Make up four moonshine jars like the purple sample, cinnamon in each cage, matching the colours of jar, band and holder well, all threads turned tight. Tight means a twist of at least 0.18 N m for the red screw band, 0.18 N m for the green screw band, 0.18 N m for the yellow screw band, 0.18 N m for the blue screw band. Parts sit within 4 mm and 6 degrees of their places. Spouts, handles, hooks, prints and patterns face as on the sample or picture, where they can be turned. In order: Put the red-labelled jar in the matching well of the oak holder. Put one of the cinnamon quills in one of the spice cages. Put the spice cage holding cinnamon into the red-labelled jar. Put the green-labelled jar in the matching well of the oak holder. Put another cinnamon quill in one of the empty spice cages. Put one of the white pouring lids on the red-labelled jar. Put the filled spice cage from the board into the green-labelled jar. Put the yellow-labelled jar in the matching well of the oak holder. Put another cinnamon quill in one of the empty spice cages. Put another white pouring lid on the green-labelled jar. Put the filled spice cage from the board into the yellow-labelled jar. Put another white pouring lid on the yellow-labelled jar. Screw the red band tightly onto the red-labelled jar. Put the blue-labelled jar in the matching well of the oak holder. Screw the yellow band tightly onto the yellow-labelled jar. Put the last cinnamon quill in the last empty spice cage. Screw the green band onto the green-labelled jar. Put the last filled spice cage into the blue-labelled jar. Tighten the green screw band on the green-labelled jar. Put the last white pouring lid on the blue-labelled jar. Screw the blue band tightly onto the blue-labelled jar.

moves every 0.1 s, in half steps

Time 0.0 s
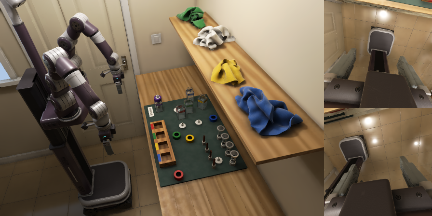C542 R413717428500600500516500401094e373614463 L403734567501600500517500401094e366618574

R497498502 L497498502
B502498500
B508491500
L500500500 B516483500
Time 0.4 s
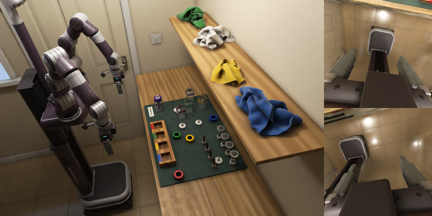C542 R413717427500600500516500401094e374614461 L404734567501600500517499401094e367618572

R507502495 B523475499
B529467499
B535461499
B540457499
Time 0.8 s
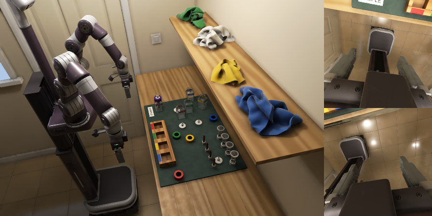C542 R431717413500600500516500401094e389614450 L421734553501600500516500401094e382618561

B542454499
B543452500
B544452500
B543453499
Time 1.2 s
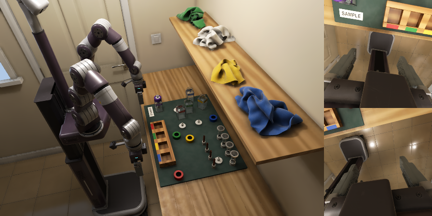C542 R450717397500600500516500401094e411614432 L441734537501600500516500401094e404618543

B539457499
B535461499
B530467499
B524474499
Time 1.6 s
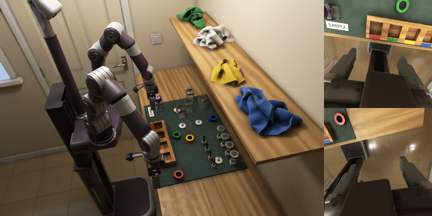C542 R470717381500600500515501401094e428614418 L461734520500600500516500401094e422618529

B516482500
B508490500
hold
hold
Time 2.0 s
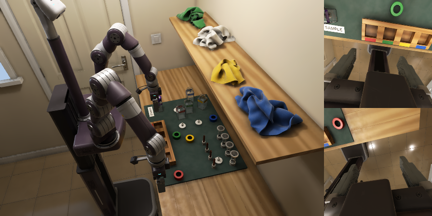C542 R473717378500600500515500401094e433614413 L465734518501600500516500401094e427618524

hold
hold
hold
hold
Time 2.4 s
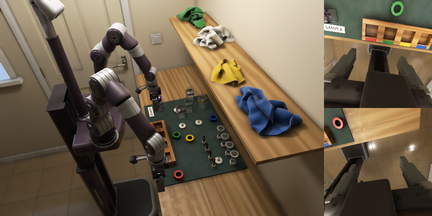C542 R473717378500600500515500401094e434614413 L465734518501600500516500401094e427618524

hold
hold
hold
hold
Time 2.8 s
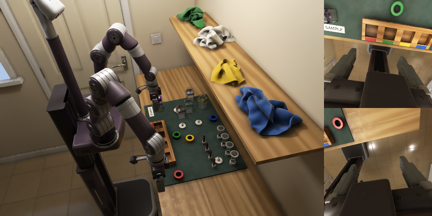C542 R473717378500600500515500401094e434614413 L464734518501600500516500401094e427618524

R498496501e497506502 L498498501e493504500
Re491514508 Le485510503
Re488520511 Le478514503
Re486524512 Le475516505
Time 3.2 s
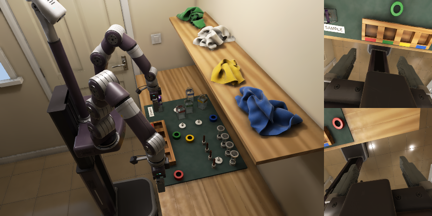C542 R473717378500600500515500401094e432617414 L465734518501600500516500401094e425620525

Re486526512 Le475520505
Re486526512 Le475522505
R497498502e490526510 Le478520503
R497500502e491522508 L498500501e482518502
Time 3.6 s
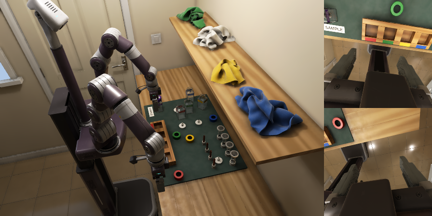C542 R473717378500600500515500401094e429623417 L464734518501600500516500401094e419624526

Re495516503 Le489514502
hold
hold
R510506518499496498460 L509510513500496500478
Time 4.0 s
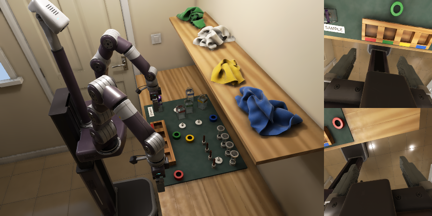C542 R473717378500600500515500401094e428624418 L465734518501600500516500401094e417626526

R522514536499492498460 L522522526500492500500
R540522558498490497460 L540534541500490500500
R552528576495488493474 L553544553500490500500
R559532586496488491500 L561550560500490500500
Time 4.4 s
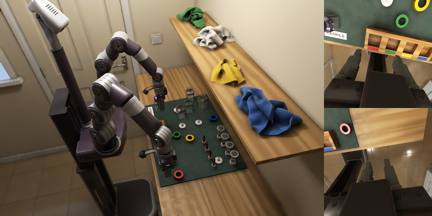C542 R481722389502600498523498403028e432625421 L473741525500600500522500403072e428631528

R559532586498490489500 L562550562501492497500
R559532586498492487500 L562550562501496497500
R559532586500494486500 L561550560502498499500
R559532586500498486500 L561550560502498499500
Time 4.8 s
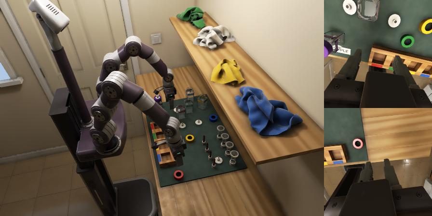C542 R495729407510599496528493404028e438627427 L486752539499600500526500404072e443641535

R560532585501500484500 L562550559
R561532586503502483500 L562550559501498497500
R561530586506504484500 L557548555
R560532588508504483500 L545538544502498496500
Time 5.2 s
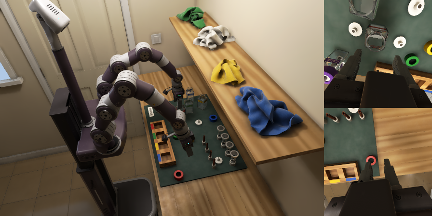C542 R510738428522598497525492404028e447631433 L501765552499600499528500404072e454655542

R560532588508506483500 L530524530
R559530586510506483500 L515510514
R559530586511506485500
R559534586513506487500
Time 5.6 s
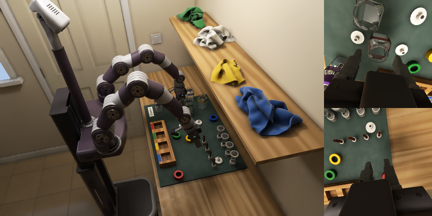C542 R522744445531595501521494402028e456638441 L504767555500600500528500404072e457659545

R559538586513504487500 L497498499500500500500
R558544584510500486500
R555550581507494485500
R550560573505490487500
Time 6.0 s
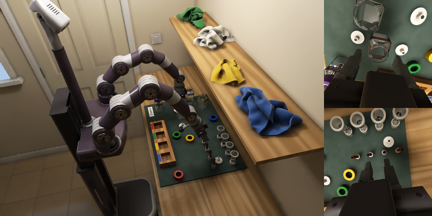C542 R535754463539592507520499402028e466649449 L504767555500600500528500404072e457659545

R542570561505490489500
R529576543503492491500
R517576525
R506560513501498494500
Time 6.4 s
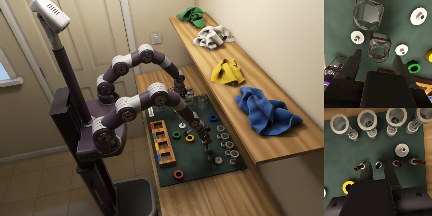C542 R542772473544589511526500403028e475664455 L504767555500600500528500404072e457659545

R501540504
R497520499
hold
hold
hold
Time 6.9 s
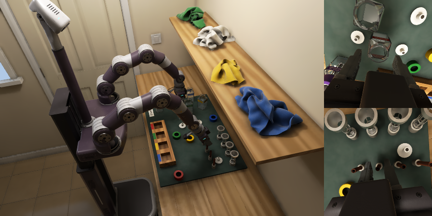C542 R542776473545589512526500403028e476668456 L504767555500600500528500404072e457659545

hold
hold
L497496499
R496496498
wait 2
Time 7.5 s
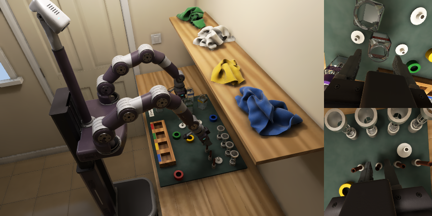C542 R542776473545589512526500403028e476668456 L504767555500600500528500404072e457659545

hold
R499504503 L501516497
R499510506501500502500 L501534497
R499512506 L501548497
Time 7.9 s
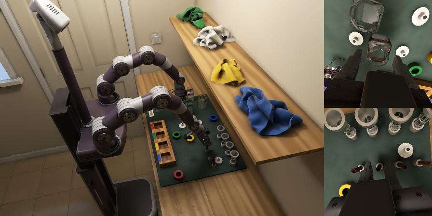C542 R542777473545589512526500403028e477669456 L504771555500600500528500404072e458662545

R497512502 L501554497
R497506499 L499544498
R497500499 L497528499
L497512499
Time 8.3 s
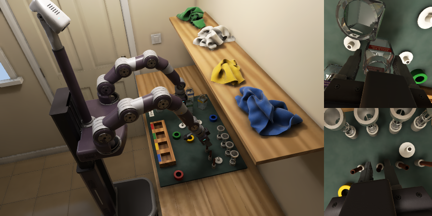C542 R542779474544589512526500403028e477671457 L505781555500600500528500404072e461669545

hold
L497498499
hold
R499498498500500500481 L499498498500500500476
hold
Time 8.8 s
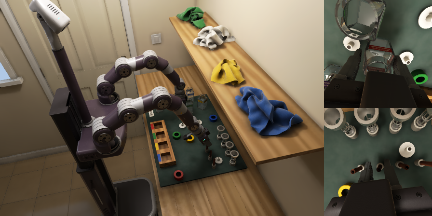C542 R542779474544589512526500403028e477671457 L505781555500600500528500404064e462669545

hold
hold
hold
hold
R497496499 L497496499500500500490
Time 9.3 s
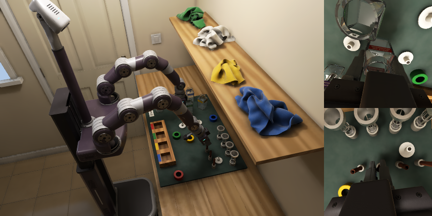C542 R542779474544589512526500403011e477671457 L505781555500600500528500404055e462669545

R497482499500500500497 L497482499
R497460499 L496464498
R500432500 L483442490500498500500
R503412501 L468426478
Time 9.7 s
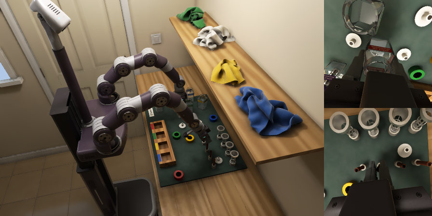C542 R542771474544589512526500403011e475664456 L504774554500600500529500404055e459663544

R514402503 L448436463
R529406507 L430458451
R553428514 L422478447
R576450523 L419490446
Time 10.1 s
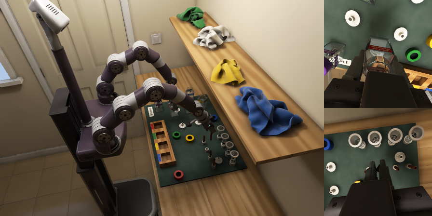C542 R547754475544589512526500403011e471657455 L492765546501600500529500404055e450650539

R589478527 L419502446498502501500
R587498525 L418508444498506501500
R567510520 L418510444499508503500
R543510514 L422508449501510502500
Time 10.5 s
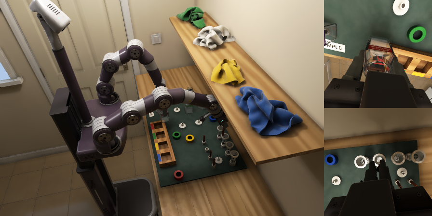C542 R567751481543590512526500403011e479673457 L473766533501600500526500403055e444645532

R520506508 L439506460500510500500
R504502502 L456504472498510501500
L477502487
hold
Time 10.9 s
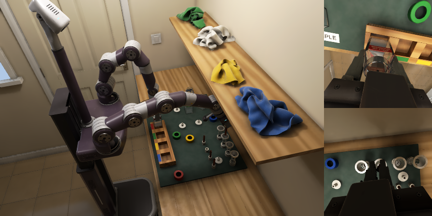C542 R570752482544589512526500403011e481678458 L464767527500600500520500402055e441644528

hold
R497498499
R496498498 L499500498
R496512501 L498506497
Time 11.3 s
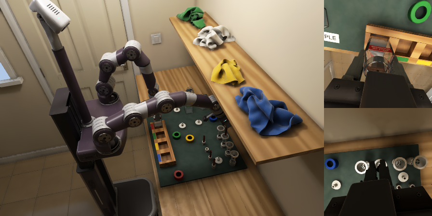C542 R570752482544589512526500403011e481678458 L464768527500600500520500402055e442644528

R497530502502498499500 L498514497
R497550502 L499516498
R497562499 L500514500
R497562499 L500512500
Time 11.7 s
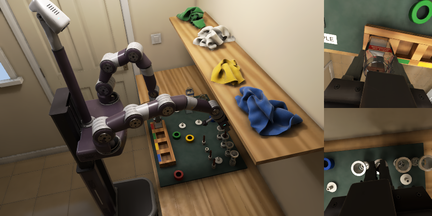C542 R570762482544589513527501404011e482684458 L464771526500600500520500402055e444647527

R497552499 L497514499
R497536499 L497520499
R496524498 L497526499
R496510498 L497522499
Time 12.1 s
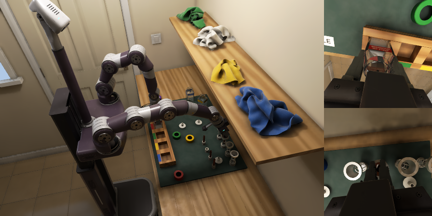C542 R570771482544589513527501404011e483691458 L464776526500600500520500402055e447651527

R497502499 L497514499
L497504499
L497498499
hold
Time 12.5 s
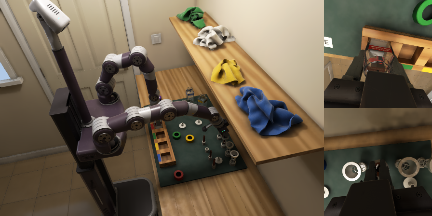C542 R570772482544589513527501404011e483692458 L464778526500600500520500402055e448653527

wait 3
R496498498500500500540
R496498498500500500540
R497498499500500500540
R497496499500500500540
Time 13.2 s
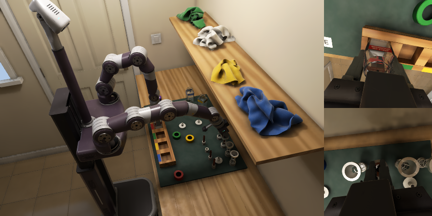C542 R570772482544589513527501404011e483692458 L464778526500600500520500402055e448653527

R496496501500500500540
R496498501500500500540
R497498499500500500513
hold
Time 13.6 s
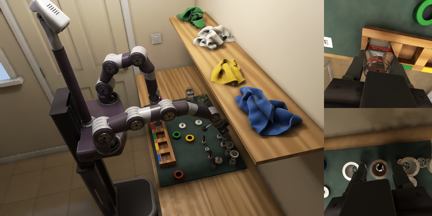C542 R570772482544589513527501404056e483692458 L464778526500600500520500402055e448653527

hold
R494502499
R493506500
R493510500499500498500
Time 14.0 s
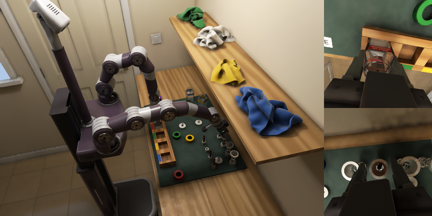C542 R570773482544589513527501404056e483692458 L464778526500600500520500402055e448653527

R496510501
R496506501
R496502501
hold
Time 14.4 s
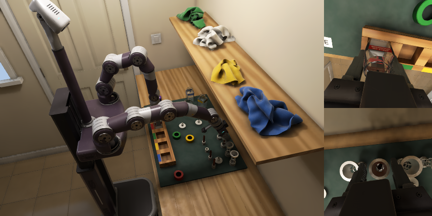C542 R569775482544589512527500404056e483693459 L464778526500600500520500402055e448653527

hold
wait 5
R496496498500500500486 L498498501500500500516
hold
hold
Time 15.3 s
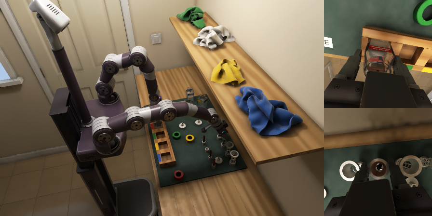C542 R569775482544589512527500404046e483692459 L464778526500600500520500402071e448653527

hold
R497492499500500500494 L499494498
R496476501 L497476499
R496452501 L497454499
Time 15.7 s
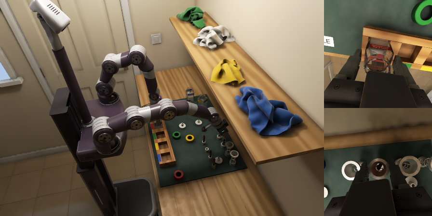C542 R569772482544589512527500404046e483691459 L464775526500600500520500402071e447651527

R491424501 L502426503
R482406505500498500500 L512412511
R463402513500496500500 L534418528500498500500
R445412523500494500500 L554436543500496500500
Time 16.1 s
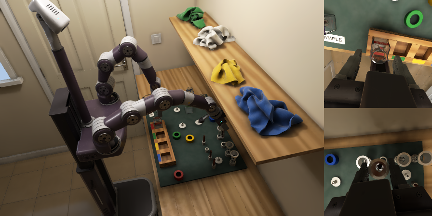C542 R565755484545588513528500404046e479674459 L468759529501600500520500402071e437639530

R429430531499490503500 L572462555500496500500
R417448535499488503500 L582488563500496500500
R408464539499488503500 L583508564
R402472541499486503500 L580518564502502499500
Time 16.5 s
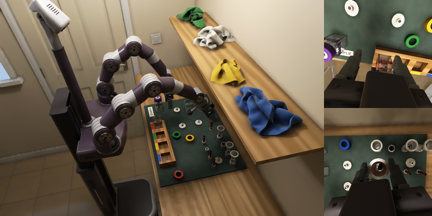C542 R549743491543589516536500407046e468655461 L485755542500600499522499403071e443642537

R397480541501484502500 L579522562502504499500
R397486541500484500500 L579524562502504499500
R397488541498482501500 L579526562502506499500
R398490543499482503500 L581528561
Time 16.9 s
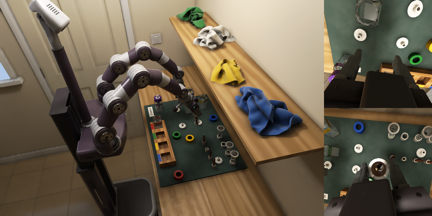C542 R525739501541588522548499412046e455643463 L504761558499600499518499402071e454655545

R398490543499480503500 L579528560502504496500
R398490543499480503500 L572524555
R397488541501478502500 L555518542
R397488541501478502500 L535512527
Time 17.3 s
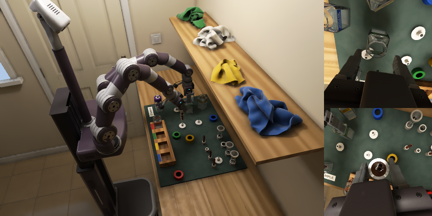C542 R503737511537589528561500421046e444636465 L518766569500600499517499401071e462670551

R396490542501476502500 L515504511
R396490542500474500500 L503500501
R394492543498474501500
R395498545499474503500
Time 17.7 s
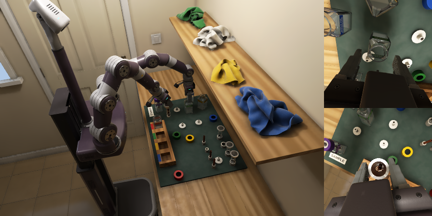C542 R482735520531589534574499433046e433632466 L519766569501600500517500401071e463672552

R397506544501474502500 L499498498500502500500
R408514539501474502500
R434522528500482500500
R458524517500490500500
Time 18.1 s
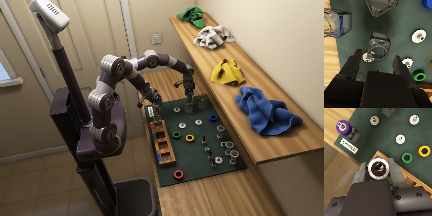C542 R466739527525589538584500445046e428631469 L519766570501600500516500401071e463672552

R478514507
hold
hold
hold
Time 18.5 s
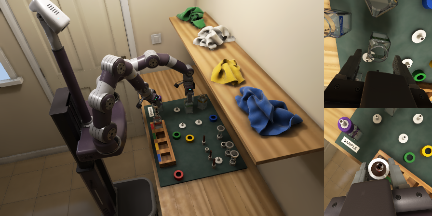C542 R465740527525589539584500446046e428632471 L520766569500600500516500401071e463672552

R496498498500500500500
L499498498
R497510499e501514502 L501512497e503502501
R498528501 L499530496
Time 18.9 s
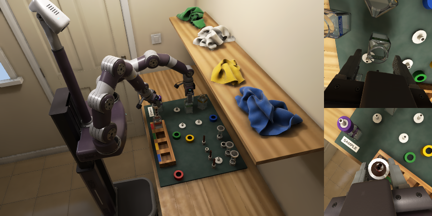C542 R465742528525589538584500446046e428633471 L520769569501600500516500401071e463673552

R500546500 L499546496
R500562500 L498556497
R496570498 L499550498
R496568498 L499534498
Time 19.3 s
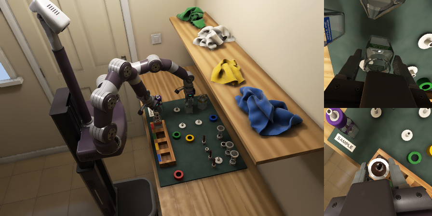C542 R465756528525589538584500446046e432641478 L520780569500600500516500401071e466681553

R495554496 L498516497
R495538496
R497528495
R498520497e445582412 Le500500500
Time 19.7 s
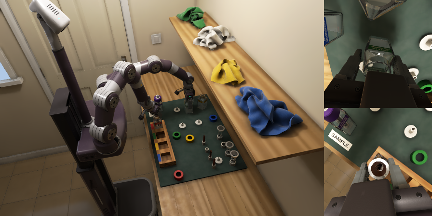C542 R465765528525589538584500446046e435648483 L520781569501600500516500401071e466682553

R499510498e442572409 L499498498
Re454560425
hold
hold
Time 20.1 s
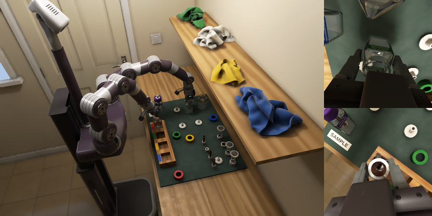C542 R465765527525589539584500446046e428657472 L520781569501600500516500401071e466682553

hold
hold
hold
hold
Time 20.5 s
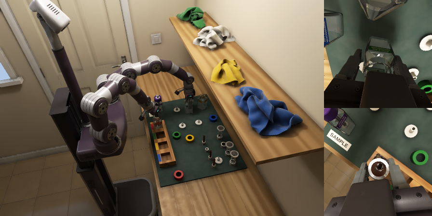C542 R465766528525589538584500446046e428657472 L520781569500600500516500401071e466682553

R497500495 L497496495
L498496497
hold
hold
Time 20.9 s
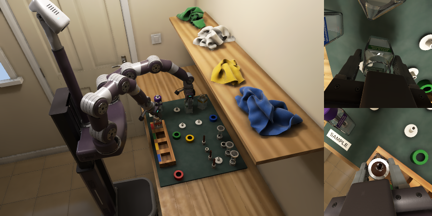C542 R465766527525589538584500446046e428657472 L520781569500600500516500401071e466682553

hold
R497498499500500500510 L498498497500500500476
R497498499500500500509
L498498497
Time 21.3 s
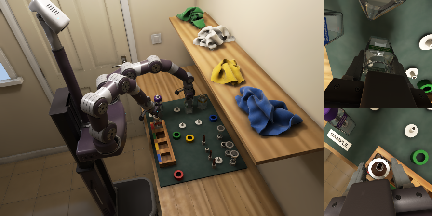C542 R465766528525589538584500446056e428657472 L520781569500600500516500401055e466682553

hold
R498494497e490510482 Le500500500
R501478494e490498478
R512466489502504499500e496484481 L496492498
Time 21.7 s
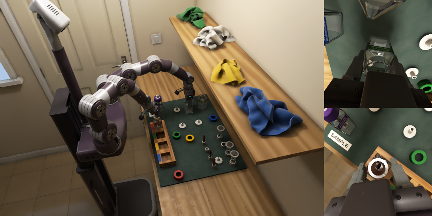C542 R465764527525589538584500446055e427658469 L520781569500600500516500401056e466682552

R544466475502514499500e511480485 L498476497e501494502
R572476460500522500500 L494454492500498500500e489466495
R588490452500526500500 L480428475502496499500
R593500448502526499500 L465416456500496500500
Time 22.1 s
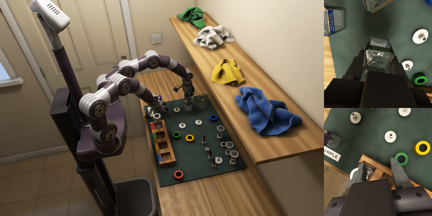C542 R481759519531589534574500433055e431655466 L517770566501600500518500402056e464673551

R594506446502526499500 L449422440498496501500
R594510446501526497500 L443430430500496500500
R594512446501526497500 L439442425501496502500
R594514446501524497500 L437448422499496503500
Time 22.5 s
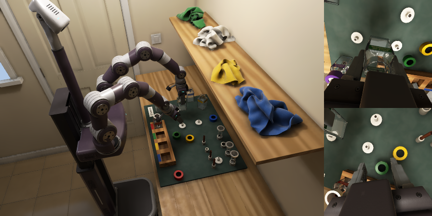C542 R499761510536588530562501422055e440659464 L507758553502600501521500402056e455654542

R594514446501524497500 L436454420
R594514446501522497500 L433456420498498501500
R592516447499520496500 L433456420
R590520448499520496500 L433456420
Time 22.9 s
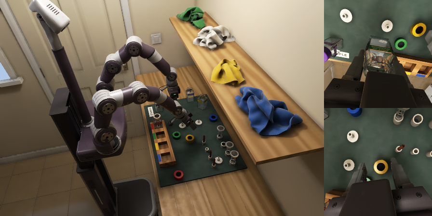C542 R519765499542588524549500413055e451665462 L493748536502600500522500403056e444641533

R589526449501520497500 L433460420
R581532452501518497500 L432468418499504503500
R563544462501512497500 L431482416499508503500
R544548475501508497500 L435504419498508501500
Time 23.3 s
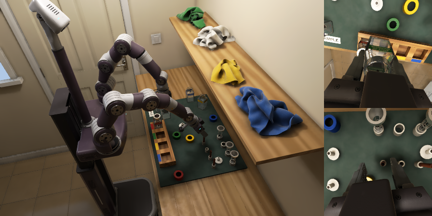C542 R536773490545587519538501408055e462675460 L479742518501600500520500402056e433633524

R521542485 L441538429498508501500
R504530495 L452568443
L467588462498500501500
R498502501 L481590479498496501500
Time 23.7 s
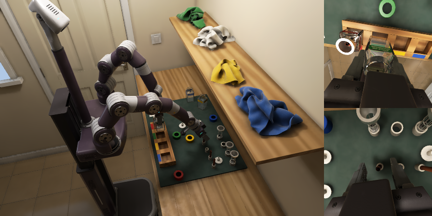C542 R539779488546587518537500407055e465681460 L469758505500600500517500401056e436638516

L490572492500496500500
L493548497499496498500
L496522498
hold
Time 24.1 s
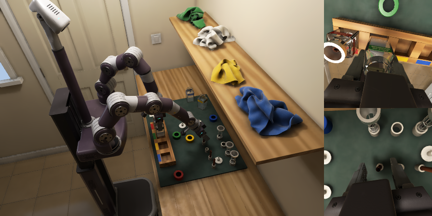C542 R539780488546587518537500407055e465681460 L468768504500600499520499402056e443646512

hold
hold
L498498501
hold
R498498501 L499500503
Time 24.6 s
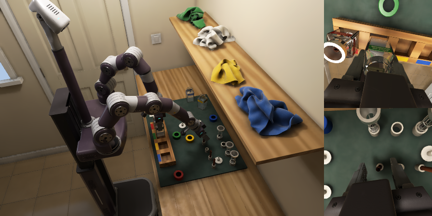C542 R539780488546587518537500407055e465681460 L468768504500600499519499402056e443646513

R499498503
hold
hold
hold
L497500499
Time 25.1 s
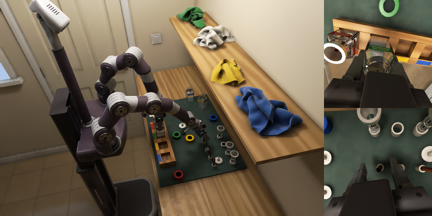C542 R539780489546587518537500407055e465681460 L469768504500600499519499402056e443646513

L497504499
L497508499
L497508499
L499508498
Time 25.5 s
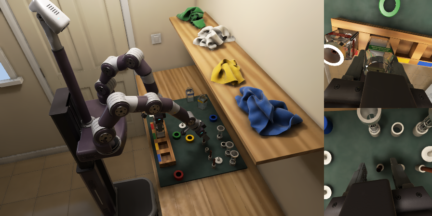C542 R539780489546587518537500407055e465681460 L468770504500600499519499402056e444647512

L499508498
L498508501
L498508501
L497508499
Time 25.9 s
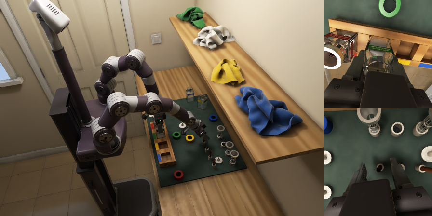C542 R539780489546587518537500407055e465681460 L469773504500600499519499402056e446649512

L497510499
L498510501
L498508501
L497508499
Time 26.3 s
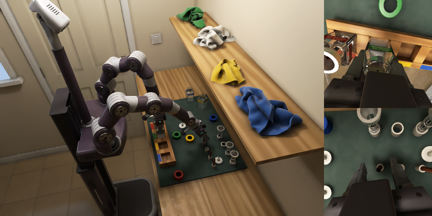C542 R539780489546587518537500407055e465681460 L469775504500600499519499402056e447651511

L497508499
L497508499
L497508499
L498508501
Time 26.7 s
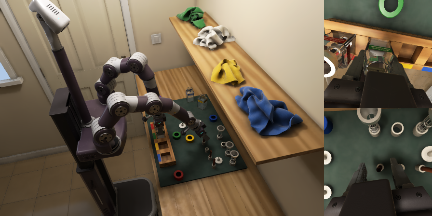C542 R539780489546587518537500407055e465681460 L468777504500600499519499402056e448653511

L498504501
L497500499
hold
L497498499
hold
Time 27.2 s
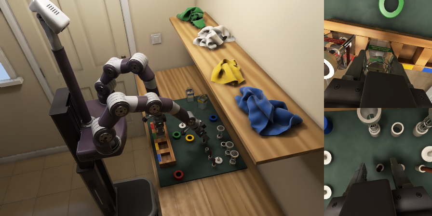C542 R539780489546587518537500407055e465681460 L468778504500600500519499402056e449654511

R497498499500500500460 L498498501500500500510
R497498499500500500460 L498500501
R498498501500500500471
R498498501
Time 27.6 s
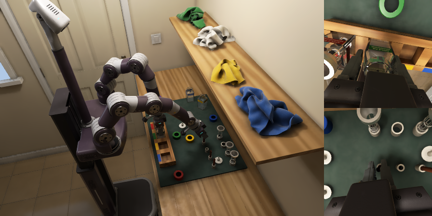C542 R539780489546587518537500407014e465681460 L469778504500600500519499402066e449654511

L497498499
hold
hold
R497486499500502500497e494496499 L497486499
R497468499e487488495 L498470501
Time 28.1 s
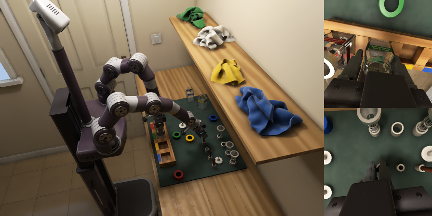C542 R539779489546587518536500407011e465681460 L468777504500600499519499402066e448653511

R497444499 L499446503
R501420502 L502420506500502500500
R509406506 L508416526501498502500
R521402510499500498500 L520432554501492502500
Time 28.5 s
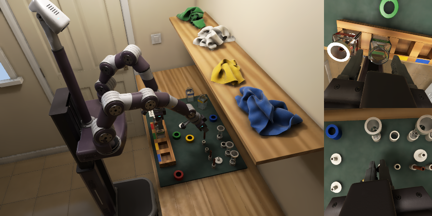C542 R540763489546587518536500407011e461671459 L469763507500600500520500402066e441642515

R544416518 L532462575500488500500
R569440526 L538496588500486500500
R584468530 L542522590501486502500
R587492532 L539536589503490501500
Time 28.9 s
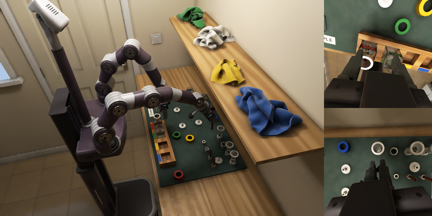C542 R554750494546587518536500407011e467673461 L477760524500600499529499404066e443642527

R575506529 L535544587502492499500
R552510520 L533544584502494499500
R527506511 L533544584502496499500
L533546584
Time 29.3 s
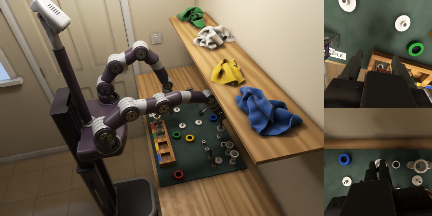C542 R566752499546587517536500407011e476686465 L486770543499600499533499406066e451651539

L533546584502496499500
L534546586
L536546584503496498500
L535546583
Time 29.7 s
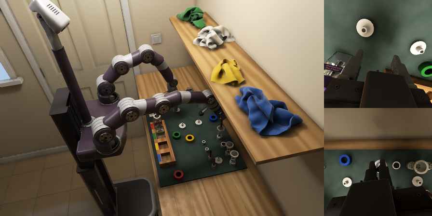C542 R566752499547587518536500407011e476687465 L493779561500600499535500406066e457663550

L527538568502496499500
L518528548
L509516528
hold
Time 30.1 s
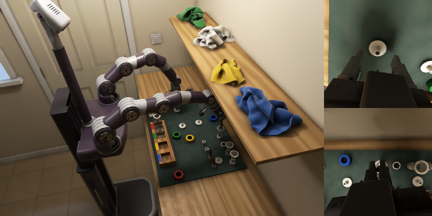C542 R567752499547587518536500407011e476686465 L498786573499600499537500407066e459672557

L500500500502498499500
hold
hold
hold
hold
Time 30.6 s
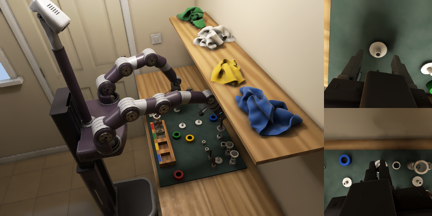C542 R567752499547587518536500407011e476686465 L498786573500600500537500407066e460673557

R495498496 L498496497
hold
hold
hold
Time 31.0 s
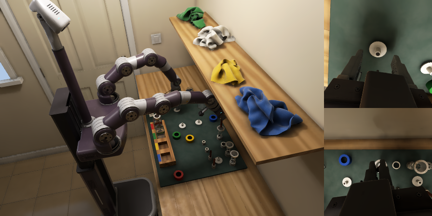C542 R566752499547587518536500407011e476686464 L498786573500600500537500407066e460672557

R499512498 L497510499500500500468
R500530500 L497520499
R500550500 L499526498
R499560498 L499526498501502497500
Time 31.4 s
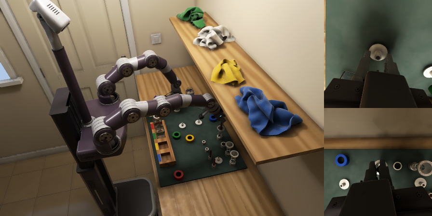C542 R567760499546587518536500407011e477691465 L498791573500600500537500407034e461676558

R496560498 L499524498
R496552498 L497518499
R496536498 L496508498
R496522498
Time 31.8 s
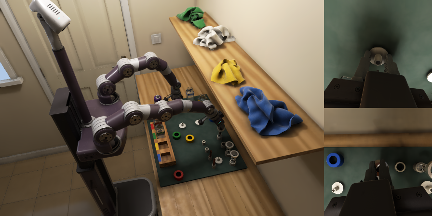C542 R567771499546587518536500407011e477699465 L498794573501600500537500407034e461679558

R496510498
hold
hold
R496498498500500500540 L499498498500500500477
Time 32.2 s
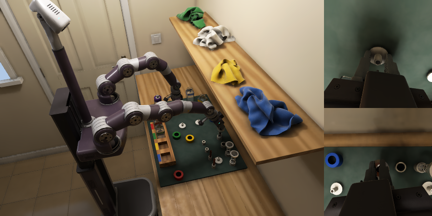C542 R567772499547587518536500407011e478700465 L498794573501600500537500407034e461679558

R496498498501500502540
R498498497500500500529
hold
R496498498
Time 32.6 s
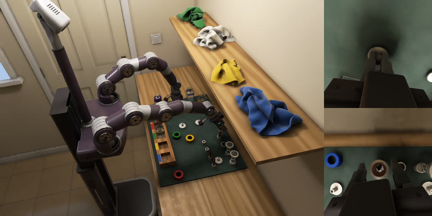C542 R567772499546587518536500407057e478701465 L498794573501600500537500407015e461679558

L499498498500500500495
L499494498500500500504
R496508498 L499476498
R495516496 L496454498
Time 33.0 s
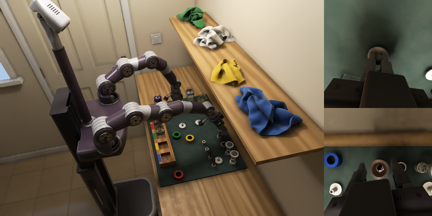C542 R567773499546587517536500407057e478701465 L498793573501600500537500407015e461677558

R495512496 L493426493
L488404486
L482396474499504503500
L472398463499506503500
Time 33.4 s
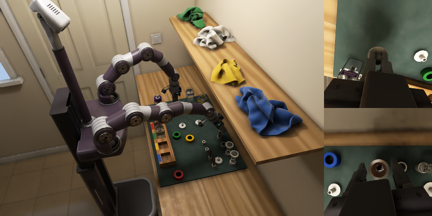C542 R566775499546587517536500407057e478702465 L495771569501600500535500406015e455661554

L461412447499510503500
L451428432498514501500
L441448421498516501500
L436466413499520503500
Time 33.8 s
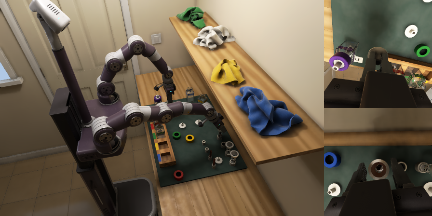C542 R566775499546587517536500407057e478702465 L485758554501600500525500403015e445645545

L433484410499522503500
R496498498 L433494410498526501500
L433498410498528501500
L434498414498528501500
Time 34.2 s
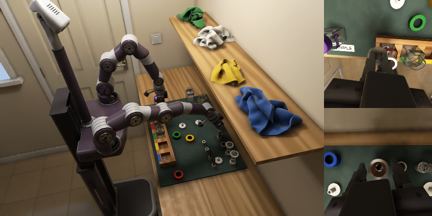C542 R566775499546587517536500407057e478702465 L471757535501600501506501400015e438638534

L448498431498524501500
L463500450498518501500
L480500475498510501500
L493500493
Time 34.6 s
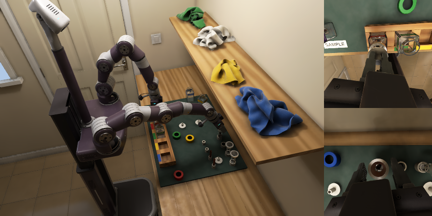C542 R566775499546587518536500407057e478702465 L465757526500600500495500400015e434636528

hold
L497498499
L496500498
L496510498500502500500
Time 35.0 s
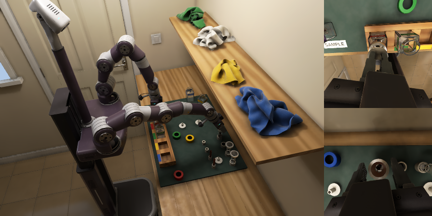C542 R566775499546587518536500407057e478702465 L464757526500600500495500400015e434636528

L494520499
L497522499
L499520498
L497514499
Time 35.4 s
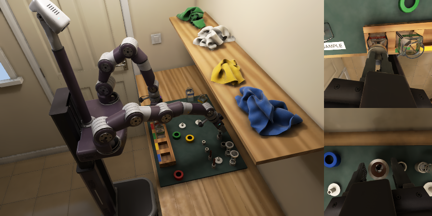C542 R566775499546587518536500407057e478702465 L464762526500600500494500400015e438640528

L497510499
hold
hold
hold
hold
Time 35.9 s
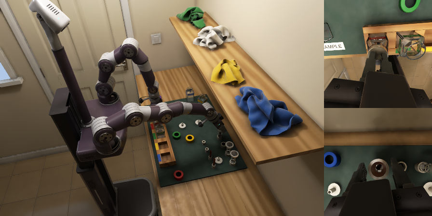C542 R566775499546587518536500407057e478702465 L464763526500600500494500400015e439641527

R497498499502500499486 L497500499500500500540
L497500499500500500540
R497496499500500500500 L499498498499500498527
R497496499500500500495 L499498498
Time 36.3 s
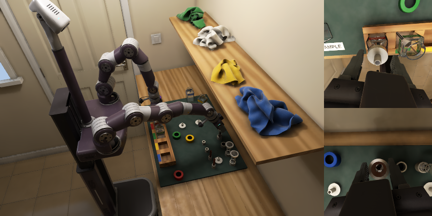C542 R566775499547587518536500407046e478702465 L464763526500600499494499400062e439641528

R497494499 L497496499
R496480498 L497478499
R496458498 L504458502502500499500
R490432500 L527446518501496497500
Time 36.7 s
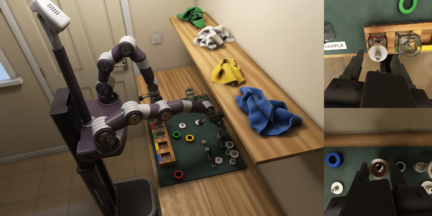C542 R566771499547587518536500407046e477698465 L465759526501600500494500400062e436638528

R483410500500498500500 L555444535501490494500
R462408502499496503500e492456498 L576464547500488493500e516494528
R439420503499496503500e457408493 L589488556500488490500e521502517
R419434502500494500500e474426498 L596506558501490487500e546530532
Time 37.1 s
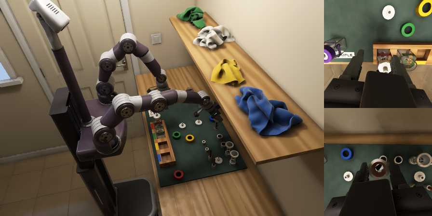C542 R557751499546586519538500408046e471681464 L483751538507600500503500400062e437636533

R405446502500492500500e437400490 L594514557501492487500e531522517
R399456504500492500500e468434495 L594518557503494486500e550542531
R393466503499490503500 L593520558503496486500
R396472503501490502500 L594520557501498484500
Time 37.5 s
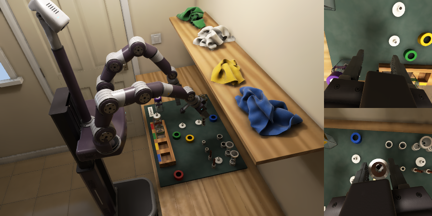C542 R536742501545586523544500410046e455664461 L503755550516599501507500400062e447645540

R394476505498488501500 L594520557501500484500
R395478506498488501500 L594520557501500484500
R395478506499488503500 L594520557501500484500
R394478505499486503500 L594520557501500484500
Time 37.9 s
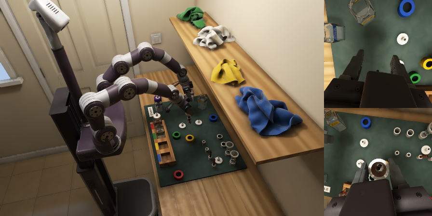C542 R514737502543586526552500415046e439653456 L524759563525597501507499400062e456658547

R394478505499484503500 L594520557503500486500
R395478506499484503500 L593520555503500486500
R395480506499484503500 L588518551502500489500
R394486505499482503500 L569516540502500492500
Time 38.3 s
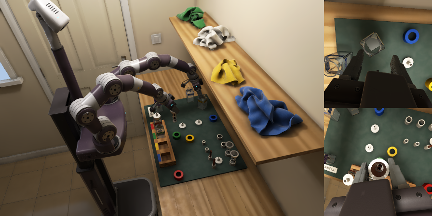C542 R492733503540586531562500421046e425644451 L543763575532595502507499400062e464677554

R392494506499480503500 L548512528502500492500
R395510506499478503500 L525506512
R404524505501480502500
R435534504500486500500
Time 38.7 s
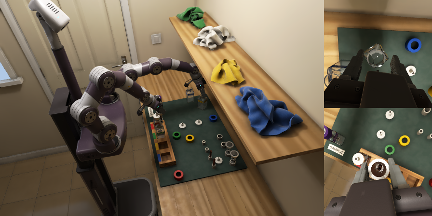C542 R472736505535586537572500431046e419634450 L548764578534594502506500400062e466687556

R468536503498492501500 L499498498
R487524502
hold
hold
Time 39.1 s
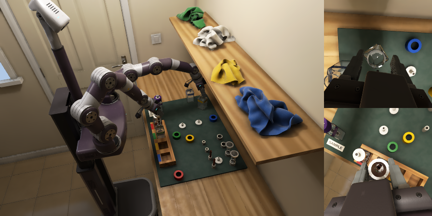C542 R470740505533587537574500432046e419636452 L548765578535594502506500400062e466687556

hold
hold
L498498497
L498498497
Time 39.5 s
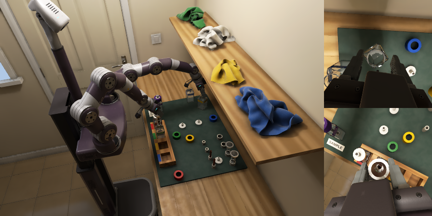C542 R469740505533587537574500433046e419636452 L548765578535594502506500400062e466687556

L498498497
hold
hold
hold
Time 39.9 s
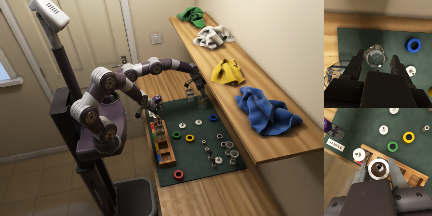C542 R469740505533587537574500432046e419636452 L548765578535594502506500400062e466687555

R497498499
hold
hold
R497498499502500499500
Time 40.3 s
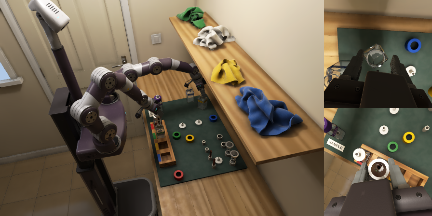C542 R469740505533587537574500432046e419636452 L548765578535594502506500400062e466687555

Re507492507
Re508492509
Re510490508
Re500502500
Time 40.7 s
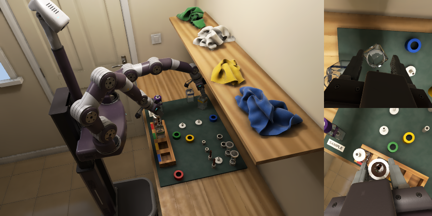C542 R469740505534586537574500432046e419636452 L548765578535594502506500400062e466687555

Re511490509
R499496498
Re512488511
Re513488513
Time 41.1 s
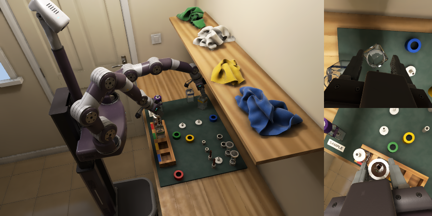C542 R469740505534587537574500432046e419636451 L548765578535594502506500400062e466687555

R497498499e515486514
Re515486514
Re513488513
R499500498e513490513 L496498498
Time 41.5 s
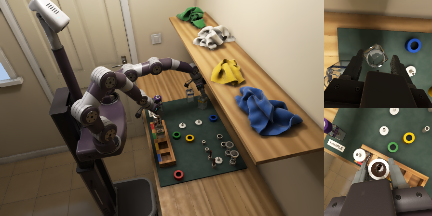C542 R469740505534587537574500432046e420636452 L548765578535594502506500400062e466687555

R497514499e511506512 L494510499500498500500
R497530499 L496524501
R500542500 L497528502501498502500
R500548500 L497520499
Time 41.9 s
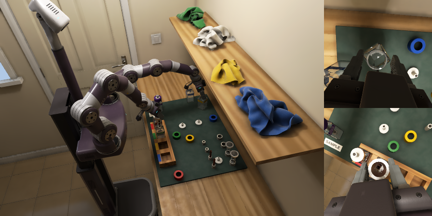C542 R470747506534587536574500432046e421640454 L548769578534594503508500400062e467690556

R499554498 L496514498
R499558496e521542517 L496506498e503504501
R499558496504498502500e525538519 Le504494502
R498548497
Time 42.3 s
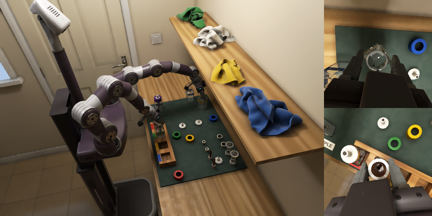C542 R470760506533588534573499432046e423651457 L548771578534594503508500400062e467691556

R497536495e515526507
R498522497
R494522499
hold
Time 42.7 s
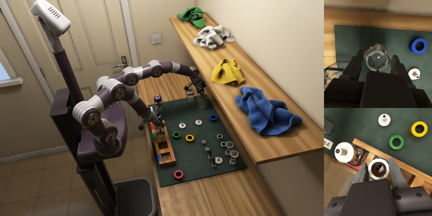C542 R470765506532587538574502433046e426655458 L548771578534594503508500400062e467692556

hold
hold
hold
R497500499500500500510 L496498498500500500476
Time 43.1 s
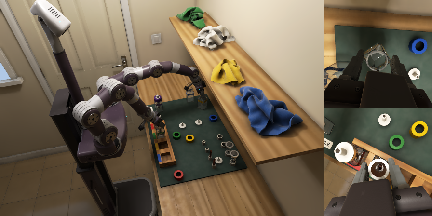C542 R470765506532587538574502433046e426655458 L548771578534594503508500400062e467692556

hold
hold
L499498498
R498492497501500497500e496498498 L499492498
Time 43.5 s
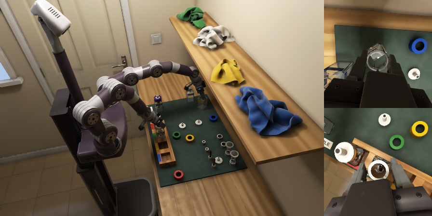C542 R470765506532587538574502433056e426656458 L548771578534594503508500400046e467692556

R498474497499502496500 L498476497
R508458490499506498500 L489454488
R535450474500514500500 L470438463500502500500
R564456456500522500500 L453434438500506500500
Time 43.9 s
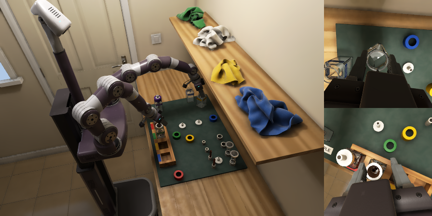C542 R473758503536586536570500429056e424650455 L545763575534594503507500400046e465681554

R584478442498528501500 L442442426500508500500
R595498437498530501500 L439452421498508501500
R600508437498530501500 L437460419499508503500
R600514437498528501500e577506503 L435462416499510503500e480458475
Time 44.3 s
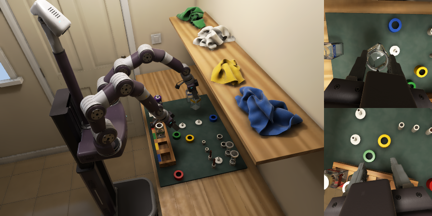C542 R495757490541587526552501415056e436647456 L531752556535594501501500400046e457659545

R597516436498526501500e578514497 L434464414498510501500e456438460
R597518436500526500500e568524490 L432464415500510500500e455436458
R597516436499526498500 L432462415500512500500e458442461
R596520435497524499500 L432464415499514503500
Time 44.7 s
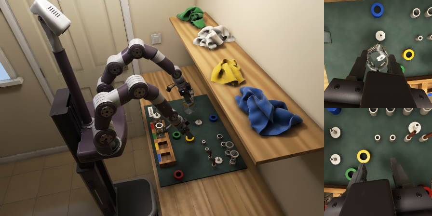C542 R516761477544588518536501407056e452651455 L517745538535594498493500400046e447646536

R595520437498522501500 L435464416499514503500
R588520445500518500500 L443470423498514501500
R562514460500512500500 L458478446498510501500
R538508474 L473486468498506501500
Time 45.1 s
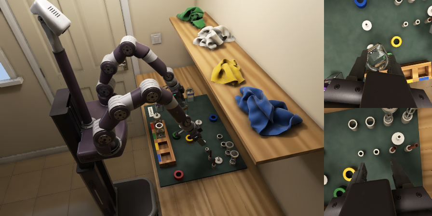C542 R531766468545589512525501403056e467656452 L507740524534594495484500401046e437638529

R526506482499504498500 L480488477500506500500
R525506483499506498500 L481488479
R525506483500506500500 L480488477500504500500
R523508484500504500500 L481488476500506500500
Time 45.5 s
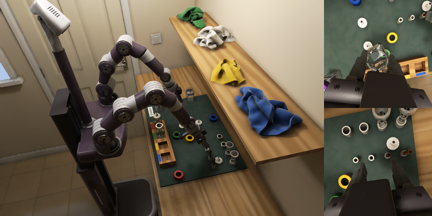C542 R536767465545589510522500402056e471658451 L504738520534594494482500402046e434636527

R524508486502504499500 L481490476500506500500
R523512484502504499500 L478488474500506500500
R520516486500504500500 L474486469500506500500
R521518488500504500500 L473484468500508500500
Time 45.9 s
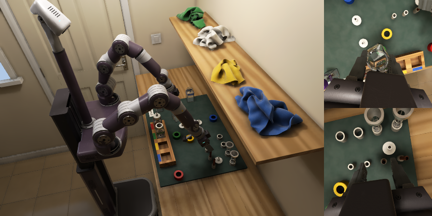C542 R541771462546588509519500402056e475662450 L499736514534594493477500403046e430633525

R521520488 L473484468498508501500
R518522488501504502500 L472484466498508501500
R513524491 L459480451500512500500
R505528497 L441478429500520500500
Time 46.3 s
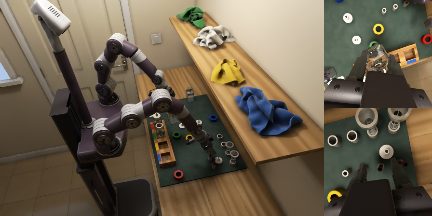C542 R545777459546588508516500401056e478668449 L491732503533594490468500405046e424631523

R499518498 L434490417500524500500
R497504499500500500500 L432508415498524501500
R498498501 L439536425498522501500
L449564440498520501500
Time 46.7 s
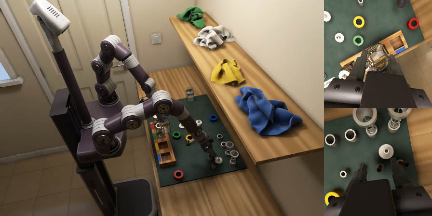C542 R545779459546588508516501401056e479670449 L478737486531594484453500412046e419630517

L466584458498514501500
L478596474
L487582487500502500500
L491556494
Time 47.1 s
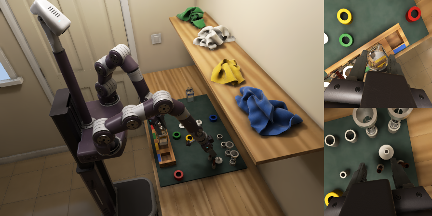C542 R545779459546589508516501401056e479670449 L475754481529594482449500414046e429639508

L492530498
L494510502e519504489
Re498502501 Le514496493
hold
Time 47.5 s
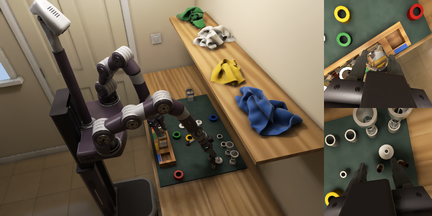C542 R545779459546589508516501401056e479670449 L474758481529594482449500414046e432640506

hold
hold
hold
L497498502
L496498505
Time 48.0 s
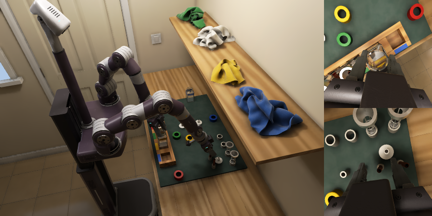C542 R545779459546588508516501401056e479670449 L474758481529594482449500414046e432640506

hold
hold
hold
L499500498
L499504498
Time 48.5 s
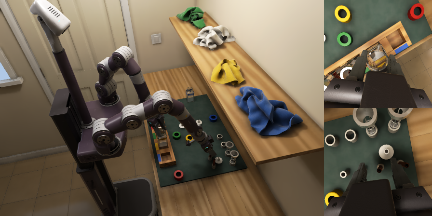C542 R545779459546589508516501401056e479670449 L474758481529594482449500414046e432641506

L499508498499498498500
L497510499
L496510501500500500500
L496508501
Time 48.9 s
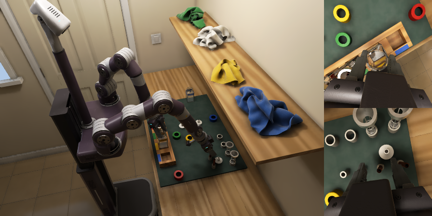C542 R545779459546589508516501401056e479670449 L474761481530594482449500414046e434642505

L497508499
L497508499
L497508502
L497508502
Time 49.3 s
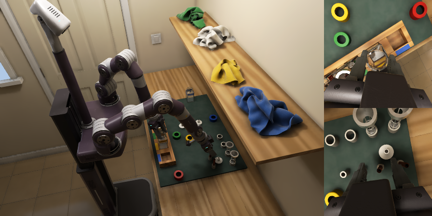C542 R545779459546589508516501401056e479670449 L474763481530594482449500414046e435644504

L498508501
L498508501
L497510499
L496510501
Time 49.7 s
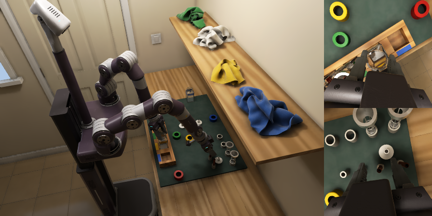C542 R545779459546589508516501401056e479670449 L475766481530594482449500414046e437646503

L497508502
L497508502
L497506499
L497504499
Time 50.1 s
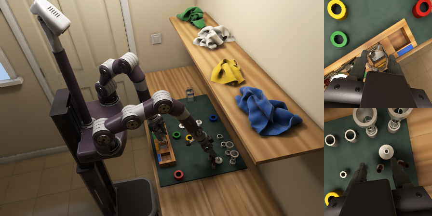C542 R545779459546589508516501401056e479670449 L474768481530594482449500414046e438648502

L498502501
hold
hold
R497498502500500500460 L498500501500500500510
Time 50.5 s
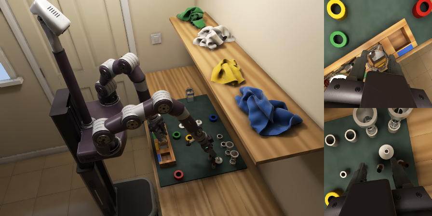C542 R545779459546588508516501401056e479670449 L474768481530594482449500414046e439648502

R497498502500500500460 L498500501500500500508
R497498499500500500474
R497498499
R496498501500500500497
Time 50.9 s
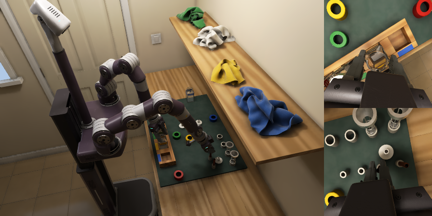C542 R545779459546589508516501401011e479670449 L474769481530594482449500414054e439648502

hold
R497488502 L498488501
R499470503499500498500 L498472501
R499452503 L501460509501498502500
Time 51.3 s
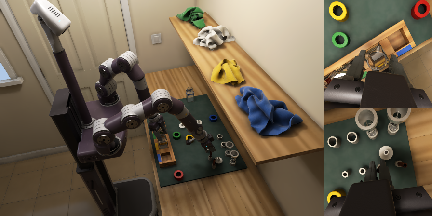C542 R546776459546588507516500401011e478668449 L475766481530594482449500414054e437646503

R497442502 L509456523503492505500
R498434504501500502500 L517454532503490505500
R506426505 L527472547505484507500e498488533
R522414507 L541502567505476511500e524510532
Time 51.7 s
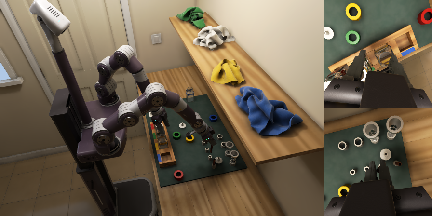C542 R547760460547588507515500401011e473659449 L480758489526596488458500409054e434641509

R547418512501498502500 L549528578505474514500e548528531
R569440516 L550542580506474515500e559540530
R584468520498498501500 L546548575506472515500e560546527
R592490522 L541548567505470514500e556548529
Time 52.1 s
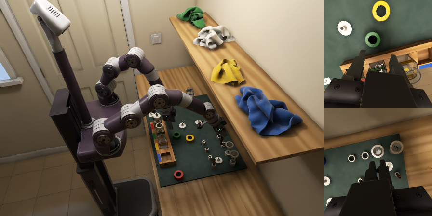C542 R563749463545589507517500401011e475662449 L490767506516599495478499402054e446648516

R577504517 L533544560502468513500e549546525
R554510512 L529538553501468512500e544546526
R529506507 L528536551501468509500e541546528
L528538551501466509500e539548529
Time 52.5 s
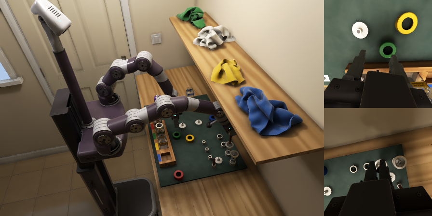C542 R574751466545589507517500401011e482678450 L498776517508600498502498400054e455658522

L532542553501468509500e539554529
L536544556501470509500e539560532
L532538551500474507500e531556532
Re502506499 L524530539501480504500e521546524
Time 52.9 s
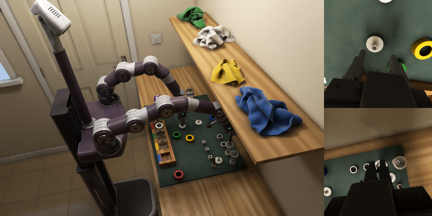C542 R574751466546589507517500401011e482679450 L505785529501600499523499403054e463669529

L513518523501490502500
hold
L498498501
hold
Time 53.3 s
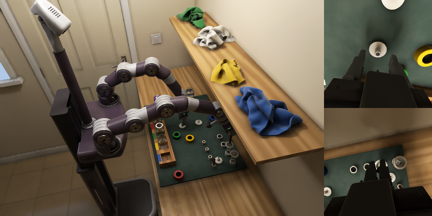C542 R574751466546589507517499401011e482678450 L506786531500600499526499403054e464673530

hold
hold
hold
R497498502 L499500498
hold
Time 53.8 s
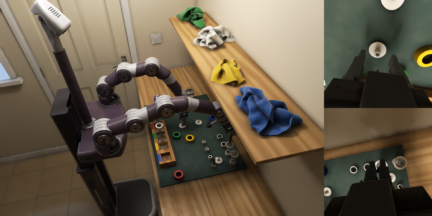C542 R574751466546589507517499401011e482679451 L506786530501600500526499403054e464673530

L497498499
hold
hold
L497508499500498500479
L496520501
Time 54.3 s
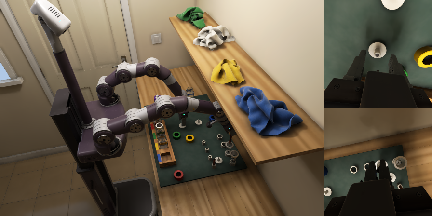C542 R574751466546589507517499401011e482679451 L506788530500600500527499404038e464673530

L497526502
L498526501
L498522501
L497516499
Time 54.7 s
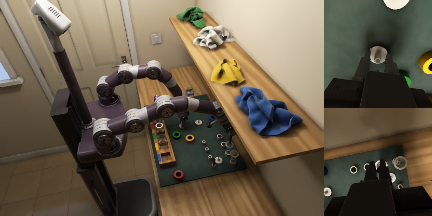C542 R574751466546589507517499401011e482679451 L506793531500600500527499404033e466678530

L497508499
hold
hold
L497498499500500500477
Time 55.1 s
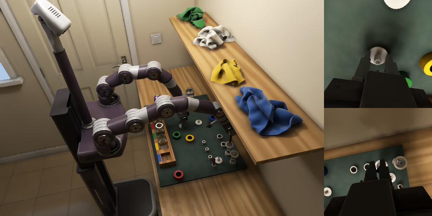C542 R574751466546589507517499401011e482679451 L506794531500600500527499404031e466679530

hold
hold
L498498501
R497500499 L498496501
R497514499500498500500 L498478501500500500495
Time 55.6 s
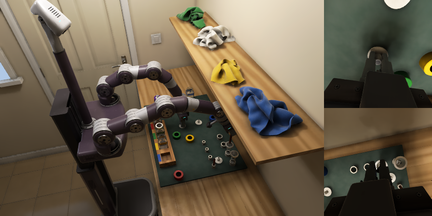C542 R574751466546589507517499401011e482679451 L506794531500600500527499404015e466679530

R499530498 L497454499500500500504
R499550498 L492426496500502500500
R496566498 L486404490
R496564498 L473396485501504502500
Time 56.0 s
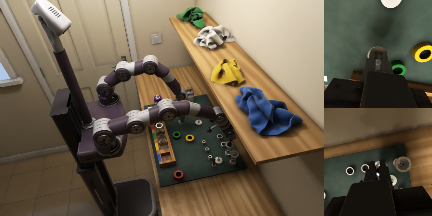C542 R574762466545589508517499402011e483686451 L505779530501600500526499403015e461667530

R497552499 L460400477499508503500
R496540501 L444412463499512503500
R496524501 L428428452499514503500
R496510501 L417450443499518503500
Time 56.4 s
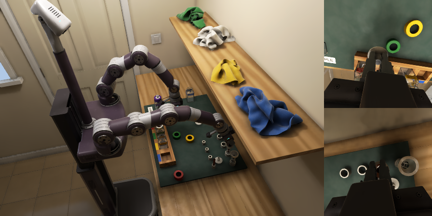C542 R574772466545589508517500402011e485693451 L494761522501600500518500402015e449649526

L411470440498522501500
R497498499 L408484439498524501500
L411494440499526503500
L428498452499522503500
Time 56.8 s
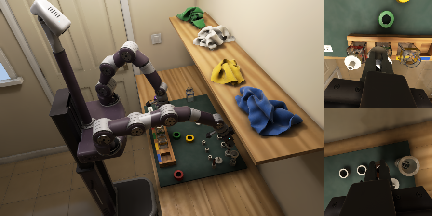C542 R574772466545589508517500402011e485693451 L475756509501600500501500400015e437641518

L449500467498516501500
L472500483
hold
L496500501500502500500
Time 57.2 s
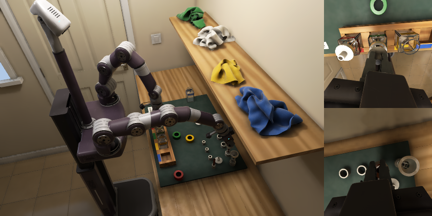C542 R574772465545589508517500402011e485693451 L468756504500600499493499400015e434639516

hold
L497498499500500500500
hold
R496498501501500502540
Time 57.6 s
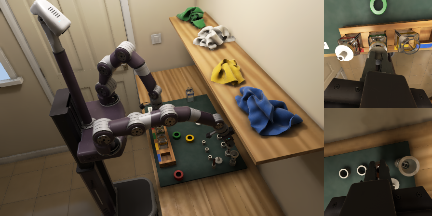C542 R574772466545589508517500402011e485693451 L468757504500600499493499400015e434639516

R497498499501500502540
R497498499500500500540
R496498501500500500516
hold
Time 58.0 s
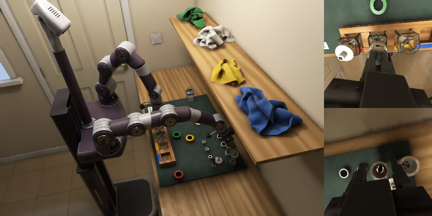C542 R574772466545589508517500402056e485694451 L468757504500600499493499400015e434639516

hold
L498500501
R493502497 L498510501
R489506498 L497520499500498500500
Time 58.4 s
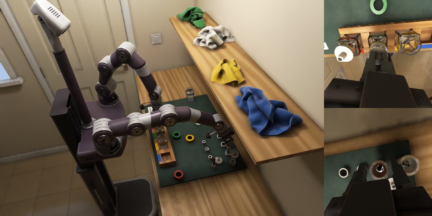C542 R573773465545589508517500402056e485693451 L468758504500600499493499400015e435640516

R490508500 L499522498
R492510498 L497520499
R494506499 L496516501
R496502501 L497510499
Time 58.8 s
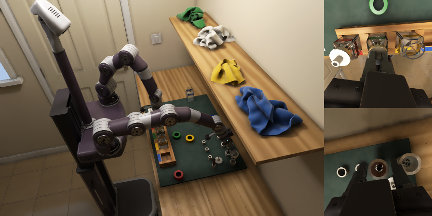C542 R573775465545589508517500402056e485693450 L468763504500600499494499400015e438643514

L498504501
L498500501
hold
hold
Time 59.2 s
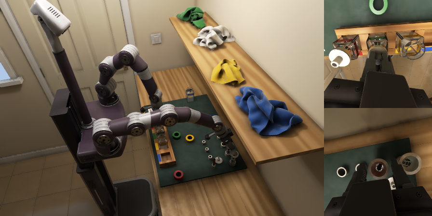C542 R573775465545589508517500402056e485693451 L468763504500600499494499400015e438643514

hold
hold
hold
R497498499499500498486 L498500501500500500519
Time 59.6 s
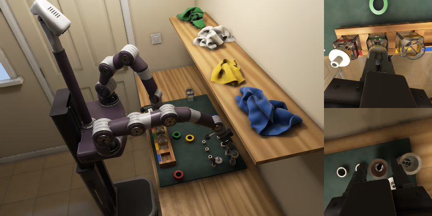C542 R573775465545589508517500402056e485693451 L468763504500600499494499400015e438643514

hold
hold
hold
R498492501 L497494499
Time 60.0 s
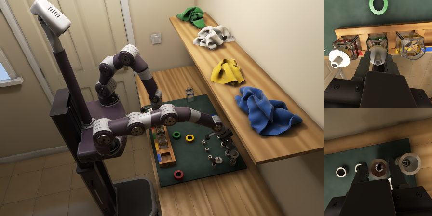C542 R573775465545589508517500402047e485693451 L468763504500600499494499400034e438643514

R497476502500500500494 L497478499
R494452502 L501456502
R488424501 L510430508501500497500
R478410503 L526426516501498497500
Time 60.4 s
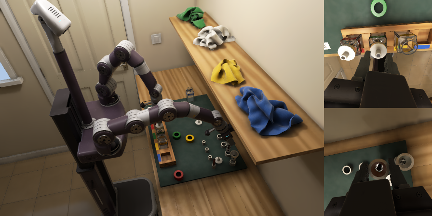C542 R572763465546589508517500402047e483684451 L471752505501600499494499400034e433638517

R455412509501498502500 L554452529499492496500
R433424512501496502500 L576486537499488496500
R416440516500494500500 L586518541499490496500
R408456517499494503500 L584538542498492494500
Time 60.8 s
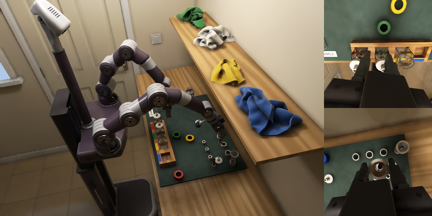C542 R557748468546588510520500402047e474661451 L487751513504600499501499400034e438640521

R400466517499492503500 L580550540499494491500
R396472518499492503500 L578554539500496490500
R394478519499492503500 L576556537502498492500
R394482519499492503500 L576558537502498492500
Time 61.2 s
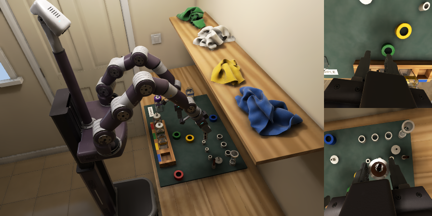C542 R538743471545589512525500403047e461645452 L502761520508600498503498400034e451652525

R397484519500490500500 L578558539500500490500
R397484519500488500500 L578558539502500489500
R394486519499488503500 L576556537
R394484519499488503500 L576556537502500492500
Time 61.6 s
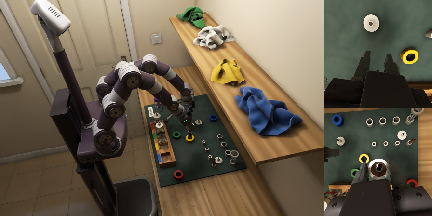C542 R513739475544588516534500406047e448635452 L521775529513599499504499400034e462667529

R395484521499486503500 L574556537502500492500
R394486522498484501500 L567552534502498492500
R392488523500482500500 L551540525
R392492526500480500500 L533526516
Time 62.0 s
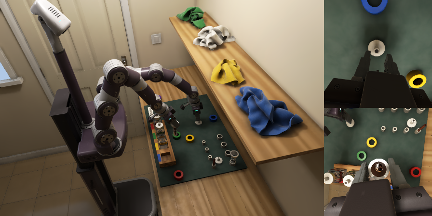C542 R491736479542588521545500411047e434628450 L534785536516599500504499400034e469685533

R392500526499478503500 L515512507
R405510524499480503500
R432520517500486500500
R460524513500490500500
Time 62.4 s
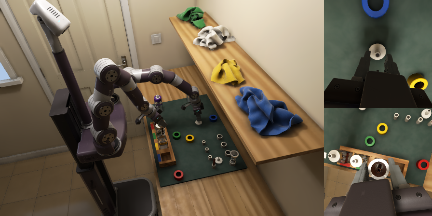C542 R475739483539588525555499417047e426625451 L535786537517599500504499400034e469688534

R483516507
R494504502
hold
hold
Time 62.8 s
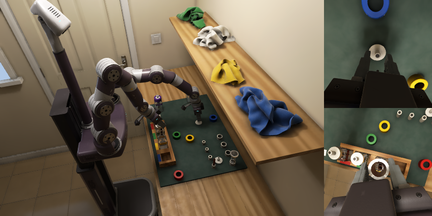C542 R474741483538589526557500418047e427626452 L535786537517599500504499400034e469688534

hold
R499512498 L498514501
R501530497501502502500e526518516 L500532500
R502550499 L500536500502500499500
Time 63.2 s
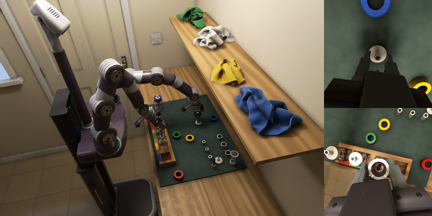C542 R474746483538589526556500417047e430628454 L535790537517599500504500400034e470691534

R499564498500500500500 L500528500
R497568499 L497514499
R496564501
R494550499
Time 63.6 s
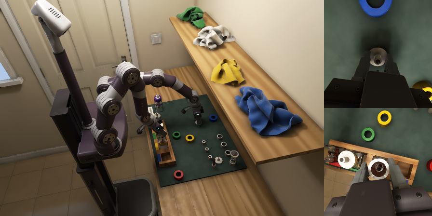C542 R474760483538589526556500417047e444638463 L536793537518598501504500400034e470694533

R496536498
R497524499
R497518499
hold
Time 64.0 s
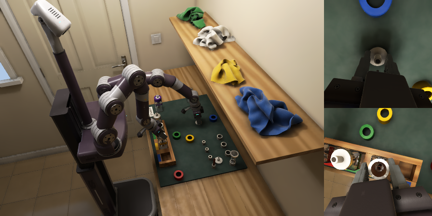C542 R474766483538589526556500417047e449644467 L535793537518598501504500400034e470694533

hold
hold
hold
hold
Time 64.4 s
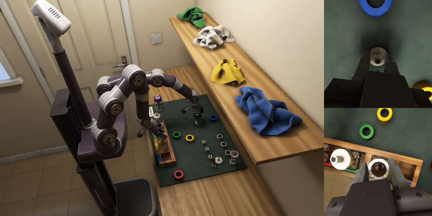C542 R474765483538589526556500417047e449645467 L535793537518598501504500400034e470694533

R499500498500500500524 L499498498499500498477
hold
hold
R497498499
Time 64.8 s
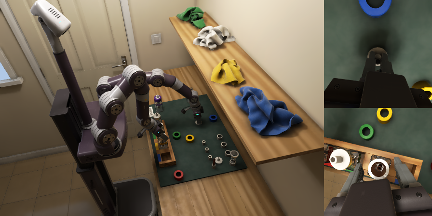C542 R474766483538589526556500417071e449645467 L536793537518598500504500400015e470694534

R497488499498498501500 L498486501500498500495
R497468499497496499500 L497466499500498500504
R505452482493494500500 L495438496500500500500
R513444452483492504500 L488412493501502502500
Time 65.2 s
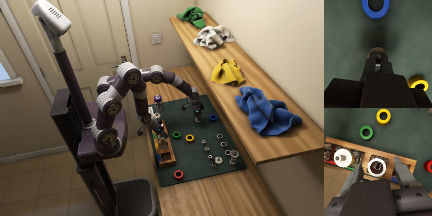C542 R475758480536590523559497419071e445639462 L535784536519598500505500400015e469688533

R527460426477488506500 L480398485501504502500
R534496409474486508500 L469396473501506502500
R537524402471482510500 L457406462499508503500
R536538407473478514500 L443422452499510503500
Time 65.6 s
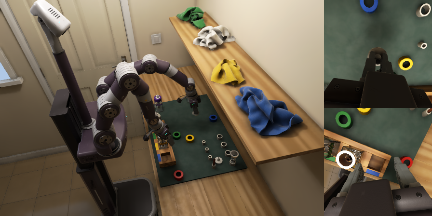C542 R482759461528596510569487429071e446636451 L528763530519598500500500400015e462668531

R531544414477476516500 L429442442498514501500
R526548417481474518500 L420458433498516501500
R522542429486476515500 L424476438499514503500
R518532444491480511500 L441490453499512503500
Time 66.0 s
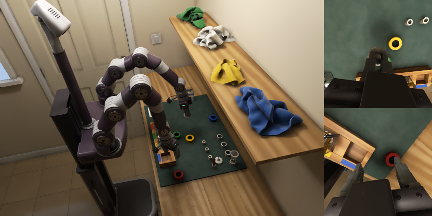C542 R487769446515599502583489445071e458644444 L513756517519598498490500401015e452653524

R515526458494486509500 L457496466499510503500
R514524464497488509500 L462500470500510500500
R513524467497486509500 L461500468500510500500
R514544457498482511500 L444498453500514500500
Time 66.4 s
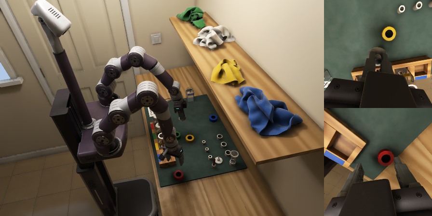C542 R490775438507600500589494455071e465649439 L505756509518598497482500402015e447649520

R515566448499478513500 L425498437498520501500
R512568458498480511500 L414498428499524503500
R504554478497486507500 L413498426499526503500
R499530491499492503500 L413500429498528501500
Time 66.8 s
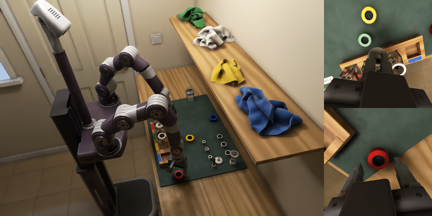C542 R493788431499600500594501467071e474662433 L487756493517598494464500407015e439644513

R497510499 L414500431498528501500
L427500443498524501500
L447500458498518501500
L473498478498510501500
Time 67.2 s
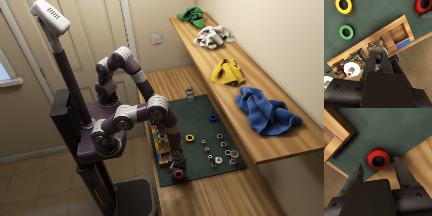C542 R493789431499600500594501467071e475664432 L474756482516598491450500413015e431642507

L490500492
L497500499500502500500
hold
L497498502500500500500
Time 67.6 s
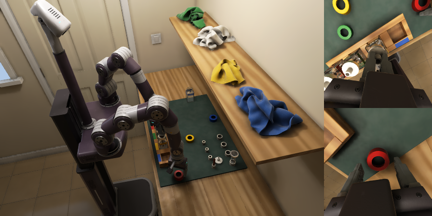C542 R493789431499600500594501467071e475664432 L473756481516598491449500414015e431642507

hold
hold
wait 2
R499496503 L498498504
hold
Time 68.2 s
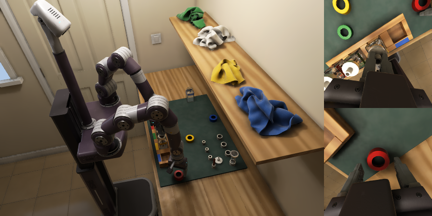C542 R493789431499600500594501467071e475664432 L473756481515598491449500414015e431642507

hold
hold
R497510502 L497510502
R498522504 L495520503
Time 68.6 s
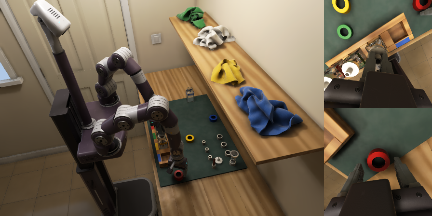C542 R493791431499600500594501467071e475664432 L473758482515598491449500414015e431642506

R499528503499498498500 L495522503500500500500
R498530501 L497518502
R498526501 L497514499
R497518502 L497510499
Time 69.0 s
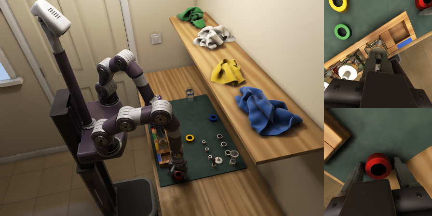C542 R493797431500600500595500468071e478670433 L473762482515598491449500414015e434645505

R497508502 L497506502
hold
R498498501
hold
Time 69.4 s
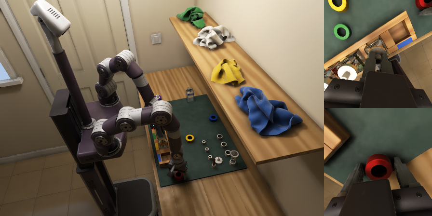C542 R493798431500600500595500468071e479672433 L473762482515598491449500414015e434645505

hold
hold
hold
L497500502500500500540
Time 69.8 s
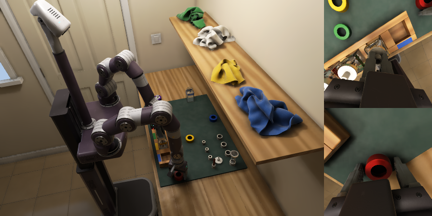C542 R493798431500600500595500468071e479672433 L473762482515598491449500414015e434645505

L497500502500500500540
L498498501500500500533
hold
L498496501
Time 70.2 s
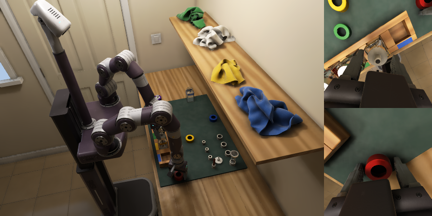C542 R493798431500600500595500468071e479671433 L473762482515598491449500414062e434645505

L497482502
L498462504
L505440518500492500500
L513426537500484500500
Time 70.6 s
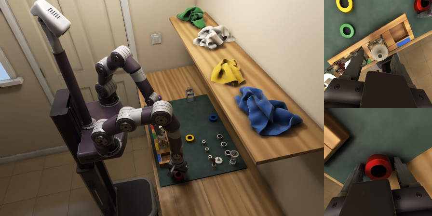C542 R493798431500600500595500468071e479671433 L474755483515598491451500413062e430641508

L525438561500476500500
L535462580500468500500
L539484589502464499500
L538498591502464499500
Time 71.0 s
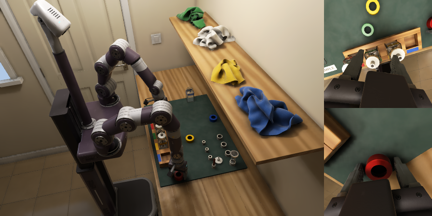C542 R493798431500600500595500468071e479672433 L482746501517598495474499403062e428636517

L538506591502464499500
L539512592502462499500
L538516595501462497500
L538518595501464497500
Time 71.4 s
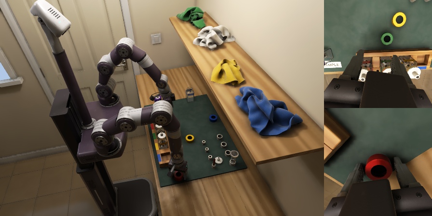C542 R493798431500600500595500468071e479671432 L490748521519598499501499400062e434638525

L540518594503464498500
L541518598503464498500
L541518598503464498500
L541518598502464499500
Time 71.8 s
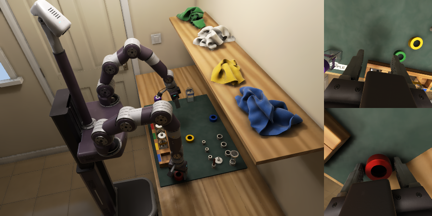C542 R493798431500600500595500468071e479671432 L498752539519598504524500403062e441644533

L541518598502466499500
L541520598502468496500
L541520598502470496500
L539518597503472498500
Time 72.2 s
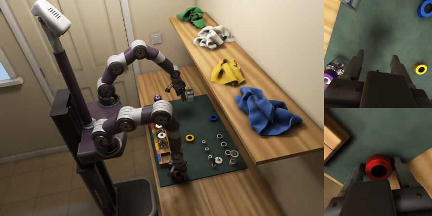C542 R493798431500600500595500468071e479671432 L508757563518598509549499413062e448651544

L539518597503474498500
L539518597503474498500
L539518597502476499500
L541518598502478499500
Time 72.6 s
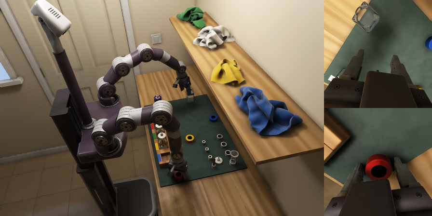C542 R493798431500600500595500468071e479671432 L517761583516598513564500423062e455662554

L541518595503480498500
L538518591503480498500
L528514573502486496500
L521510551501492497500
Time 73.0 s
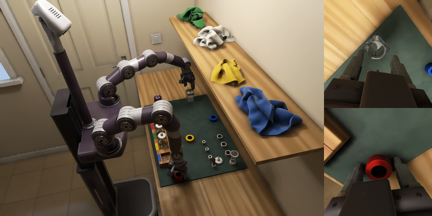C542 R493798431500600500595500468071e479671432 L525764601515598515573500432062e459677563

L511504527502496499500
hold
L497498499
hold
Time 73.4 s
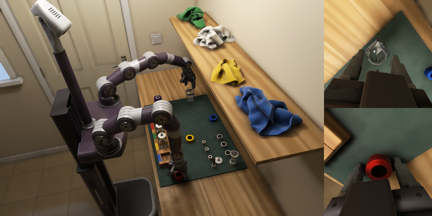C542 R493798431500600500595500468071e479671432 L526765603515598516574500433062e460682565

hold
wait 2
L498498497
hold
hold
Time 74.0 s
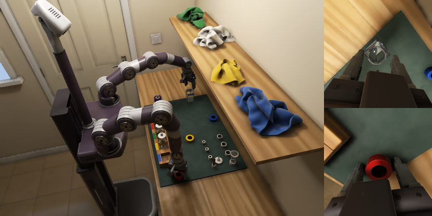C542 R493798431500600500595500468071e479671432 L526765603515598516574500433062e460681565

L497498499
hold
R499498498500500500477
hold
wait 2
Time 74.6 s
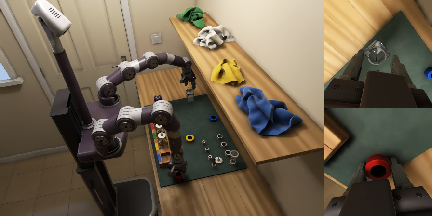C542 R493798431500600500595500468055e479671432 L526765603515598516574500433062e460682565

R497490499
R497474499
R497450502500498500490
R496422508500494500500
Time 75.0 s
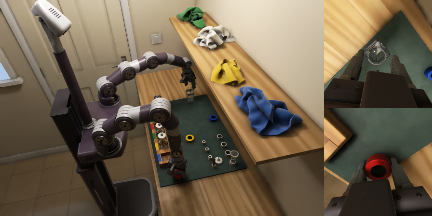C542 R493792431500600500595500468055e476666433 L526765603515598516574500433062e460682565

R495404513500486500500
R490400524501474502500
R486406536501462502500
R482414551501452502500
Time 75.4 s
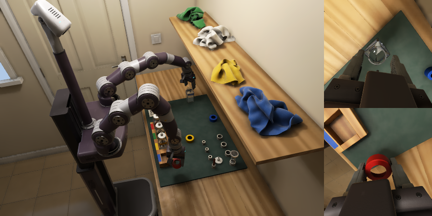C542 R492774435500600500598500482055e465649437 L526765603515598516574500433062e460682565

R478422563501444502500
R473436577501436502500
R471450585501432502500
R470464591501428502500
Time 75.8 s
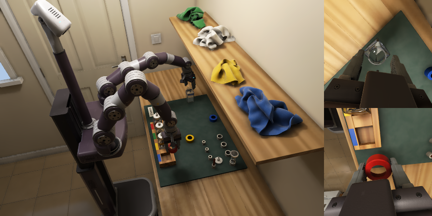C542 R487757453500600499595500532055e453638446 L526765603515598516574500433062e460682565

R468474592501426502500
R468480592501426502500
R468484592503426501500
R468484592503426501500
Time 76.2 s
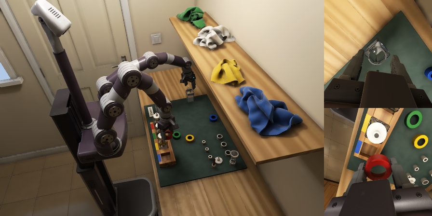C542 R481753470500600499569501572055e446636457 L526765603515598516574500433062e460682565

R468484595503428501500
R466482596501428502500
R467482597501430502500
R466484599503432501500
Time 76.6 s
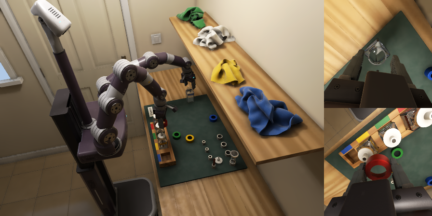C542 R475750491500600499522501598055e440636467 L526765603515598516574500433062e460682565

R466490599504434502500
R466494599502438503500
R468506595501444502500
R470522591503450501500
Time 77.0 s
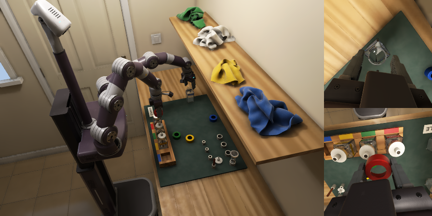C542 R467748515500600499470501595055e437641477 L526765603515598516574500433062e460682565

R475534573503460501500
R483540543503476501500
R491532516503488501500
R497516502
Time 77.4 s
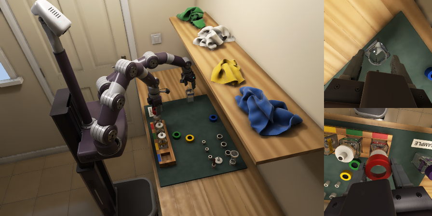C542 R464756526499600499451500587055e437647486 L526765603515598516574500433062e460682565

hold
hold
hold
hold
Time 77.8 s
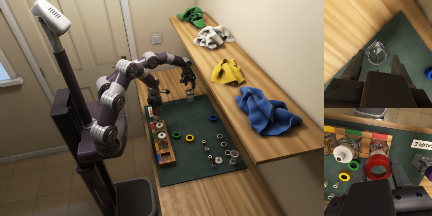C542 R463757526499600500451500587055e438648486 L526765603515598516574500433062e460682565

hold
R497498495
hold
hold
hold
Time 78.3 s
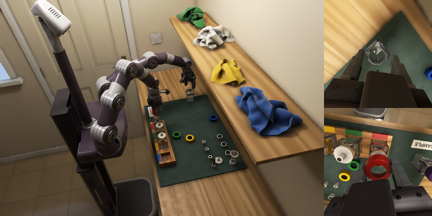C542 R463757525499600500451500587055e438647486 L526765603515598516574500433062e460682565

R499516498
R499534498502500499500
R499534498
R498526497
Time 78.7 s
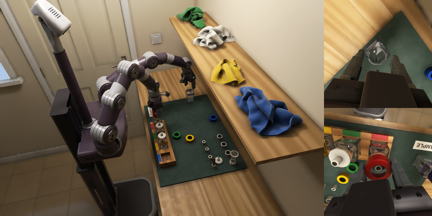C542 R463762526499600500451500587055e439651488 L526765603515598516574500433062e460682565

R498522497
R498520497
R499516498
R499512498500504500500
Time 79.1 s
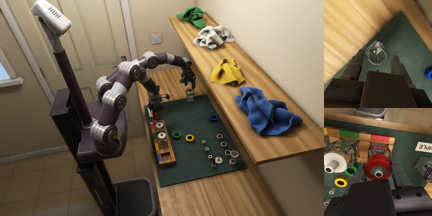C542 R463767526500600500451500587055e440654490 L526765603515598516574500433062e460682565

R499506498500526500500
R499502498500552500500
R498502497500578500500
R498502497500598500500
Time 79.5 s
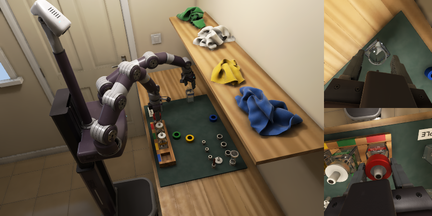C542 R463768526500600500485500599055e440654491 L526765603515598516574500433062e460682565

R499502498500606500500
R499502498500610500500
R499502498500610500500
R499502498500610500500
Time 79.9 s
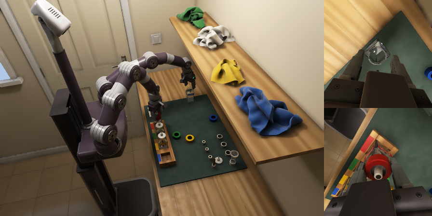C542 R463768526500600500561500579055e440654491 L526765603515598516574500433062e460682565

R499502498500610500500
R501502497501610502500
R501502497501608502500
R501502497500610500500
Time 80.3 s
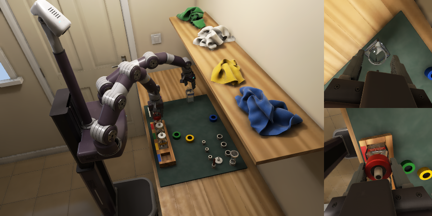C542 R464768526500600500600500509055e441655491 L526765603515598516574500433062e460682565

R501502497500610500500
R499502496500610500500
R499502496500610500500
R499502496500610500500
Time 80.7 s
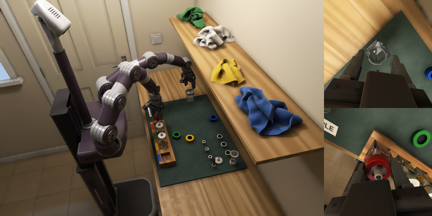C542 R464768526500600500574500433055e441655491 L526765603515598516574500433062e460682565

R499502496500610500500
R499502496500610500500
R499502496500610500500
R499502496500608500500
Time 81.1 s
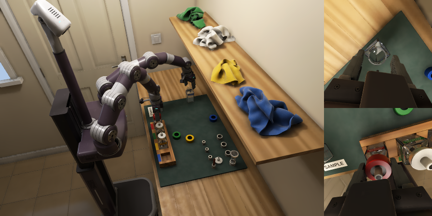C542 R464768526500600500512500401055e441655491 L526765603515598516574500433062e460682565

R498502494500608500500
R498502494500610500500
R497502495500610500500
R498502497500610500500
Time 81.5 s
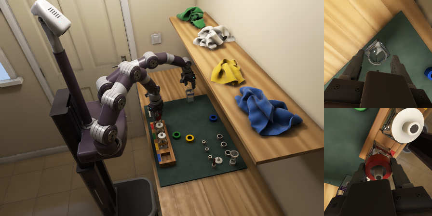C542 R464769526500600500428500431055e441655490 L526765603515598516574500433062e460682565

R498502497500610500500
R497502495500606500500
R498502497500592500500
R498502497500576500500
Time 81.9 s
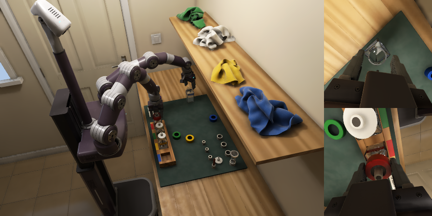C542 R464769526500600500400500492055e440655490 L526765603515598516574500433062e460682565

R498500497500558500500
R498500497500542500500
R498500497500524500500
hold
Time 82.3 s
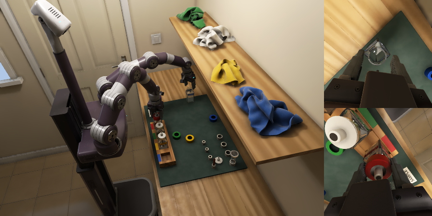C542 R464769526500600500405500532055e440655490 L526765603515598516574500433062e460682565

hold
R498500497500500500510
R498500497500500500509
hold
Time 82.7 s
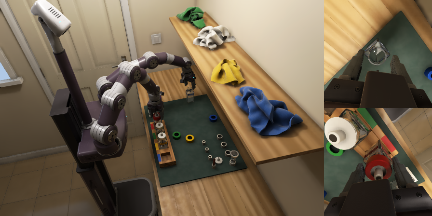C542 R463769525500600500405500532065e440655490 L526765603515598516574500433062e460682565

hold
R499498498500496500500
R499498498500474500500
R500498500500448500500
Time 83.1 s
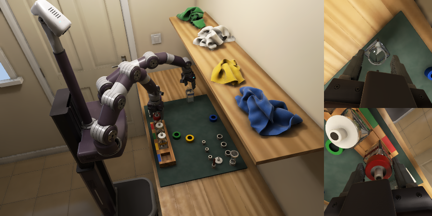C542 R464769526500600500403500524064e440655490 L526765603515598516574500433062e460682565

R499498498500422500500
R498500497500402500500
R498498497502394499500
R499498498502392499500
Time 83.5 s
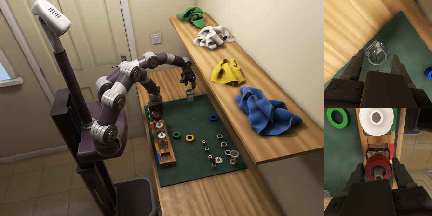C542 R464769526500600500410500457064e440655490 L526765603515598516574500433062e460682565

R499498498500392500500
R499498498500392500500
R498498497500392500500
R498498497500392500500
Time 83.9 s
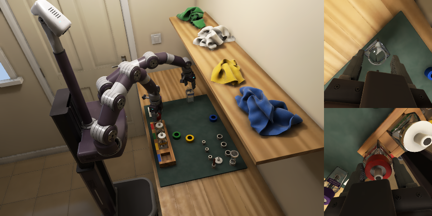C542 R464769526500600500469500405064e440655490 L526765603515598516574500433062e460682565

R499498498500392500500
R499498498500392500500
R498500497500392500500
R498498497500396500500
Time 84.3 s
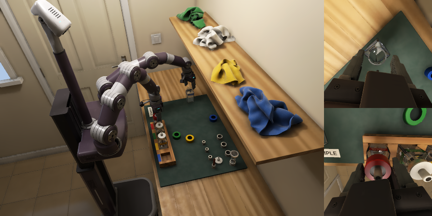C542 R464769526500600500549500413064e440656490 L526765603515598516574500433062e460682565

R499498498500416500500
R499498498500442500500
R498498497500460500500
R498498497502472499500
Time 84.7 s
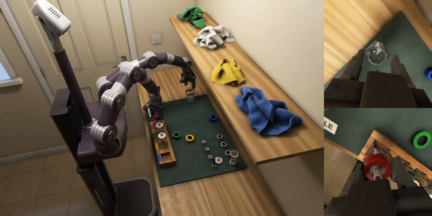C542 R464769526499600500583500444064e440656490 L526765603515598516574500433062e460682565

R497498499502486499500
R497498499500496500500
hold
hold
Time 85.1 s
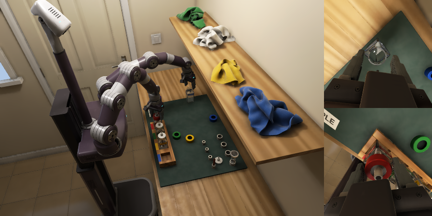C542 R464769526500600500588500452064e440656490 L526765603515598516574500433062e460682565

R498498497500500500484
hold
hold
hold
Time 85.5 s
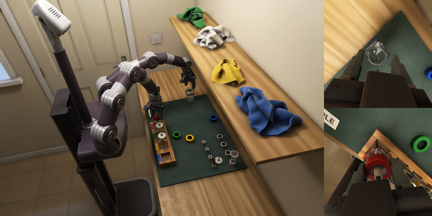C542 R464769526500600500588500452055e440656490 L526765603515598516574500433062e460682565

R499498498500514500500 L498506497
R499498498500538500500 L498520497
R501500497500566500490 L498528497
R501500497500590500500 L498528497
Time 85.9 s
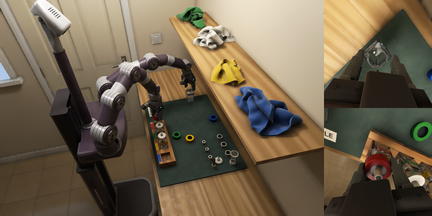C542 R464769526499600500565501424055e440656490 L526770603515598516574500433062e461684565

R499500496500602500500 L498520497
R498500497499608498500
R498500497499610498500
R498500497500608500500
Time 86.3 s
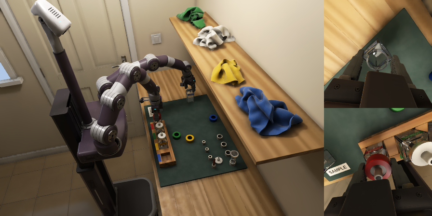C542 R464769526500600500489500401055e440656490 L526772603515598516574500433062e461686565

R498500497500608500500
R498500497500608500500
R498500497500608500500
R498500497500608500500
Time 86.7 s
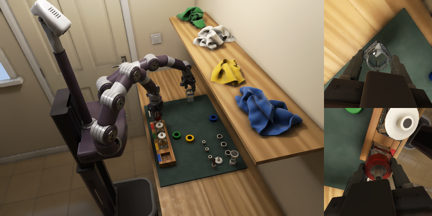C542 R464769526500600500426500432055e440656490 L526772603515598516574500433062e461686565

R498500497500592500500
R498500497500562500500
R498500497500538500500
R498500497500524500500
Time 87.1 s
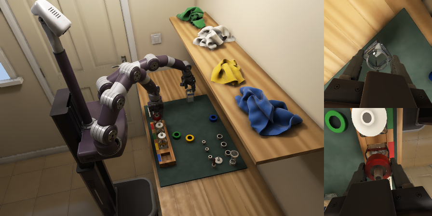C542 R464769526500600500403500477055e440656490 L526772603515598516574500433062e461686565

R498500497500520500500
R498498497500520500500
R501498497500518500500
R499498498500496500500
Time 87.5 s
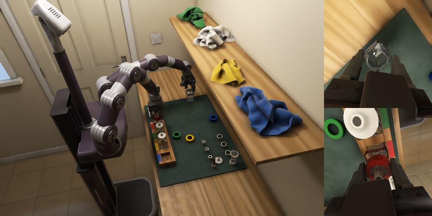C542 R464769526500600500401500490055e440656490 L526772603515598516574500433062e461686565

hold
hold
hold
hold
R496498498502500499516 L498496497500500500476
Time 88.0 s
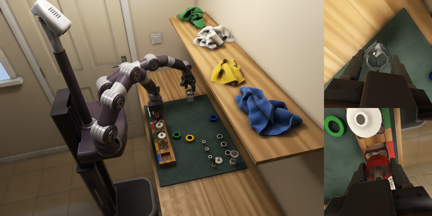C542 R464769526500600499401500486055e440656490 L526772603515598516574500433062e461686565

hold
hold
hold
R501494497 L496494498
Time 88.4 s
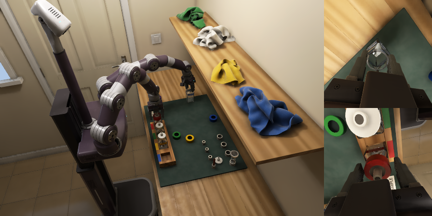C542 R463769526500600500401501486071e440656490 L526772603515598516574500433046e461686565

R501478497 L497476495
R498458489500498500500 L495456486500502500500
R498444462500492500500 L485440460500508500500
R501444431500484500500 L473436429502514499500
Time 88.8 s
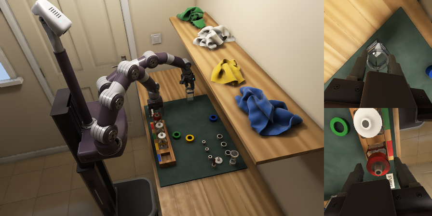C542 R464762523500600500401500483071e438650486 L525765599515598515572500431046e459677563

R503456408500478500500 L468440408500516500500
R504470396498474501500 L467450402498518501500
R506482392498472501500 L467458402498522501500
R507488393498470501500 L465464403499522503500
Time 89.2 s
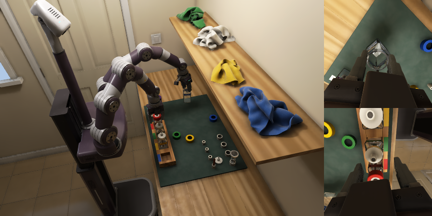C542 R465754502500600501406500465071e437640472 L518754579518597514562500421046e453659552

R506490392497468499500 L464466401499524503500
R505490390499468498500 L464466398500526500500
R504490388499468498500 L463466397500526500500
R505490390497468499500 L463466397498528501500
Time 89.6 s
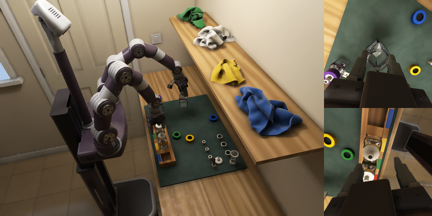C542 R466753482500600501416501446071e437635458 L512748561520597511548500412046e446648541

R505492390497470499500 L466466397498530501500
R508492391497472499500 L467466399498530501500
R508492391497474499500 L466466400498532501500
R506492392497476499500 L464466398498532501500
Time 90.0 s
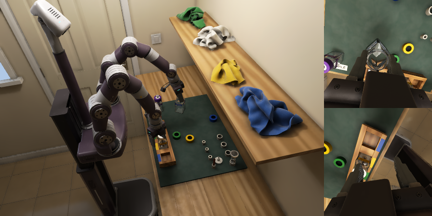C542 R468751456500600502431501427071e436632446 L504740536521598506525500403046e437640531

R503490391497480499500 L464466398500534500500
R505490390497482499500 L464466398500536500500
R505492390497484499500 L464466398498536501500
R506492392496486501500 L464466398498536501500
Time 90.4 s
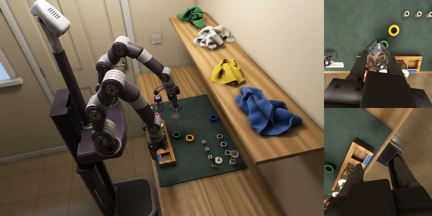C542 R470749435500600502441502419071e435631435 L497734517522598501503501400046e429635523

R506490392496488501500 L464466398498536501500
R506490392497492499500 L463468399498536501500
R504492393497494499500 L463468399497536499500
R504492400 L464470398497536499500
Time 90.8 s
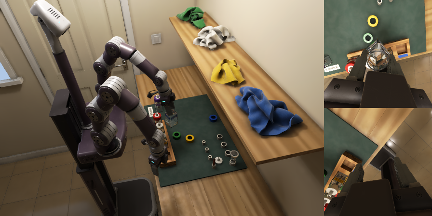C542 R471747409500600502448502415071e435632424 L489727492521598495473501404046e423633517

R503492423 L464480398498536501500
R501494448 L463498399498536501500
R499496474 L466526407498534501500
R500498493 L469554419498530501500
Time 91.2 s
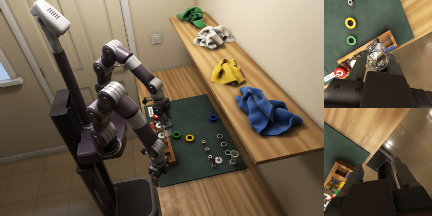C542 R472746397500600501448501414071e436633419 L482727471519598489449500414046e422634510

L476576436497522499500
L482590456499516498500
R497498502 L486600473500512500500
L491596484498508501500
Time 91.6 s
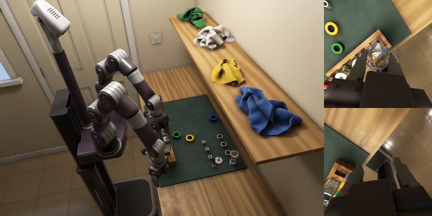C542 R472746397500600501448501414071e436633419 L478746460517598487438500421046e429643500

L495576493497506499500
L496552501
L497524502
hold
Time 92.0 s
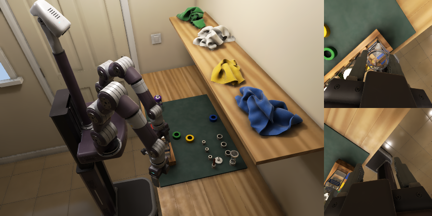C542 R472746397500600501448501414071e436633419 L478758459517598486436500423046e433649496

hold
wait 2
R498498504
R499498506 L498498504
hold
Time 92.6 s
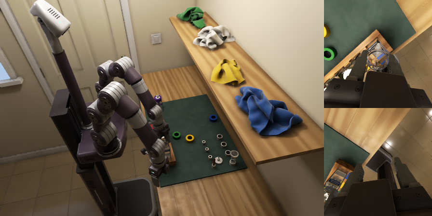C542 R472746397500600501448501414071e436633419 L478759459517598486436500423046e433649496

hold
hold
L498500501
L499504503
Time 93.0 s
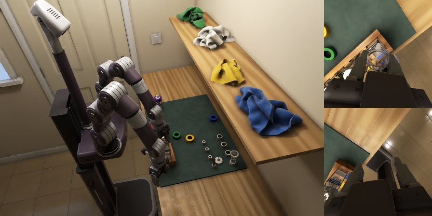C542 R472746397500600501448501414071e436633419 L478759459517598486436500423046e433649496

L499508503502502499500
L498508501
L498508501500500500500
L497508502
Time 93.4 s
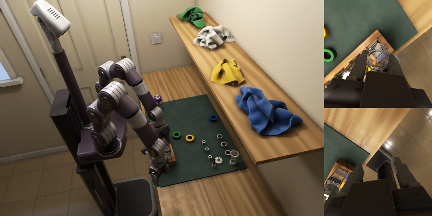C542 R472746397500600501448501414071e436633419 L478761459517598486436500423046e434651495

L497508502
L497508502
L497508502
L497508502
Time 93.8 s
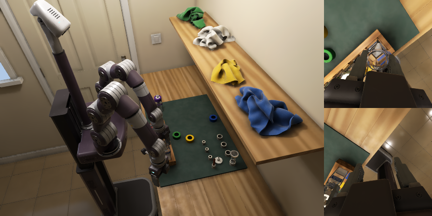C542 R472746397500600501448501414071e436633419 L478764459517598486436500423046e435652494

L498510501
L498510501
L497508502
L497508502
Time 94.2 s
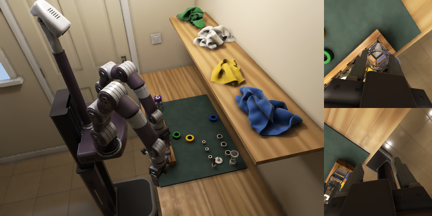C542 R472746397500600501448501414071e436633419 L478766459517598486436500423046e436654493

L499508503
L499508503
L497506502
L497504502
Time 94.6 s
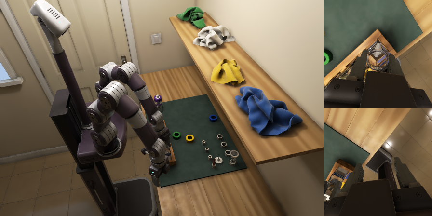C542 R472746397500600501448501414071e436633419 L478769459517598486436500423046e437656493

hold
hold
L498498501
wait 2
L497498502500500500524
hold
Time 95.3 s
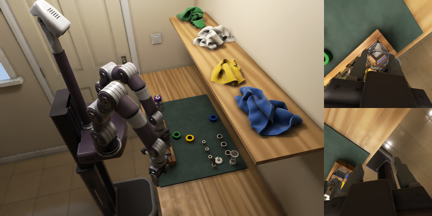C542 R472746397500600501448501414071e436633419 L478769459517598486436500423048e437656492

hold
hold
L498488501
L498472501500498500500
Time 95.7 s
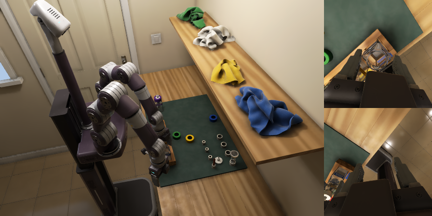C542 R472746397500600501448501414071e436633419 L478769459517598486436500423070e437655493

L508452512499488503500
L524436527499474506500
L542448547500460507500
L558482564501450509500
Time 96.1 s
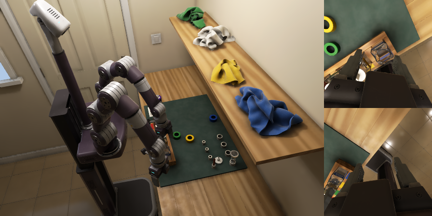C542 R472746397500600501448501414071e436633419 L483757464516598489451498413070e436649498

L569512572501442512500
L570530574501438512500
R498498501 L566540571502438511500
L563546568502440511500
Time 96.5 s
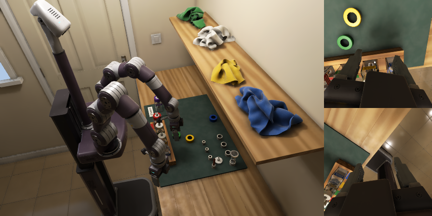C542 R472746397500600501448501414071e436633419 L498762480510599495494495400070e447657504

L561552568502442511500
L557558565503444508500
L552564559502448506500
L547572550502456506500
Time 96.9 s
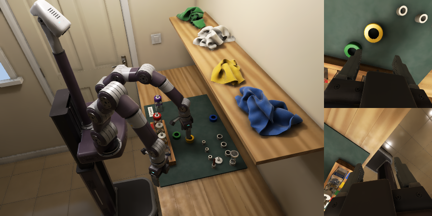C542 R472746397500600501448501414071e436633419 L511775493503600499535498406070e459672509

L533570538503466505500
L517558522501480502500
L504536509500490500500
L498514504
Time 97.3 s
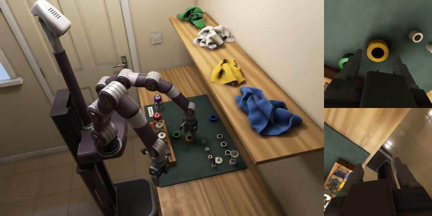C542 R472746397500600501448501414071e436633419 L516787499500600500551500414070e465685511

L498502501
hold
hold
L498510501
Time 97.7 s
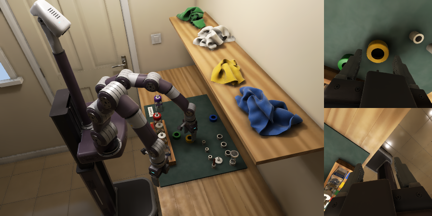C542 R472746397500600501448501414071e436633419 L516788498500600500551500414070e465685511

L497522502
L497530502499500498500
L498530501
L498526501
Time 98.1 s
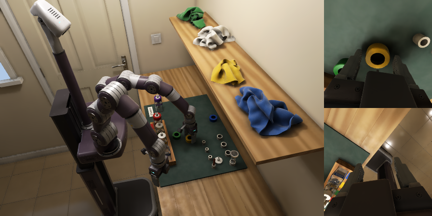C542 R472746397500600501448501414071e436633419 L516794499500600500551500414070e466690511

L498518501
L497510502
hold
hold
hold
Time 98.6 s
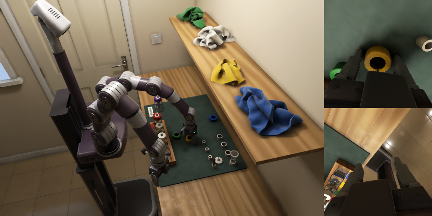C542 R472746397500600501448501414071e436633419 L516797499501600500551499414070e466692511

L498498501500500500477
hold
hold
hold
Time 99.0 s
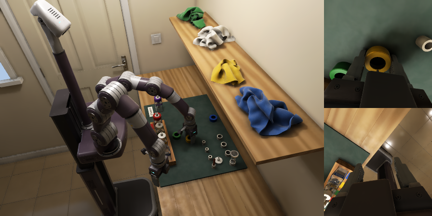C542 R472746397500600501448501414071e436633419 L516797499500600500551500414054e466692511

L498488501500498500500
L497468502500496500500
L493442500499482498490
L485418496500462500500
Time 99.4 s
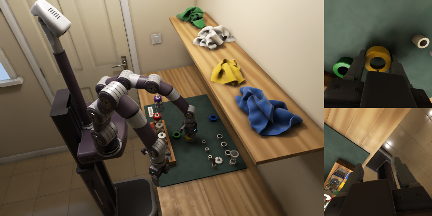C542 R472746397500600501448501414071e436633419 L516790498501600499556499417054e465686511

L473404492501444502500
L460402488501434502500
L447410483500428500500
L438420480498424501500
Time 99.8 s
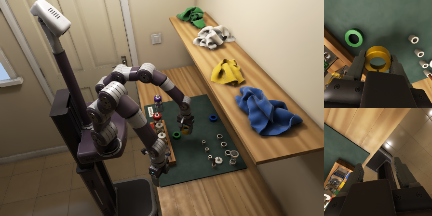C542 R472746397500600501448501414071e436633419 L508770495502600500588498452054e457667510

L432430479499424503500
L425438476499424503500
L419444473501426502500
L412448471499428503500
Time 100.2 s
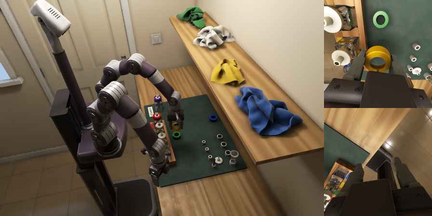C542 R472746397500600501448501414071e436633419 L493757490502600500600498507054e445652509

L406458469499436503500
L404478469499446503500
L421502474501460502500
L454524486500472500500
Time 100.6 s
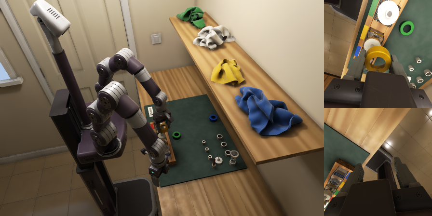C542 R472746397500600501448501414071e436633419 L475752483501600500589499546054e433644506

L481528496498484501500
L494516502
L498504501500498500500
L497498502
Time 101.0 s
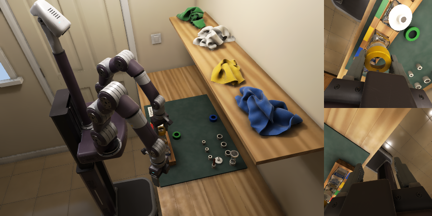C542 R472746397500600501448501414071e436633419 L473756482501600500585500552054e434645505

hold
L497506502
L498524501
L501532502
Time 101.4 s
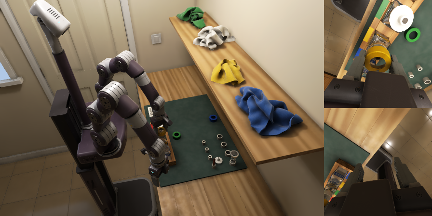C542 R472746397500600501448501414071e436633419 L472759482501600500585499552054e435647504

L501528502
L498524501
L497522502
L497518502
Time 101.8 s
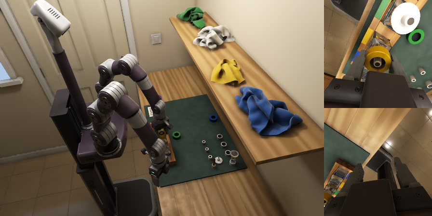C542 R472746397500600501448501414071e436633419 L473765482500600500585499552054e438650502

L498514501
L497510502500514500500
L497504502500538500500
L497500502500566500500
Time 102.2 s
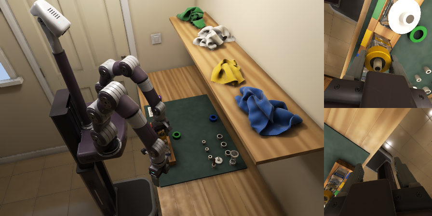C542 R472746397500600501448501414071e436633419 L473767482501600500591499540054e439652502

L497500502500590500500
L497500502500604500500
L497500502500608500500
L497500502501608502500
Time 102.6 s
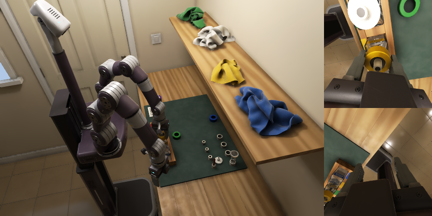C542 R472746397500600501448501414071e436633419 L473767482501600500598499478054e439652502

L498500501501608502500
L497500502500608500500
L497500502500608500500
L497500502501608502500
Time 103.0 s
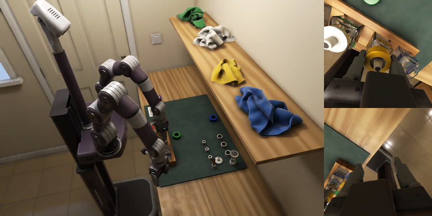C542 R472746397500600501448501414071e436633419 L473767482501600500542499409054e439652502

L497500502501610502500
L497500502500610500500
L497500502500608500500
Re498500501 L497500502501608502500e507498495
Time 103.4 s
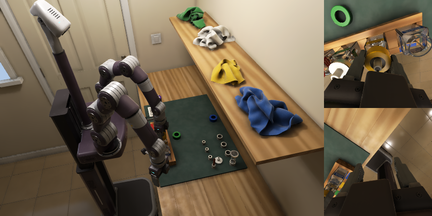C542 R472746397500600501448501414071e436633419 L473767482501600500461500408054e439652502

L497500502501608502500
L497500502500608500500
L497500502500608500500
L497500502500608500500
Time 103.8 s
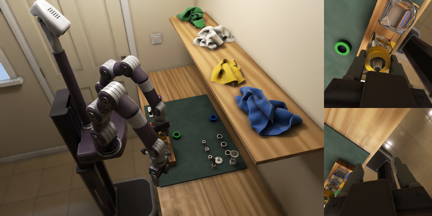C542 R472746397500600501448501414071e436633419 L473768482501600500406501465054e440652501

L497500502500608500500
L497500502500610500500
L497500502500608500500
L497500502500608500500
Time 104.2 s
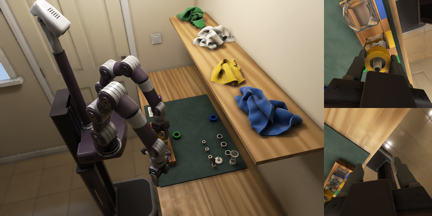C542 R472746397500600501448501414071e436633419 L473768482501600500411501545054e440652501

L497500502500608500500
L497500502500608500500
L497500502500608500500
L497500502500600500500
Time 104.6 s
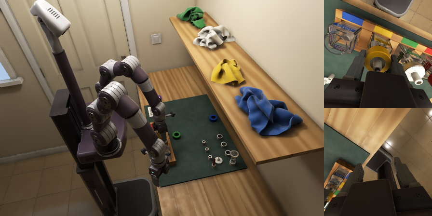C542 R472746397500600501448501414071e436633419 L473768482501600499471501596054e440652501

L497500502500584500500
L497500502500566500500
L497500502500550500500
L497500502500530500500
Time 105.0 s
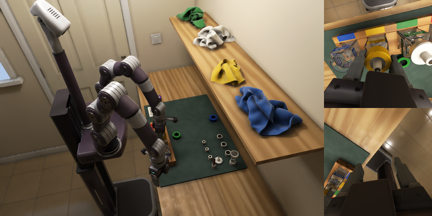C542 R472746397500600501448501414071e436633419 L473768482501600499523500597054e440652501

L497500502501512502500
hold
L497500502500500500500
hold
hold
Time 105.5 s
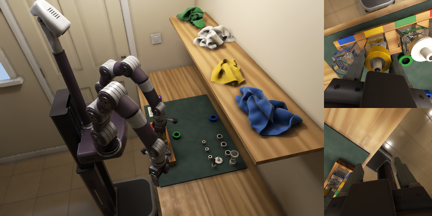C542 R472746397500600501448501414071e436633419 L473768482501600500529500596054e440652501

R497498502500500500460 L497500502500500500510
R497498502500500500460
R497498502500500500460
R498498501500500500490
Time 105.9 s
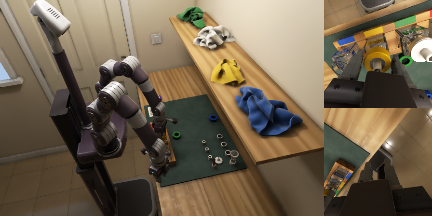C542 R472746397500600501448501414029e436633419 L472768482501600500529500596064e440652501

hold
hold
R507498507499496498500 L498498501500486500500
R524500517498490497500 L498498501500462500500
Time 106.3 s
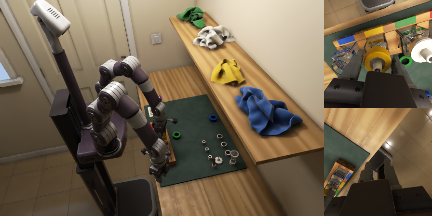C542 R473746398500600501449501414028e436633419 L473768482501600500525500597064e440652501

R547502533497482495500 L498498501500436500500
R572504548497476492500 L499498503500410500500
R588508558497472488500 L499498503500396500500
R595508561494472485500 L497498502500392500500
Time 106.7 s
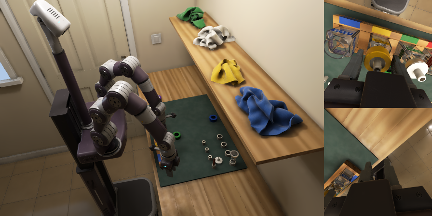C542 R485747405504600499462500408028e443636424 L473768482500600500473500596064e440652501

R595506561496472483500 L497498502500392500500
R595504561496474481500 L497498502500392500500
R595506561498478479500 L497498499500392500500
R597506560498480479500 L497500499500392500500
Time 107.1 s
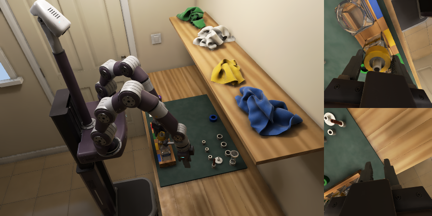C542 R509750420518598497483500402028e453641430 L473768482500600500407500537064e440652501

R597508560498480479500 L498500501500392500500
R595510561500482478500 L498498504500392500500
R593518562500484478500 L497498502500392500500
R591528559500486478500 L497498502500394500500
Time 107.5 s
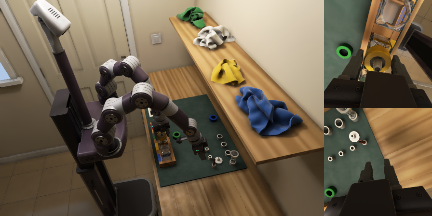C542 R530753432532595499496500400028e462649435 L473768482500600500410500457064e440652501

R583546555501488480500 L498498501500406500500
R570564546500490483500 L498498501500430500500
R553576534500494486500 L498498501500452500500
R532582522501496487500 L498500501500466500500
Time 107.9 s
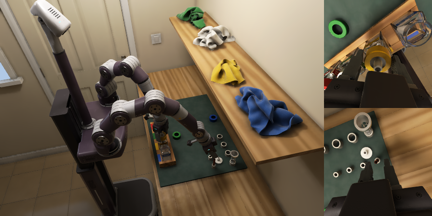C542 R546767442542591501503500400028e473663440 L473768482500600500446500416064e440652501

R513572513500498490500 L496498501500478500500
R501552504 L496498501
R498530501501500497500
hold
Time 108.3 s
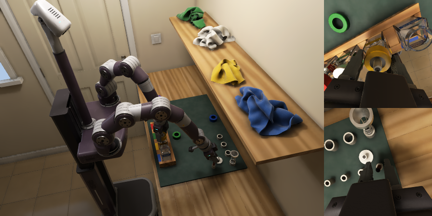C542 R548779443546589502504500400028e477673441 L472768482500600500455500411064e439652501

hold
R496498501
hold
hold
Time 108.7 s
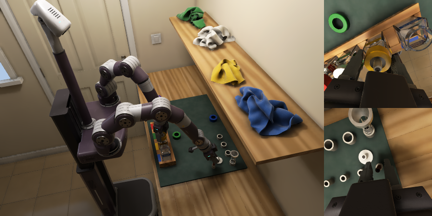C542 R548779443546589502504500400028e477673441 L473768482500600500455500411064e440652501

hold
R498498501500500500481 L498498501500500500483
hold
hold
hold
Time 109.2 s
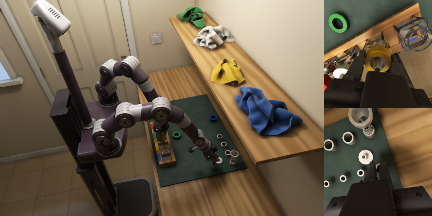C542 R548779443546589502504500400011e477673441 L473768482500600500455500411055e440652501

R498494501500500500497 L497498502499504498500
R498480501 L497498502499524498490
R498460501 L498500501500550500500
R498432501 L498500501500578500500
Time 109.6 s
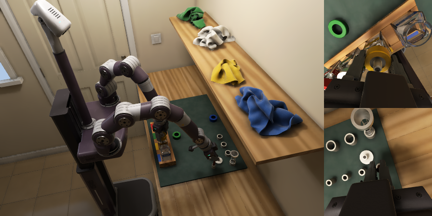C542 R548775443546589502504500400011e476670440 L473768482500600500438500421055e440652501

R502412503 L497500502500598500500
R515402504 L497500502500606500500
R531406506500498500500 L497500502500608500500
R556424510 L497500502500608500500
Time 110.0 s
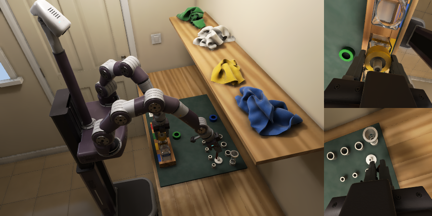C542 R552756444546589502505500400011e471660440 L473768482501600500401501487055e440652501

R576448516500498500500 L496500501500608500500
R587478518 L496500501501608502500
R588498520500498500500 L497500502501610502500
R571508515500498500500 L498500501498610501500
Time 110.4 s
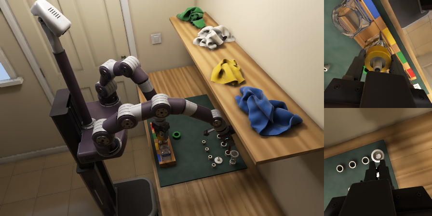C542 R570750447545589503506500400011e479672442 L473768482501600500423501564055e439652501

R546510510 L496500501500604500500
R519506506 L496500501500576500500
R502500503 L496500501500548500500
L497500502500530500500
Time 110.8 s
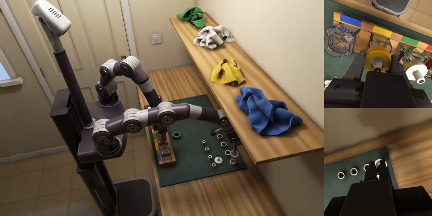C542 R577752448545589503507500400011e483682442 L473768482501600500468500595055e439652501

L497500502500522500500
L497500502501518502500
L495500503501518502500
L495500503500516500500
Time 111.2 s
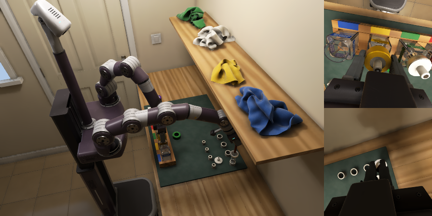C542 R577752448546589503507500400011e483682442 L473768482501600500485500599055e440652501

L498498501500494500500
hold
hold
hold
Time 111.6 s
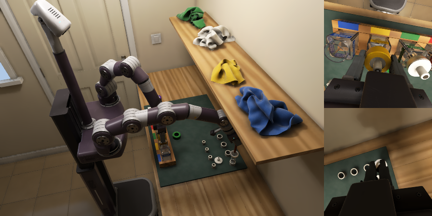C542 R577752448546589503507500400011e483682442 L473768482500600500482500598055e440653501

hold
L499498503499500498515
hold
hold
L497498502502500499500
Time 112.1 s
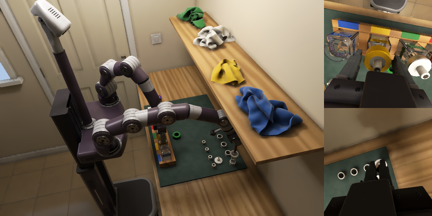C542 R577752448546589503507500400011e483682442 L473768482501600499482501598070e440652502

R497502502 L496492501
R497516502 L496474501
R496536501 L501452504500498500500
R496554501 L509428513500494500500
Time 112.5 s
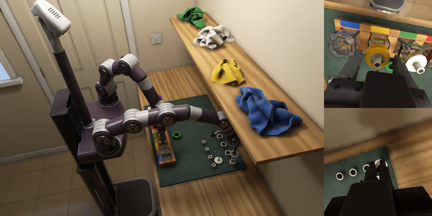C542 R577755448545589503507500400011e484684442 L473765482501600500482500598070e437649503

R497564502 L523430530500488500500
R497560502 L543470553500478500500
R498548501 L555516566500470500500
R498536501 L558546567500470500500
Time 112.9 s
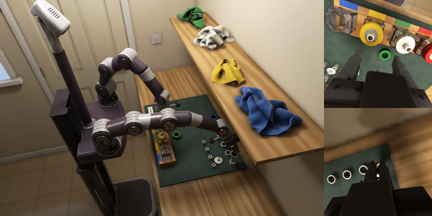C542 R576769448545589503507500400011e485693443 L481756492501600500467501594070e439646510

R498520501 L553564563500474500500
R496506501 L546576556502476499500
L536584546501480497500
R496496501 L526590535501484497500
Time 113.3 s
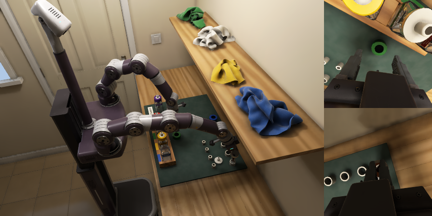C542 R577772448546589503507500400011e485695443 L492772504500600500451500587070e451659514

L519588524501490497500
L509570513501494497500
L502544506
L497520502
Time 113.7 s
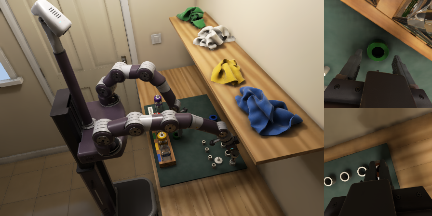C542 R577772448546589503507500400011e485695443 L495787507501600500446500584070e458670515

hold
hold
hold
hold
hold
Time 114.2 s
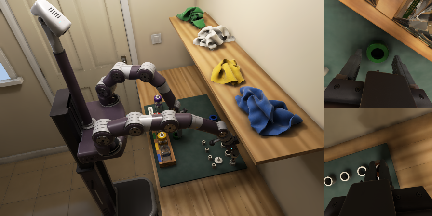C542 R577772448546589503507500400011e485695443 L495788507501600500446501584070e458671515

L498498501
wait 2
L498510501
R496498501 L498522501
R496498501 L497528499499500503500
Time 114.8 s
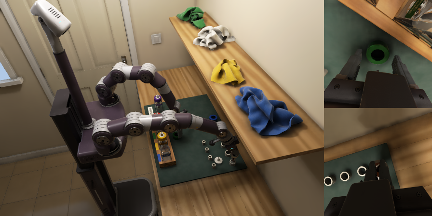C542 R577772448546589503507500400011e485695443 L495790507501600500446501584070e459673515

L497530499
L498526501
L498520501
hold
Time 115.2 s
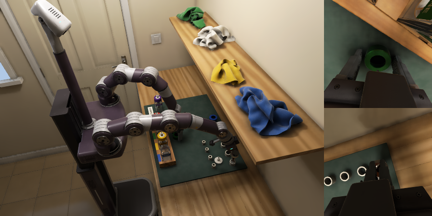C542 R577772448546589503507500400011e485695443 L495796507500600500446500584070e461678515

hold
hold
R496496501500500500540 L497500502500500500477
R496496501500500500540
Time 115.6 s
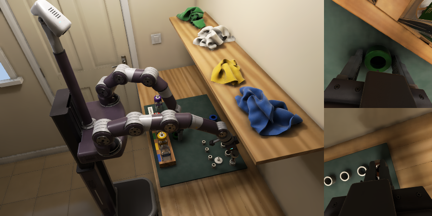C542 R576772448546589503507500400022e485695442 L495797507500600500446500584054e461679515

R496498501499500498535
hold
hold
L497498499500500500490
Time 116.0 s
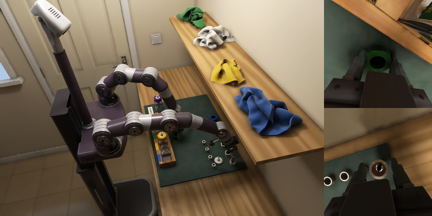C542 R576772448546589503507500400057e485694443 L495797507500600500446500584054e461679515

R497502502 L497488499500496500500
R494512502 L498468501500490500500
R491514501 L498444501500472500500
L496424501500448500500
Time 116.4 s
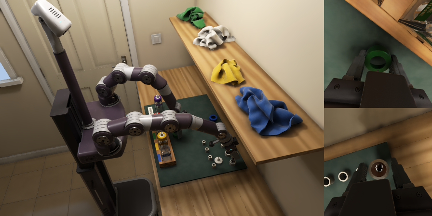C542 R576775448546589503507500400057e485695443 L495790507500600500438500578054e459673515

R496498501 L496418501500430500500
L494424502500424500500
L494430502501422502500
L494436499501422502500
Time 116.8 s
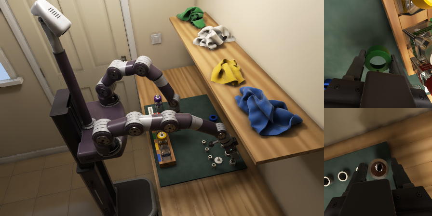C542 R576775448546589503507500400057e485695443 L494776507501600500409501541054e453661516

L494438499500422500500
L493442500500422500500
L491444501501422502500
L490446500500422500500
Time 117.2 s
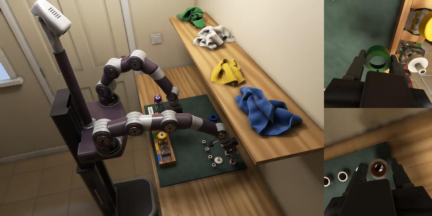C542 R576775448546589503507500400057e485696443 L493763507501600500402501483054e447652517

L490446500500422500500
L488448501498422501500
L488450501498422501500
L487452499500422500500
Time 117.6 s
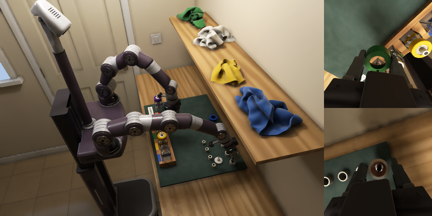C542 R576775448546589503507500400057e485696443 L491750507501600500433500425054e441645519

L487452499501424502500
L484452499500424500500
L483452500500422500500
L480454499498422501500
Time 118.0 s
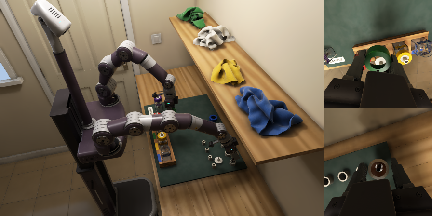C542 R576775448546589503507500400057e485696443 L489741506501600500479500402054e434639520

L477454499498422501500
L474456498500422500500
L472456498501422502500
L469458497500422500500
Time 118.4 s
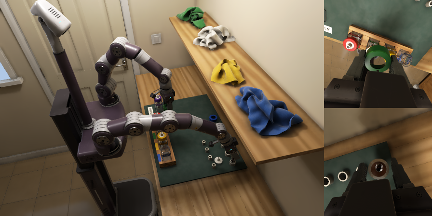C542 R576775448546589503507500400057e485696443 L484731506501600500537500407054e427634521

L463464496500424500500
L454472497498424501500
L453490498498422501500
L457516498500422500500
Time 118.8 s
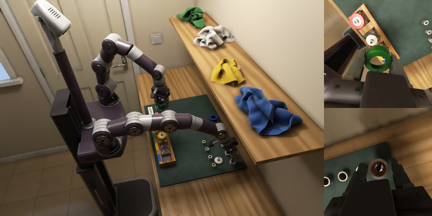C542 R576775448546589503507500400057e485696443 L475725505501600499586499449054e418630522

L466538497500422500500
L476550497500422500500
L484556499500422500500
L487562499500422500500
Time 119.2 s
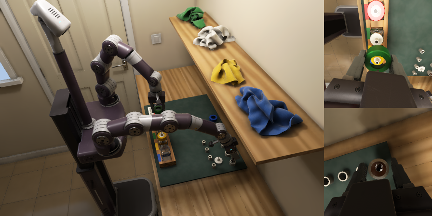C542 R576775448546589503507500400057e485696443 L470735504500600500600500506054e420632521

L490568500499424498500
L491572501499424498500
L494568502499434498500
L496556501499450498500
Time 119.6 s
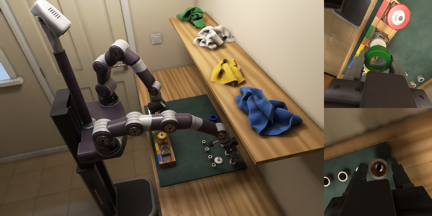C542 R576775448546589503507500400057e485696443 L468751504500600500582500557054e428638518

L496536501500468500500
L498514501
hold
hold
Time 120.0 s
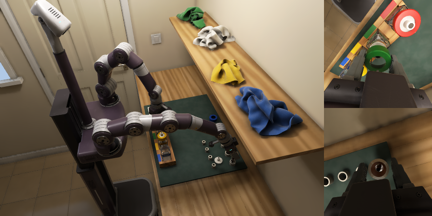C542 R576775448546589503507500400057e485696443 L468756504500600500573500568054e431641517

R497498502500500500486 L496498501
hold
hold
hold
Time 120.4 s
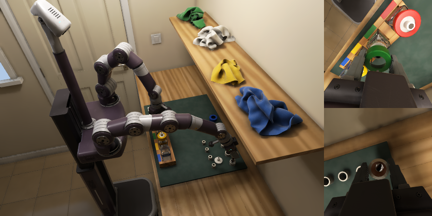C542 R576775448546589503507500400046e485696443 L468756504500600500573500568054e431641517

R497494499 L498502501
R497480499500500500494 L500516500
R496458501 L500530500
R491430501 L500532500501500497500
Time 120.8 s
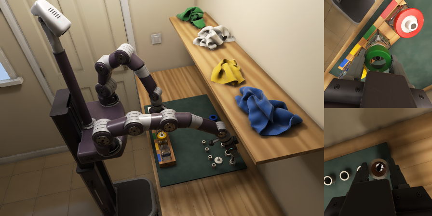C542 R576772448546589503507500400046e485692443 L468759504500600500573500568054e434643516

R482410502 L498526501
R458406507500498500500 L496522501
R434416509 L496520501
R417432510499496503500 L497516502
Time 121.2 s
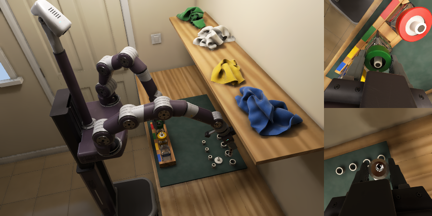C542 R568752449547588503507500400046e478670443 L469765504501600500573499568054e437646514

R409446512 L498512501500504500500
R401458512499496503500 L498508501500526500500
R397466512499496503500 L498502501500552500500
R395472513499494503500 L498502501500578500500
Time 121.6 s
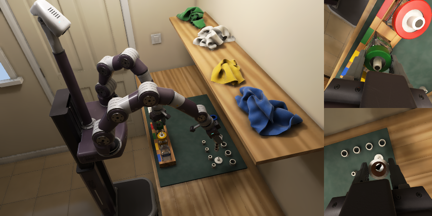C542 R548743451546589505510500401046e464651443 L469767504501600500585499553054e438648514

R396476515501494502500 L498502501500598500500
R396478515501494502500 L498502501500608500500
R395478513499494503500 L499502503500608500500
R395476513499492503500 L499502503500608500500
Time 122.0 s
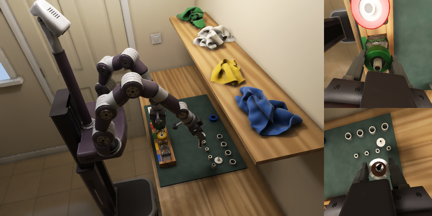C542 R526738454546588507515500401046e448639443 L469767504501600500598499479054e438648514

R395476513499492503500 L498502501500610500500
R395478516499492503500 L498502501499610498500
R394480515499490503500 L498502501499610498500
R394486515499488503500 L498502501500610500500
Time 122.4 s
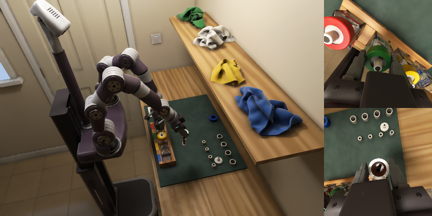C542 R503733457545589509521500402046e431631442 L468767504501600499551499414054e438648514

R395494513501488502500 L500502500502610499500
R399508516501488502500 L500502500500610500500
R408524514499488503500 L500502500500608500500
R439534510499492503500e476512497 L500502500500608500500e503502498
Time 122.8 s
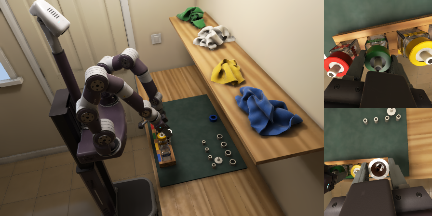C542 R482734460544589513529500404046e416628440 L468767504501600500472500404054e438648514

R468536507 L500502500500610500500
R489522505500498500500 L500502500500610500500
R497506502500498500500 L500502500500610500500
L500502500500610500500
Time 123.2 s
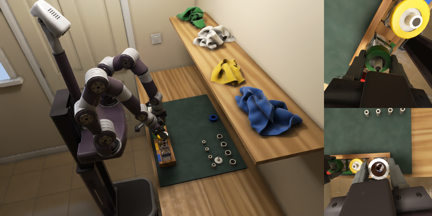C542 R478740460543589514531500405046e416630441 L469768504500600500416500446054e439648514

L499502498499608498500
L499502498499610498500
L499502498500610500500
L499502498500610500500
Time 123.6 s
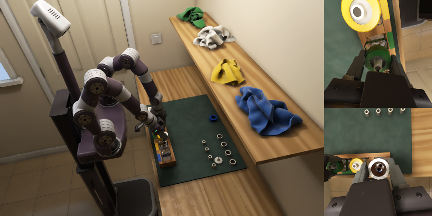C542 R478740460543589514531500405046e415631440 L469768504500600500406500535054e439648514

L497502499499608498500
L497502499499610498500
R498500501 L497502499499608498500
L499502498500592500500
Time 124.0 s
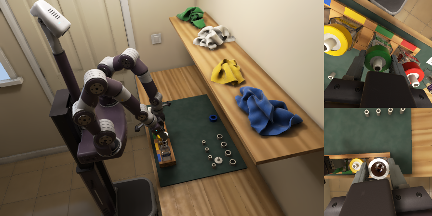C542 R478740460543589514531500405046e415631440 L469768504501600500452500588054e439648514

L499502498500574500500
L499502498500558500500
Re507494500 L497502499499544498500
L497502499499524498500
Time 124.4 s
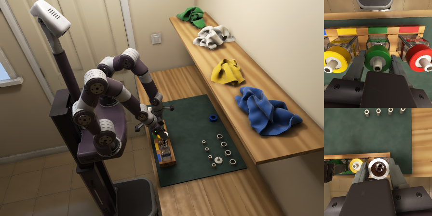C542 R478740460543589514531500405046e415631440 L469768504501600500505500600054e439648514

hold
hold
hold
hold
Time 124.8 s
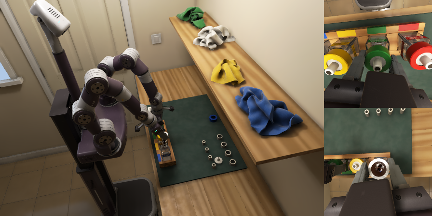C542 R478740461543589514531500405046e416631440 L469768504501600500509500600054e439648514

L498498501
hold
hold
hold
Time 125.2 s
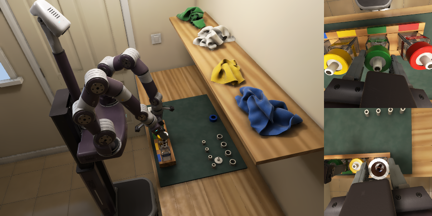C542 R478740460543589514531500405046e416631440 L469768504501600500509500600054e439648514

L497498499500500500510
L497498499500500500509
hold
hold
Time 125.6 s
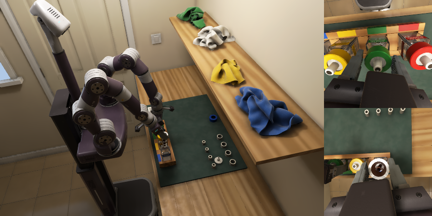C542 R478740460543589514531500405046e416631440 L469768504501600500509500600064e439648514

L498500501500498500500
R499512498e518502505 L498500501500480500500
R498528497e536508510 L498500501500458500500
R497546499502500499500e555514516 L498500501500432500500
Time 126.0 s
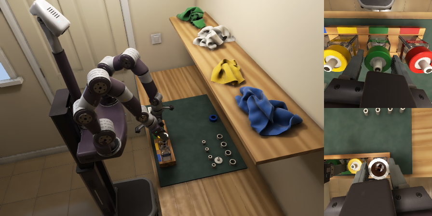C542 R478742460543589514531499405046e419632442 L469768504501600500498500600063e440648514

R497564499e580524525 L498500501500408500500e500500500
R498570501 L500500500500394500500
R498568501 L500500500500392500500
R496556501 L497498499499392498500
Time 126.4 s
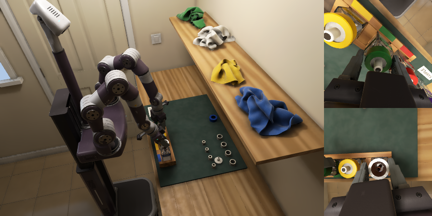C542 R479758460543589514531500405046e436639447 L469768504501600500427500568063e440648514

R494540499 L496498501499392498500
R496526501 L496498501500392500500
R497520499 L498498501500390500500
R500512500 L500498500500392500500
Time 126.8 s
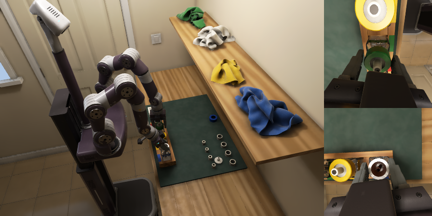C542 R478764460544589514531500405046e442645449 L469768504501600500400501503063e439648514

R497504499 L498500501498392501500
L497500499498392501500
L497498499500394500500
L497498499500410500500
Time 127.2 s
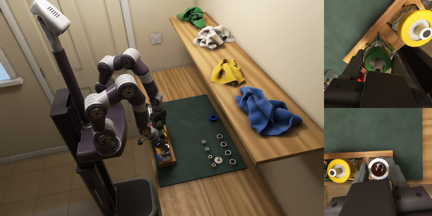C542 R478766460543589514531500405046e443645449 L469768504501600500437500423063e440648514

L496498501500434500500
L498498501500454500500
L498498501500468500500
L497500499500482500500
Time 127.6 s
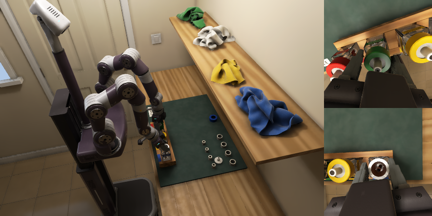C542 R478766460543589514531500405046e443645449 L469768504500600500471500404063e440648514

hold
hold
R498498501500500500510 L498498501
hold
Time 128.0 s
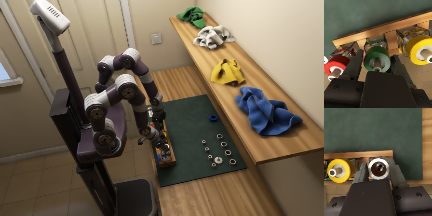C542 R478765460543589514531500405055e443645449 L469768504500600500474500403063e440648514

hold
R497498499
hold
hold
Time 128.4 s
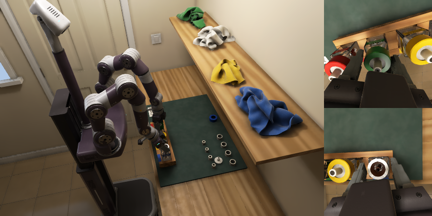C542 R478765460543589514531500405056e443645449 L469768504500600500474500403063e440648514

hold
hold
R500490500
R503472501
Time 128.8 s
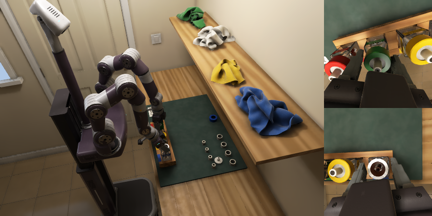C542 R478765460543589514531500405056e442645449 L469768504500600500474500403063e440648514

R523470499499504503500
R560484495499508506500
R586502492497512507500
R596518492497512509500
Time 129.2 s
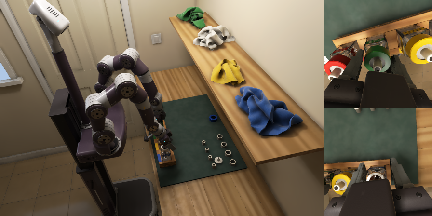C542 R490762459541591511526500403056e445643447 L468768504501600500474500403063e440648514

R596528492497510509500
R594532492497508509500
R578528493498506508500
R553520496499504506500
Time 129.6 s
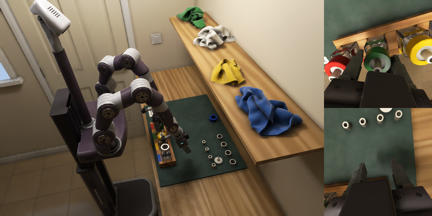C542 R510769458534594507520500402056e459652448 L469768504501600500474500403063e440648514

R537512494501502504500
R533510495499502503500
R532512497499502503500
R538516498499502506500
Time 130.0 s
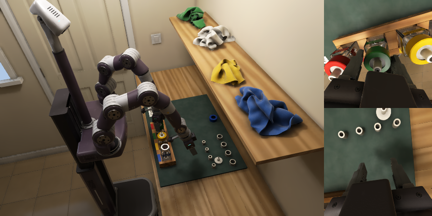C542 R518772457531595506518500402056e465657448 L469768504501600500474500403063e439648514

R558524497498504508500
R580530494500506510500
R591534491500506510500
R592536493497504509500
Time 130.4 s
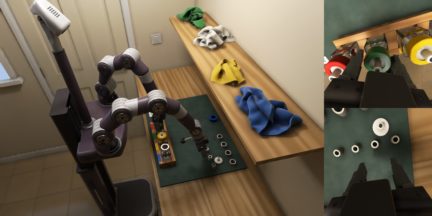C542 R532777456524597504515501401056e475670447 L469768504501600500474500403063e440648514

R590534494498504508500
R583532494499504506500
R563524496499502503500
R542514498
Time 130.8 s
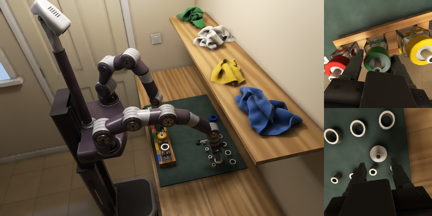C542 R552786454516599503512501401056e484691446 L469768504501600500474500403063e439648514

R520506501
R504500502499500498500
hold
hold
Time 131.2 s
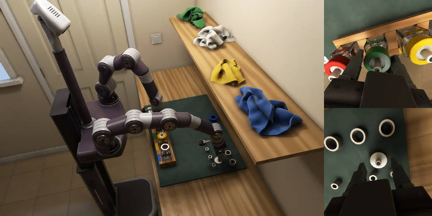C542 R555787454516599502512500401056e484696446 L469768504500600500474500403063e439648514

R498498501500502500478 L498498501500500500484
hold
hold
hold
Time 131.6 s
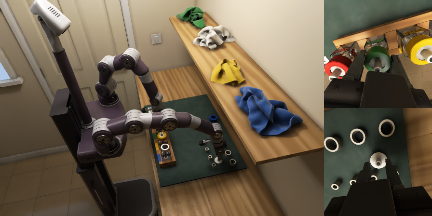C542 R555787454516599502511500401034e484696446 L469768504500600500474500403055e439648514

R497500499 L497498499499504498500
R497510499 L497498499499526498490
R498518501 L497498499500554500500
R498524501501500497500 L498498501500582500500
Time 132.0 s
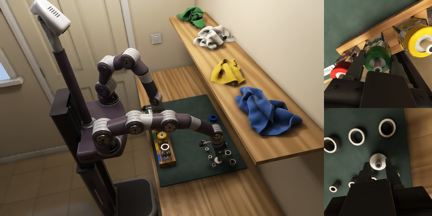C542 R555790454517599502511500401034e485699446 L469768504501600500448500415054e439648514

R496528501 L498500501500600500500
R496522501 L498498501500606500500
R498516501 L497498499502608499500
L497498499499608498500
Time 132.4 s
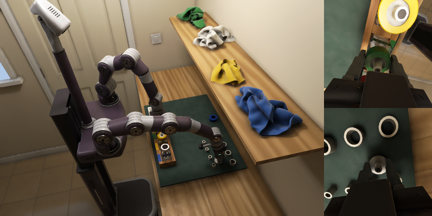C542 R555795454517598502511500401034e485703446 L469768504500600500405500468054e439648514

L498500501500610500500
L498500501500608500500
L498500501501608497500
L498500501499608498500
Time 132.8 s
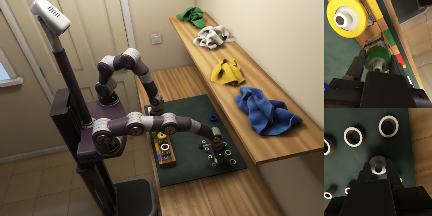C542 R555795454517598502511500401034e485703446 L468769504501600500418501557054e439648514

L500500500500602500500
L500498500502574499500
L498498501501546497500
L498498501499530498500
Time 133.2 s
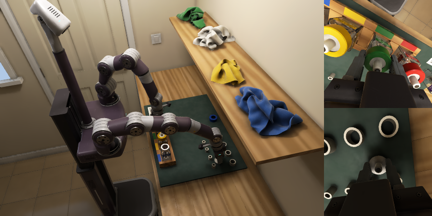C542 R555795454517598502511500401034e485703446 L468769504501600500455500589054e439648514

L500498500500522500500
L500498500500520500500
L500498500499518498500
L497498499499514498500
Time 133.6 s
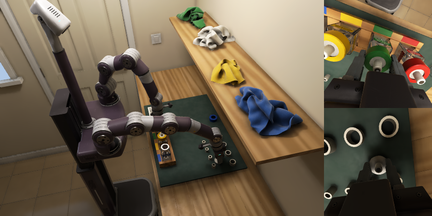C542 R555795454517598502511500401034e485703446 L469769504501600500467500594054e440648514

L497498499500510500500
L497498499500508500500
L497498499500506500500
L497498499500506500500
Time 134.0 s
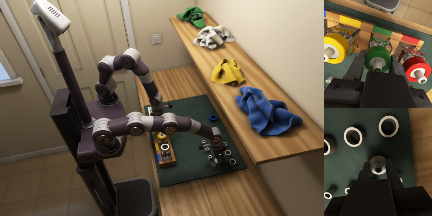C542 R555795454517598502511500401034e485703446 L469769504501600500471500596054e440648514

L497498499500508500500
L498498501500500500500
hold
hold
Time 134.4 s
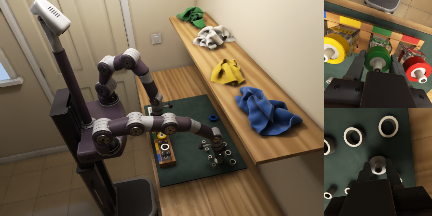C542 R555795454517598502511500401034e485703446 L469769504500600500472500596054e440648514

hold
hold
R497498499500500500477 L497498499500500500516
hold
hold
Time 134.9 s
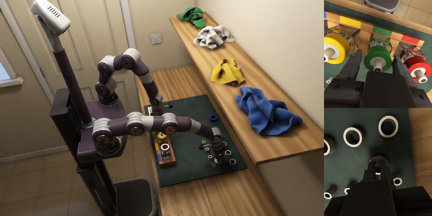C542 R555795454517598502511500401015e485703446 L469769504500600500472500596070e440648514

hold
R497494502 L498498501
R497480502500500500495 L497480502
R496458501500500500504 L498460501499496498500
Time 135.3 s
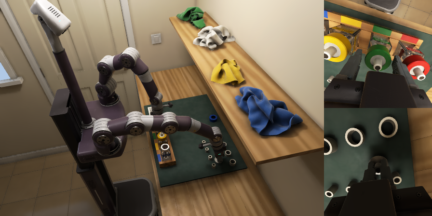C542 R555792454517598503511501401015e485702446 L469766504500600500471500596070e439647514

R491430501 L505444504499472496500
R484406501 L516434509498442494500
R471396503 L529446514497428495500
R457400505498498501500 L541468518495426493500
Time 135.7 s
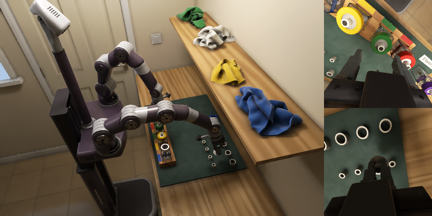C542 R552775454518598503511501401015e482683446 L472755506504600499439504579070e432640518

R440412505499496503500 L545486520494424495500
R424426506499496503500 L545496520494424495500
R408442507499496503500 L544502518494424495500
R396460508499496503500 L541506518493424493500
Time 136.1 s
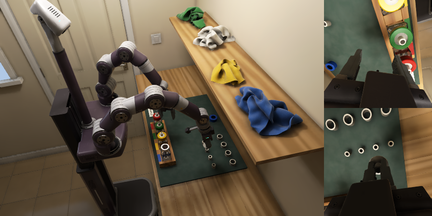C542 R534758456518598503514500401015e471660447 L484754510510600498404510526070e435641520

R391478507499494503500 L540508519493424493500
R389490508499494503500 L538510517490426492500
R387496509499492503500 L537512516490424492500
R390500510499492503500 L536512517488424493500
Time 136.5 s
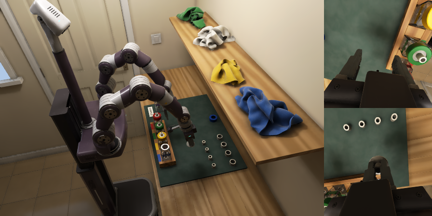C542 R511756457518598503519500402015e458647447 L493756514516599497406514469070e440645522

R389500508499492503500 L536512517488426493500
R389500508499490503500 L535514515487426492500
R389500508499488503500 L533514513485426493500
R394500507501488502500 L532512515484426494500
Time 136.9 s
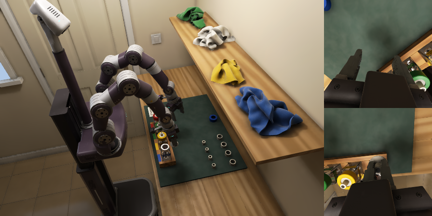C542 R488756459517598504527500404015e445640448 L501760517522598497438511422070e444649524

R412500507501490502500 L536512517483426492500
R438500506499492503500 L540516516483428490500
R466500504 L557524524484436487500
L576530533485446481500
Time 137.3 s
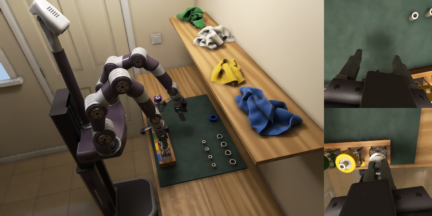C542 R477756460516598505531500405015e438637448 L512764522531595498485503401070e450654526

L588536537490466478500
L593538541496482476500
L594536542500490476500
L594536542500492476500
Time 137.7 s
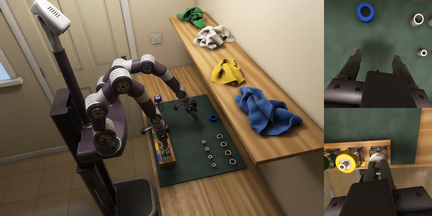C542 R477757460516599505531500405015e438637448 L533773531545589500500500400070e459668530

L594536542501494477500
L597536543503494479500
L595536544502494482500
L590536540502494482500
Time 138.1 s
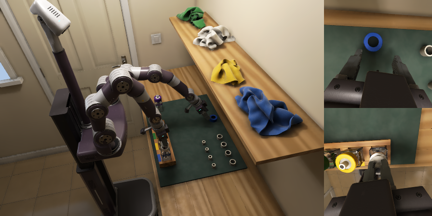C542 R477757460516599505531500405015e438637448 L554781540557582503506500400070e467687534

L571528534503496486500
L550518524500496490500
L525508512
L507500503
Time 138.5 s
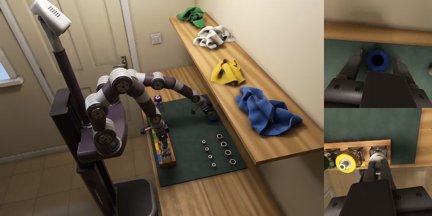C542 R477757460516599505531500405015e438637448 L563786545561579505509499400070e470702537

hold
hold
hold
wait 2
L496496498
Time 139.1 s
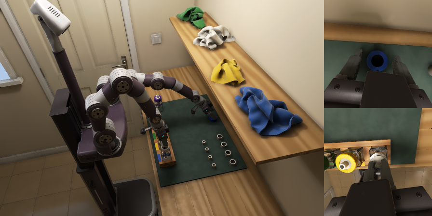C542 R477757460516599505531500405015e438637448 L563785544561579505508500400070e470702537

hold
hold
R500500500
hold
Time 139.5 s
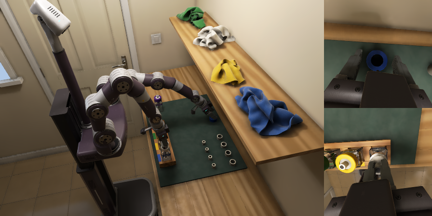C542 R477757460516599505531500405015e438637448 L563785544561579505508500400070e470702536

R497504499 L497504499
R497514499 L499514498
R498522501500498500500 L499524498
R501522502 L499530498
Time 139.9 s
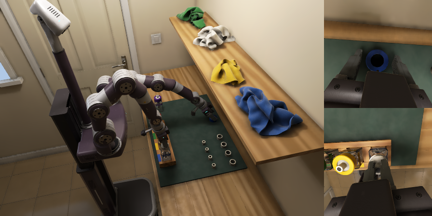C542 R477760460516599505532500405015e441639449 L563788544561579505508500400070e470705536

R500518500 L499530498
R497514499 L497524499
R496508501 L497514499
hold
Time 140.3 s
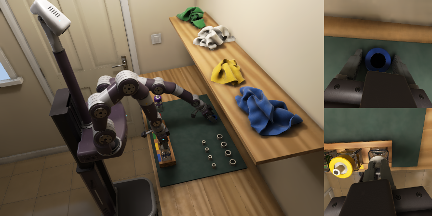C542 R477763460516599505532500405015e443641450 L563794544561579505508500400070e469711536

R497500499
L497496499
hold
hold
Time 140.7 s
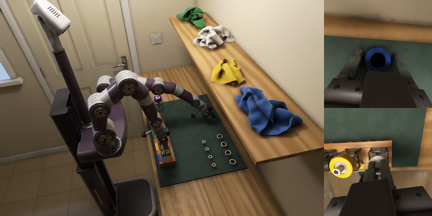C542 R477763460516599505532500405015e444641450 L563794544561579505508500400070e469711536

hold
L497498499
hold
hold
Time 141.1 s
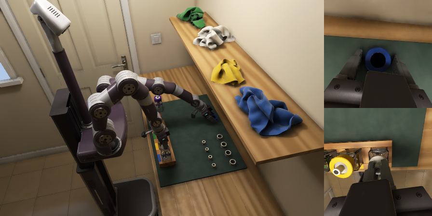C542 R477763460516599505532500405015e444641450 L563794544561579505508500400070e469711536

hold
hold
hold
hold
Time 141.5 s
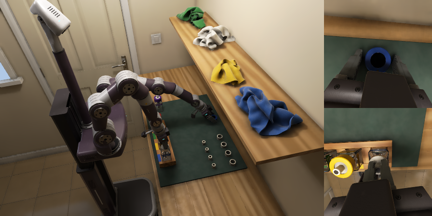C542 R477763460516599505532500405015e444641450 L563794544561579505508500400070e469711536

hold
hold
hold
hold
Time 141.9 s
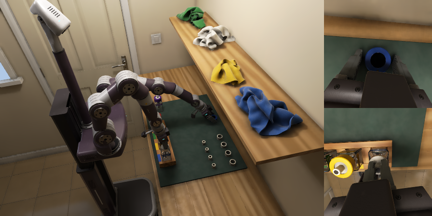C542 R477763460516599505532500405015e444641450 L563794544561579505508500400070e469711536

hold
hold
hold
hold
hold
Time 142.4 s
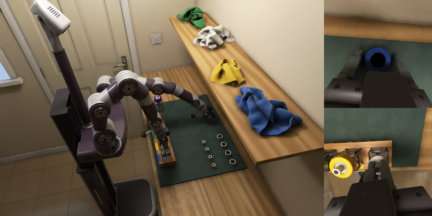C542 R477763460516599505532500405015e444641450 L563794544561579505508500400070e469711536

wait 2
R499500498500500500540 L497498499500500500477
R499500498500500500540
R497500499500500500540
R498498501502500499517
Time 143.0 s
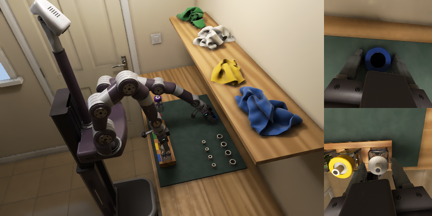C542 R477763460516599505532500405055e444641450 L563794544561579505508500400070e469711536

hold
hold
hold
hold
hold
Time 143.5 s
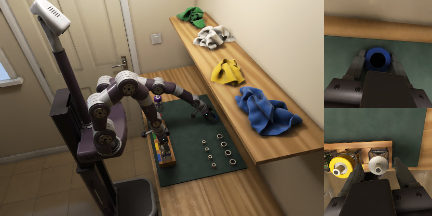C542 R477763460516599506532500405070e443641449 L563794544561579505508500400054e469711536

R497486499 L497486499
R496466498 L497466499500502500490
R495446479498508501500 L487444487
R495434450498518504500 L470426470500504500500
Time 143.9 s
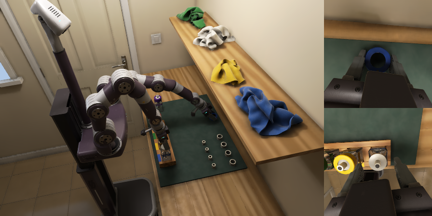C542 R477757459516599505530500404070e438637447 L563788543562579504507500400054e469703536

R492442425497528507500 L451424453501508502500
R492460411498534508500 L439434442499510503500
R493476408498538508500 L434446436499512503500
R493486408498538508500e496496483 L431456431501514502500e479414469
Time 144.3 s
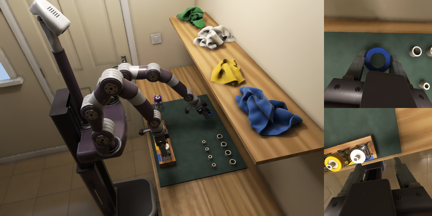C542 R476747441512599502506501400070e431631439 L551774532562579500500500400054e465681531

R493492408498538508500e505498468 L426462427498514501500e491454480
R493496408498538508500e505500482 L425464425498514501500e469434465
R490498407498538508500 L423464422499516503500
R489498406498538508500 L424464424501516502500
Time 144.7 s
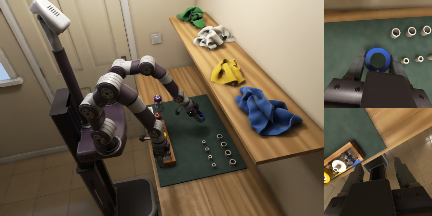C542 R475746422506600500478501402070e432632431 L535766516561579494490500401054e458665524

R491498405500538507500 L425468425500518500500
R492498404500536507500 L425468425498518501500
R493498415499532506500 L424466424498520501500
R492498435499524503500 L425466425498520501500
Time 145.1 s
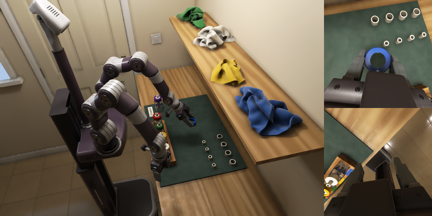C542 R473746402500600501454501411070e435634422 L519759500560579486477500403054e448655517

R493498461498514501500 L423466427498522501500
R495498486 L421466428499524503500
R497498499 L421468428499524503500
R498498501 L423468427498524501500
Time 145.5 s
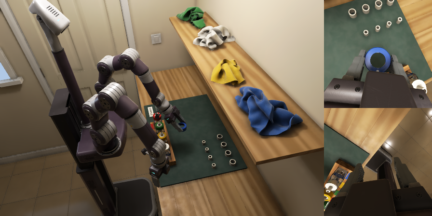C542 R473746397500600501449500414070e435634420 L505752486557579478463500407054e438646511

L422472425498526501500
L421476423498526501500
L421488423500526500500
L422506425500528500500
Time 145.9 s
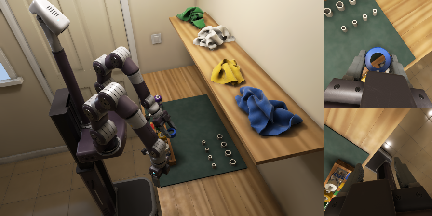C542 R473746396500600500449500414070e435634420 L487747468551579467445500416054e428641506

L440522444498522501500
L465534470498512501500
L485528489498506501500
L493514497
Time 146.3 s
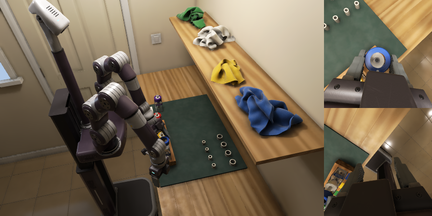C542 R473746396500600500449500414070e435634420 L479753459547579461437500423054e428645501

hold
hold
hold
hold
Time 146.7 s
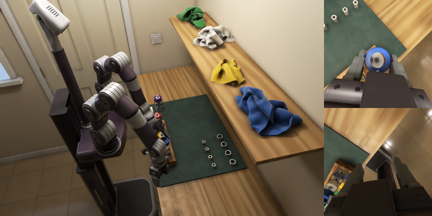C542 R473746397500600500449500414070e435634420 L478753459547579461436500423054e428645500

hold
L498498504
hold
hold
L498502501
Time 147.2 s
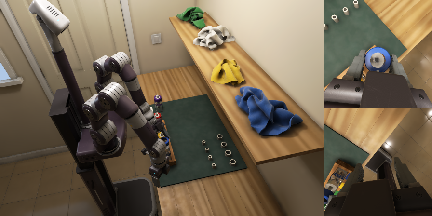C542 R473746397500600500449500414070e435634420 L478753459547579461436500423054e428645501

L500518500
L501534502501498497500
L501534502
L498528501500500500500
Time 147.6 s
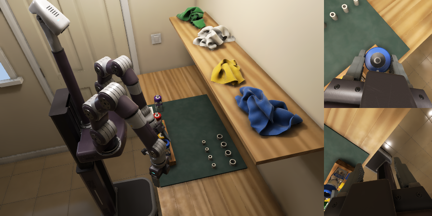C542 R473746396500600500449500414070e435634420 L479759459548579462437500422054e431649498

L497522502
L497520502
L497518502
L498512501
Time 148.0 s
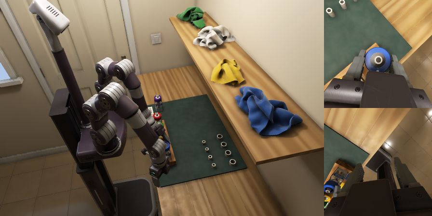C542 R473746397500600500449500414070e435634420 L479764459547579462437500423054e433653496

hold
L498500504
hold
hold
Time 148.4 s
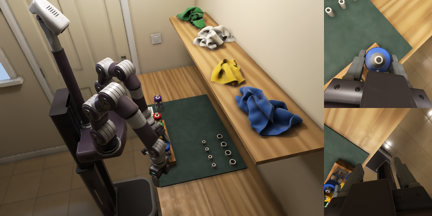C542 R473746396500600500449500414070e435634420 L479765459547579461437500423054e434654496

hold
hold
hold
hold
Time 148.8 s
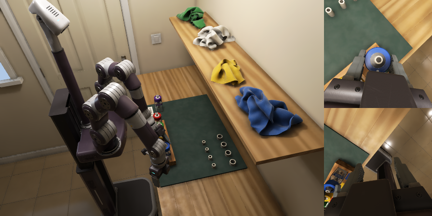C542 R473746396500600500449500414070e435634420 L479765459547579461437500423054e434654496

hold
hold
hold
hold
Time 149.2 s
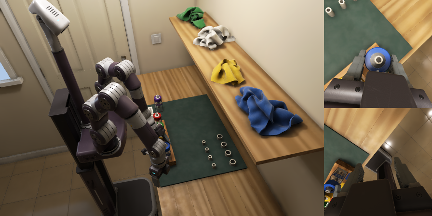C542 R473746396500600500449500414070e435634420 L479765459547579461437500423054e434654496

hold
hold
hold
hold
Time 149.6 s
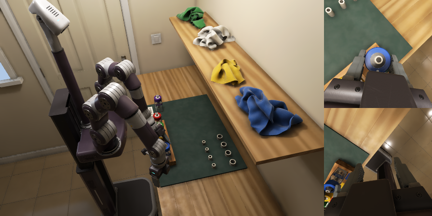C542 R473746396500600500449500414070e435634420 L479765459547579461437500423054e434654496

hold
hold
hold
hold
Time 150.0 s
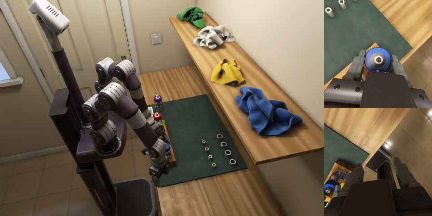C542 R473746396500600500449500414070e435634420 L479765459547579461437500423054e434654496

hold
hold
hold
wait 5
L499500503500500500512
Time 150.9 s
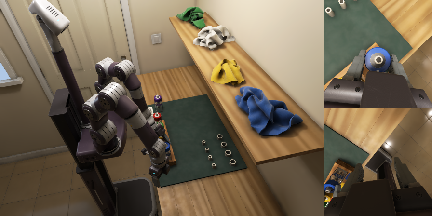C542 R473746396500600500449500414070e435634420 L479765459547579461437500423059e434654496

hold
L498498501
hold
L498500501502500503500
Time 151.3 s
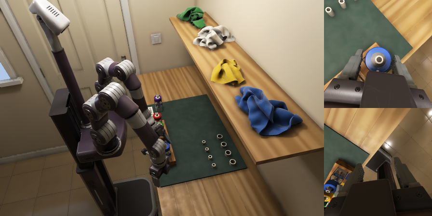C542 R473746397500600500449500414070e435634420 L479765459547579461437500423066e434654496

L498500501512500514500
L497500502519500521500
L495500503522500526500
L495502503521500527500
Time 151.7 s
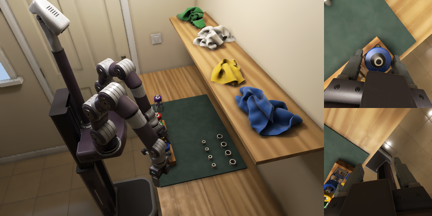C542 R473746397500600500449500414070e435634420 L478766459535589472437500423066e434652495

L495502503521500527500
L496502505521500527500
L496500505522500526500
L495502503522500526500
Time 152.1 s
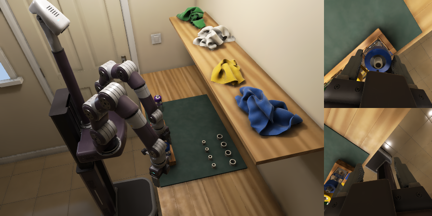C542 R473746397500600500449500414070e435634420 L478766460514598489437500423066e437653493

L495502503522500526500
L495502503519492524500
L495500503510470515500
L497500502503444505500
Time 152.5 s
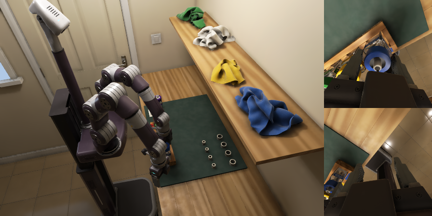C542 R473746396500600500449500414070e435634420 L477767460500600500450500414066e441658490

L497498502500416500500
L497498502499400498500
L498498501499392498500
L498498501500392500500
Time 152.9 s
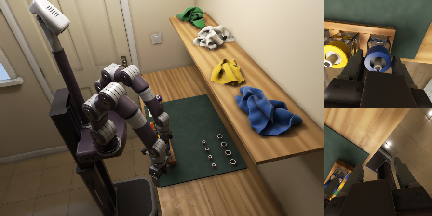C542 R473746397500600500449500414070e435634420 L477767460500600500522500403066e441658490

L498498501500392500500
L498498501500392500500
L497498502499392498500
L497498502501392497500
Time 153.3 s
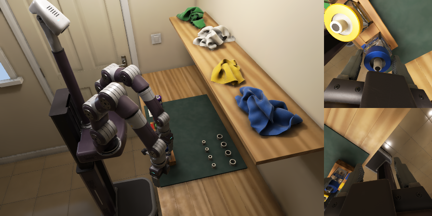C542 R473746397500600500449500414070e435634420 L477767460500600500587500450066e441658490

L497498502500392500500
L497500502500398500500
L498500501500414500500
L498498501500432500500
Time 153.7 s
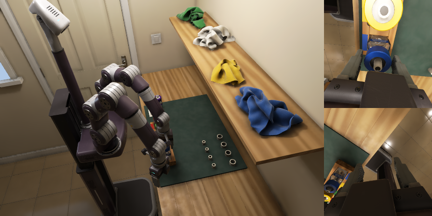C542 R473746397500600500449500414070e435634420 L477767460500600500598500518066e441658490

L497498502500450500500
L497498502500466500500
L497498502500482500500
hold
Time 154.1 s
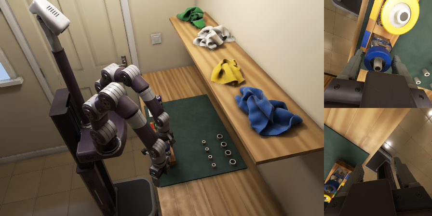C542 R473746397500600500449500414070e435634420 L477767460500600500592500539066e441658490

hold
L498498501499502498481
hold
L498498501500500500500
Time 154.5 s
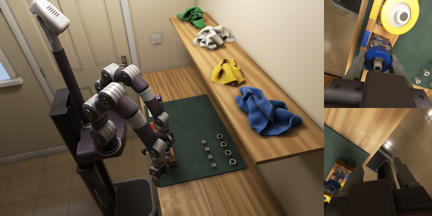C542 R473746397500600500449500414070e435634420 L477767460500600499592500539054e441658490

hold
hold
L497500502499518498490
L498500501499544498500
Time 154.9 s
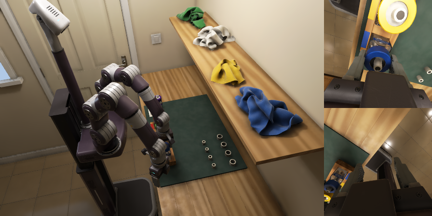C542 R473746397500600500449500414070e435634420 L477767460500600499596500529054e441658490

L498500501500572500500
L499500503500594500500
L498502501499604498500
L498502501499606498500
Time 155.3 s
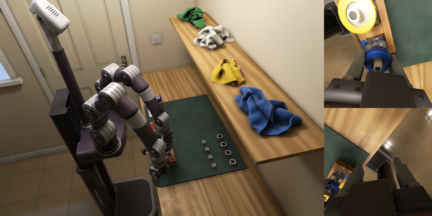C542 R473746396500600500449500414070e435634420 L477767460500600500595500470054e441658490

L498502501499608498500
L498502501500608500500
L498502501500608500500
L498500501499608498500
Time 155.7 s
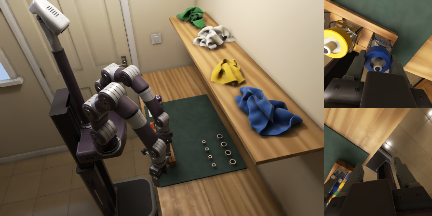C542 R473746397500600500449500414070e435634420 L477767460500600500543500410054e441658490

L498502501499608498500
L498502501500608500500
L499502503500608500500
L499500503500610500500
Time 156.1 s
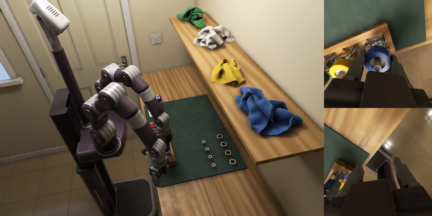C542 R473746396500600500449500414070e435634420 L477767460500600500454500411054e441659490

L498502504500610500500
L499502503500608500500
L499502503500608500500
L498502504500608500500
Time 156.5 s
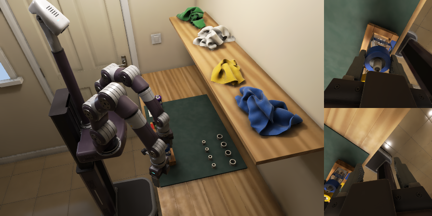C542 R473746396500600500449500414070e435634420 L477768460500600500404500473054e441659490

L498502504500608500500
L499502503500608500500
L499502503500608500500
L498502504500608500500
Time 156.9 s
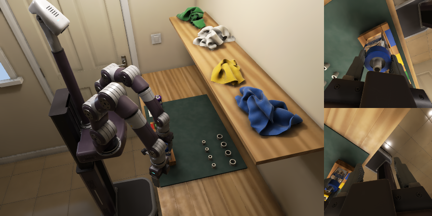C542 R473746396500600500449500414070e435634420 L477768460500600499410501543054e441659490

L498502504500610500500
L499502503500608500500
L499502503500608500500
L498502504501608497500
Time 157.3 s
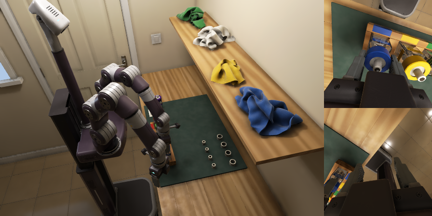C542 R473746397500600500449500414070e435634420 L477768460500600499480501598054e441659490

L498502504501596497500
L499502503502582499500
L499500503500564500500
L499500503500546500500
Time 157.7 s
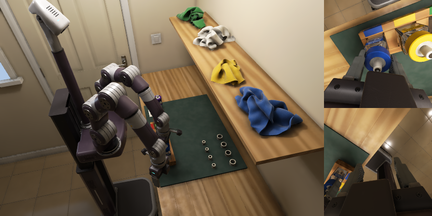C542 R473746397500600500449500414070e435634420 L477768460500600499535501594054e441659490

L499500503502528499500
hold
hold
L499500503500500500510
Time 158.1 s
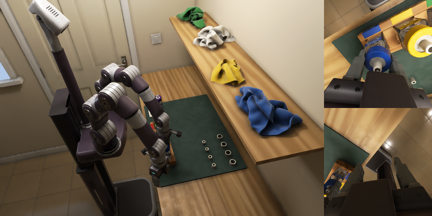C542 R473746396500600500449500414070e435634420 L477768460500600499543501590054e441659490

hold
hold
hold
hold
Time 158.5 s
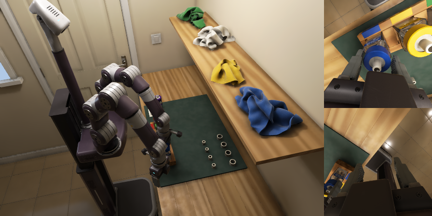C542 R473746397500600500449500414070e435634420 L478768460500600499543501590064e441659490

L497498502500482500500
L497498502500456500500
L498498501500428500500
L498498501500406500500
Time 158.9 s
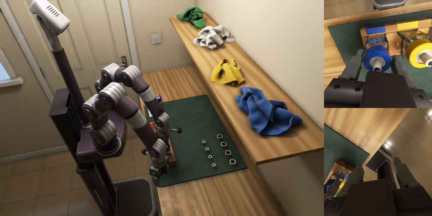C542 R473746397500600500449500414070e435634420 L478768460500600499504501600064e441659490

L497500502500394500500
L497500502502392499500
L498498501502392499500
L498498501500392500500
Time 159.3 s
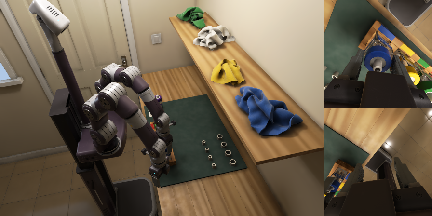C542 R473746397500600500449500414070e435634420 L478768460501600500438501578064e441659490

L497498502500392500500
L497498502500392500500
L498498501499392498500
L498498501499392498500
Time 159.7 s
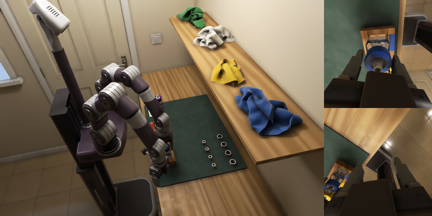C542 R473746397500600500449500414070e435634420 L478768460501600500400501508064e441659490

L497498502500392500500
L497498502498392501500
L498498501498410501500
L498498501500434500500
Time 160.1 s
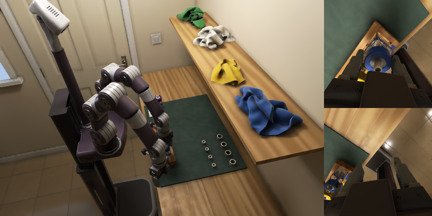C542 R473746397500600500449500414070e435634420 L477768460501600499427500432064e441659490

L498498501500456500500
L497498502500470500500
L497498502500482500500
hold
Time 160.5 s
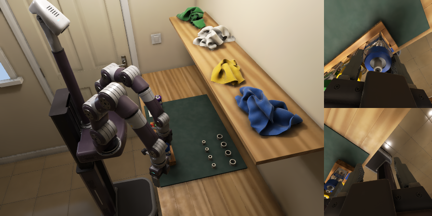C542 R473746397500600500449500414070e435634420 L477768460501600500442500419064e441659490

hold
L498498501500500500483
hold
hold
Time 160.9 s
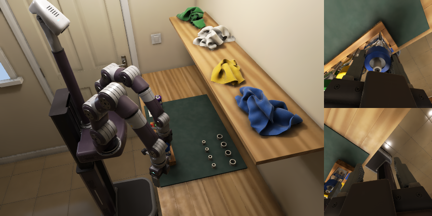C542 R473746396500600500449500414070e435634420 L477768460500600500442500419054e441659490

hold
hold
L498500501500518500500
L498500501500544500490
L497500502499570498500
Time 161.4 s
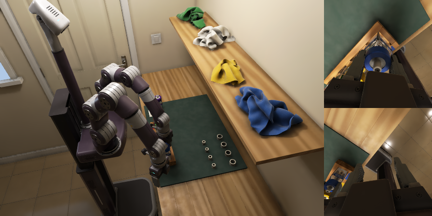C542 R473746397500600500449500414070e435634420 L477768460500600500425500434054e441659490

L498500504499594498500
L499500503500606500500
L499500503500606500500
L497500502500608500500
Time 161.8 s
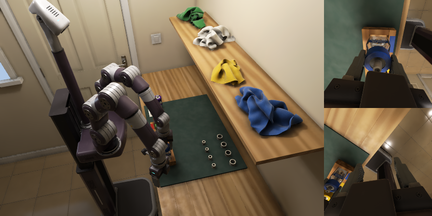C542 R473746396500600500449500414070e435634420 L477768460500600499400500506054e441659490

L497500502502608499500
L497500502502608499500
L498500504500608500500
L499500503500608500500
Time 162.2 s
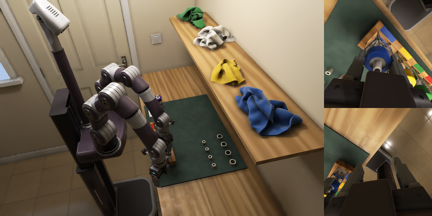C542 R473746396500600500449500414070e435634420 L477768460500600499436501577054e441659490

L499500503502608499500
L498500504502586499500
L498500504500556500500
L498500504500534500500
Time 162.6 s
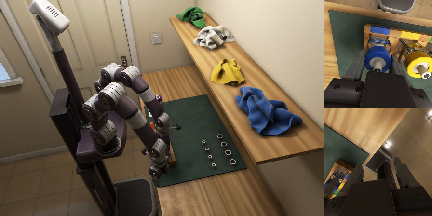C542 R473746396500600500449500414070e435634420 L477768460500600499487501599054e441659490

L498500501502522499500
L498500501502520499500
L498500504500520500500
L498498501500496500500
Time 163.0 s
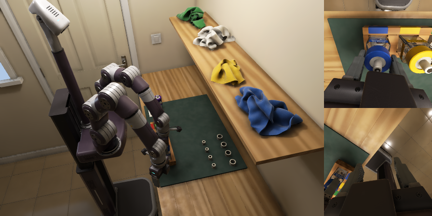C542 R473746396500600500449500414070e435634420 L477768460500600499498501600055e441659490

hold
L497498502500496500500
hold
hold
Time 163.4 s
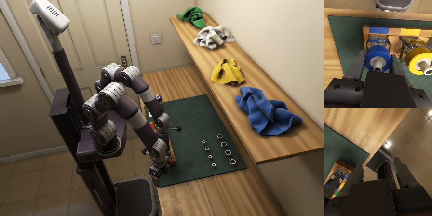C542 R473746397500600500449500414070e435634420 L477768460501600499494501600054e441659490

L497498502500500500515
hold
hold
L498498501
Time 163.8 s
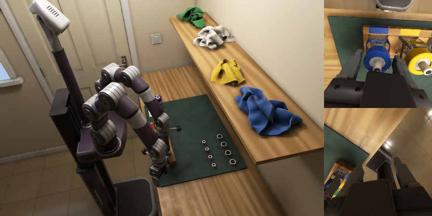C542 R473746397500600500449500414070e435634420 L477768460501600499494501600069e441659490

L498496501
L498480501
L498460504500496500500
L494438516500480500500
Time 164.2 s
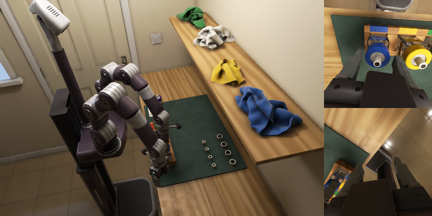C542 R473746396500600500449500414070e435634420 L477763461500600499491501600069e440657491

L488424532500462500500
L483428550500446500500
L481440564501434502500
L481452568501428502500
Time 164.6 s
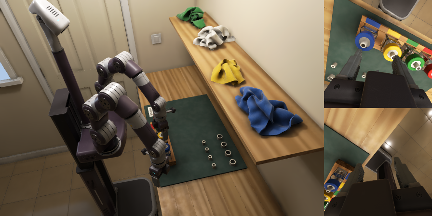C542 R473746397500600500449500414070e435634420 L474748472501600499450501587069e433645500

L481462568501428502500
L480468570501428502500
L478470573501428502500
L477472576501430502500
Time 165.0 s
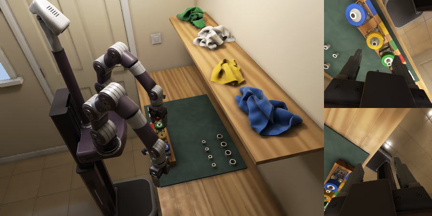C542 R473746396500600500449500414070e435634420 L470742487501600499413501549069e427637510

L477474576503434501500
L481478564503450501500
L486484546501466502500
L493492524501482502500
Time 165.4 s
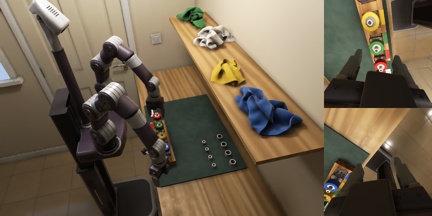C542 R473746397500600500449500414070e435634420 L467738498500600499402500517069e421632518

hold
hold
L498498501
hold
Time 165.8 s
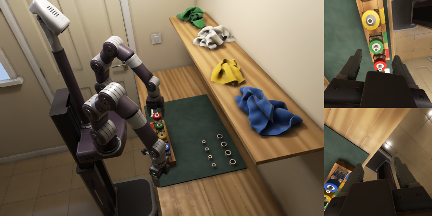C542 R473746396500600500449500414070e435634420 L467738499500600500401500517069e421632518

hold
hold
hold
hold
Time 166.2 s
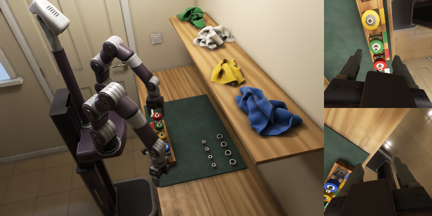C542 R473746397500600500449500414070e435634420 L467737499500600500401500517069e421632518

hold
hold
hold
hold
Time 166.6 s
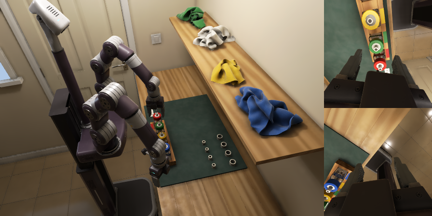C542 R473746397500600500449500414070e435634420 L467737499500600500401500517069e421632518

done
